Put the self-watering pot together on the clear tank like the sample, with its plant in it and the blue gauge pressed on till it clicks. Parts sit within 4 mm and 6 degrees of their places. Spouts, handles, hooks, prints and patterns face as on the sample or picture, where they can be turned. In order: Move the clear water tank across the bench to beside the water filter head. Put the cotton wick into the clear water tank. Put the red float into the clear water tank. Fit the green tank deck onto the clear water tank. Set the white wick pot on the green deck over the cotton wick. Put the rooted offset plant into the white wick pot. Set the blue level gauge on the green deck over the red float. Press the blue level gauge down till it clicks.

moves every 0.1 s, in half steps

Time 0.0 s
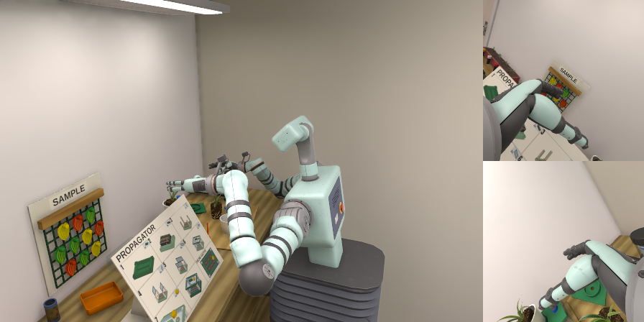C519 R467639631410511458458504591081t513490603i518589604m503590605e551683669 L450608517449520584585493553081t513510603i518411604m503411605e509641435

R502498501 L504496502
R504494500e499504493 L504494500
R504484500e497514472 L504484500e500490500
R504472500e498512457 L507474499e503478499
R504462500e501500454 L507464499e506464496
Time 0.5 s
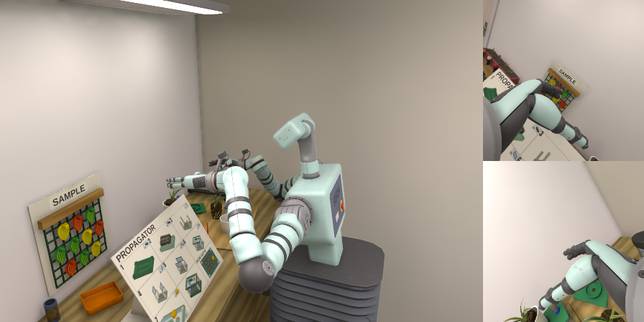C519 R467634631410512458458504591081t513490603i518589604m503590605e550685663 L451604517450519584585493553081t513510603i518411604m503411605e509639435

R507456499501500503500e506488454 L507456499501500503500e508454497
R504450500e504482453 L504450500e508448497
R504446502e496474452 L504444502e505442498
R502452501e499470460 L502450501e505444498
R502460501e505470469 L502458501e508450497
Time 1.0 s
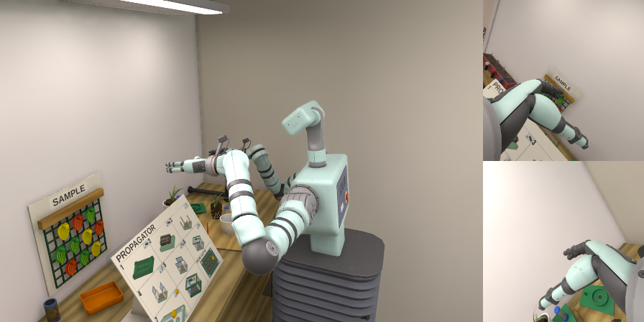C519 R468621630410511458458504591081t513490603i518589604m503590605e550679651 L451590516449519584585493553081t513510603i518411604m503411605e511625435

R504462502e509468476 L504462502e508454497
R504460502e507466475 L504460502e505454498
R502458501e504466473 L504456502e505450498
R502458501e505466476 L504458502e507452499
R503462503e507466479 L502462501e508454497
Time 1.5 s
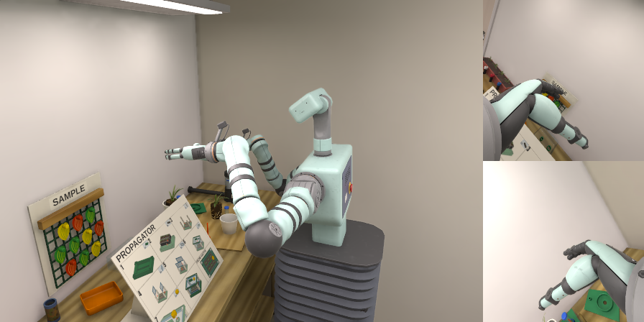C519 R468610630410511458458503591081t513490603i518589604m503590605e551670644 L451580517449518584585493552081t513510603i518411604m503411605e513612434

R503460503e505466476 L502458501e505452498
R502460501e503464475 L504458502e505454498
R502458501e502462477 L504458502e505452498
R504460502e504464478 L502460501e505454498
R504460502e502464477 L502458501e503454499
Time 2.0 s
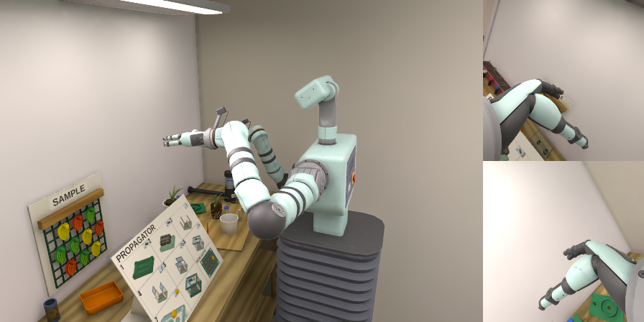C519 R468600630410511458458504591081t513490603i518589604m503590605e552660638 L451569516449519584585493553081t513510603i518411604m503411605e514599433

R502462501e504464478 L504460502498500499500e503456499
R502460501e502462477 L504458502e503454499
R504460502e500462476 L501460503e504454500
R503464503e502464477 L501462503e503458499
R501462503498500499500e499464473 L504460502e503458499
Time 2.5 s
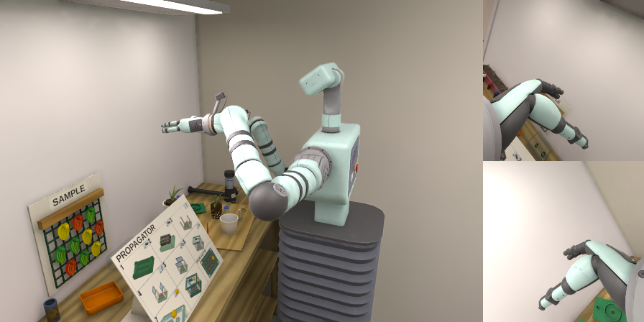C519 R467590630410511458458504591081t513490603i518589604m503590605e553650631 L451559517449519584585493553081t513510603i518411604m503411605e515587433

R504460502e498462471 L504458502e503458499
R504460502e498462466 L504460502e503460499
R502464501e501464465 L504464502500500500500e503462499
R502472501e507468466 L502472501e501470498
R504484502e503480464 L502482501
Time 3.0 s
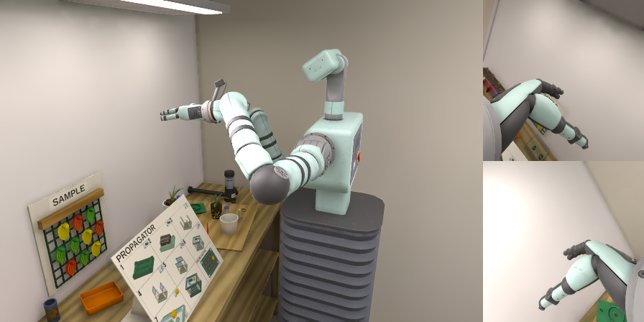C519 R467581630410511458458504591081t513490603i518589604m503590605e553640622 L450550517449519584585493553081t513510603i518411604m503411605e516576433

Re496492470
hold
hold
hold
R504494502
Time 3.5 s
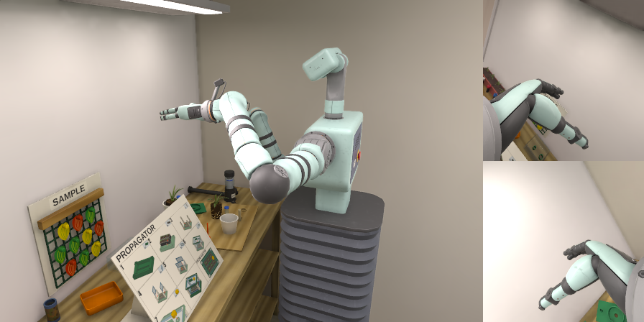C519 R467581631410511458458504591081t513490603i518589604m503590605e553640619 L450550517449519584585493553081t513510603i518411604m503411605e516576433

L505494503
B500500505
B499501515
B499502526
B498503535
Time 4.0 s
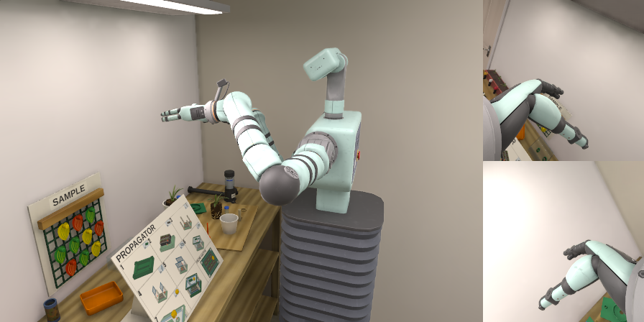C519 R463581624413511453453504588081t513490603i518589604m503590605e550640617 L453550509445520581582493557081t513510603i518411604m503411605e521576429

B497503545
B497503553
B497504560
B497505567
B496505572
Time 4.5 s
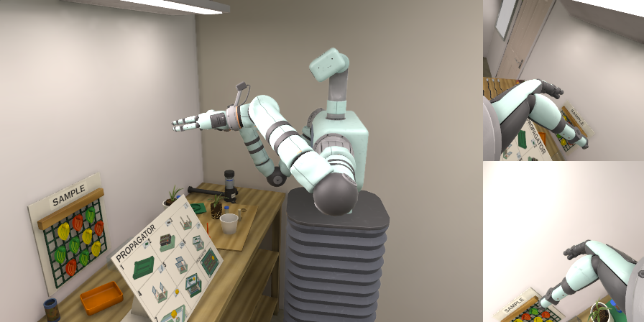C519 R451581593425511434434504575081t513490603i518589604m503590605e538640607 L467550479428519567567493574081t513510603i518411604m503411605e549576417

B496505575
B496505577
B495505578
B495505578
B496505576
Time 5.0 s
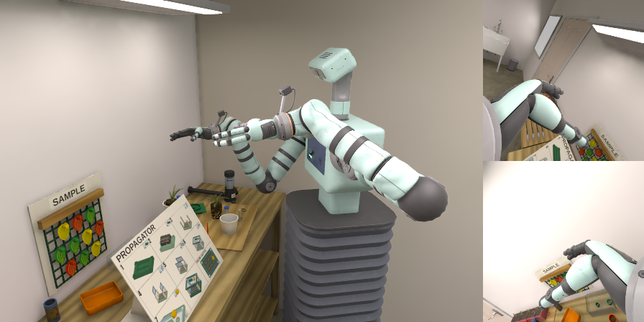C519 R446581550448511415415504553081t513490603i518589604m503590605e525640589 L495550445412519542542493591081t513510603i518411604m503411605e591575411

B496505572
B496505566
B497504560
B498503553
B498503544
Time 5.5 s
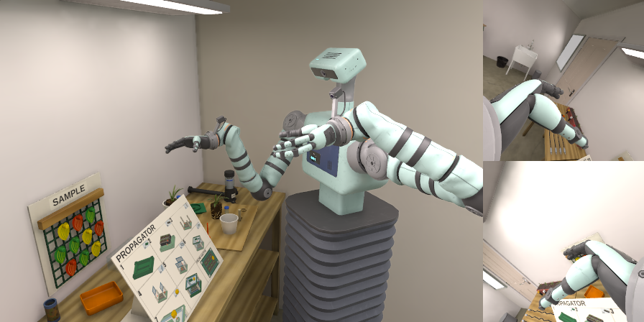C519 R451581516469511406405504532081t513490603i518589604m503590605e518640572 L523550426404519521520493598081t513510603i518411604m503411605e626575415

B498503535
B498502525
B499501515
B500500507
B501499510
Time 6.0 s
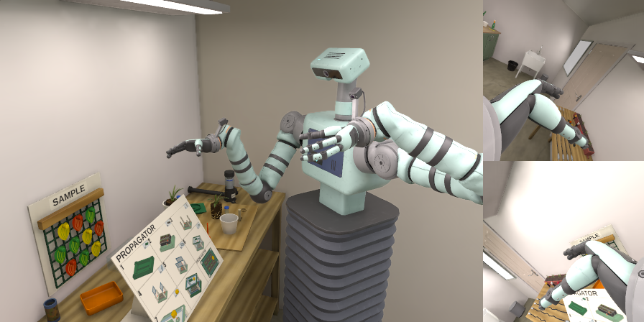C519 R455580506476511404403504525081t513490603i518589604m503590605e517640565 L532550421403519514513493599081t513510603i518411604m503411605e638575419

B503499523
B505498538
B507497550
B508497560
B508497567
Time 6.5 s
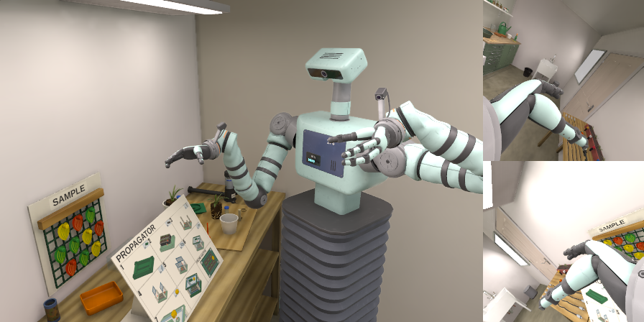C519 R458581486491511401401504510081t513490603i518589604m503590605e512640554 L548550414402519499497493600081t513510603i518411604m503411605e654575428

B509497571
B509497571
B508497567
B507497560
B506498550
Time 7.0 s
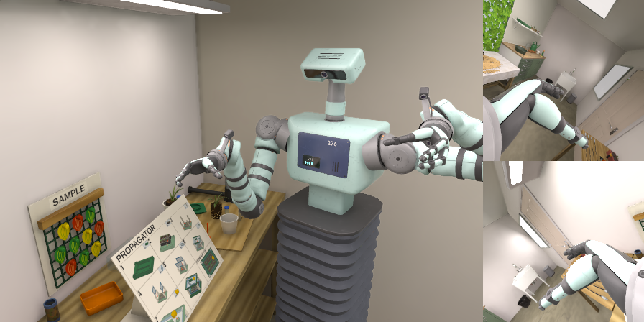C519 R474581452518511402402504482081t513490603i518589604m503590605e507640534 L580550408406519472470493595081t513510603i518411604m503411605e676575449

B505498538
B503499524
B501500510
hold
hold
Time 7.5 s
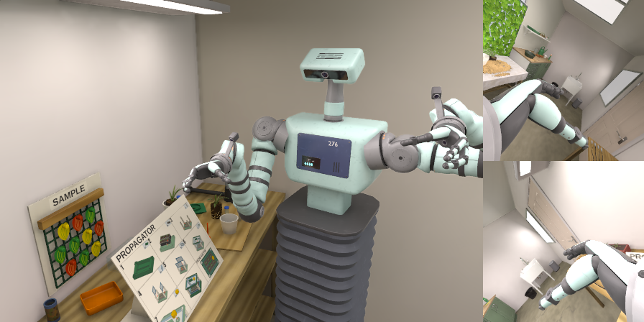C519 R479581446524511404403504476081t513490603i518589604m503590605e507640527 L587550408408519466464493593081t513510603i518411604m503411605e682575456

hold
hold
hold
Re478500510
Re435496525
R500496504e407488539
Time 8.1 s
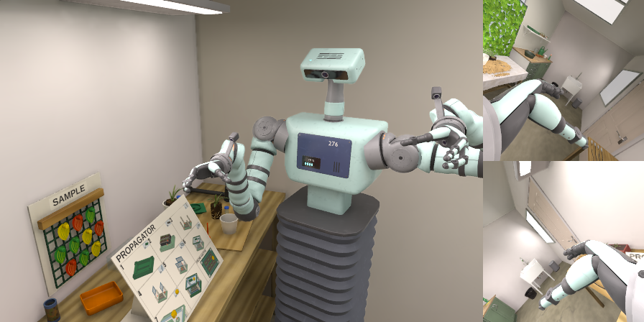C519 R479581445524511404403504476081t513490603i518589604m503590605e500639530 L587550408408519466464493593081t513510603i518411604m503411605e682575456

Re401476542
Re403464543
Re406456542
Re409446539
Re417436537
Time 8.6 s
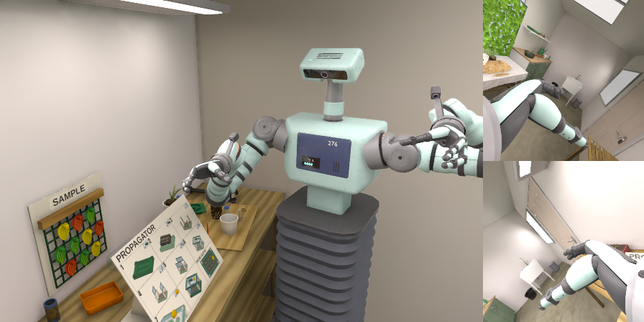C519 R479581446524511403403504476081t513490603i518589604m503590605e474629542 L587550408408519466464493593081t513510603i518411604m503411605e682576456

Re428432533
Re455454521
hold
hold
hold
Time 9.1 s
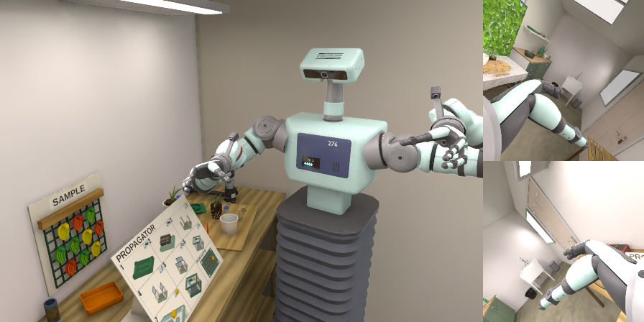C519 R479580446524511404403504476081t513490603i518589604m503590605e465620546 L587550408408519466464493593081t513510603i518411604m503411605e682575456

R487500518502500501500t500504501i500496501m500496500e500510515
R470504537505498503500t500510501i500490501m500490500e497514536
R452506557514496509500t500511501i500487501m500488500
R436508572521494512500t500512500i500488500m500488500
R430512580526492514500t500511500i500489500m500488500
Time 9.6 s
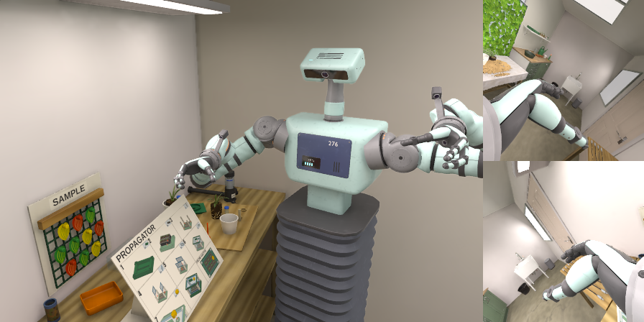C519 R469583457526522406404502474062t513502605i518575606m503577605e460618560 L587550408408519466464493593081t513510603i518411604m503411605e682575456

R429512582529490518500t500511500i500489500m500488500
R429510582531490519500t500504500i500499500m500499500
R430510580532492517500t501516498i500491499m500496499
R431510578532492517500t500503500i500496500m500495500
R432510576532490517500t500503500m500495500
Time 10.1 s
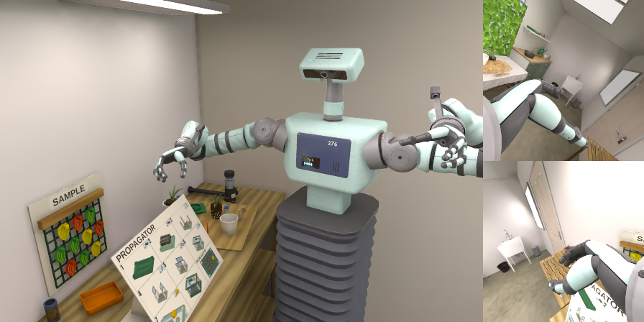C519 R450588479528552419406495465035t513517604i518563605m503567605e454599590 L587550408408519466464493593081t513510603i518411604m503411605e682575456

R432510576532490517500t500504500i500496500m500498500
R433512579531490519500t500499500i500501500m500499500
R433514577531490519500i500501500
R432516576531492519500e515470538
R432520575531492519500t500499500e513484528
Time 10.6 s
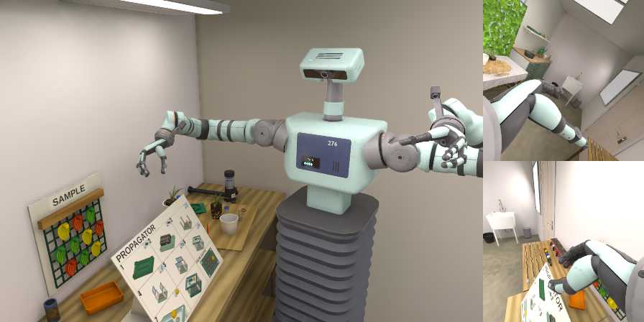C519 R433592499524575438411492455035t513516604i518563606m504564605e458585607 L587550408408519466464493593081t513510603i518411604m503411605e682576456

R435524574534492518500e511490523
R433526573534492518500
R433532573532490517500
R434538571531490519500
R436542567533492520500
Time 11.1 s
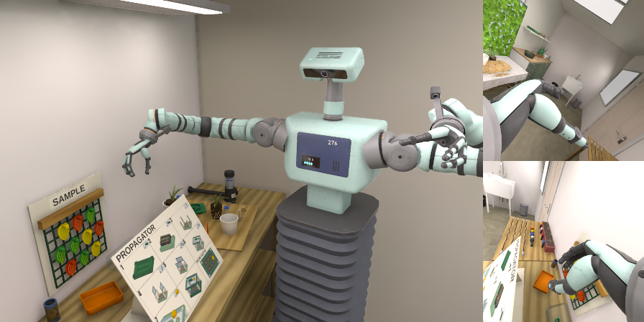C519 R414601520516592465417493445036t513515604i518563606m504564605e461584611 L587550408408519466464493593081t513510603i518411604m503411605e682575456

R439550565533492520500
R441556561533492520500
R447568553534492518500
R453576544532492517500e498536490
R463588532524492515500e500546491
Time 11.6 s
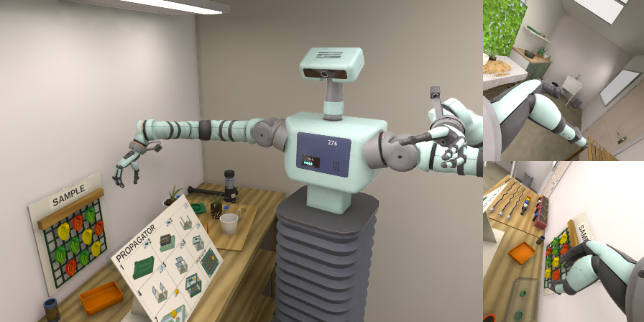C519 R397617538501600495422498437036t513515604i518563606m504564605e461589610 L587550408408519466464493593081t513510603i518411604m503411605e682575456

R474598519519496511500e502550490
R481600507510498507500e506558487
R489602499e508564484
R493606497
R493604497
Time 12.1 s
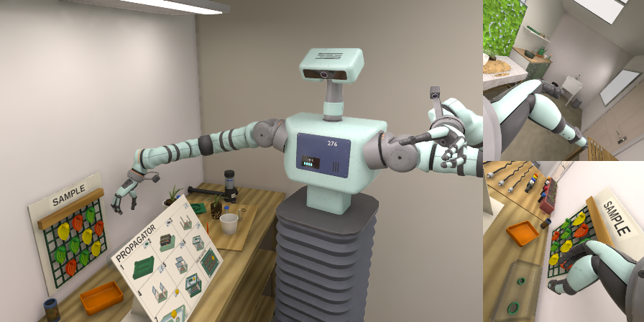C519 R391646542495600506425500434036t513515604i518563606m504564605e462605606 L587550408408520466464493593081t513510603i518411604m503411605e682575456

R491602496
R489602495
R487598494
R487592494
R491572496
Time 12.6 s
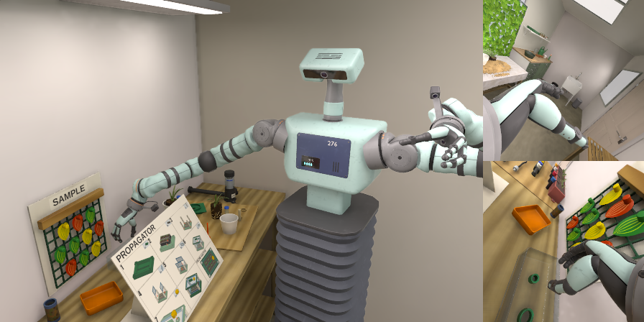C519 R387677540495600506425500434036t513515604i518563606m504564605e464619596 L587550408408520466464493593081t513510603i518411604m503411605e682575456

R495548497
R498522499
hold
R502496501502500501500
hold
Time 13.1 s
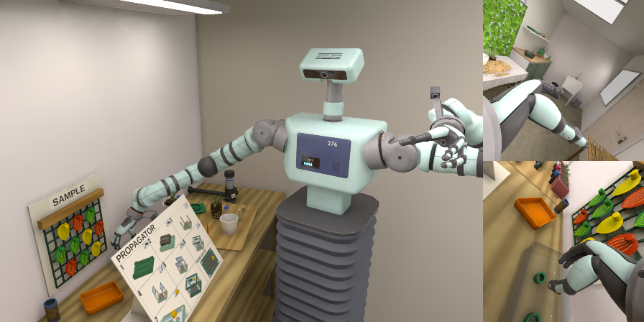C519 R386684540494600507425500434036t513515604i518563606m504564605e464622592 L587550408408520466464493593081t513510603i518411604m503411605e682575456

hold
hold
hold
R501494503
R501492503
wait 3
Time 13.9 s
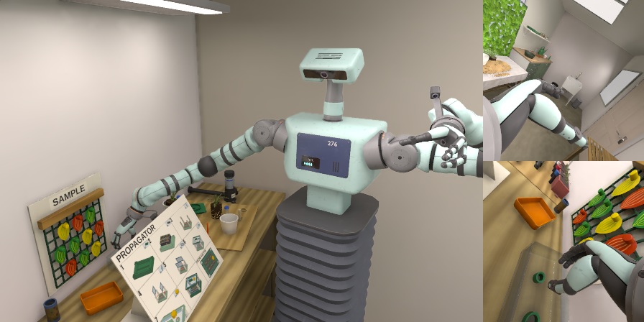C519 R386683540494600507425500434036t513515604i518563606m504564605e464622592 L587550408408519466464493593081t513510603i518411604m503411605e682575456

R500512500
R501528498
R501538498
R500544500
R502544501
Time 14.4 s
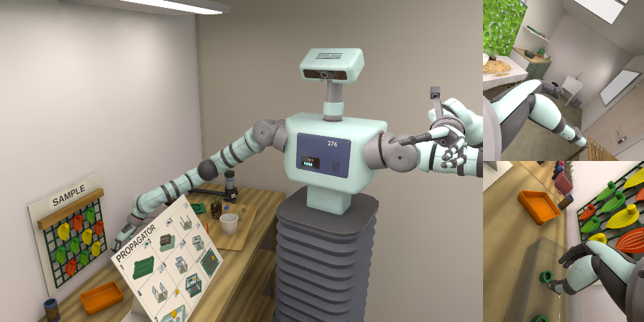C519 R386692540495600507425500434036t513515604i518563606m504564605e465625587 L587550408408520466464493593081t513510603i518411604m503411605e682575456

R502540501t500503500i500497500m500497500
R502530501t500504500m500499500
R502520501t501512498i500491498m500496499
Rt500502500i500498500m500499500
R501500503t499498500i500502500m500499500
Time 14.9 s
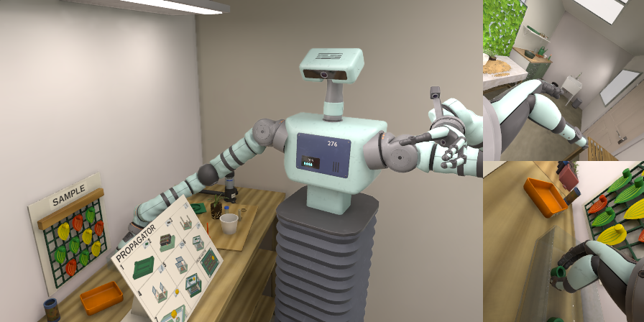C519 R386700540494600507425500434023t513523604i518557605m504561605e465627581 L587550408408520466464493593081t513510603i518411604m503411605e682575456

hold
Rt500503500i500496500m500496500
Rt500504500i500496500
R502496501i500495500m500496500
Rt500503500i500495500m500496500
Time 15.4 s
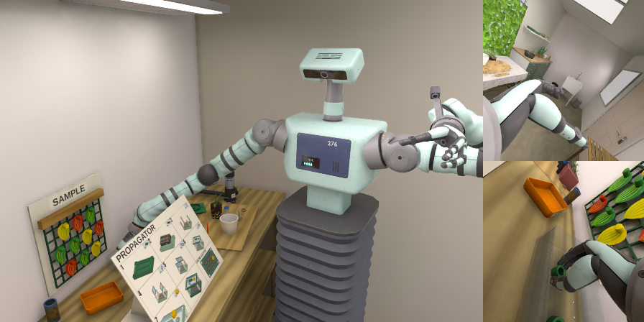C519 R386700540494600507425500434021t513523604i518556605m504557605e465627581 L587550408408520466464493593081t513510603i518411604m503411605e682575456

Rt500503500i500495500m500496500
Rt500498500i500501500m500496500
Rm500495500
Rt500505499i500495499m500499500
Rt501518495i499487496m500497498
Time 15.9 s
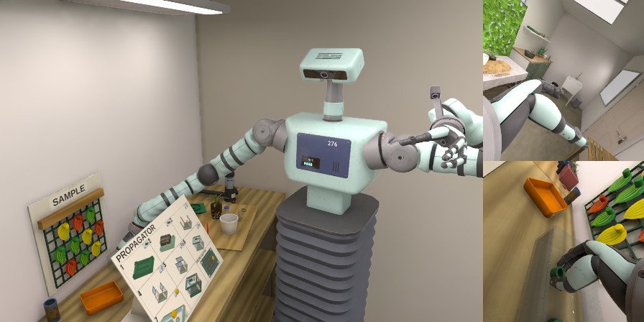C519 R386700540494600507425500434019t513521604i518554605m504552605e465627581 L587550408408520466464493593081t513510603i518411604m503411605e682575456

Rt502519495i499487496
Rt502519494i499488496m500495498
Rt502520493i500486495m500494498
Rt502520493
Rt502521493
Rm501494497
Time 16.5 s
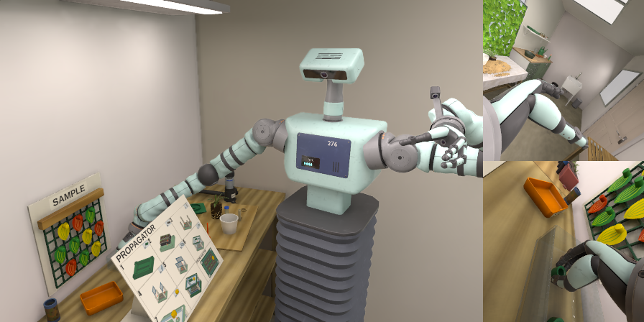C519 R386700540494600507425500434015t513525604i519552605m503553605e466627581 L587550408408520466464493593081t513510603i518411604m503411605e682575456

R502490501
R502480501
R503468503
R505452509
R511436514t503522492i498485494m500492497
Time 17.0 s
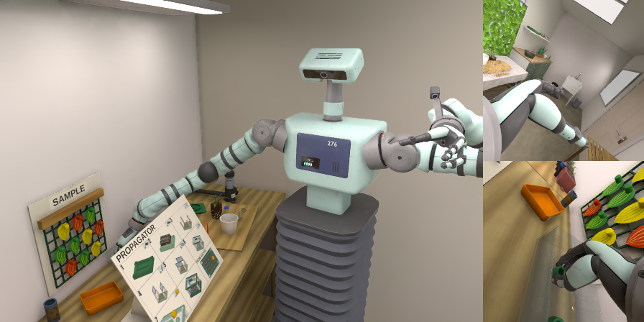C519 R386694540494600507425500434015t513525604i519552605m504553605e466625587 L587550408408520466464493593081t513510603i518411604m503411605e682575456

R519422520t503524490i498483493
R527416523t504527488i498482492m500491496
R534412522
R539410520498498499500t504526489m501490496
R537410519498494499500
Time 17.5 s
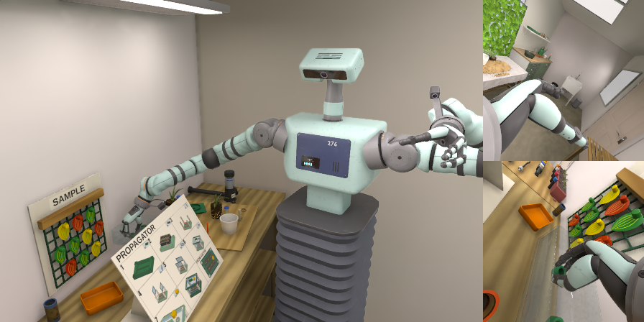C519 R394672546494600507425500434014t513526604i521551605m503553605e467616607 L587550408408519466464493593081t513510603i518411604m503411605e682575456

R535410519501488498500
R533408520501482498500
R528408524500480500500
R529410529500478500500e513442543
R536416536501478498500e523452546
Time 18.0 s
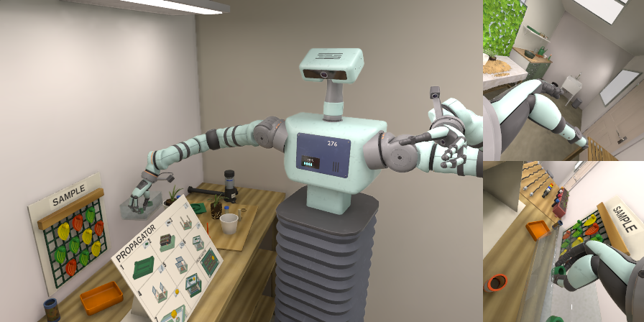C519 R402648552492600506436499423014t513526604i521550605m503553605e470599621 L587550408408519466464493593081t513510603i518411604m503411605e682575456

R542426548501478498500
R546438557501478498500
R550446563500478500500
R548454562500480500500
R544462558501482498500
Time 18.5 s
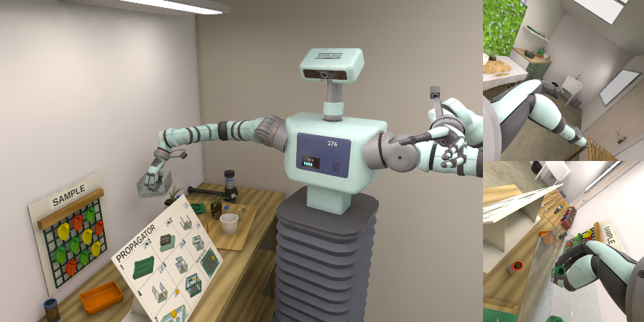C519 R415633567491600504453500412014t513526604i521550605m503553605e482594634 L587549408408519466464493593081t513510603i518411604m503411605e682575456

R535472547501486498500
R524482533500490500500
R513488519500492500500t505526488i496482492m501490495
R505494509
hold
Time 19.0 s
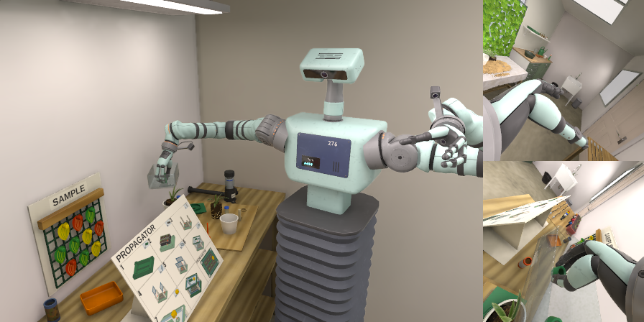C519 R421629575491600504461500408014t513526604i520551605m503553605e489594639 L587549408408519466464493593081t513510603i518411604m503411605e682575456

hold
hold
hold
hold
R503496497
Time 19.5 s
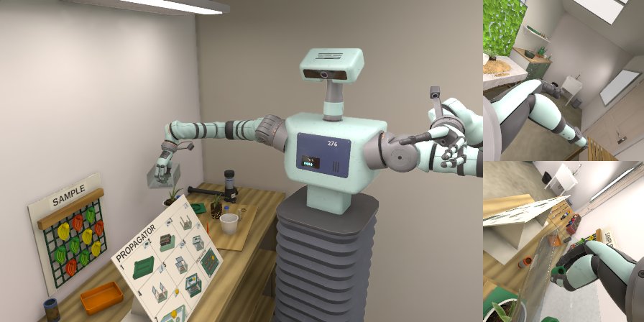C519 R421629575491600504461500408014t515526604i519551605m504553604e489594639 L587549408408519466464493593081t513510603i518411604m503411605e682575456

hold
hold
hold
B500500498
B501501491
B502503480
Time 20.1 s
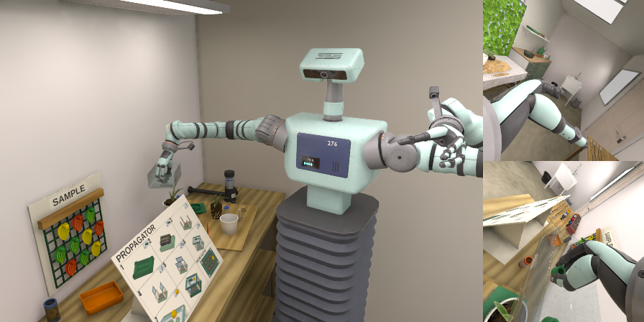C519 R422629576491600504460500408014t515526604i519551605m504553604e490594640 L586549408408519467465493594081t513510603i518411604m503411605e681575455

R501496498t502526489i498482492 B503504470
B504505460
B505506452
B505507444
B506507437
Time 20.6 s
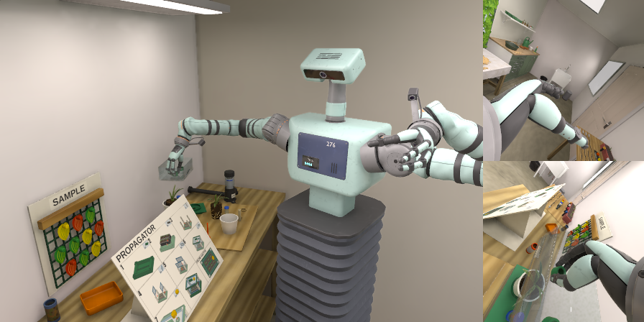C519 R430629597492600505446500416014t515526604i519551605m504553604e508594649 L565549405403519483481493598081t513510603i518411604m503411605e667575435

B507508431
B507509426
B507509423
B508509422
B508510422
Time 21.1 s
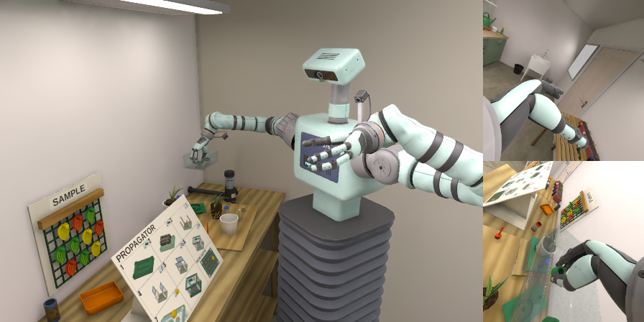C519 R453629630494600507424500435014t515526604i519551605m504553604e542594658 L528549408402519511509493599081t513510603i518411604m503411605e635575408

B508510423
Rt501526488 B508509425
B507508429
B506508434
B506507441
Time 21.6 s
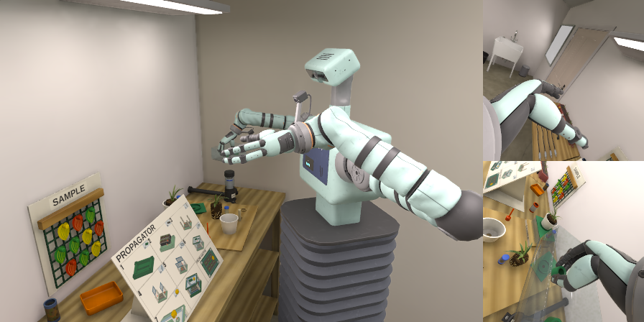C519 R484629654496600509409500458014t513526604i519551605m504553605e577594656 L494550420409519537537493593081t513510603i518411604m503411605e597575391

B505506449
B504505457
B503504466
B502503476
B501502486
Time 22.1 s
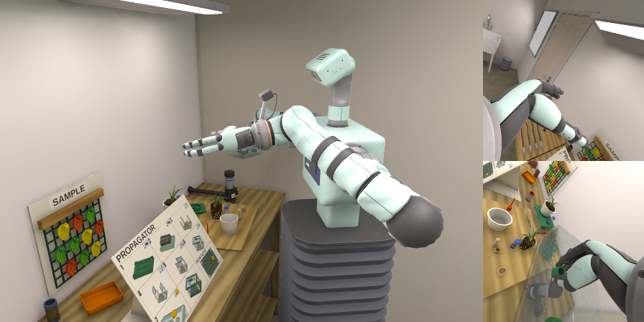C519 R503629664497600509404500473014t513526604i519551605m504553605e596594652 L478550431416519551550493586081t513510603i518411604m503411605e575575386

hold
hold
hold
hold
hold
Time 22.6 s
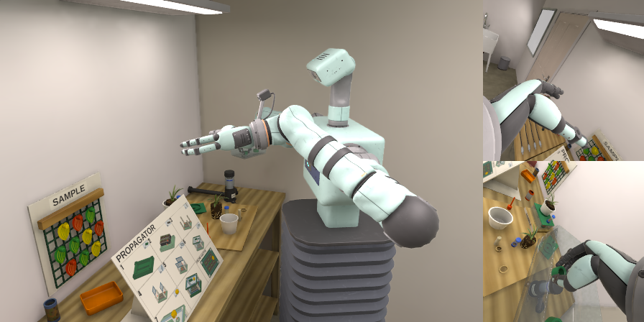C519 R504629665497600509404500473014t513526604i519551605m504553605e597594651 L477549432416519551551493586081t513510603i518411604m503411605e573575386

hold
R504510502500498500500
R508526506500494500500
R516548512500492500500
R522566519501490498500
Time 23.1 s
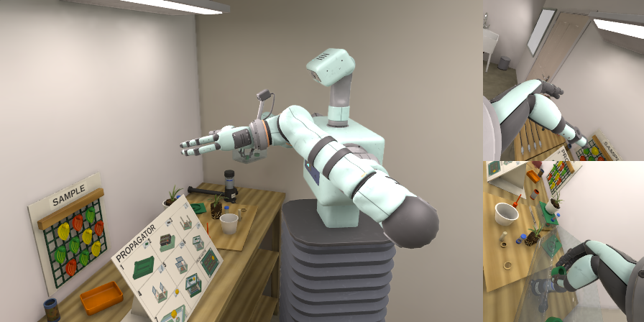C519 R507638667497600509405500469014t513526604i519551605m504553605e597598650 L477549431416519551551493586081t513510603i518411604m503411605e573575386

R525578523501486498500
R527586523500484500500
R528588522500484500500
R528586522501486498500
R528586522501486498500
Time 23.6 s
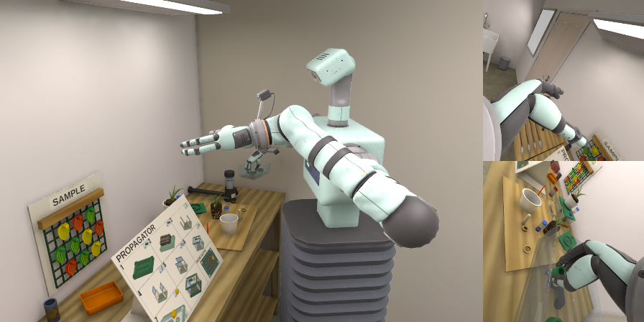C519 R514662673497600508410500456014t513526604i519551605m504553605e597612645 L477549431416519551551493586081t513510603i518411604m503411605e573575386

R525586523501486498500
R523586522503484499500
R524586520503484499500
R521588516501486498500
R516584512501488498500t504526489i498482492
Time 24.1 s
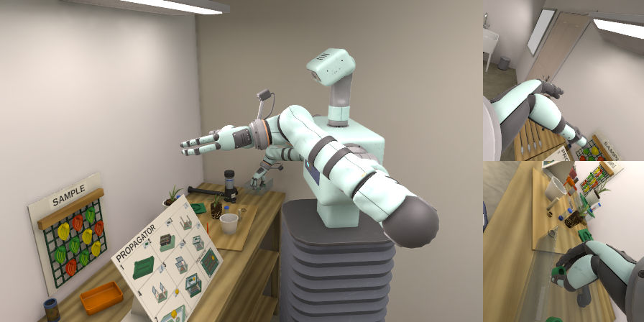C519 R521688679496600507418501443014t513526604i519551605m504553605e589624641 L477549431416519551551493586081t513510603i518411604m503411605e573575386

R509570509503490499500
R503552503503494499500
R500534500i495481492
R501520498
R501506498
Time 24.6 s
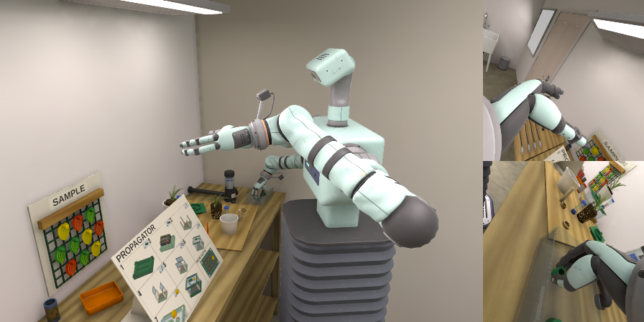C519 R521700679496600508420501440014t513525604i517551605m504553605e580629639 L477549431416519551551493586081t513510603i518411604m503411605e573575386

R501498498i499483492
hold
R500498500t501518492i501489495m500494499
Rm500498501
Rt498490504i501506502m499507504
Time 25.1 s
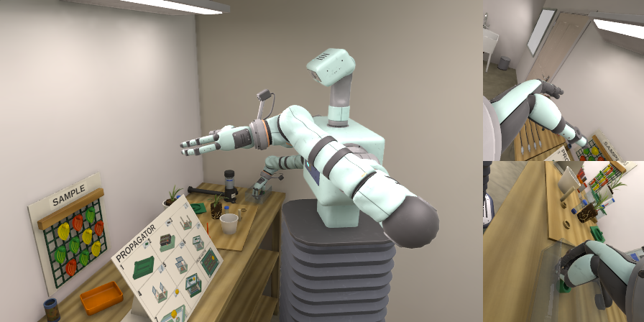C519 R521700679496600508420502440000t514539601i519544603m504544602e580630639 L477549431416519551551493586081t513510603i518411604m503411605e573575386

Rt499495504i499501502m499502504
Ri499500502
Rt500502502i499497501m500497501
R500494500t500503500i500495500m500497500
R500486504t501512496i499491497m500495498
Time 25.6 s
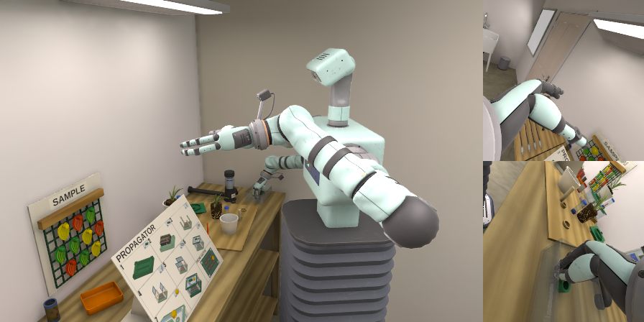C519 R521700680496600508420502440000t513535605i518544606m503544605e580629639 L477549431416519551551493586081t513510603i518411604m503411605e573575386

R500484504t503523489i498483492m501491496
R501490503t503526486i498481490m501491495
Rt503517492i498488494m500495497
Rt502506497i499495498m500498499
R500496500t501498500i499500500m500501501
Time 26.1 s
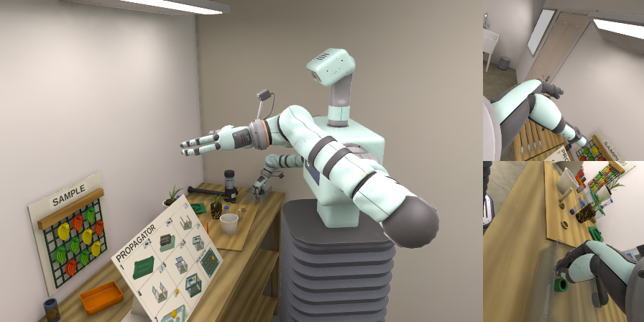C519 R522698680496600508420502440000t512539603i519542605m503542604e581629640 L477549431416519551551493586081t513510603i518411604m503411605e573575386

R501488503i499500500m500501501
R500476504
R499464502
R500454500
R500436496t500497500i501503500m500504500
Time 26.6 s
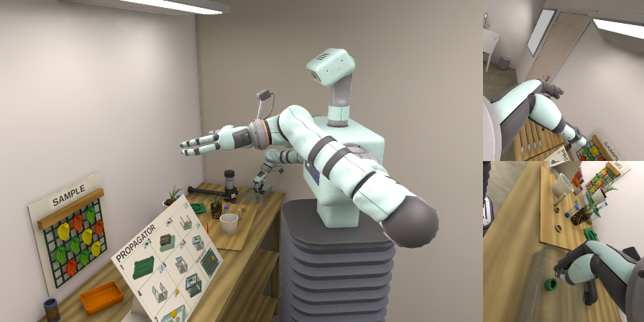C519 R522689681496600508420502440000t512537603i519543606m503543605e584626641 L477549431416519551551493586081t513510603i518411604m503411605e573575386

R496418489t500487501i500511501m500510501
R486424463498500499500t500481501i501516501m500513501
R472442432t500483501i500515500m500514500
R464462415497500501500t500490500i499509499
R461478407
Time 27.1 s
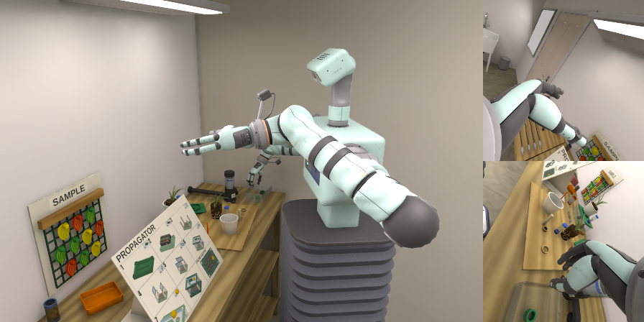C519 R515674666497600508420502440030t512518604i519561606m503559605e594619642 L477549431416519551551493586081t513510603i518411604m503411605e573575386

R460488405496502500500
R460492405t501500501i499500500
R459492404
R459492404497500501500t501501500
R460496405496500500500e479522493
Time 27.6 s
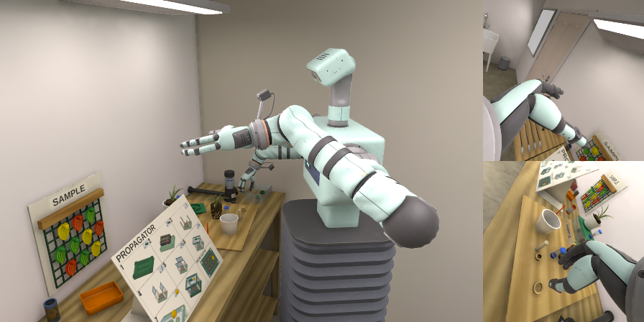C519 R504672640497600506419501441030t513518605i518561605m503560605e594621641 L477549431416519551551493586081t513510603i518411604m503411605e573575386

R460502406e472530489
R461514412e469534486
R467526423497500501500e470538479
R479534451
R492536479
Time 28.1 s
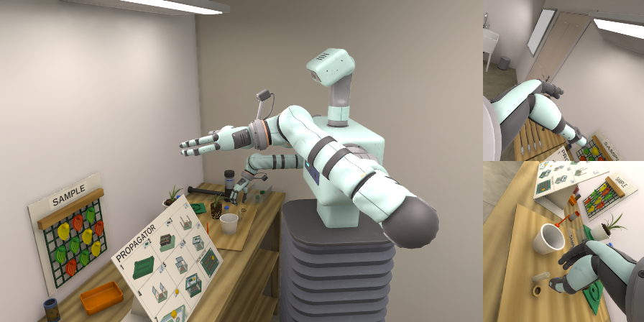C519 R496679621497600504419500441030t513518604i518561605m503560605e587630637 L477550431416519551551493586081t513510603i518411604m503411605e573575386

R499522493
hold
hold
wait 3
R501498503
hold
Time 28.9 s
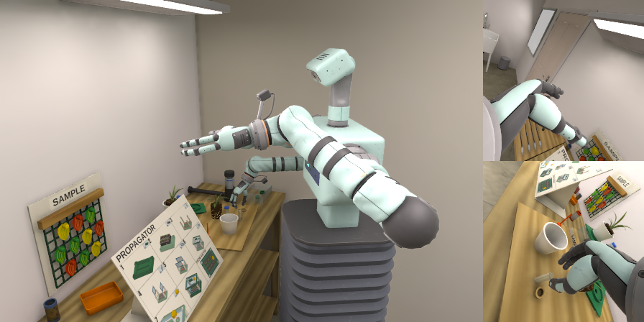C519 R496681620497600504419500441030t513518604i518561605m503560605e586631636 L477550431416519551551493586081t513510603i518411604m503411605e573575386

R501498503
hold
R500498500
hold
R500506500
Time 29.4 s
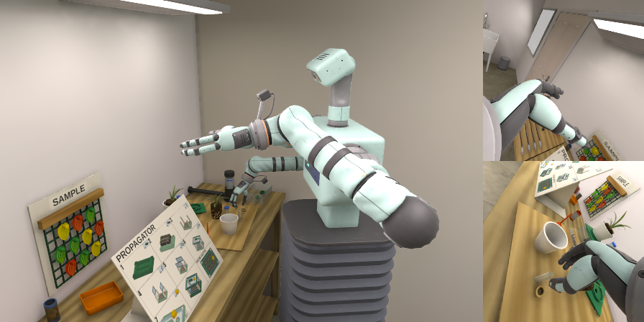C519 R496681621497600504419500441030t513518604i518561605m503560605e586631636 L477550431416519551551493586081t513510603i518411604m503411605e573575386

R500524500
R499540502
R499550502500502500500
R500548500t500504500i500496500m500496500
R500536500t500503500i500497500m500499500
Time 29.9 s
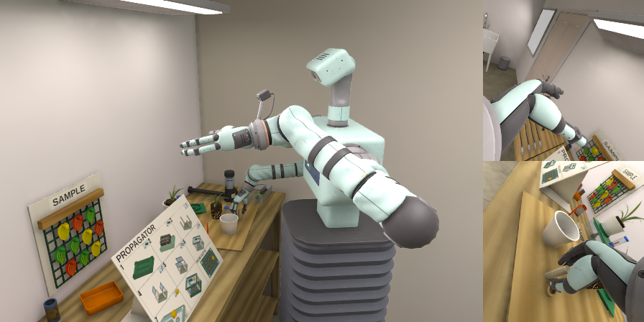C519 R496693621497600504419500442027t513520604i518559605m503559605e585636632 L477550431416519551551493586081t513510603i518411604m503411605e573575386

R502520501t500501500m500499500
R503508499t500501500i500499500m500499500
R501500498t500502500i500498500m500498500
Rt500499500i500499500m500499500
Rt500503500i500497500m500499500
Rt500501500i500498500m500498500
Rt500504500i500495500m500495500
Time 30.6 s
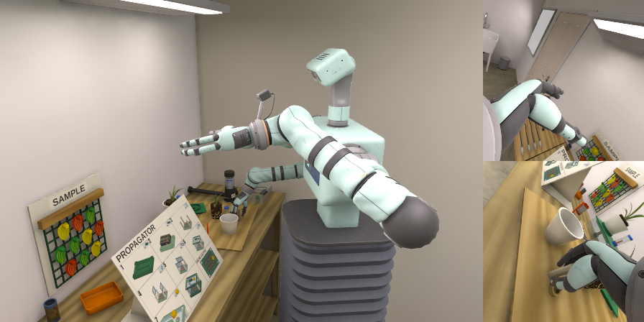C519 R496695621497600504419500442021t513522604i518555605m503557605e585637631 L477550431416519551551493586081t513510603i518411604m503411605e573575386

Rt500504500i500495500m500495500
Ri500495500m500495500
Rt500504500m500496500
Rt500504500
Rt500503499i500497499
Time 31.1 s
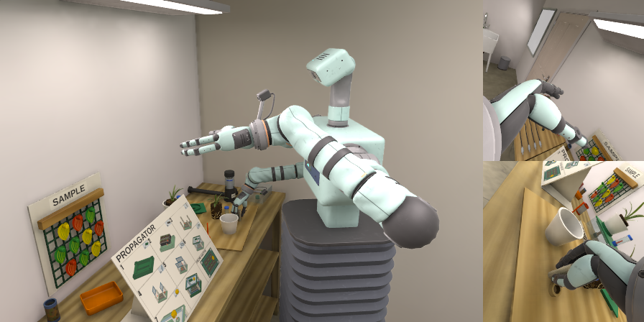C519 R496695621497600504419500442010t513527604i518550606m503550605e585637631 L477550431416519551551493586081t513510603i518411604m503411605e573575386

Rt500503499i500496499m500499499
Rm500499499
Ri500496499
hold
hold
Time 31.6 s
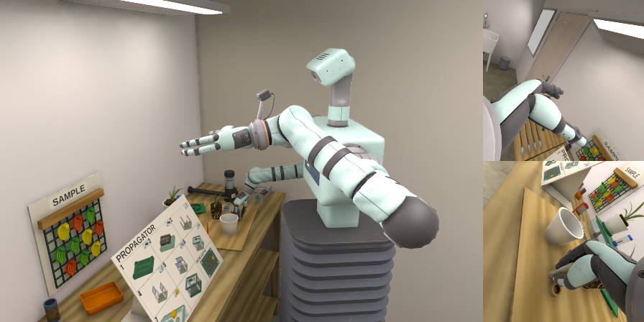C519 R496695621497600504419500442008t513528604i518548605m503549605e585637631 L477550431416519551551493586081t513510603i518411604m503411605e573575386

R499484502e502498501
R502466505e505492509
R508450521500504500500e512478521
R514440542498508499500e520466529
R522444563498512499500
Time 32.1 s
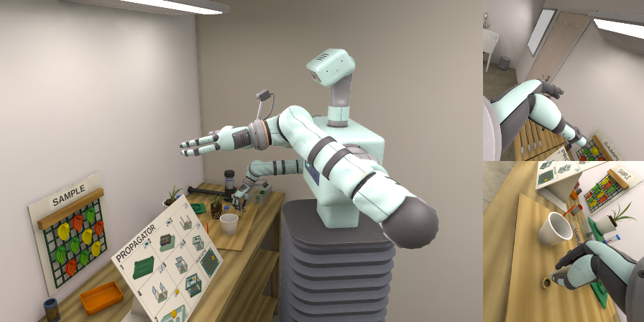C519 R497685626497600504417500444008t513528604i518548605m503549604e588632634 L477550431416519551551493586081t513510603i518411604m503411605e573575386

R529454580498512499500
R533464590497512501500
R532472592499512502500
R532476592500512500500e519476511
R532476592500512500500e514480509
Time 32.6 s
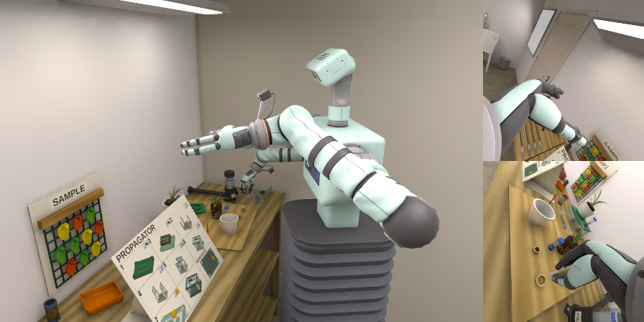C519 R506676649497600502411499454008t513528604i518547605m503549604e595622640 L477549431416519551551493586081t513510603i518411604m503411605e573576386

R532476594500514500500e508480510
R533480595500514500500
R534488593500512500500
R532498592500512500500
R529520586500512500500
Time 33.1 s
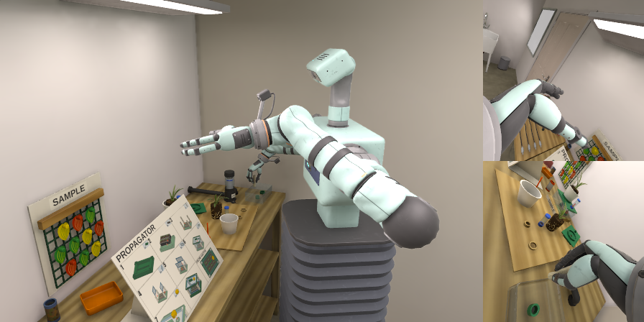C519 R516672675497600501406497465008t513528604i518547605m503549604e595618643 L477549431416519551551493586081t513510603i518411604m503411605e573576386

R525544575501512498500
R516564547501510498500
R505572518501506498500
R501560503
R499540497
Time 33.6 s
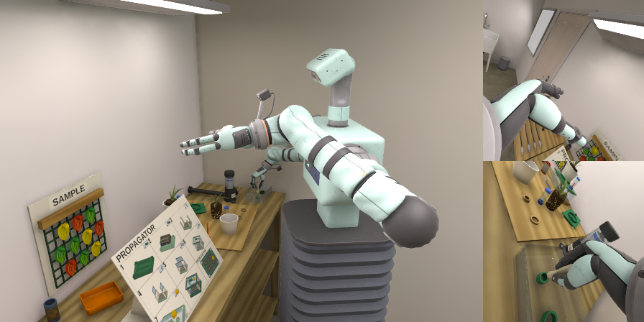C519 R520688687497600500404497472007t513528604i518547605m503549604e586625641 L477549432416519551551493586081t513510603i518411604m503411605e573575386

R499518497
hold
hold
hold
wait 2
R499496497
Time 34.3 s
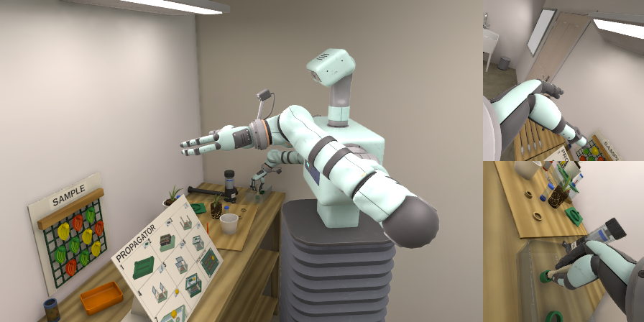C519 R520691686498600501404498472007t513528604i518547605m503549604e585626641 L477549431416519551551493586081t513510603i518411604m503411605e573575386

hold
hold
hold
R501498498505500503500
R502500496509502504500
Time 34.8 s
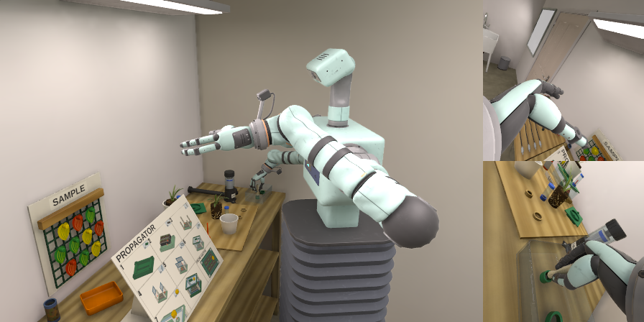C519 R520691686496600504404498472007t513528604i518547605m503549604e586626640 L477549431416519551551493586081t513510603i518411604m503411605e573575386

R501502498508510502500
R501504498503520499500
R501506498500528500500
R498506499499534502500
R498504499500538500500
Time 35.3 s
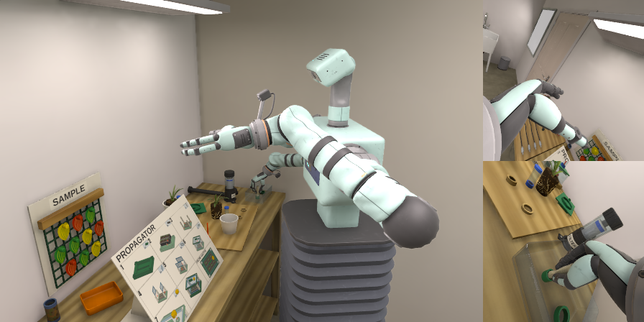C519 R520693686498600506400498496007t513528604i518547605m503549604e591628637 L477549431416519551551493586081t513510603i518411604m503411605e573575386

R498502499500538500500
R500500500502538501500
R500500500502538501500
R498500499500538500500
R498498499499538502500e507516481
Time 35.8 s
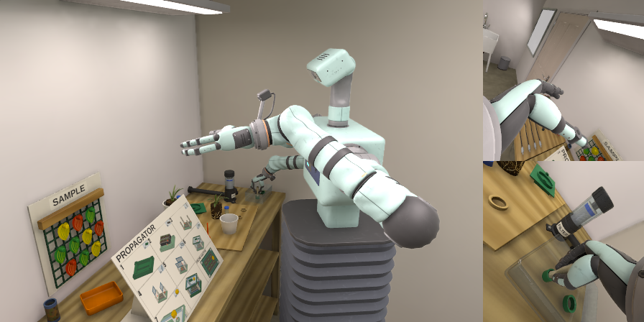C519 R520694686500600507404498529007t512528604i518547605m503549604e596628635 L477549431416519551551493586081t513510603i518411604m503411605e573575386

R500498500500538500500
R498500499500538500500
R498500499500538500500
R498498499500538500500
R498500499500538500500
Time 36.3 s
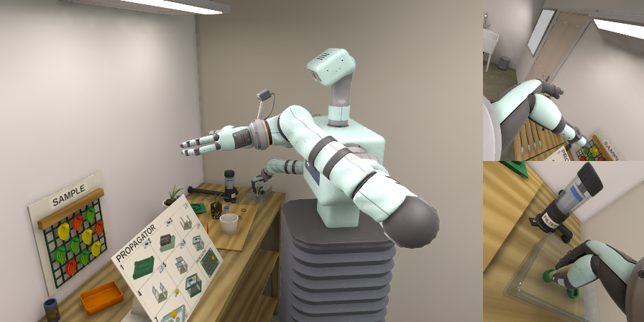C519 R520694686502600506423497564007t512528604i518547605m503549604e595636627 L477549431416519551551493586081t513510603i518411604m503411605e573575386

R499500502500538500500
R498502499500538500500
R498508499501538498500
R500508500501538498500
R500508500500534500500
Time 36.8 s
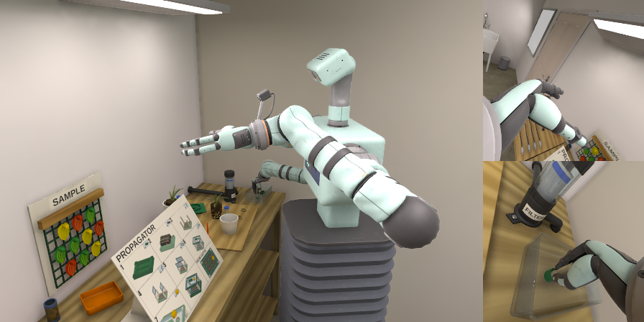C519 R520695686504600505448498585007t512528604i518547605m503549604e587645618 L477549431416519551551493586081t513510603i518411604m503411605e573575386

R498506499500522500500
hold
hold
hold
Ri500499500
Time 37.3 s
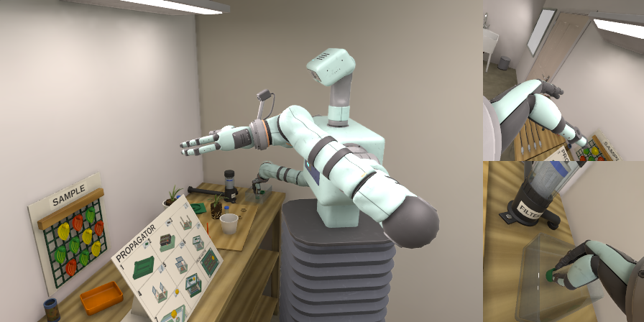C519 R519696686504600505456498590007t513528604i518547605m503549604e584647616 L477549431416519551551493586081t513510603i518411604m503411605e573575386

Rt500499500i500502500m500502500
Rt500495501i500507501m500506501
Rt500492501i500511500m500509501
hold
hold
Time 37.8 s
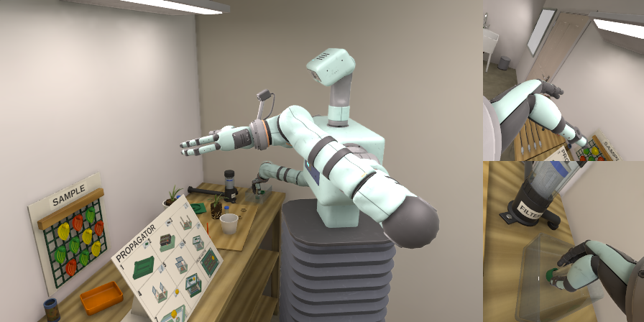C519 R519696686504600505456498590024t513521605i518557605m503557605e584647616 L477550431416519551551493586081t513510603i518411604m503411605e573575386

Rm500502500
hold
R500496500
R500482500
R500464500t500503500i500498500m500497500
R500440500500496500500t500505499m500498500
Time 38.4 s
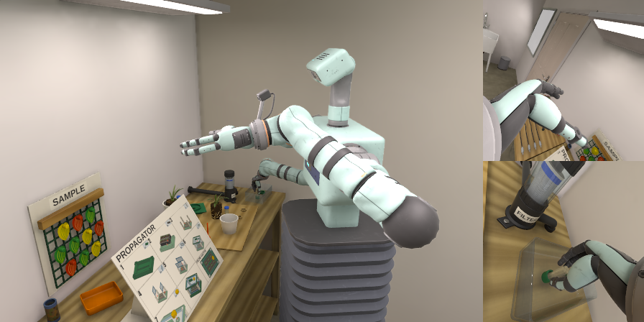C519 R519691686504600505456498590023t513522605i518557605m503557605e585647616 L477550431416519551551493586081t513510603i518411604m503411605e573575386

R496422494501492498500t500506499
R483424466502484496500t500502500m500499500
R468436437502474496500t500498500i500499500
R459456417502468496500
R454472408502468496500t500498500
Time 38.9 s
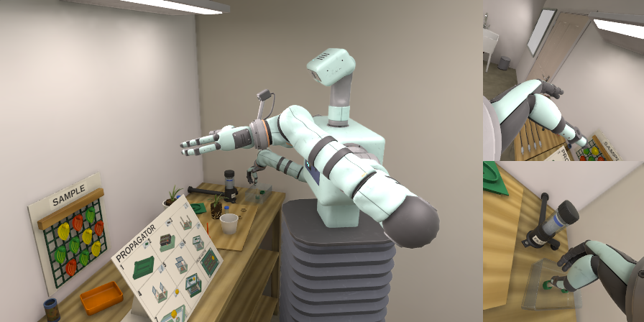C519 R513675674506600508440497580020t512523604i518556605m503556605e587646616 L477549431416519551551493586081t513510603i518411604m503411605e573575386

R451482407500468496500
R451486407500468496500
R451488405502468496500
R452490403502468496500
R451490405502468496500
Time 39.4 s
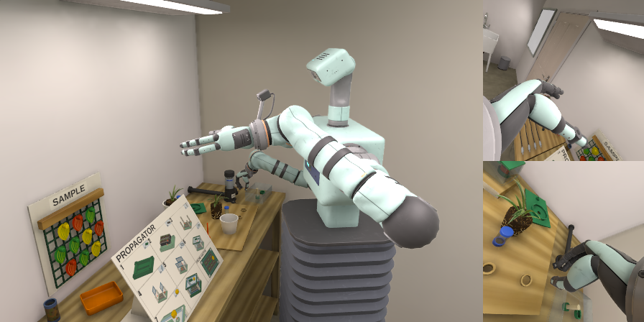C519 R500671649507599512419499559021t512523604i518556605m503556605e584649611 L477550431416519551551493586081t513510603i518411604m503411605e573575386

R451490405503468499500
R453490406503468499500
R453488406502468496500
R453488406502468496500
R453488406503468499500
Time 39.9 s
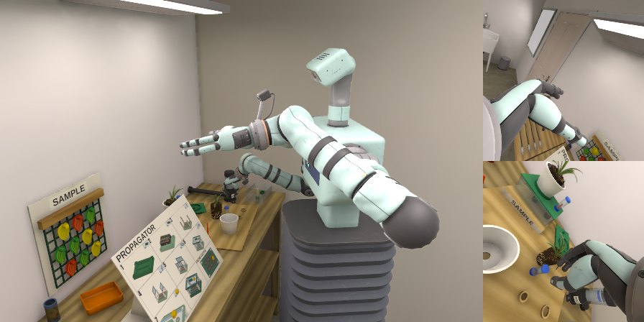C519 R485668620505598518404499529021t512523604i518556605m503556605e575652607 L477550431416519551551493586081t513510603i518411604m503411605e573575386

R454488408503468499500
R455488407503466499500
R455488407503468499500e450502490
R454490408503468499500e446502488
R454492408503468499500e445500481
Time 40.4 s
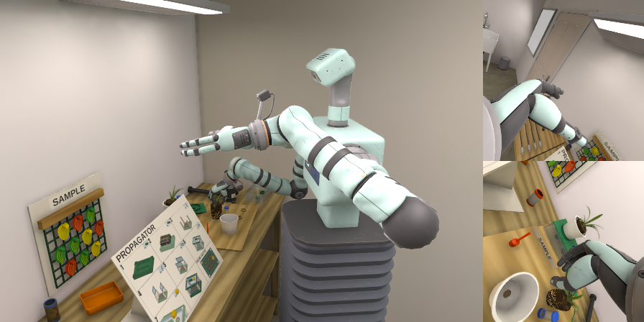C519 R473666597500597523400500501021t512523604i518556605m503556605e561654603 L477550431416519551551493586081t513510603i518411604m503411605e573575386

R456496409504468502500
R458508414504470502500
R464524426502472501500
R478534452500478500500
R493534481500486500500
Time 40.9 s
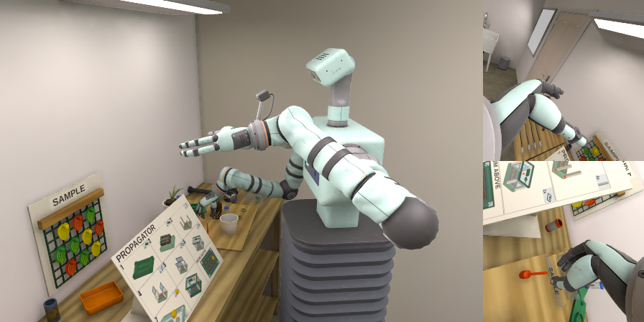C519 R462671576494596526403501475021t512523604i518556605m503556605e550652600 L476550431416519551551493586081t513510603i518411604m503411605e573575386

R501520498
R503506503
hold
hold
hold
hold
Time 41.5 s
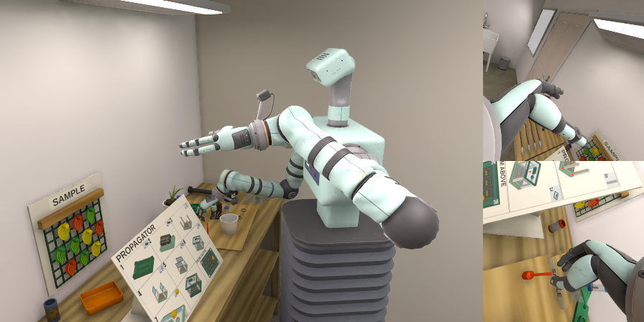C519 R462674575493597525404501472021t512523604i518556605m503556605e550652601 L477550431416519551551493586081t513510603i518411604m503411605e573575386

hold
hold
R503498503
hold
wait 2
R499508502
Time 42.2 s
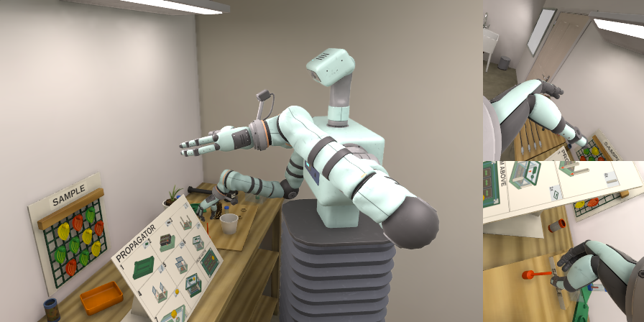C519 R462674575493597525404501473021t512523604i518556605m503556605e551652601 L477550431416519551551493586081t513510603i518411604m503411605e573575386

R498520504
R498528504
R499528502t500503500i500498500m500497500
R501522503t500501500i500499500m500499500
R501514503t500501500
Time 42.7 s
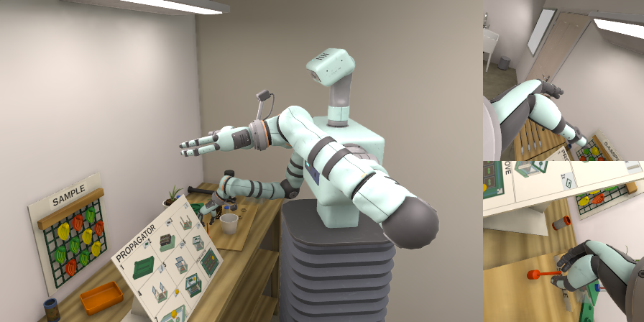C519 R462681576494597525404501473018t513524604i518555605m503554605e552652602 L477550431416519551551493586081t513510603i518411604m503411605e573575386

R502506501t500501500m500499500
R502500501
hold
Rt500504500i500496500m500497500
Rt500504500m500495500
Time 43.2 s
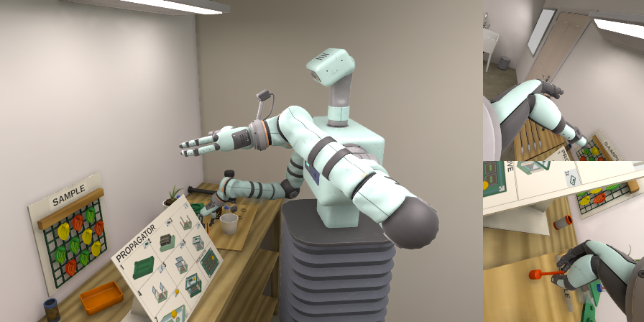C519 R462682576493597525404501473013t513527604i518553605m503552606e552652602 L477550431416519551551493586081t513510603i518411604m503411605e573575386

Rt500504500i500495500m500494500
Rt500504500i500495500m500494500
Rt500504500i500495500m500494500
Rt500504500i500495500m500494500
Rt500504500i500495500
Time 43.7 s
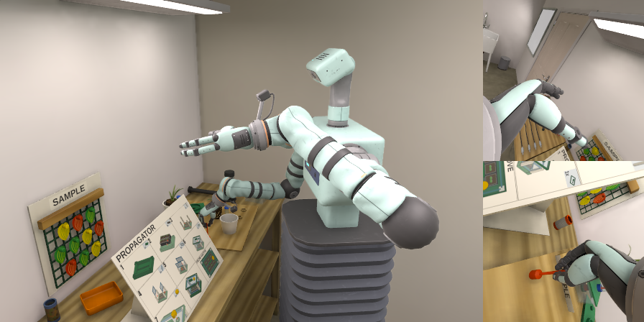C519 R462682576493597525404501473001t513532605i518547606m503544606e552652602 L477550431416519551551493586081t513510603i518411604m503411605e573575386

Rt500505500i500495500
Rt500501499i500499499m500499499
Ri500499499
Ri499500499
Ri500501499
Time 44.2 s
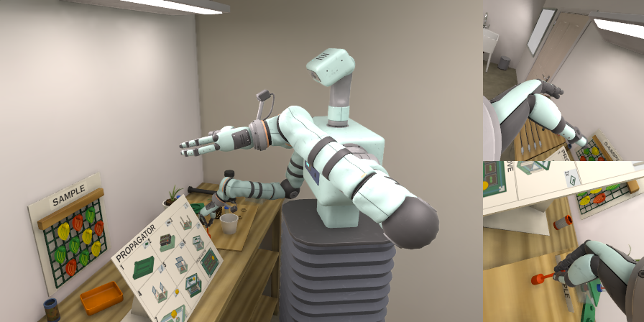C519 R462682576493597525404501473000t512531604i518543606m503542605e552652602 L477550431416519551551493586081t513510603i518411604m503411605e573575386

Ri500502500
hold
hold
R501480503
R503460503499502502500
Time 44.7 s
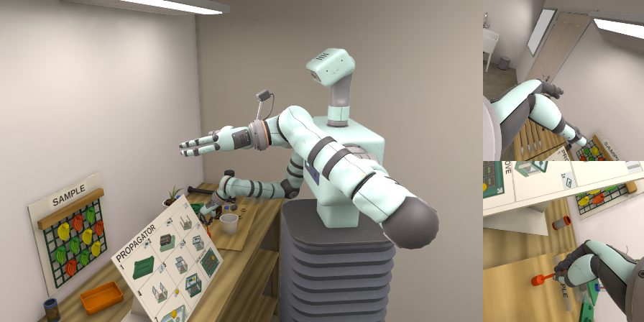C519 R462679576493597525404500473000t512531604i518542605m503541605e552652602 L477550431416519551551493586081t513510603i518411604m503411605e573575386

R505438509499506502500
R508420517497510501500
R517414534497512501500
R527418552498512499500e498500504
R534432569500512500500
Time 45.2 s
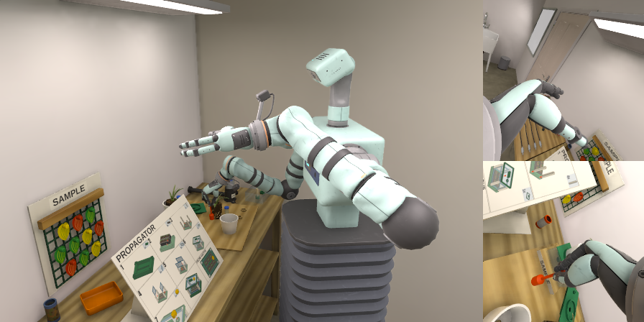C519 R466659584494597524402499482000t512531604i518542605m503541605e550653600 L477550431416519551551493586081t513510603i518411604m503411605e573575386

R540448580500512500500
R545464589498514499500
R545474593497514501500
R547484594499514502500
R547490594500514500500
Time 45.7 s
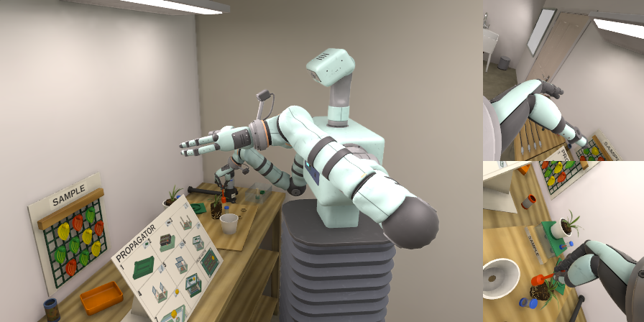C519 R478651608496597523400498494000t512531604i518542606m503541605e560652608 L477550431416519551551493586081t513510603i518411604m503411605e573575386

R547496594500512500500
R548502592499512502500
R546504592499514502500
R545506593499514502500
R545508593497514501500e550488516
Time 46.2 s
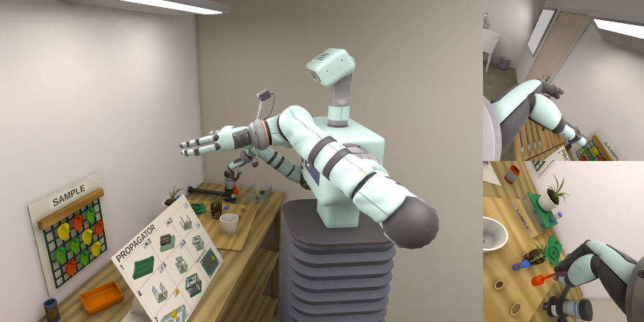C519 R491653634497598521400496506000t512531604i518543606m503541605e576648617 L477550431416519551551493586081t513510603i518411604m503411605e573575386

R546508592500514500500e543488511
R546508592500512500500e541486512
R546508592499512502500
R546510592499514502500
R546508592499514502500
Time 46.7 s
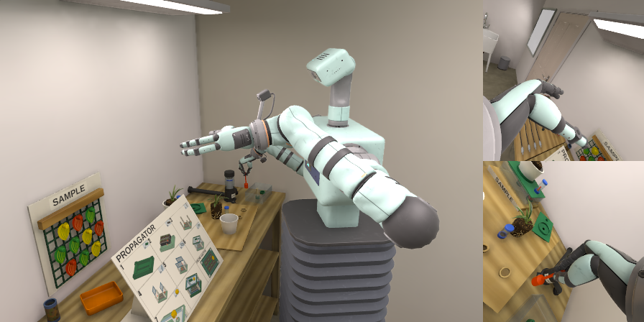C519 R504655659499598519402495519000t512531604i518543606m503541605e587644620 L477550431416519551551493586081t513510603i518411604m503411605e573575386

R544508591499512502500e518488513
R544508591500512500500e512490512
R544508591500514500500e509488515
R544508591499514502500i500501499e506486516
R544512591501514503500i500501499
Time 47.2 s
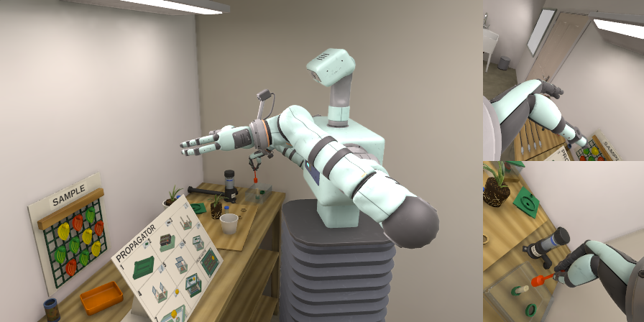C519 R517658684499598518405494530000t512531604i518542606m503541605e591640625 L477549431416519551551493586081t513510603i518411604m503411605e573575386

R543516588502512501500i500502499
R542528586500512500500
R537540577500512500500t501503500i500501499
R523560550500510500500
R510574522502508501500e476520485
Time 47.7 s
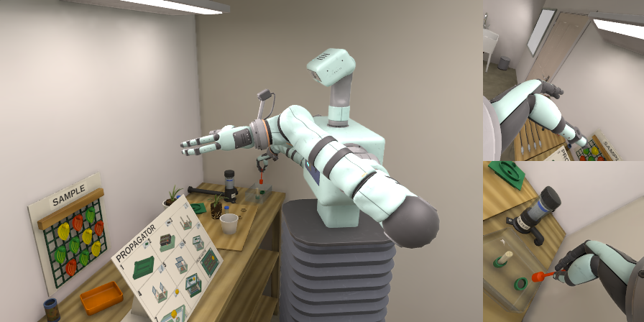C519 R527668703500599517408493539000t513533604i518545605m503542605e589637629 L477549431416519551551493586081t513510603i518411604m503411605e573575386

R500564504t500501500m500499500e479522479
R497544497i500498500e486514487
R497520497
hold
Rt500502499
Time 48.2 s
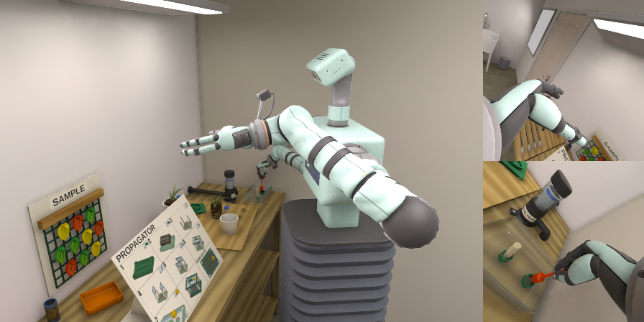C519 R527679704500598518409492541000t513532605i518544606m503541605e585641626 L477550431416519551551493586081t513510603i518411604m503411605e573575386

hold
R500498500
hold
R500498496
R502498490
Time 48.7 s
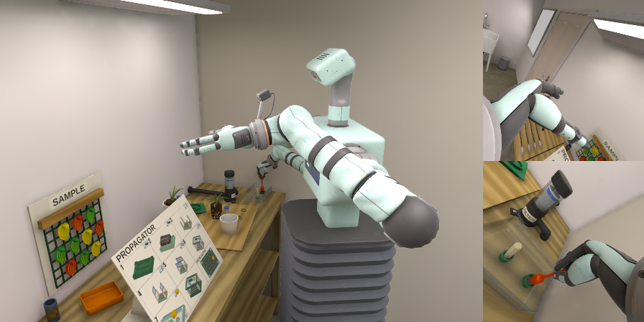C519 R527679703500598518409492541000t513533604i518544606m503541605e586641626 L477549431416519551551493586081t513510603i518411604m503411605e573575386

R505498489
R504498491
R503500495
R501504498
R499508502
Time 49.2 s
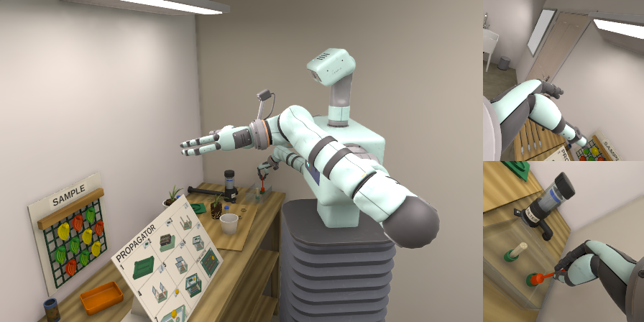C519 R528680701500598518409492541000t513533604i518544606m503541605e587641624 L477549431416519551551493586081t513510603i518411604m503411605e573575386

R498510504
R497510505
R497510507
R497506505
hold
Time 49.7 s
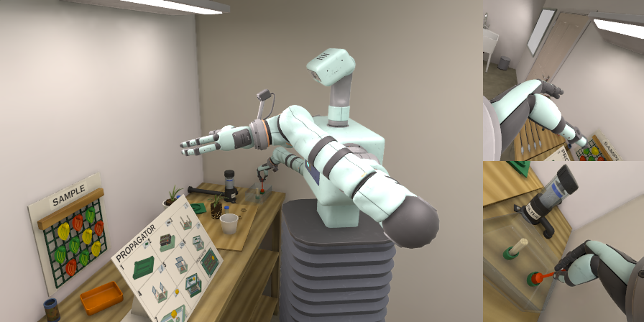C519 R528683703500598518409493541000t513533604i518544606m503541605e585641625 L477549431416519551551493586081t513510603i518411604m503411605e573575386

R497498501
hold
hold
hold
hold
R499500497
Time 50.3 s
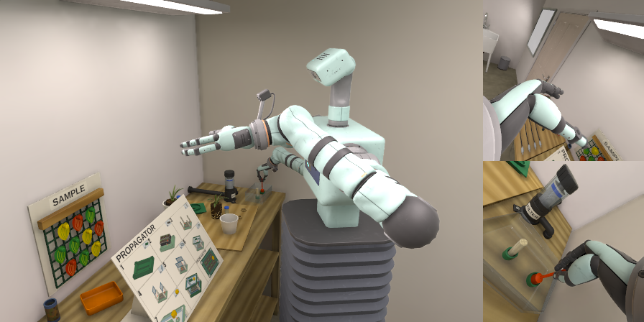C519 R527683703500598518409492541000t513533604i518544606m503541605e585641625 L477549431416519551551493586081t513510603i518411604m503411605e573575386

hold
hold
hold
Rt500500501i500503501
Rt499487503i501520502m500511503
Rt499464501i501545497m498536502
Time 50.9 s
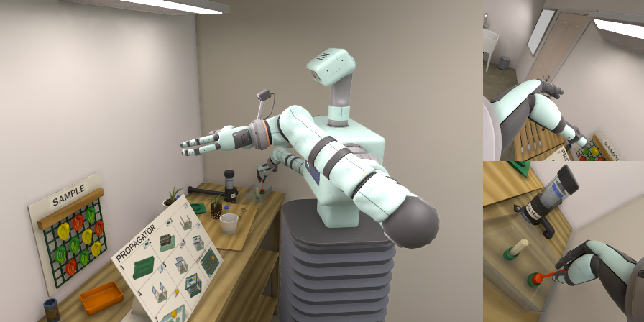C519 R527683703500598518409493541014t512526606i518556608m503548607e585642625 L477549431416519551551493586081t513510603i518411604m503411605e573575386

Rt499449491i500555487m500558492
Rt501454486i499544483m501555484
Rt500471486m502533485
Rt499484489i499510493
Ri500504497m500506495
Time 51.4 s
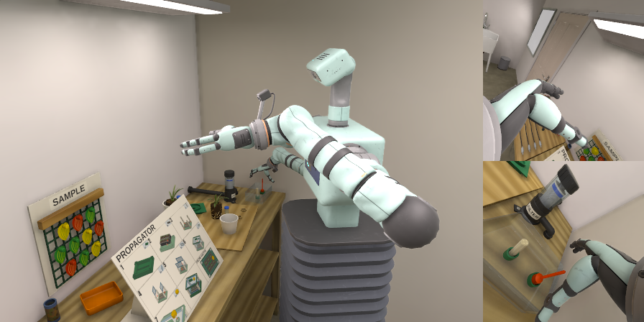C519 R527683703500598518409492541081t512473593i518609591m503607594e585642625 L477549431416519551551493586081t513510603i518411604m503411605e573575386

hold
R500486500t501498498
R500468500t502499499
R496446498500496500500t501504504i500492506m500494505
R494420495500490500500t501510508i500487509m500488509e512480521
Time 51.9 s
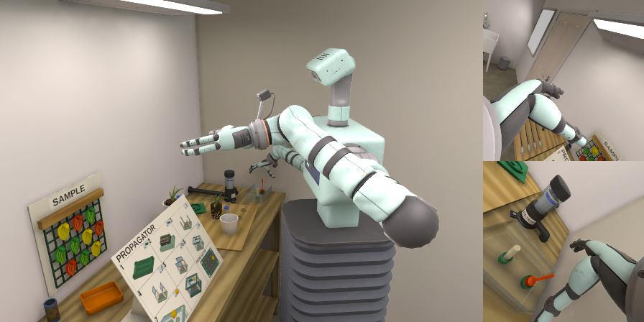C519 R527675703500598518408492539081t513471592i518606593m503608594e587640626 L477549431416519551551493586081t513510603i518411604m503411605e573575386

R484406488499484497500t500511508i500486509m500488509e509476528
R465404480499482497500t500508506i500487508m500488508
R446416469501482498500t500505503i500496503m500495504
R431430459501480498500t500503502i500496503m500495503
R421446452501480498500t500505502i500497502m500496502
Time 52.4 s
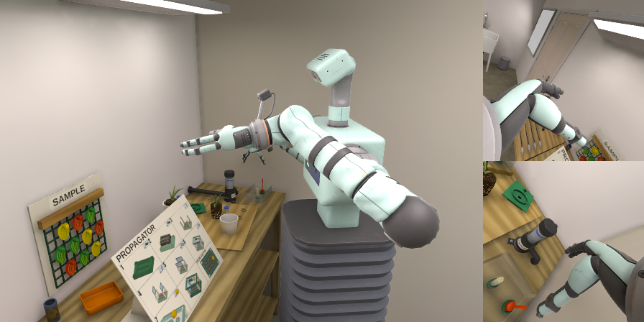C519 R515654696499598519403494524081t513482599i518594602m503595603e586633634 L477549431416519551551493586081t513510603i518411604m503411605e573575386

R416460448500480500500t500505503i500497501m500498501
R411472445500480500500t500497498i500497501m500498501e449494514
R409484445501480498500t500499500i500499500e441498508
R409492445501480498500t500503501i500502499e439498507
R409496445500480500500i500503499e437500504
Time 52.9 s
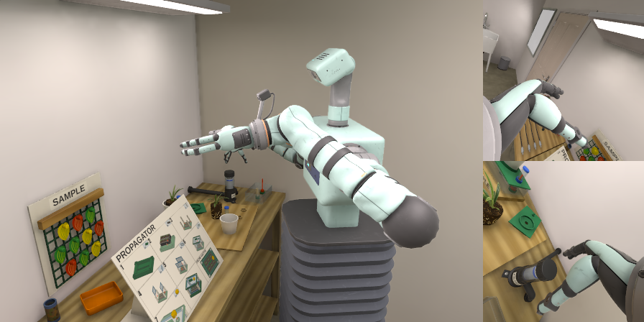C519 R488648680497598519400496504081t513486602i518587605m503592604e572631638 L477550431416519551551493586081t513510603i518411604m503411605e573575386

R410502443500480500500i500503499e435502498
R410506443500480500500i500503499e433500493
R411510445500482500500e431500488
R413516444500482500500e429502482
R415526445502480501500
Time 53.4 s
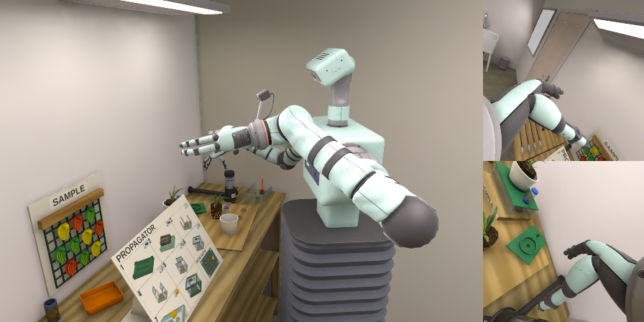C519 R463652665495598519401498486081t513488602i518590604m503591605e553631636 L477550431416520551551493586081t513510603i518411604m503411605e573575386

R417534446502480501500
R420544450503480499500
R426556455503480499500
R437568460500480500500
R448580465502482501500
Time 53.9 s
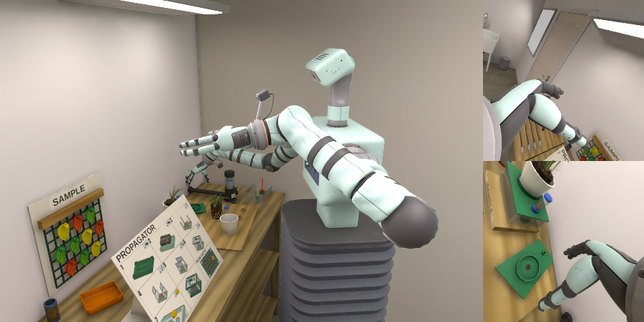C519 R443666654493598519405499469081t513488602i518590604m503591605e535631629 L476550431416520551551493586081t513510603i518411604m503411605e573575386

R462588473502482501500
R477594483502482501500
R491584491502484501500
R499562497502490501500
R503536499500496500500
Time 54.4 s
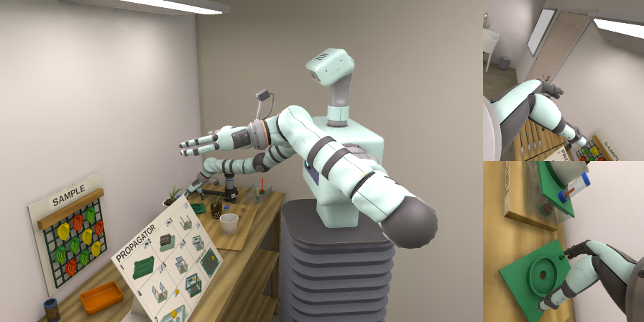C519 R437689650490598519411500455081t513488602i518590604m503591605e523628622 L476550431416520551551493586081t513510603i518411604m503411605e573575386

R503514499500498500500
hold
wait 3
R504498502
R504496502
R504496502
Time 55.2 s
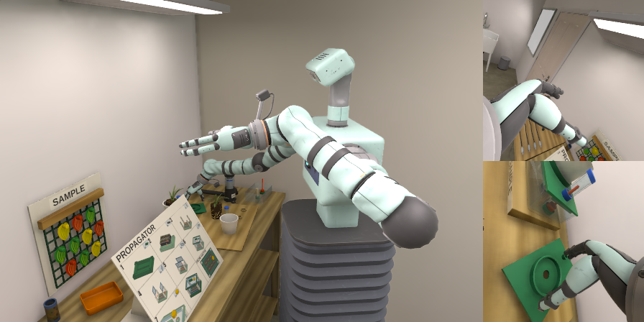C519 R437690650490598519411500454081t513488602i518590604m503591605e522628621 L476550431416520551551493586081t513510603i518411604m503411605e573575386

hold
hold
R503512499
R503526499t500502501i500496501m500497501
R500528500t500504502m500495501
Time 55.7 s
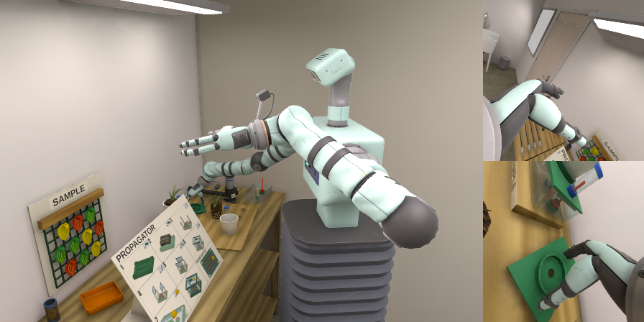C519 R437694650490598519411500454081t513489603i518588605m503590605e521627621 L477550431416520551551493586081t513510603i518411604m503411605e573575386

R500520500i500497501
R501508498t500502501i500498501m500499500
R503500499t500509502i500493502m500498500
Rt500501500i500499500m500501500
Rt500507502i500496501m500498500
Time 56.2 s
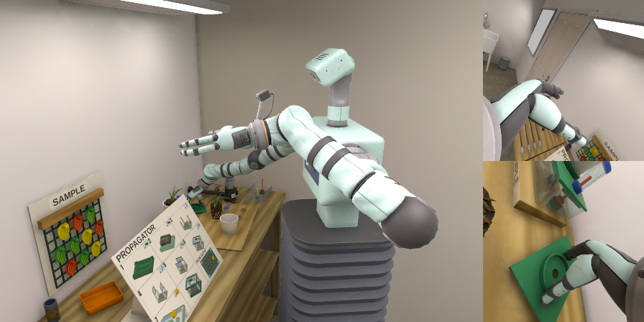C519 R437697650490598519411500454078t513494604i517583606m503587605e517624620 L477550431416519551551493586081t513510603i518411604m503411605e573575386

Rt500516503i500490502m500494501
Rt501527502i500482502m500489500
Rt501525501i500482501
Rt501524500i500481501m500493500
Rt501524500m500493500
Ri499481501m500492500
hold
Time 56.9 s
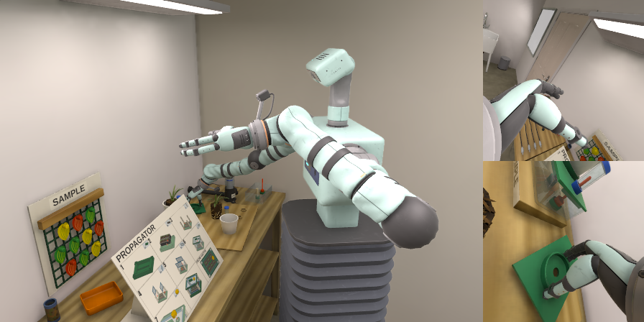C519 R437697650490598519411499454067t513502606i518581606m503581606e517624620 L477550431416519551551493586081t513510603i518411604m503411605e573575386

hold
R502484501500504500500
R501466503500510500500
R504448502500520500500
R506434501500528500500
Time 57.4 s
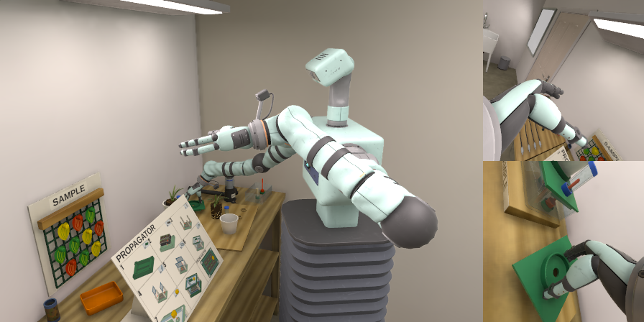C519 R437690650492598520408500462067t513501606i517581606m503581606e524630621 L476550431416520551551493586081t513510603i518411604m503411605e573575386

R510426502502532501500e541526508
R512424503500536500500
R515426505499536502500
R520430509499536502500
R527432513500536500500
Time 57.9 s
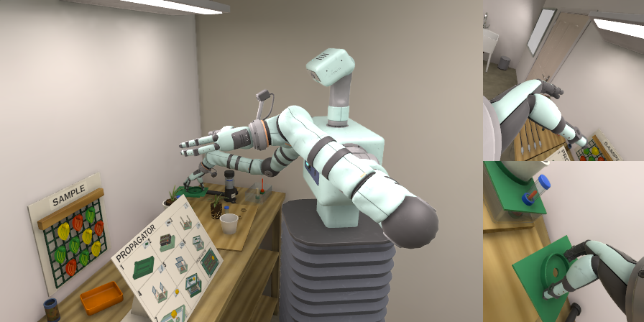C519 R441671651498597522400500494067t513501606i517581606m503581606e533635623 L476550431416520551551493586081t513510603i518411604m503411605e573575386

R534434516500536500500
R542440519500536500500
R545446521500536500500
R551452523500536500500
R554458525500536500500
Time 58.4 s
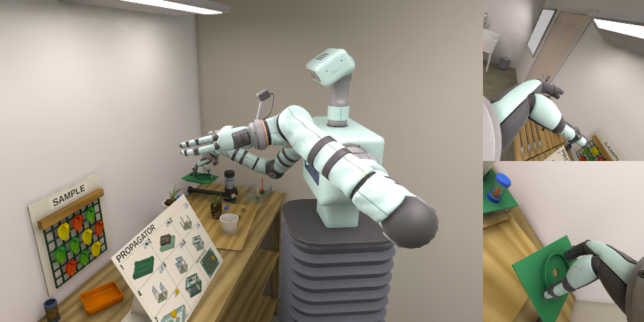C519 R452656657505597522404499528067t513501606i517581606m503581606e539638623 L477550431416520551551493586081t513510603i518411604m503411605e573575386

R558466527500536500500
R560472528501536498500t499524500m501493500
R564478529499536497500
R565484530498536499500
R565488530500536500500
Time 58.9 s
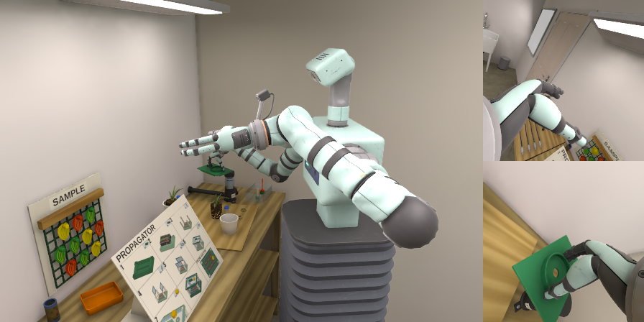C519 R469649664512598518419499559067t511501606i517581606m504581606e543641621 L477550431416520551551493586081t513510603i518411604m503411605e573575386

R565492530501536498500
R565494530501536498500
R565498530499536497500t502523500
R565502530499534497500
R565504530500534500500
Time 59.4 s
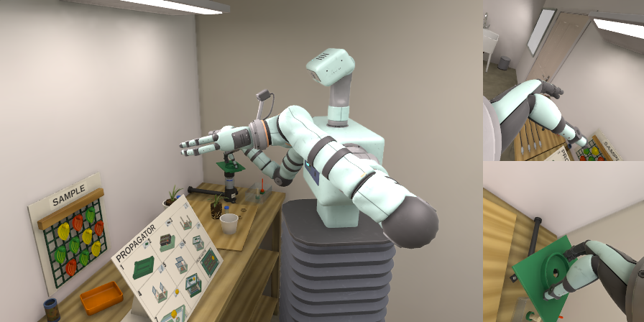C519 R488649672518597513444499583067t512501606i517581606m504581606e547645617 L477550431416519551551493586081t513510603i518411604m503411605e573575386

R565508530500536500500
R565512530501536498500
R564516529501534498500
R561520530498534499500
R559526530498536499500
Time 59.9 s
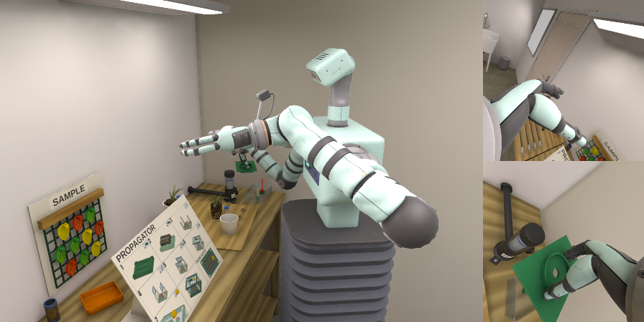C519 R505653680521598506475499597067t512501606i517580606m504581606e551647615 L477550431416519551551493586081t513510603i518411604m503411605e573575386

R556534526501536498500e521506498
R549544523501536498500
R542550519500536500500
R529556513500532500500
R518558508501530498500
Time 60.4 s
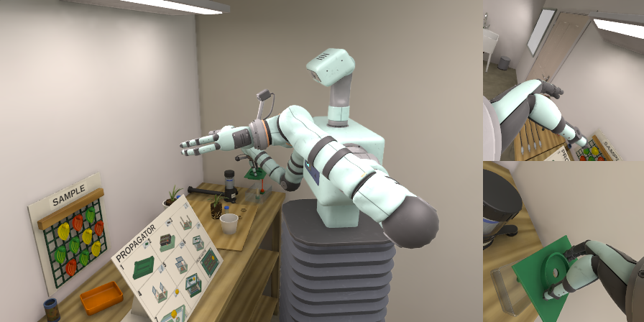C519 R517664685523597499506500600067t512501606i517580606m504581606e554649613 L477550431416519551551493586081t513510603i518411604m503411605e573575386

R509548504503522499500
R504532502502514501500t503524500m500493500
R502516501
hold
hold
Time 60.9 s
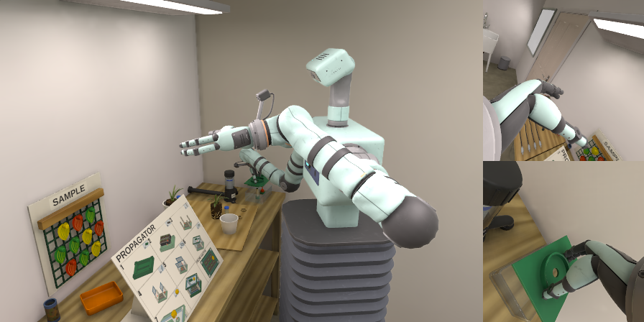C519 R519674686523597496521499598067t513501606i517581606m503581606e554649612 L477550431416519551551493586081t513510603i518411604m503411605e573575386

hold
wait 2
R499496497
Rt500524500
hold
hold
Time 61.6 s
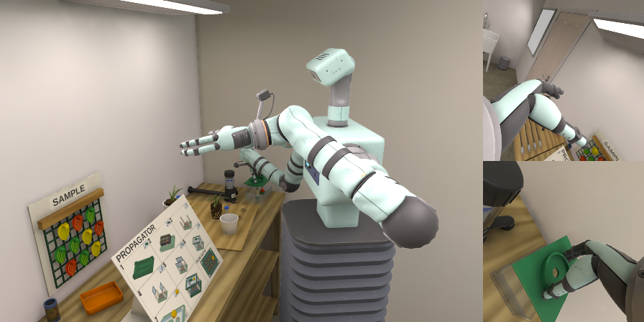C519 R519674686523597496520499598067t513501606i517581606m503581606e554649612 L477550431416519551551493586081t513510603i518411604m503411605e573575386

R504500502
R505502503499498502500
R504506502
R502510501
R502514501e511500505
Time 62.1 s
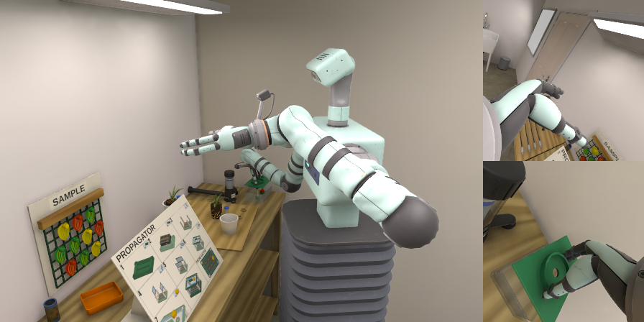C519 R519677686522598496520500598067t513501606i517581606m503581606e555650612 L477550431416519551551493586081t513510603i518411604m503411605e573575386

R500516500
R499518497
R501520494t499523500
R500518496
R501514498
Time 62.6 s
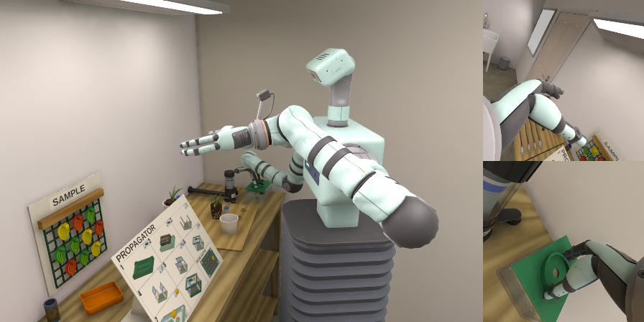C519 R519682686522598496520499598067t512501606i517580606m503581606e557650612 L477550431416519551551493586081t513510603i518411604m503411605e573575386

R501510498
R500506500
R501502503
R503500503
R504502502
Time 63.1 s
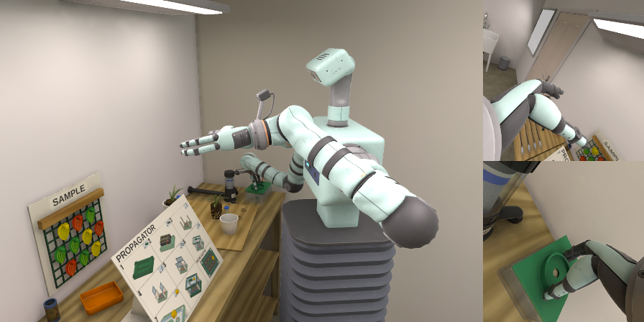C519 R519684686522598496520499598067t512501606i517580606m503581606e557650612 L477550431416519551551493586081t513510603i518411604m503411605e573575386

R504504502
R502504501
R500506500
Rt502523500
hold
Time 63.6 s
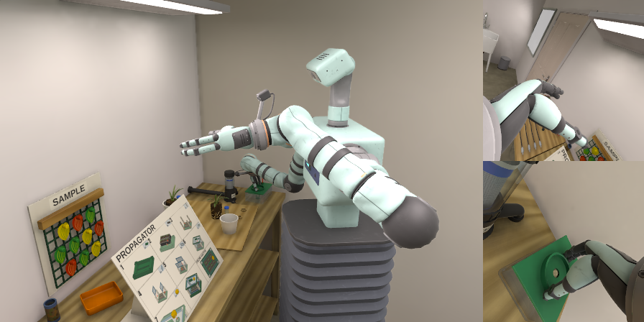C519 R519686686522598496520499598067t512501606i517580606m503581606e558650612 L477550431416519551551493586081t513510603i518411604m503411605e573575386

hold
R502492501
R502486501
R500486500
R499488497
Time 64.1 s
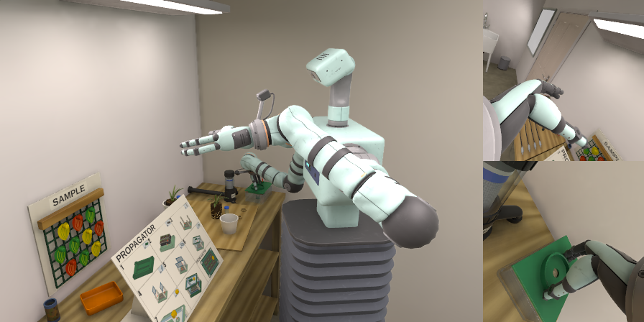C519 R519685686522598496520499598067t512501606i517580606m503581606e558650612 L477550431416519551551493586081t513510603i518411604m503411605e573575386

R499490497
R499492497
hold
hold
hold
R501498498498500499500
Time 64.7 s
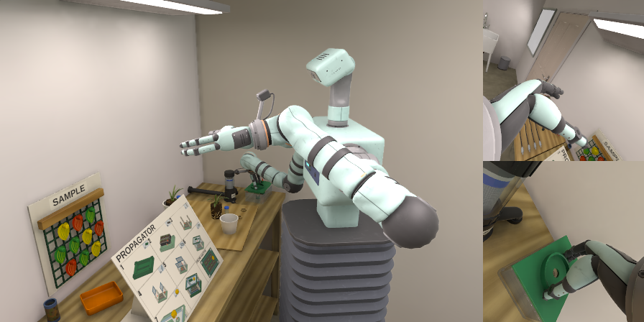C519 R519683686522597496520500598067t512501606i517580606m503581606e557650612 L477550431416519551551493586081t513510603i518411604m503411605e573575386

R502498496496500500500
R501498498495500502500
R500498500495500502500
R500500500
R500502500
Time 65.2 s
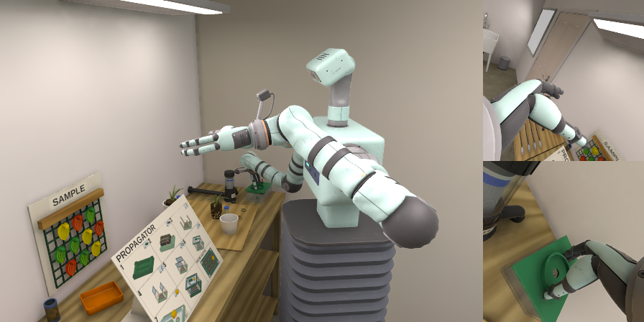C519 R519684685521597492520504598067t512501606i517580606m503581606e556650612 L477550431416519551551493586081t513510603i518411604m503411605e573575386

R502502501
R502500501
hold
hold
R500498500501500503500
R501498503
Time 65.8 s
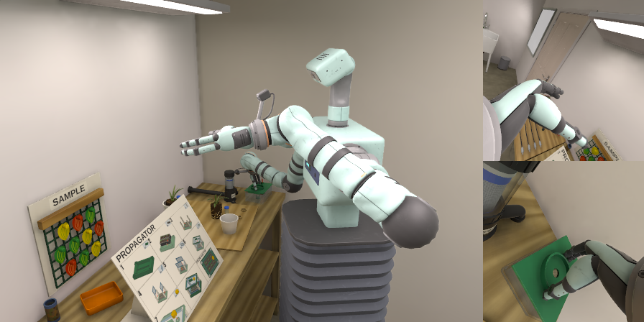C519 R519685685520598493520503598067t512501606i517580606m503581606e556650612 L477550431416519551551493586081t513510603i518411604m503411605e573575386

R503498503
R503498503
hold
R501498503
R502498501
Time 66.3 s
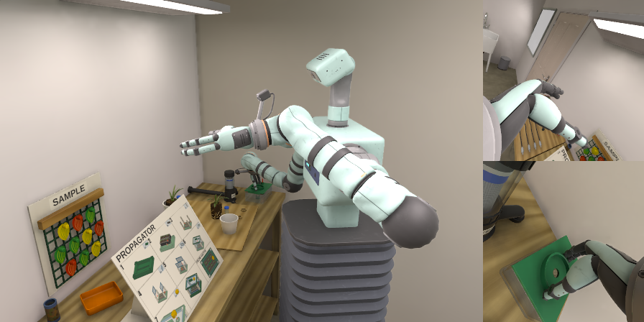C519 R519685686520598493520503598067t512501606i517580606m503581606e557650612 L477550431416519551551493586081t513510603i518411604m503411605e573575386

R502500501503500499500
R500502500505500498500
R501502498
R501502498503500499500
R501500498503500499500
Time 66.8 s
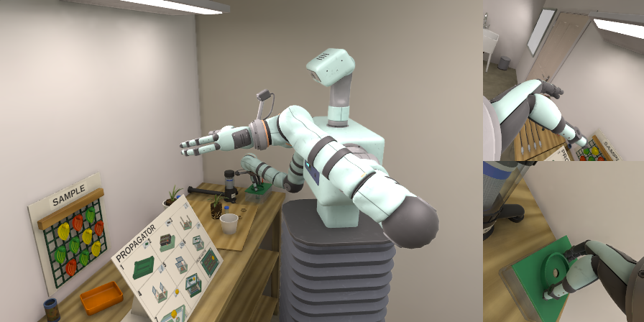C519 R519686686521598496520500598067t512501606i517580606m503581606e558650612 L477550431416519551551493586081t513510603i518411604m503411605e573575386

hold
R500498500
hold
hold
R502496501
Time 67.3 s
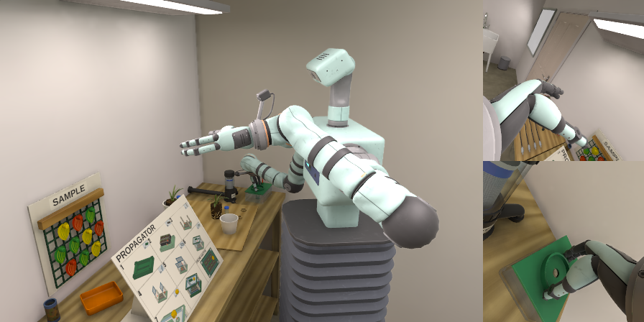C519 R519686686521598496520499598067t512501606i517580606m503581606e558650612 L477550431416519551551493586081t513510603i518411604m503411605e573575386

R502492501
R500490500
R500492500
R502494501
hold
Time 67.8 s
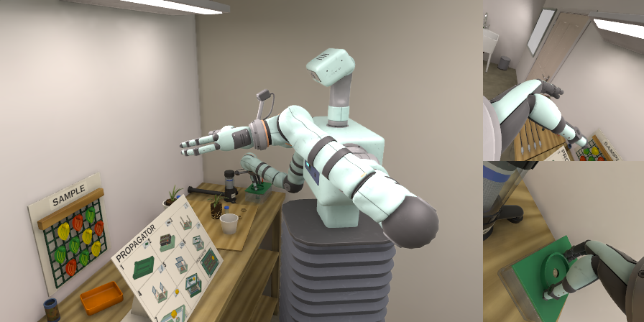C519 R519685686521598496520500598067t512501606i517580606m503581606e557650612 L477550431416519551551493586081t513510603i518411604m503411605e573575386

hold
hold
R499496502496500500500
R499496502492500503500
R500496500
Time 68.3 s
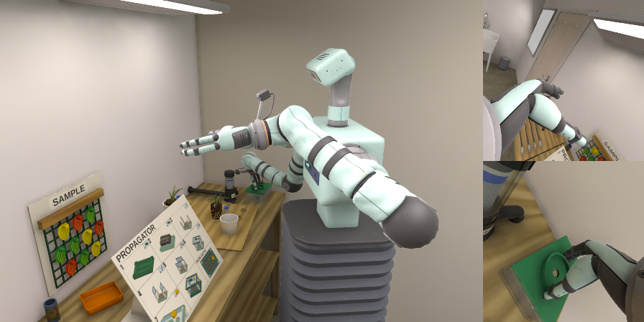C519 R519685686520598493520503598067t512501606i517580606m503581606e556650612 L477550431416519551551493586081t513510603i518411604m503411605e573575386

R499496497
hold
R500496496
R498496495
Re503498503
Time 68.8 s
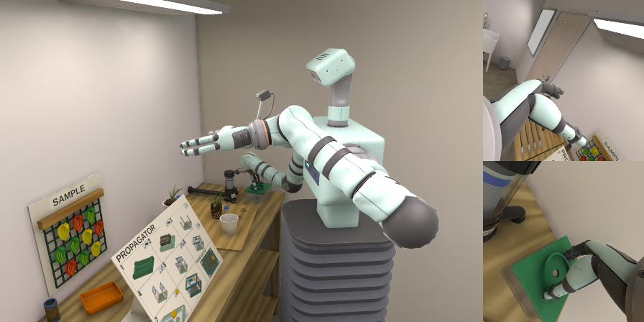C519 R519685685520598493520503598067t512501606i517580606m503581606e556650612 L477550431416519551551493586081t513510603i518411604m503411605e573575386

R501498498498500499500
hold
hold
hold
R501496503
R503496503
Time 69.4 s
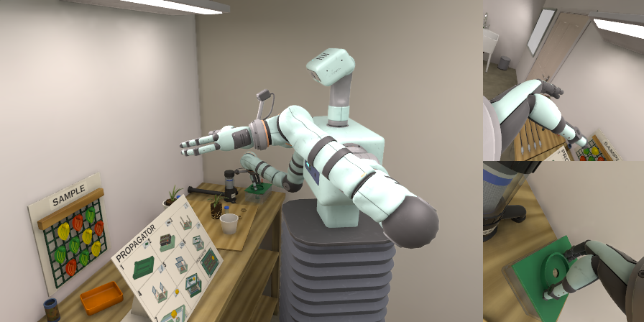C519 R519685685520598492520504598067t512501606i517580606m503581606e557649612 L477550431416519551551493586081t513510603i518411604m503411605e573575386

R503498503
R504498506502500501500
R503498503
R502498501503500499500
R501500498
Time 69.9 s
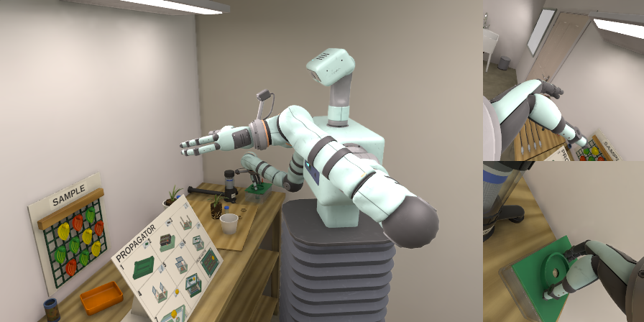C519 R519685686520598493520503598067t512501606i517580606m503581606e557649613 L477550431416519551551493586081t513510603i518411604m503411605e573575386

R501500498503500499500
hold
hold
R500494500503500499500
R501492498504500500500
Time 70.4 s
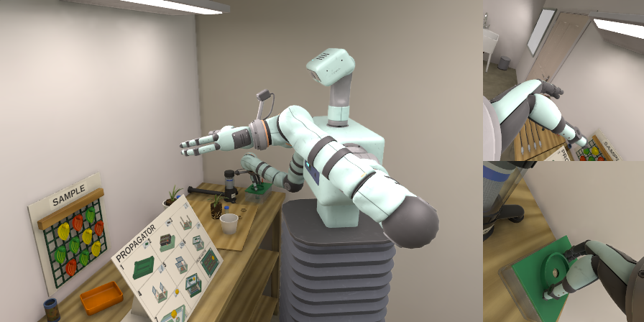C519 R519685686521598495520501598067t512501606i517580606m503581606e557650612 L477550431416519551551493586081t513510603i518411604m503411605e573575386

R500494496503500499500
R500496496503500499500
R499498497
R501500498
R501502498
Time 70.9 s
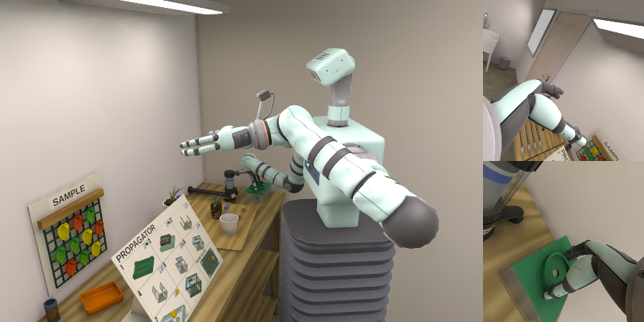C519 R519685685522598497520499598067t512501606i517580606m503581606e558650611 L477550431416519551551493586081t513510603i518411604m503411605e573575386

R500502500
R500502500
R502502501
hold
hold
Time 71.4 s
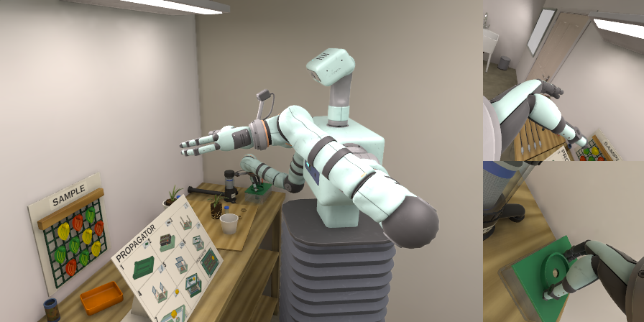C519 R519686685522598497520499598067t512501606i517580606m503581606e558650612 L477550431416519551551493586081t513510603i518411604m503411605e573575386

hold
Rt501511501i500491501m500497500
R500496500t500501500i500500501m500499500
Rt500499500i500501500m500501500
Rt500499500i500501500m500502500
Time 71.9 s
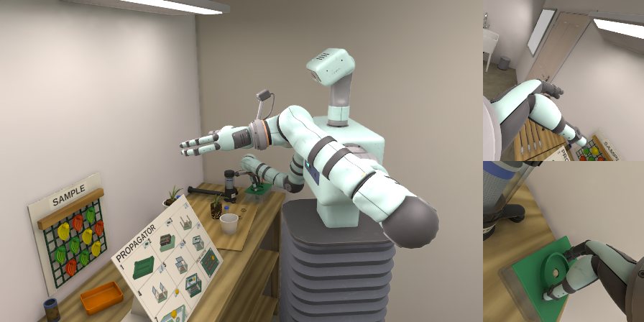C519 R519686686522598497520499598071t512499606i518582606m503581606e558650612 L477550431416519551551493586081t513510603i518411604m503411605e573575386

Rt500499500i500501500m500503500
Rt500499500i500503499m500503500
hold
hold
Rt500499500i500502500m500503500
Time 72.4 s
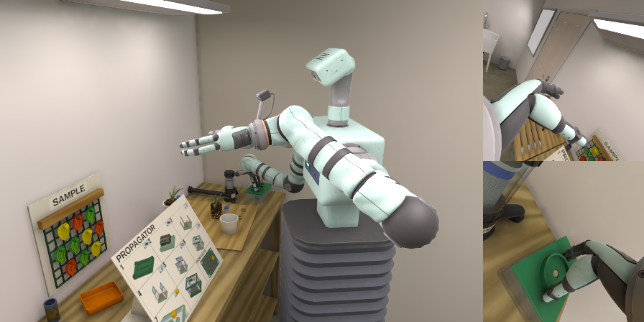C519 R519686685522598497520499598076t512496605i518584606m503585606e558650612 L477550431416519551551493586081t513510603i518411604m503411605e573575386

R502496501t500497499i500502499
R502486501500498500500t500496499i500502500
R500476500502496501500t500496499i500502499m500501499
R501478498503488503500i500503499m500501499
R503486499506478505500
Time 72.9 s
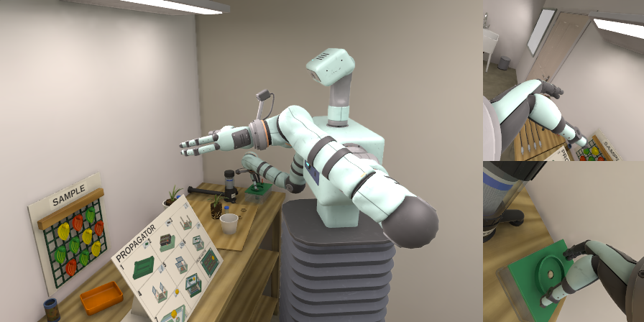C519 R519682686520598500513497599081t512492604i518587605m503588605e560650611 L477550431416519551551493586081t513510603i518411604m503411605e573575386

R503490499509472509500t500499500
R503488499509468509500
R503488497509468509500e568496510
R503490499508468510500
R503490499508468510500
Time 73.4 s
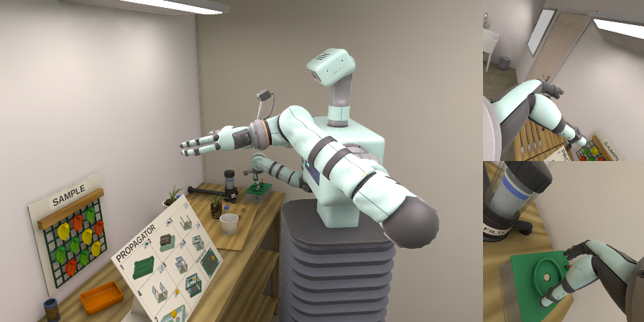C519 R519680685511599513486489598081t512491604i518588605m503588605e576650613 L477550431416519551551493586081t513510603i518411604m503411605e573575386

R503490499507472508500
R503492499506478507500
R501494498504486506500
R500496500501494503500
R500498500500498500500
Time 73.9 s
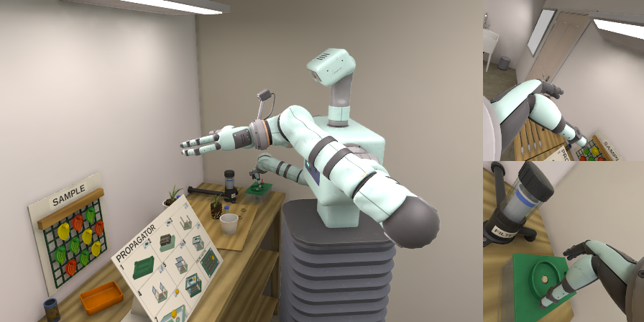C519 R519679685503598519470483594081t512491604i518588605m503588605e586648614 L477549431416519551551493586081t513510603i518411604m503411605e573575386

hold
hold
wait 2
R500478500500496500500t501495498i500505498m500505499
R497460492501492498500t501491496i500508496m500509497
R486454467500486496500i500507496
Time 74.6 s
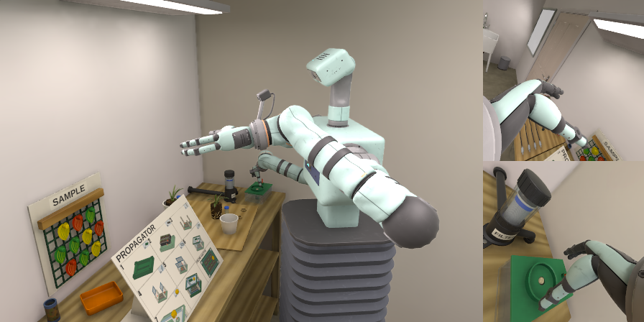C519 R519676685503598519468483593081t513489603i518590604m503591605e587647615 L477550431416519551551493586081t513510603i518411604m503411605e573575386

R477456441501480494500e507502494
R469468420502474492500m500501499
R465482409502472492500
R464492406502472492500
R462498405500472491500e497510479
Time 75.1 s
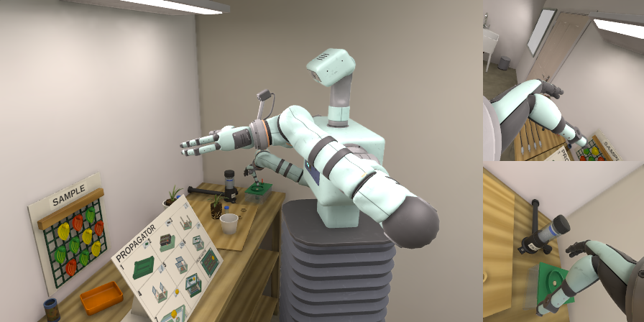C519 R511668663505597522445484582081t513483600i518596600m503596602e588649610 L477550431416519551551493586081t513510603i518411604m503411605e573575386

R462500405500472491500e492508483
R462500405500472491500
R462500405500472491500
R462500405500472491500
R464500406499472493500
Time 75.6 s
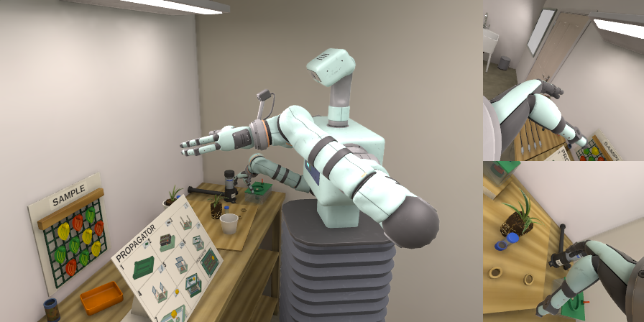C519 R500668637507597525424489565081t513482600i518596600m503596602e584652604 L477550431416519551551493586081t513510603i518411604m503411605e573575386

R463500408499472493500e476508485
R463500408500472491500
R463500408502472492500
R463506408501472494500
R465512409499472493500e466506493
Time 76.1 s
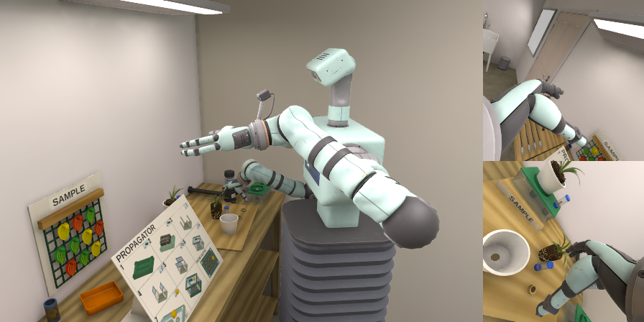C519 R489669612507596528410494542081t513482600i518596600m503596602e575655598 L477550431416519551551493586081t513510603i518411604m503411605e573575386

R471526420500472491500e472500507
R477540436499476493500e481500509
R486544463498484495500e494498513
R496538489499492497500
R499522502
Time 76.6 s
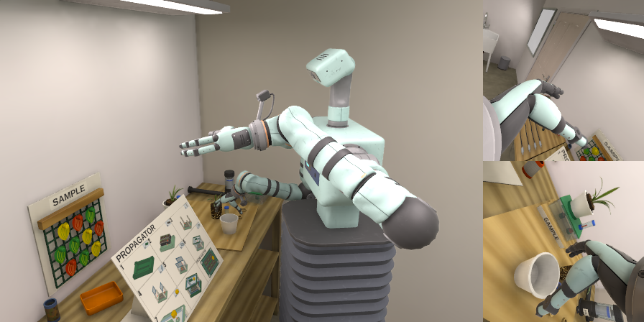C519 R484679597508595530403500525081t513482600i518596600m503596602e571655600 L477550431416519551551493586081t513510603i518411604m503411605e573575386

R501506503
hold
hold
R501510503
R501522503
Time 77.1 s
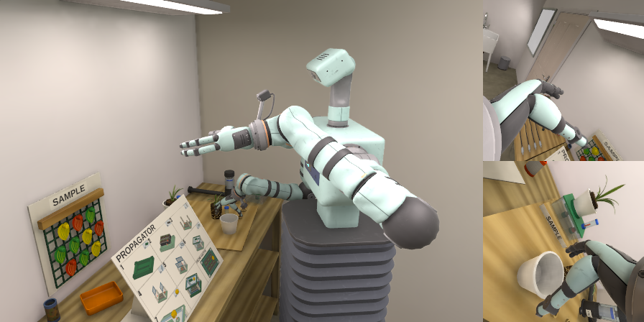C519 R484681597508595530403500525081t513482600i518596600m503596602e572655601 L477550431416519551551493586081t513510603i518411604m503411605e573575386

R499526502
R499528502t500505503i500498502m500497502
R501522503t500507503i500496503m500494503
R501514503i500494504
Rt500506502i500494502m500498500
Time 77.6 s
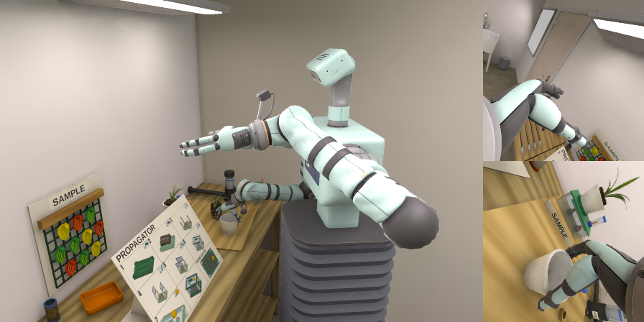C519 R484687597508595530403500525081t513488602i518592603m503591604e573654602 L477550431416519551551493586081t513510603i518411604m503411605e573575386

R502500501t500501501i500497501m500498501
Rt500502500i500498500m500499500
Rt500499500i500500501m500499501
Rm500496500
Ri500503499
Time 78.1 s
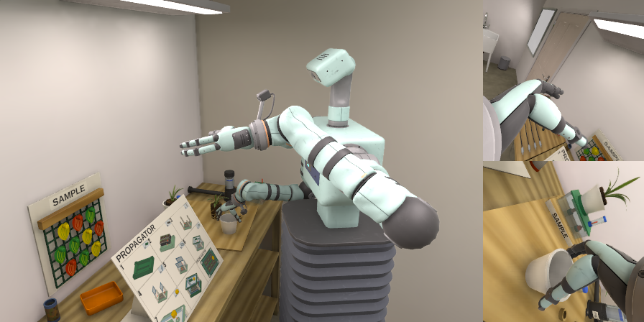C519 R484688597508595530403500525081t513489603i518590604m503588605e573654602 L477550431416519551551493586081t513510603i518411604m503411605e573575386

Rm500495500
Rm500494500
Rm500494500
Rm500494500
Rt500504502i500498501m500499501
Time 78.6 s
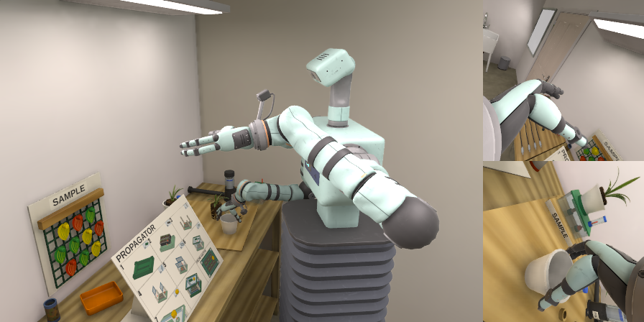C519 R484688597508595530403500525081t513488603i518592603m503581605e573654602 L477550431416519551551493586081t513510603i518411604m503411605e573575386

Rt500509503i500495502m500499501
Rt500513503i500493502m500497500
Rm500495500
Rt499510502i500494502m500492500
Rt499511502i500492503m500489500
hold
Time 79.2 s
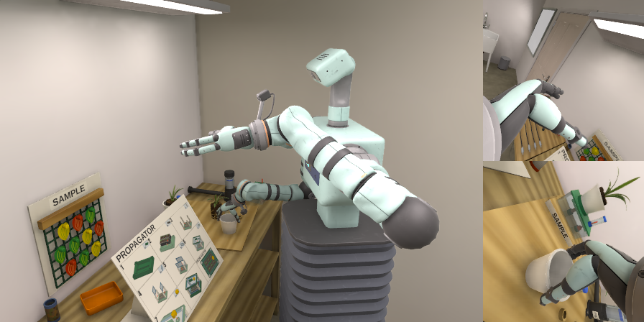C519 R484688597508595530403500525079t513494604i518587605m503582605e573654602 L477550431416519551551493586081t513510603i518411604m503411605e573575386

hold
hold
R501482503t500513503m501493500
R502462505
R506440516
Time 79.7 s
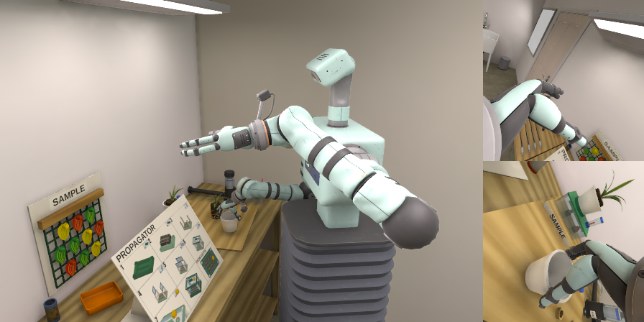C519 R484684598508595530403500525080t513491604i518586605m503580606e573654601 L477550431416519551551493586081t513510603i518411604m503411605e573575386

R511422534i499495501e498498508
R522422557500498500500
R529434575
R534450588
R537464596
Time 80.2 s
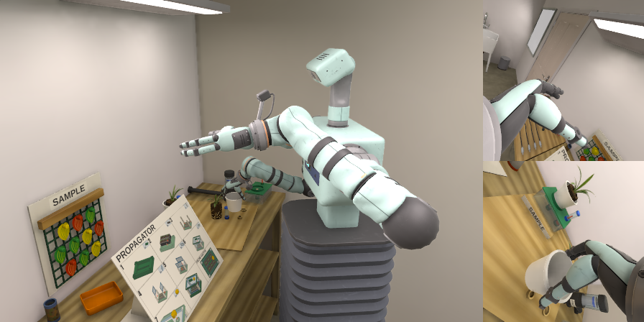C519 R490666614507595529403500524080t513491604i518587605m503580606e576652608 L477550431416519551551493586081t513510603i518411604m503411605e573575386

R538474599
R539482602e550462558
R539488602e554458556
R540492600e552458546
R538494599e549458538
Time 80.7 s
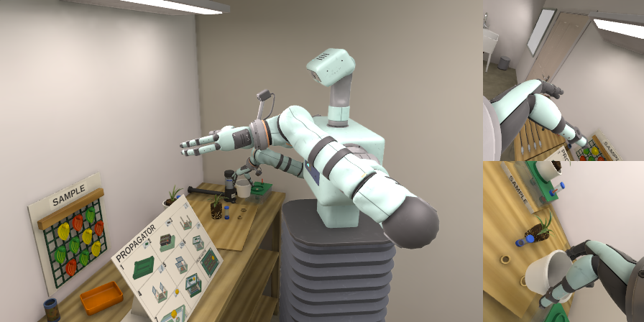C519 R500662639507595529403500524080t513491604i518587605m503580606e590642622 L477550431416519551551493586081t513510603i518411604m503411605e573576386

R538494599
R540494600
R540496600
R538498599
R539504597
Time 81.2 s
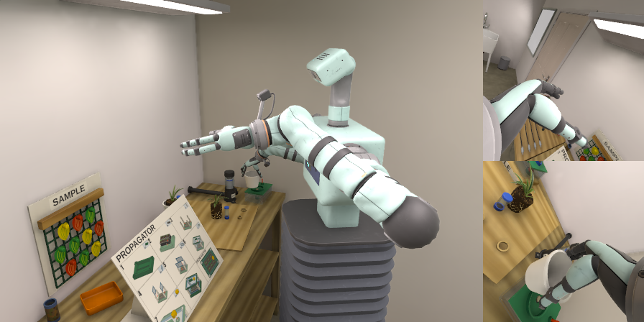C519 R513661669507595529403500524080t513491604i518587605m503580606e601630630 L477549431416519551551493586081t513510603i518411604m503411605e573575386

R534518588e509486509
R529532575e499500502
R517538545
R506534516
R500520500
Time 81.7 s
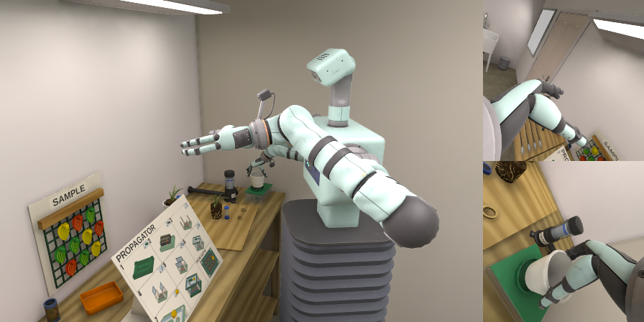C519 R519669685507595529403500524080t513491604i518587605m503580606e601629631 L477549431416519551551493586081t513510603i518411604m503411605e573575386

R499506497
hold
hold
R499496497499500502500
R499494497497500503500
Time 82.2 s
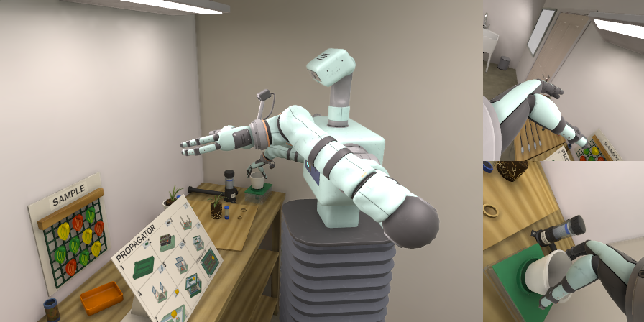C519 R519670685507595529403499524080t513491604i518587605m503580606e601630631 L477549431416519551551493586081t513510603i518411604m503411605e573575386

R501494498
R501496498497500501500
R499502497
R499508497
R500510500
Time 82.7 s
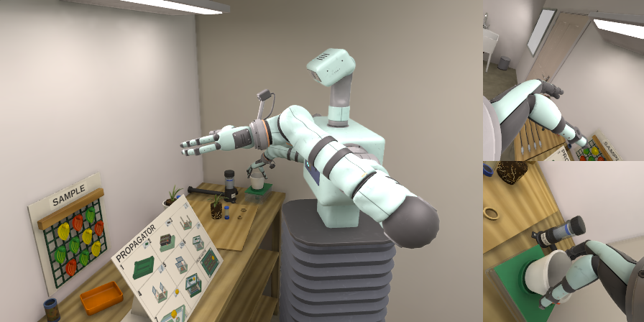C519 R519671684506596527403499524080t513491604i518587605m503580606e601630631 L477549431416519551551493586081t513510603i518411604m503411605e573575386

R500510500
R500510500
R500508500
R500504500
hold
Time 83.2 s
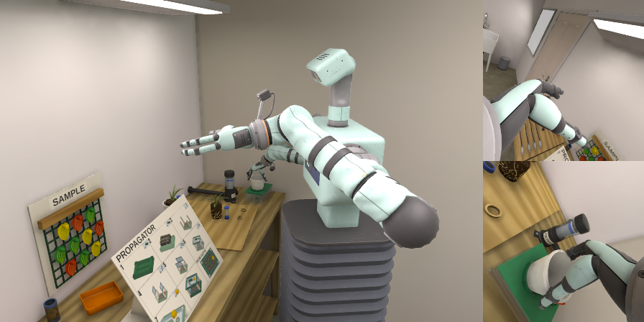C519 R519674685506596527403499524080t513491604i518586605m503580606e601631630 L477549431416519551551493586081t513510603i518411604m503411605e573575386

Rt501516503m500494499
hold
hold
hold
R498496499t500507502i500498501m500497500
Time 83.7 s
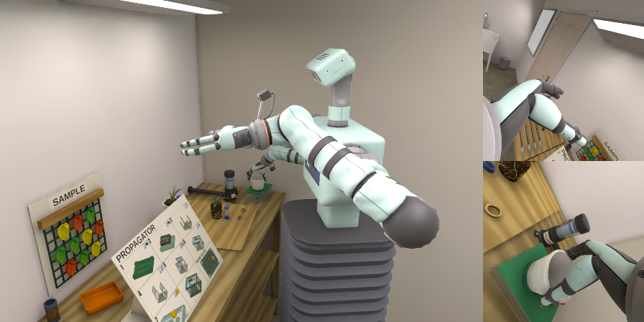C519 R519674685506596527403499524078t513492604i518586605m503580605e601631630 L477549431416519551551493586081t513510603i518411604m503411605e573575386

Rt500499500i500501500m500500501
Rt500499500m500501500
R500496500t500499500i500501500m500501500
Rt500499500i500502500m500502500
Rt500499500i500503499m500502500
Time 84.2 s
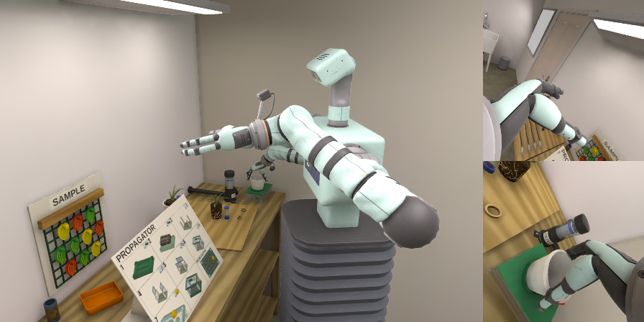C519 R519674685506596527403499524081t513488603i518589604m503582606e601631630 L477549431416519551551493586081t513510603i518411604m503411605e573575386

Rt500495497i500509495m500512497
Ri500508495m501511497
Rt500498499i500505497
R500496500i500501499
R500482500t499501501i500499500
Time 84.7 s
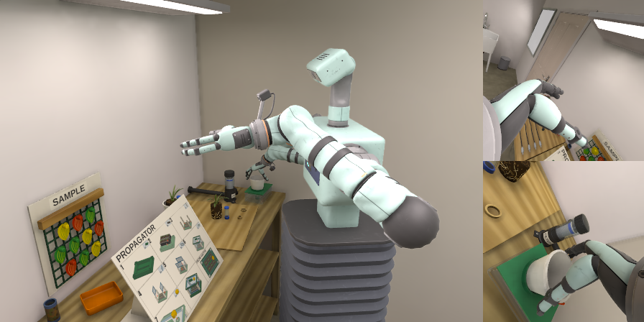C519 R519674685506596527403499524081t513484601i518593603m504594603e601631630 L477549431416519551551493586081t513510603i518411604m503411605e573575386

R499464497500502500500t499507503i500494503m500498502
R493442492497506501500t499509503i500493502m500492502
R482426483497510501500m500489502
R464428464496514500500t500504501i500496500m500496501
R446442446495516502500t500501500i500497500m500496500e461502517
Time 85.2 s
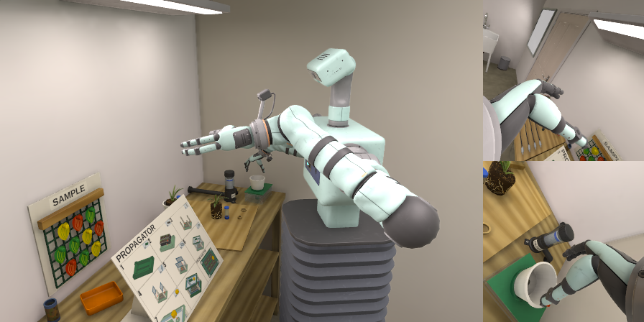C519 R515659680507597525405499531079t512493604i517584605m504585605e600626634 L477549431416519551551493586081t513510603i518411604m503411605e573575386

R435460437495518502500m500497500e448514513
R429472430493518501500t500502500m500499500e438516511
R427482429492516503500t500507501i500497500m500499500e430520508
R429488430494516504500t500502500i501500500e425522501
R430492428495518502500i500501500
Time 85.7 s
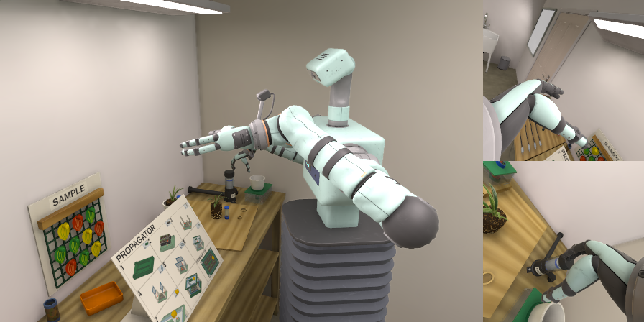C519 R496652662509598518411499546071t513498605i518580605m504583605e583631637 L477550431416520551551493586081t513510603i518411604m503411605e573575386

R430494428494518504500t500499500
R430498428494518504500
R431502426494518504500
R432512429494516504500
R434524432494516504500
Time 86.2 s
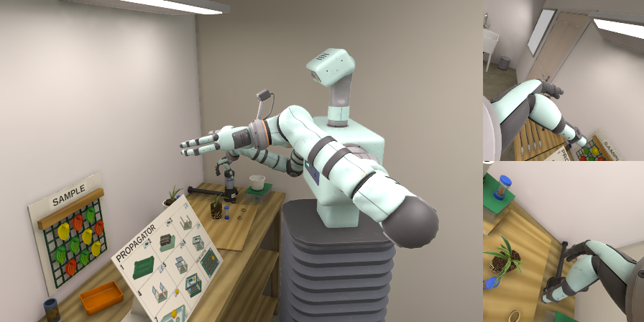C519 R476653642509599512421499561073t513497605i517582605m504583605e559639630 L477550431416520551551493586081t513510603i518411604m503411605e573575386

R444544441494516504500
R457564454494516504500
R477578474496512505500
R494582493
R504568502
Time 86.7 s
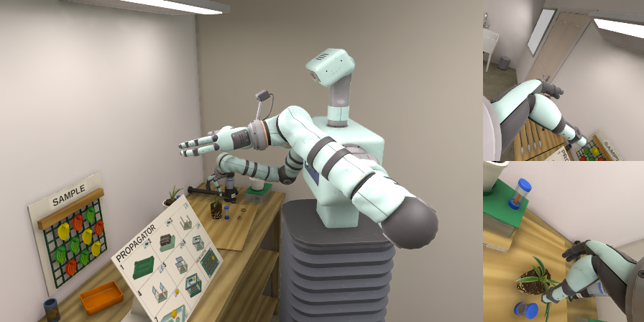C519 R466671631507599507429500570073t513497605i517582605m504583605e552644621 L476550431416520551551493586081t513510603i518411604m503411605e573575386

R505546504499500502500e513498506
R504522502e506498507
R502504501
hold
hold
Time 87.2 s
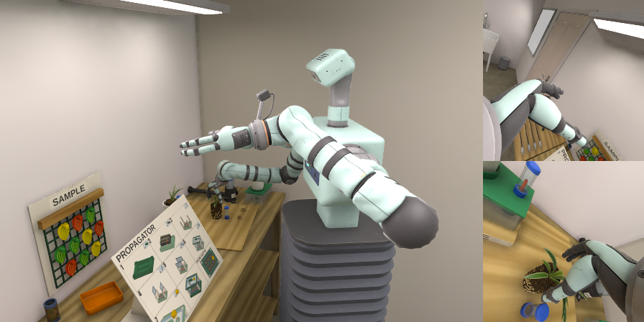C519 R466678631507600507429500570073t513497605i517582605m504583605e554644622 L477550431416519551551493586081t513510603i518411604m503411605e573575386

R504514502
R505530503t500502500i500497500m500497500
R504530502t500504500i500495500m500494500
R502522501t500504500i500495500
R502510501t500501500i500499500m500499500
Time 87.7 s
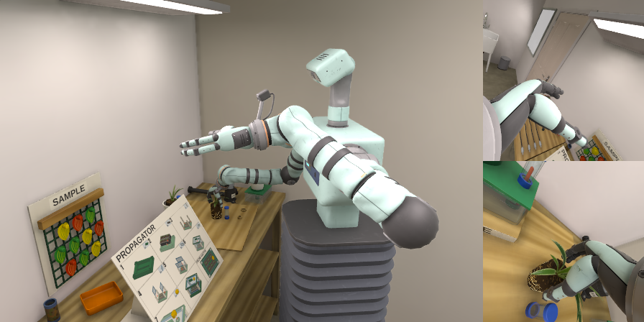C519 R466684632507600507429500570065t513500605i517578605m504578605e555644622 L477550431416519551551493586081t513510603i518411604m503411605e573575386

Rt500505500i500496500m500498500
R502498501t500501500i500499500m500499500
Rt500502500i500498500m500498500
Rt500505500i500496500m500497500
Rt500503500i500495500m500495500
Rt500503500i500495500m500495500
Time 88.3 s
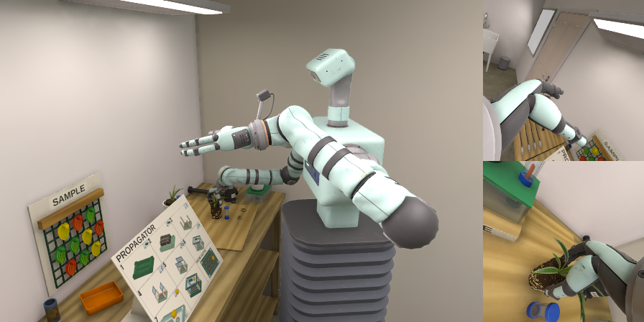C519 R467685632507600507429500570055t513505605i517572605m504573605e555644622 L477550431416519551551493586081t513510603i518411604m503411605e573575386

Rt500503500i500495500m500495500
Rt500500499i501500500m500495500
Rt500498500m500495500
Rt500501500i500499500m499500500
Rt500507500i500495500
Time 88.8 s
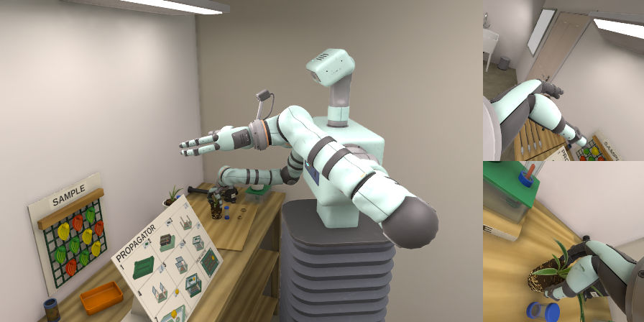C519 R467685632507600507429500570053t513504605i518570605m503569605e555644622 L477550431416519551551493586081t513510603i518411604m503411605e573575386

Rt500509500m500501500
Ri500496500m501498500
Ri499495500m501497500
hold
hold
R502480501500498500500
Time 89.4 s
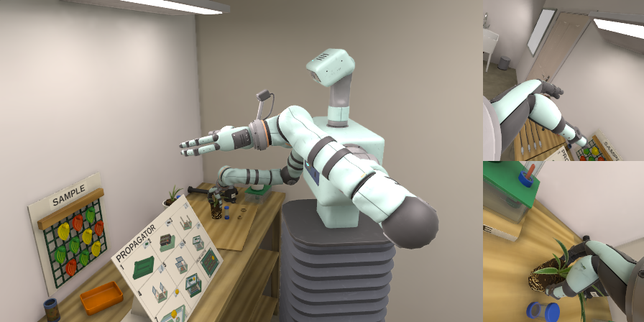C519 R467685632507600507429500570050t513506605i518569605m504569605e555644622 L477550431416519551551493586081t513510603i518411604m503411605e573575386

R502460501500494500500
R504434502500488500500
R506412505500484500500e503480528
R512400512500480500500
R519396520500478500500
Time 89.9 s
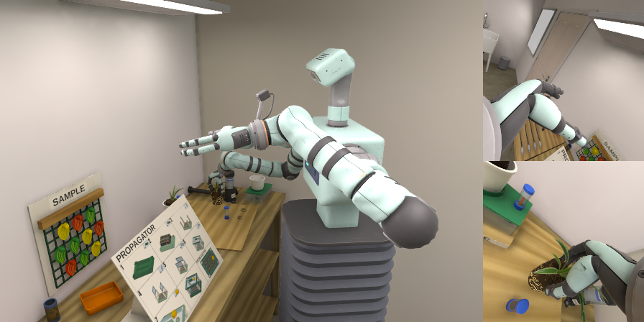C519 R468664634505600508419499559050t513506605i518569606m504569605e556640627 L477550431416519551551493586081t513510603i518411604m503411605e573575386

R529402529498476499500
R540408538498476499500
R550420549500478500500
R560436561500478500500
R567454569500476500500
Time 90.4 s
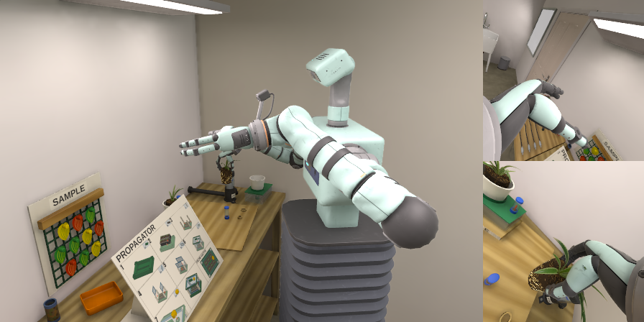C519 R481643646503600509408500539050t513506605i518569606m504569605e566631639 L477550431416519551551493586081t513510603i518411604m503411605e573575386

R572472573500476500500
R573488576501478498500
R573498576501478498500e567496493
R573504576501478498500e559500487
R573506576501478498500e551496490
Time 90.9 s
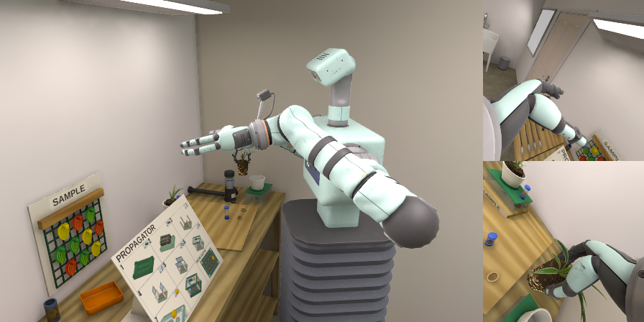C519 R502642667502600509402500518050t513506605i518569606m504569605e586627640 L477549431416519551551493586081t513510603i518411604m503411605e573575386

R574510574501478498500
R572516573500476500500
R565528565502478501500
R553540553503480499500
R531540532501486498500
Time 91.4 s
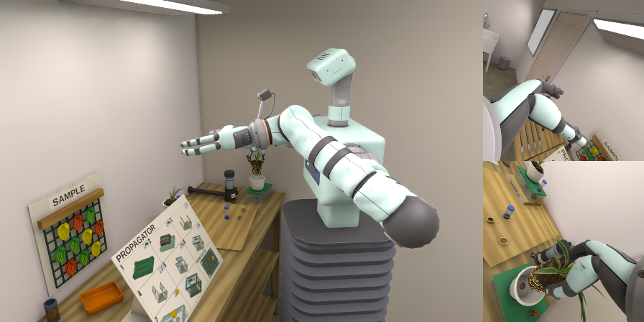C519 R519650684499600509400499498050t513506605i518569606m504569605e594626637 L477549431416519551551493586081t513510603i518411604m503411605e573575386

R512534512501492498500e492516490
R502518501
hold
hold
hold
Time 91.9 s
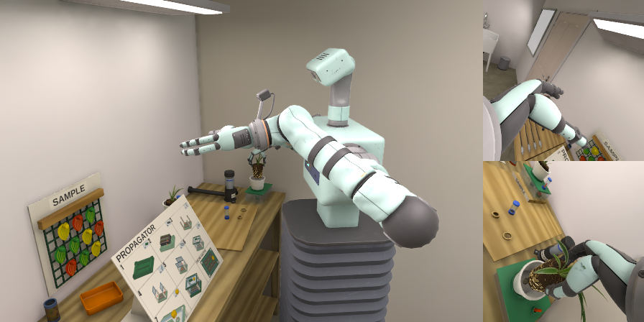C519 R520654685500600509400500496050t513506605i518569606m504569605e593629636 L477550431416519551551493586081t513510603i518411604m503411605e573575386

R498502499500498500500
R496508498
R496516498
R498526499
R500534500
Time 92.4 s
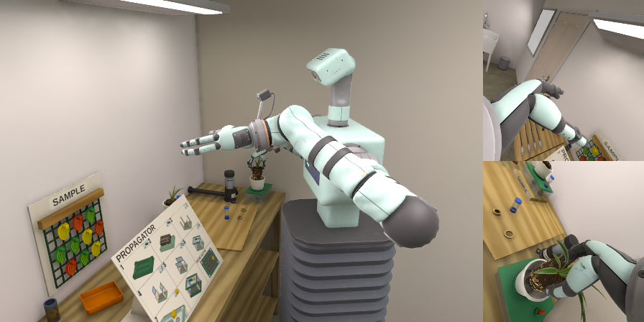C519 R519659685499600509400500495050t513506605i518569606m504569605e592630635 L477549431416519551551493586081t513510603i518411604m503411605e573575386

R501538498
R499536497
R500532500
R500526500
R498518499
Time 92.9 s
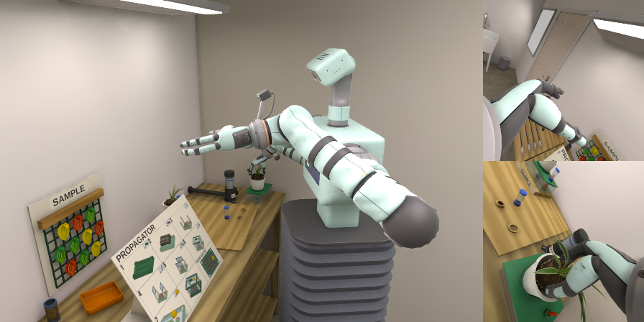C519 R519669685499600509400500495050t513506605i518569606m504569605e590634631 L477549431416519551551493586081t513510603i518411604m503411605e573575386

R499510497e493510492
R501506498
hold
R500498500
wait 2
Rt500503500i500498500m500499500
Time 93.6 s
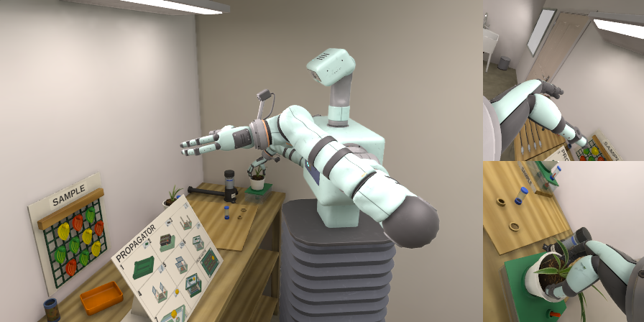C519 R519670685499600509400500495050t513506605i518569606m504569605e589636630 L477549431416519551551493586081t513510603i518411604m503411605e573575386

Rt500499500i500499500m500499500
Ri500501500m500501500
Rt500499500i500502500m500502500
Rt500498500i500503500m500503500
Ri500503500m500503500
Rt500497500i500504500
hold
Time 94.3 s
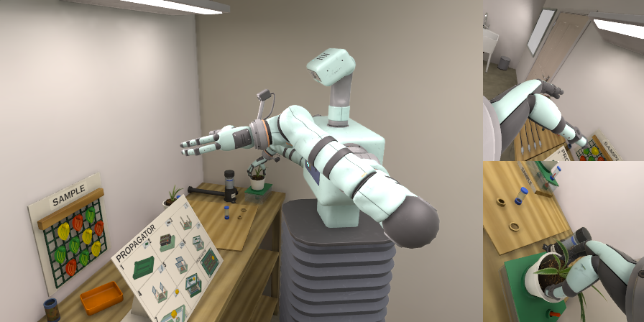C519 R519670685499600509400500495054t513505605i518570606m504572605e589636630 L477549431416519551551493586081t513510603i518411604m503411605e573575386

R500496500t500494500i500506500m500504500
R500490500t500493500i500507500
R498478499t500493499m500502500
R498466499t500497499i500505499
R499446497t500505500i500495500m500494500
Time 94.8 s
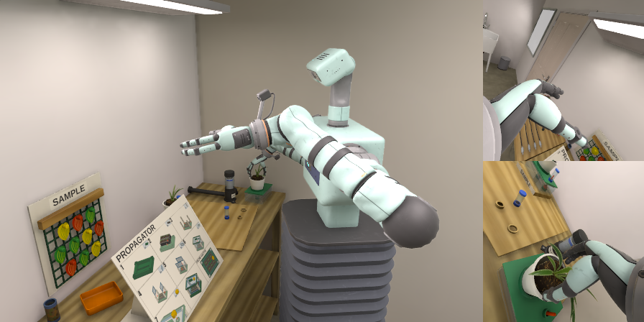C519 R519666685500600509400500495065t513499604i518577606m504575605e590634632 L477549431416519551551493586081t513510603i518411604m503411605e573575386

R497424497502500501500t500512500i500489500m500489500
R488428479t500513500i500488500m500495500
R467454447503502499500t500510500i500496500m500495500e502498501
R452484427504504500500t500504500i500497500
R447506420504504502500t500501500m500499500
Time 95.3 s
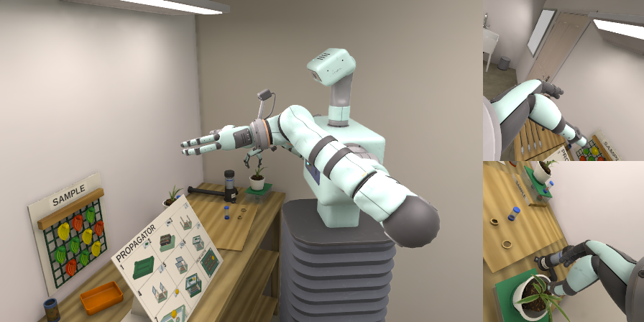C519 R513653675500599513400500497041t513513604i518566606m504566605e592631634 L477549431416519551551493586081t513510603i518411604m503411605e573575386

R445520419502504501500t500504499i500494499m500498499
R445526419503504499500t500501500i500499500m500499500e474538470
R448528421504504500500t500504500i500497500m500497500
R448528421504504502500t500499500i500502500m500500501
R448528421504504502500t500499500
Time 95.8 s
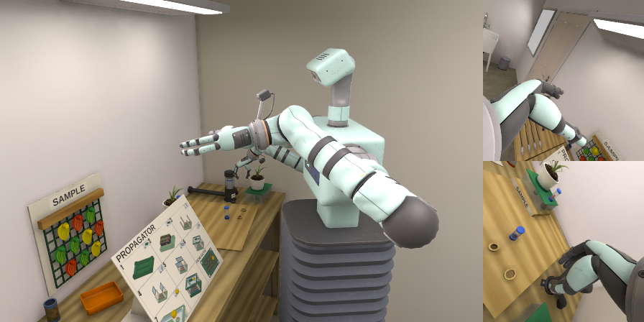C519 R498660654501599516400500501035t513516604i518562605m504564605e585641626 L477550431416519551551493586081t513510603i518411604m503411605e573575386

R450528422504504502500m500501500e460536457
R450532422504504500500e458536452
R449536424503504499500e459534450
R455542431503504499500
R461552440504504500500
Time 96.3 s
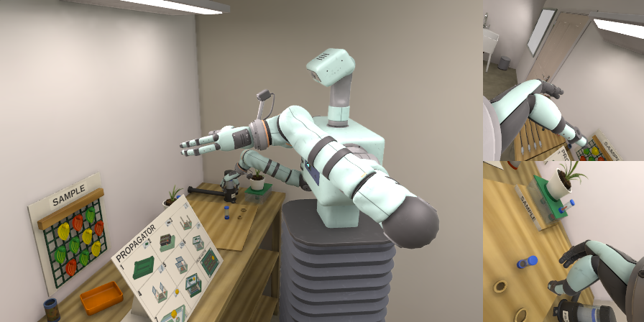C519 R485669635501598520400501505038t513514604i518564605m504564605e574650613 L477550431416519551551493586081t513510603i518411604m503411605e573575386

R474552457
R488544479502502501500
R498528495
R502510501
hold
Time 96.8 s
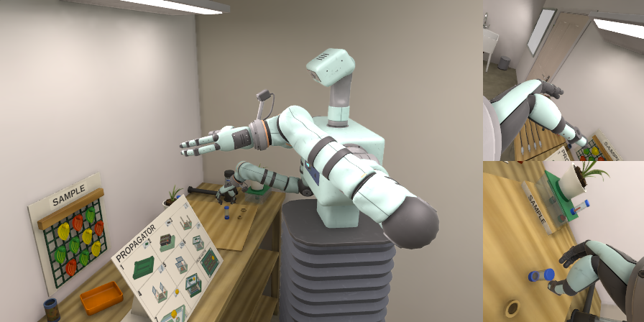C519 R480680627502598522400500507038t513514604i518564605m504564605e573652607 L477550431416519551551493586081t513510603i518411604m503411605e573575386

hold
R501498503
R501508503
R498522504
R498528504t500501500i500499500m500499500
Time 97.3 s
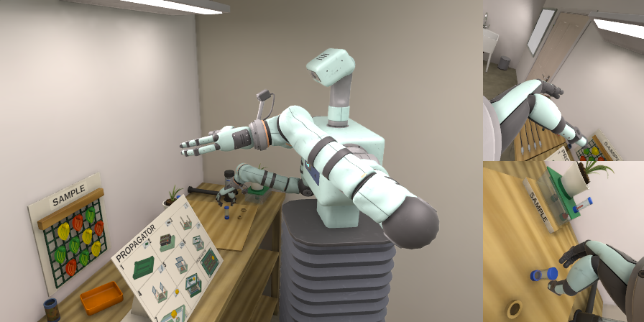C519 R480684627502598522400500507038t513514604i518564605m504564605e573652607 L477550431416519551551493586081t513510603i518411604m503411605e573575386

R501526503t500505500i500497500m500498500
R502516501t500502500i500498500
Rt500502500
R499498502t500507499i500496499m500497499
Rt500504500i500496500m500495500
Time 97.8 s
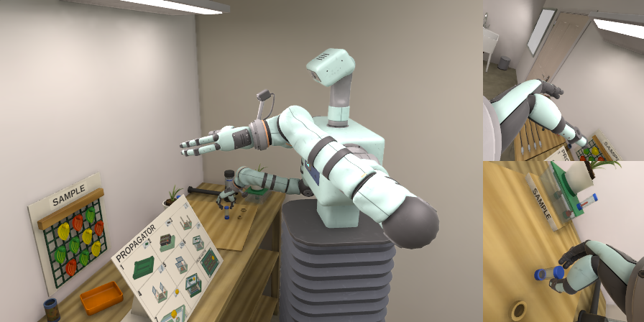C519 R480687628502598522400500507028t513520604i518560605m504561605e574652607 L477550431416519551551493586081t513510603i518411604m503411605e573575386

R500498500t500503500
Rt500502501i500497501m500496501
Rt500503500i500496500m500495500
Rt500503500i500495500m500494500
Rt500504500i500495500m500494500
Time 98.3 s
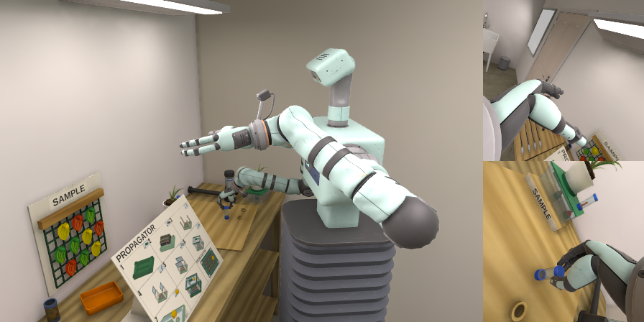C519 R480687627502598522400500507019t513523604i518555605m504554606e574653607 L477550431416519551551493586081t513510603i518411604m503411605e573575386

Rt500499500i501500500m500494500
Rt500503499i500498499m500499499
Rt501509497i500495498m500499498
Rt501511497i499494498m500499498
Rt500509498m500497499
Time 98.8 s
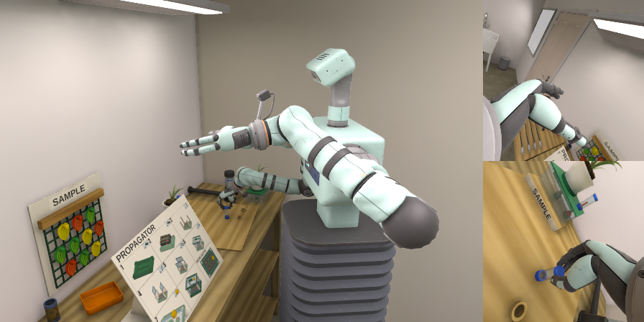C519 R480687627502598522400500507017t513524604i518554605m504553605e574653607 L477550431416519551551493586081t513510603i518411604m503411605e573575386

hold
hold
R501480503t501509498
R502460505500502500500t501510498i500494499
R508438512499506502500
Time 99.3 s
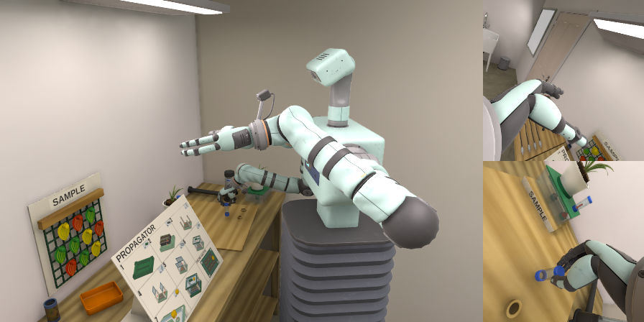C519 R480683628502598522400500508017t513524604i517554605m504552605e573652608 L477550431416519551551493586081t513510603i518411604m503411605e573575386

R515420525499510502500i500493498
R526416543498512499500t500510497m500496498
R535420558498512499500t501512496i500492497
R542430570500512500500
R548440577500512500500
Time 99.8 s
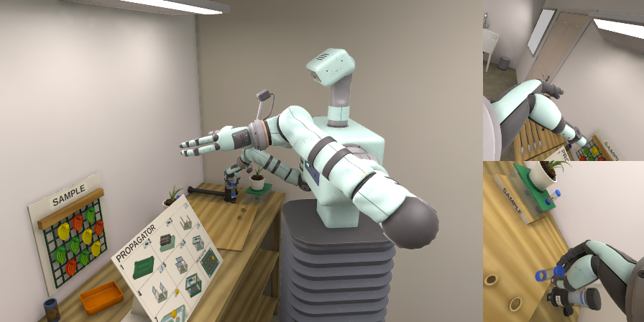C519 R489661642503598521402499519016t513524604i518553605m503552605e574649615 L477550431416519551551493586081t513510603i518411604m503411605e573575386

R550448583499512502500
R551456585499514502500e522478532
R553462586500514500500e521478530
R555466587500512500500e524474533
R554468589500512500500e525474531
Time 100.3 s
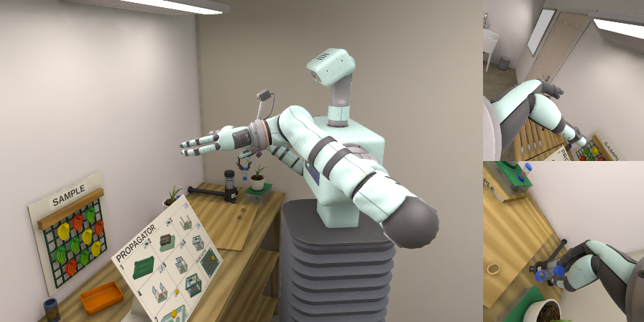C519 R503651663504598519404499529016t513524604i518553605m503552605e581643624 L477550431416519551551493586081t513510603i518411604m503411605e573575386

R554472589500512500500e521474530
R554478589500512500500e520476524
R556486590500514500500e517478521
R556496590500514500500e514482517
R554512589502512501500e508488512
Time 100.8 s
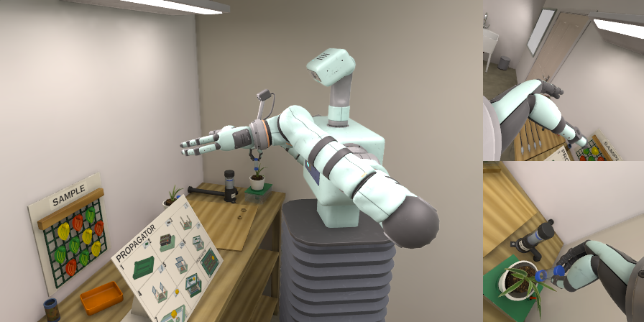C519 R518647688506598517409499541016t513524604i518553605m503552605e586636631 L477549431416519551551493586081t513510603i518411604m503411605e573575386

R547536579502512501500e502500501
R539560564500512500500e495510491
R524580540500512500500
R510586516502508501500
R503568503503504499500
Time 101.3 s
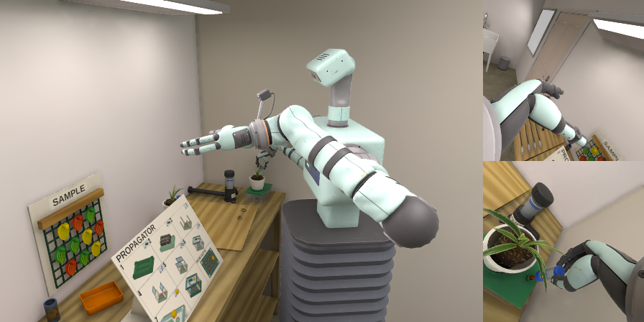C519 R527664703506599516413498549016t513524604i518553605m503552605e585639628 L477549431416519551551493586081t513510603i518411604m503411605e573576386

R499544497
R497522497
hold
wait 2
R501498498
R503498495
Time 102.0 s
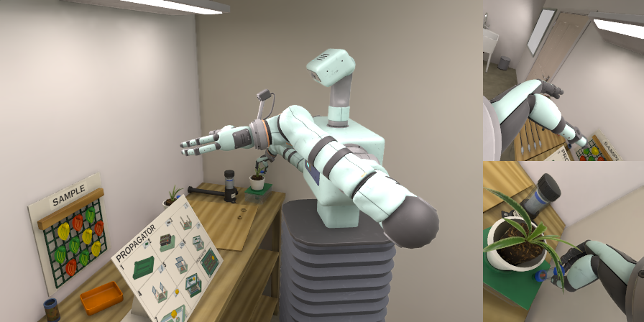C519 R527670703507598516413498550016t513524604i518553605m503552605e584641626 L477549431416519551551493586081t513510603i518411604m503411605e573575386

R501498494499500502500
R499502497
R500506500
R500508500
R498506499
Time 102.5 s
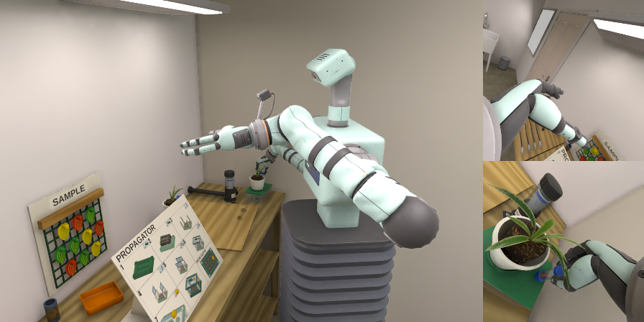C519 R528672702506599516413497550016t513524604i518553605m503552605e585641626 L477549431416519551551493586081t513510603i518411604m503411605e573575386

R498506499
R501506498
R501506498
R500506500
R500508500
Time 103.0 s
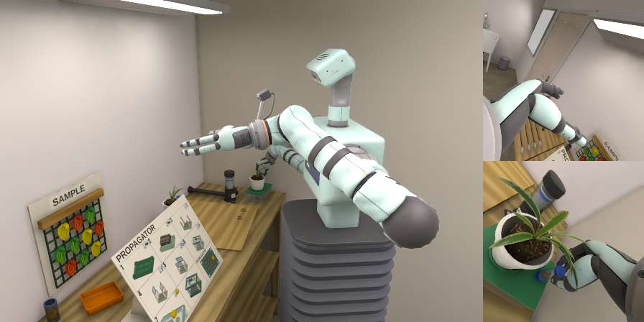C519 R527674702506599516413497550016t513524604i518553605m503552605e584642625 L477549431416519551551493586081t513510603i518411604m503411605e573575386

R500508500
hold
hold
hold
R499504502t503521493i499486496m500493498
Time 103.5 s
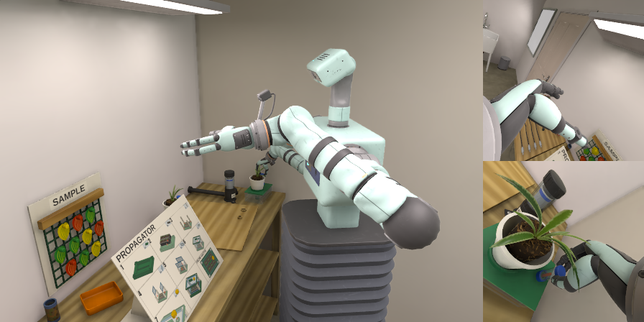C519 R527674702506598516413497550016t512524604i518553605m503552605e584642625 L477550431416519551551493586081t513510603i518411604m503411605e573576386

R500500500
Rt501507498i499496498m500498499
Rt500499500i500501500m500501500
Rt500498500i500502500m500502500
Rt500498500i500502500m500502500
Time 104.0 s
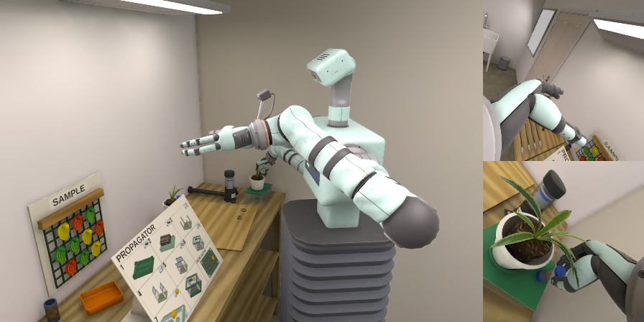C519 R527674702506599516413497550019t512523604i518555605m503554605e584642625 L477549431416519551551493586081t513510603i518411604m503411605e573575386

Rt500498500i500502500m501503500
Rt500495500i500505500m501507500
Rt501496500
Ri500504500
Rt501498500i499502500
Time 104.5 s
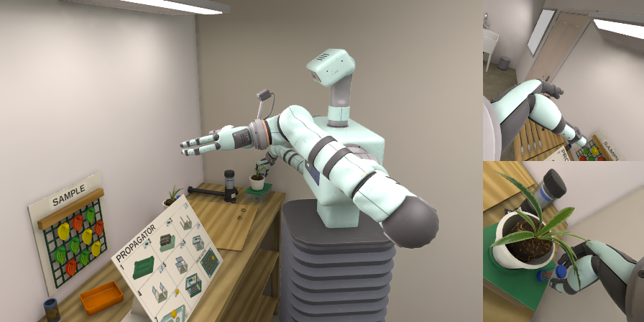C519 R527675702506599516413497550029t512519604i518560605m504561605e584642625 L477549431416519551551493586081t513510603i518411604m503411605e573575386

R500496500500502500500
R498488504492512503500
R497480505487522505500t500502500i500498500m500498500
R498478504484528506500t500504500i500496500m500495500e478500505
R498480504484526506500i500496500
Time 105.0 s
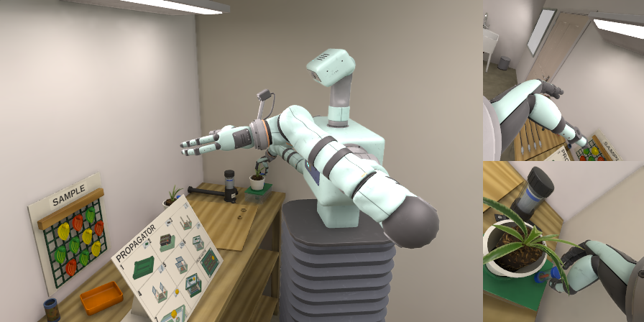C519 R527672702505599509420499560029t513518604i518560605m504560605e582642626 L477549431416519551551493586081t513510603i518411604m503411605e573575386

R497486501491516505500i500496500m500495500
Rt500503500i500496500m500495500
Ri500496500m500495500
Ri500496500m500495500
Rt500503500i500496500m500495500
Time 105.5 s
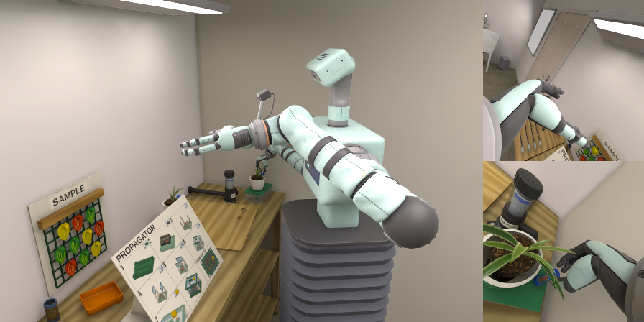C519 R527670702503600503426500567017t513523604i518553605m504551605e580642626 L477549431416519551551493586081t513510603i518411604m503411605e573575386

Ri500496500m500495500
Rt500503500i500495500m500495500
R500498500t500503501i500495500m500495500
R500502500t500503501i500495500m500495500
R500508500t500504500i500495500
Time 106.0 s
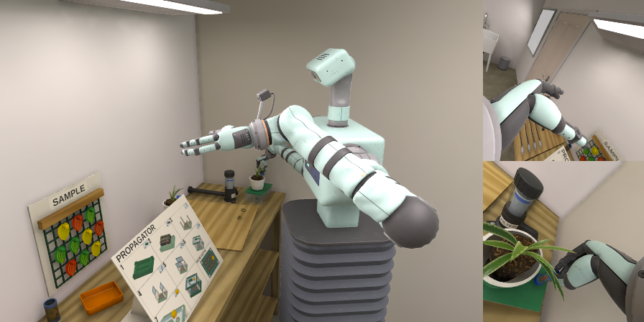C519 R527670703503600503426500567007t513526605i518547605m504544605e580642626 L477549431416519551551493586081t513510603i518411604m503411605e573575386

R501512498498500499500t499506500i500495500
R502516496t500509497i500496498m500499499
R503520499
R502524501t501510497i499493497m500497499
R502528501i499490497
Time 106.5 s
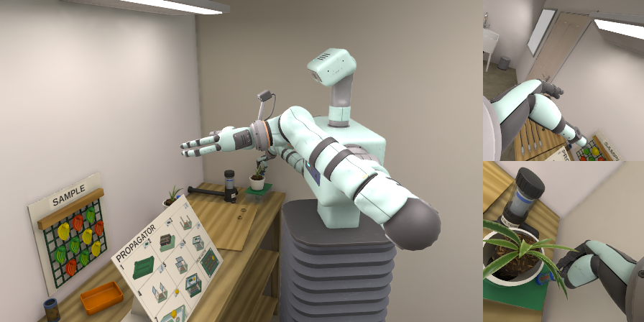C519 R527671702502600503426500567001t512530604i518547606m504541604e580642626 L477550430416519551551493586081t513510603i518411604m503411605e573575386

R502530501t502510498m500497500
R503532503t502507498i500491497m500499500
hold
hold
hold
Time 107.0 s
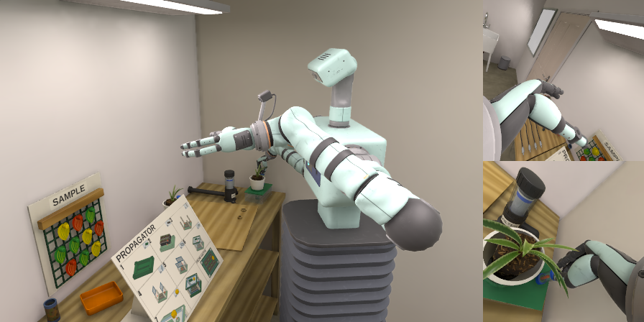C519 R527671702502600503426500568000t512531604i519547607m504539604e580642626 L477550430416519551551493586081t513510603i518411604m503411605e573575386

R501514503
R501494503t502506499i499492498m500501501
R499462502501498498500t501494502i500505501m499513504
R499428493503496497500t500470502i500530501m499538504
R498414471509494495500t500455498i501547497m500550498
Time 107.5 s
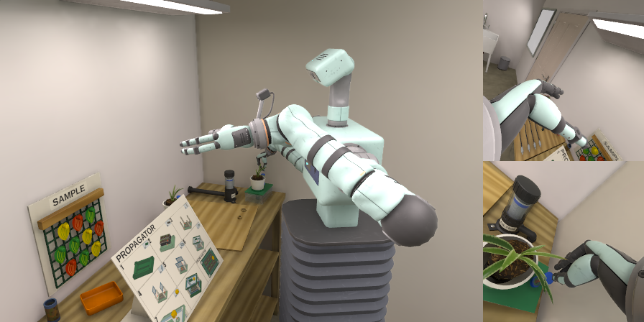C519 R527664702504600503425501567017t513524606i519552608m503554608e582640628 L477549432416520551551493586081t513510603i518411604m503411605e573575386

R497418446512490492500t500463495i499539495m500537495e515500496
R492432426514488489500t500477494i499522494m501519495e516506485
R491446419514488489500t502490496i499512495m500509497e519508482
R490456416514488489500i500508496e519508482
R488466415511488490500e515508483
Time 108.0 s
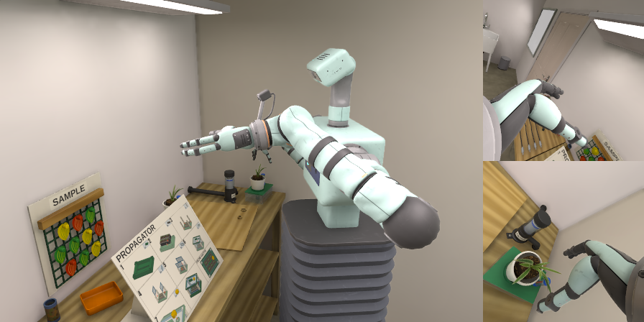C519 R526647685511598517420499559081t514486601i518588604m503593603e587642624 L477550431416519551551493586081t513510603i518411604m503411605e573575386

R490482416511488490500t500499500e513512477
R491502423511490490500
R495518449508492493500
R497526477504494495500
R499518493
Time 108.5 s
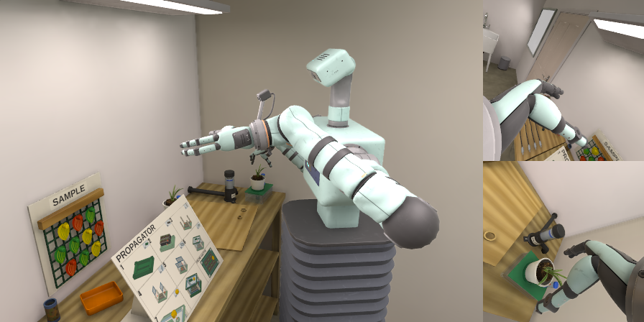C519 R524647668517594528415500552081t514485601i518590604m503595603e591645617 L477550431416519551551493586081t513510603i518411604m503411605e573575386

Rt498500500
R499500502
Rt499500500
hold
hold
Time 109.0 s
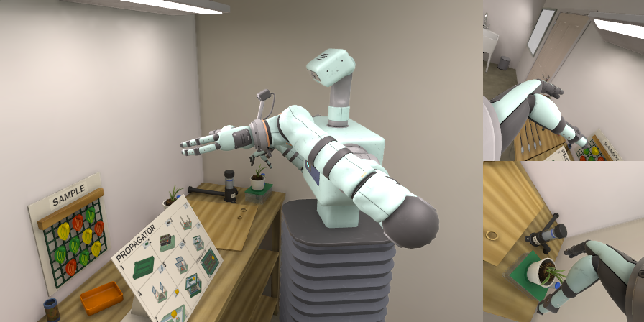C519 R524649667518594528414501551081t513485601i518591604m503595603e591645616 L477549431416519551551493586081t513510603i518411604m503411605e573575386

Ri500503498
Ri500503498
Ri500503498
hold
hold
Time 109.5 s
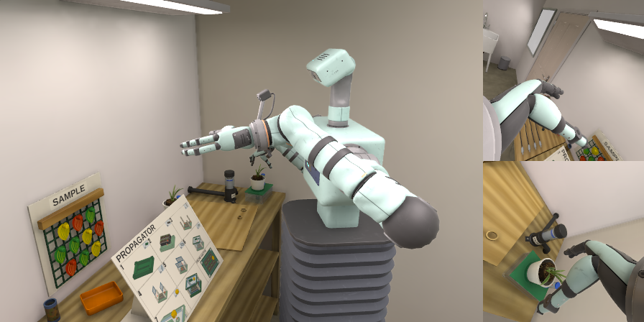C519 R524649667518594528414501551081t513485601i518590604m503595603e591645616 L477549431416519551551493586081t513510603i518411604m503411605e573575386

hold
hold
hold
hold
hold
hold
hold
hold
hold
hold
hold
Ri500503498
Ri500503498
Ri500503498
done
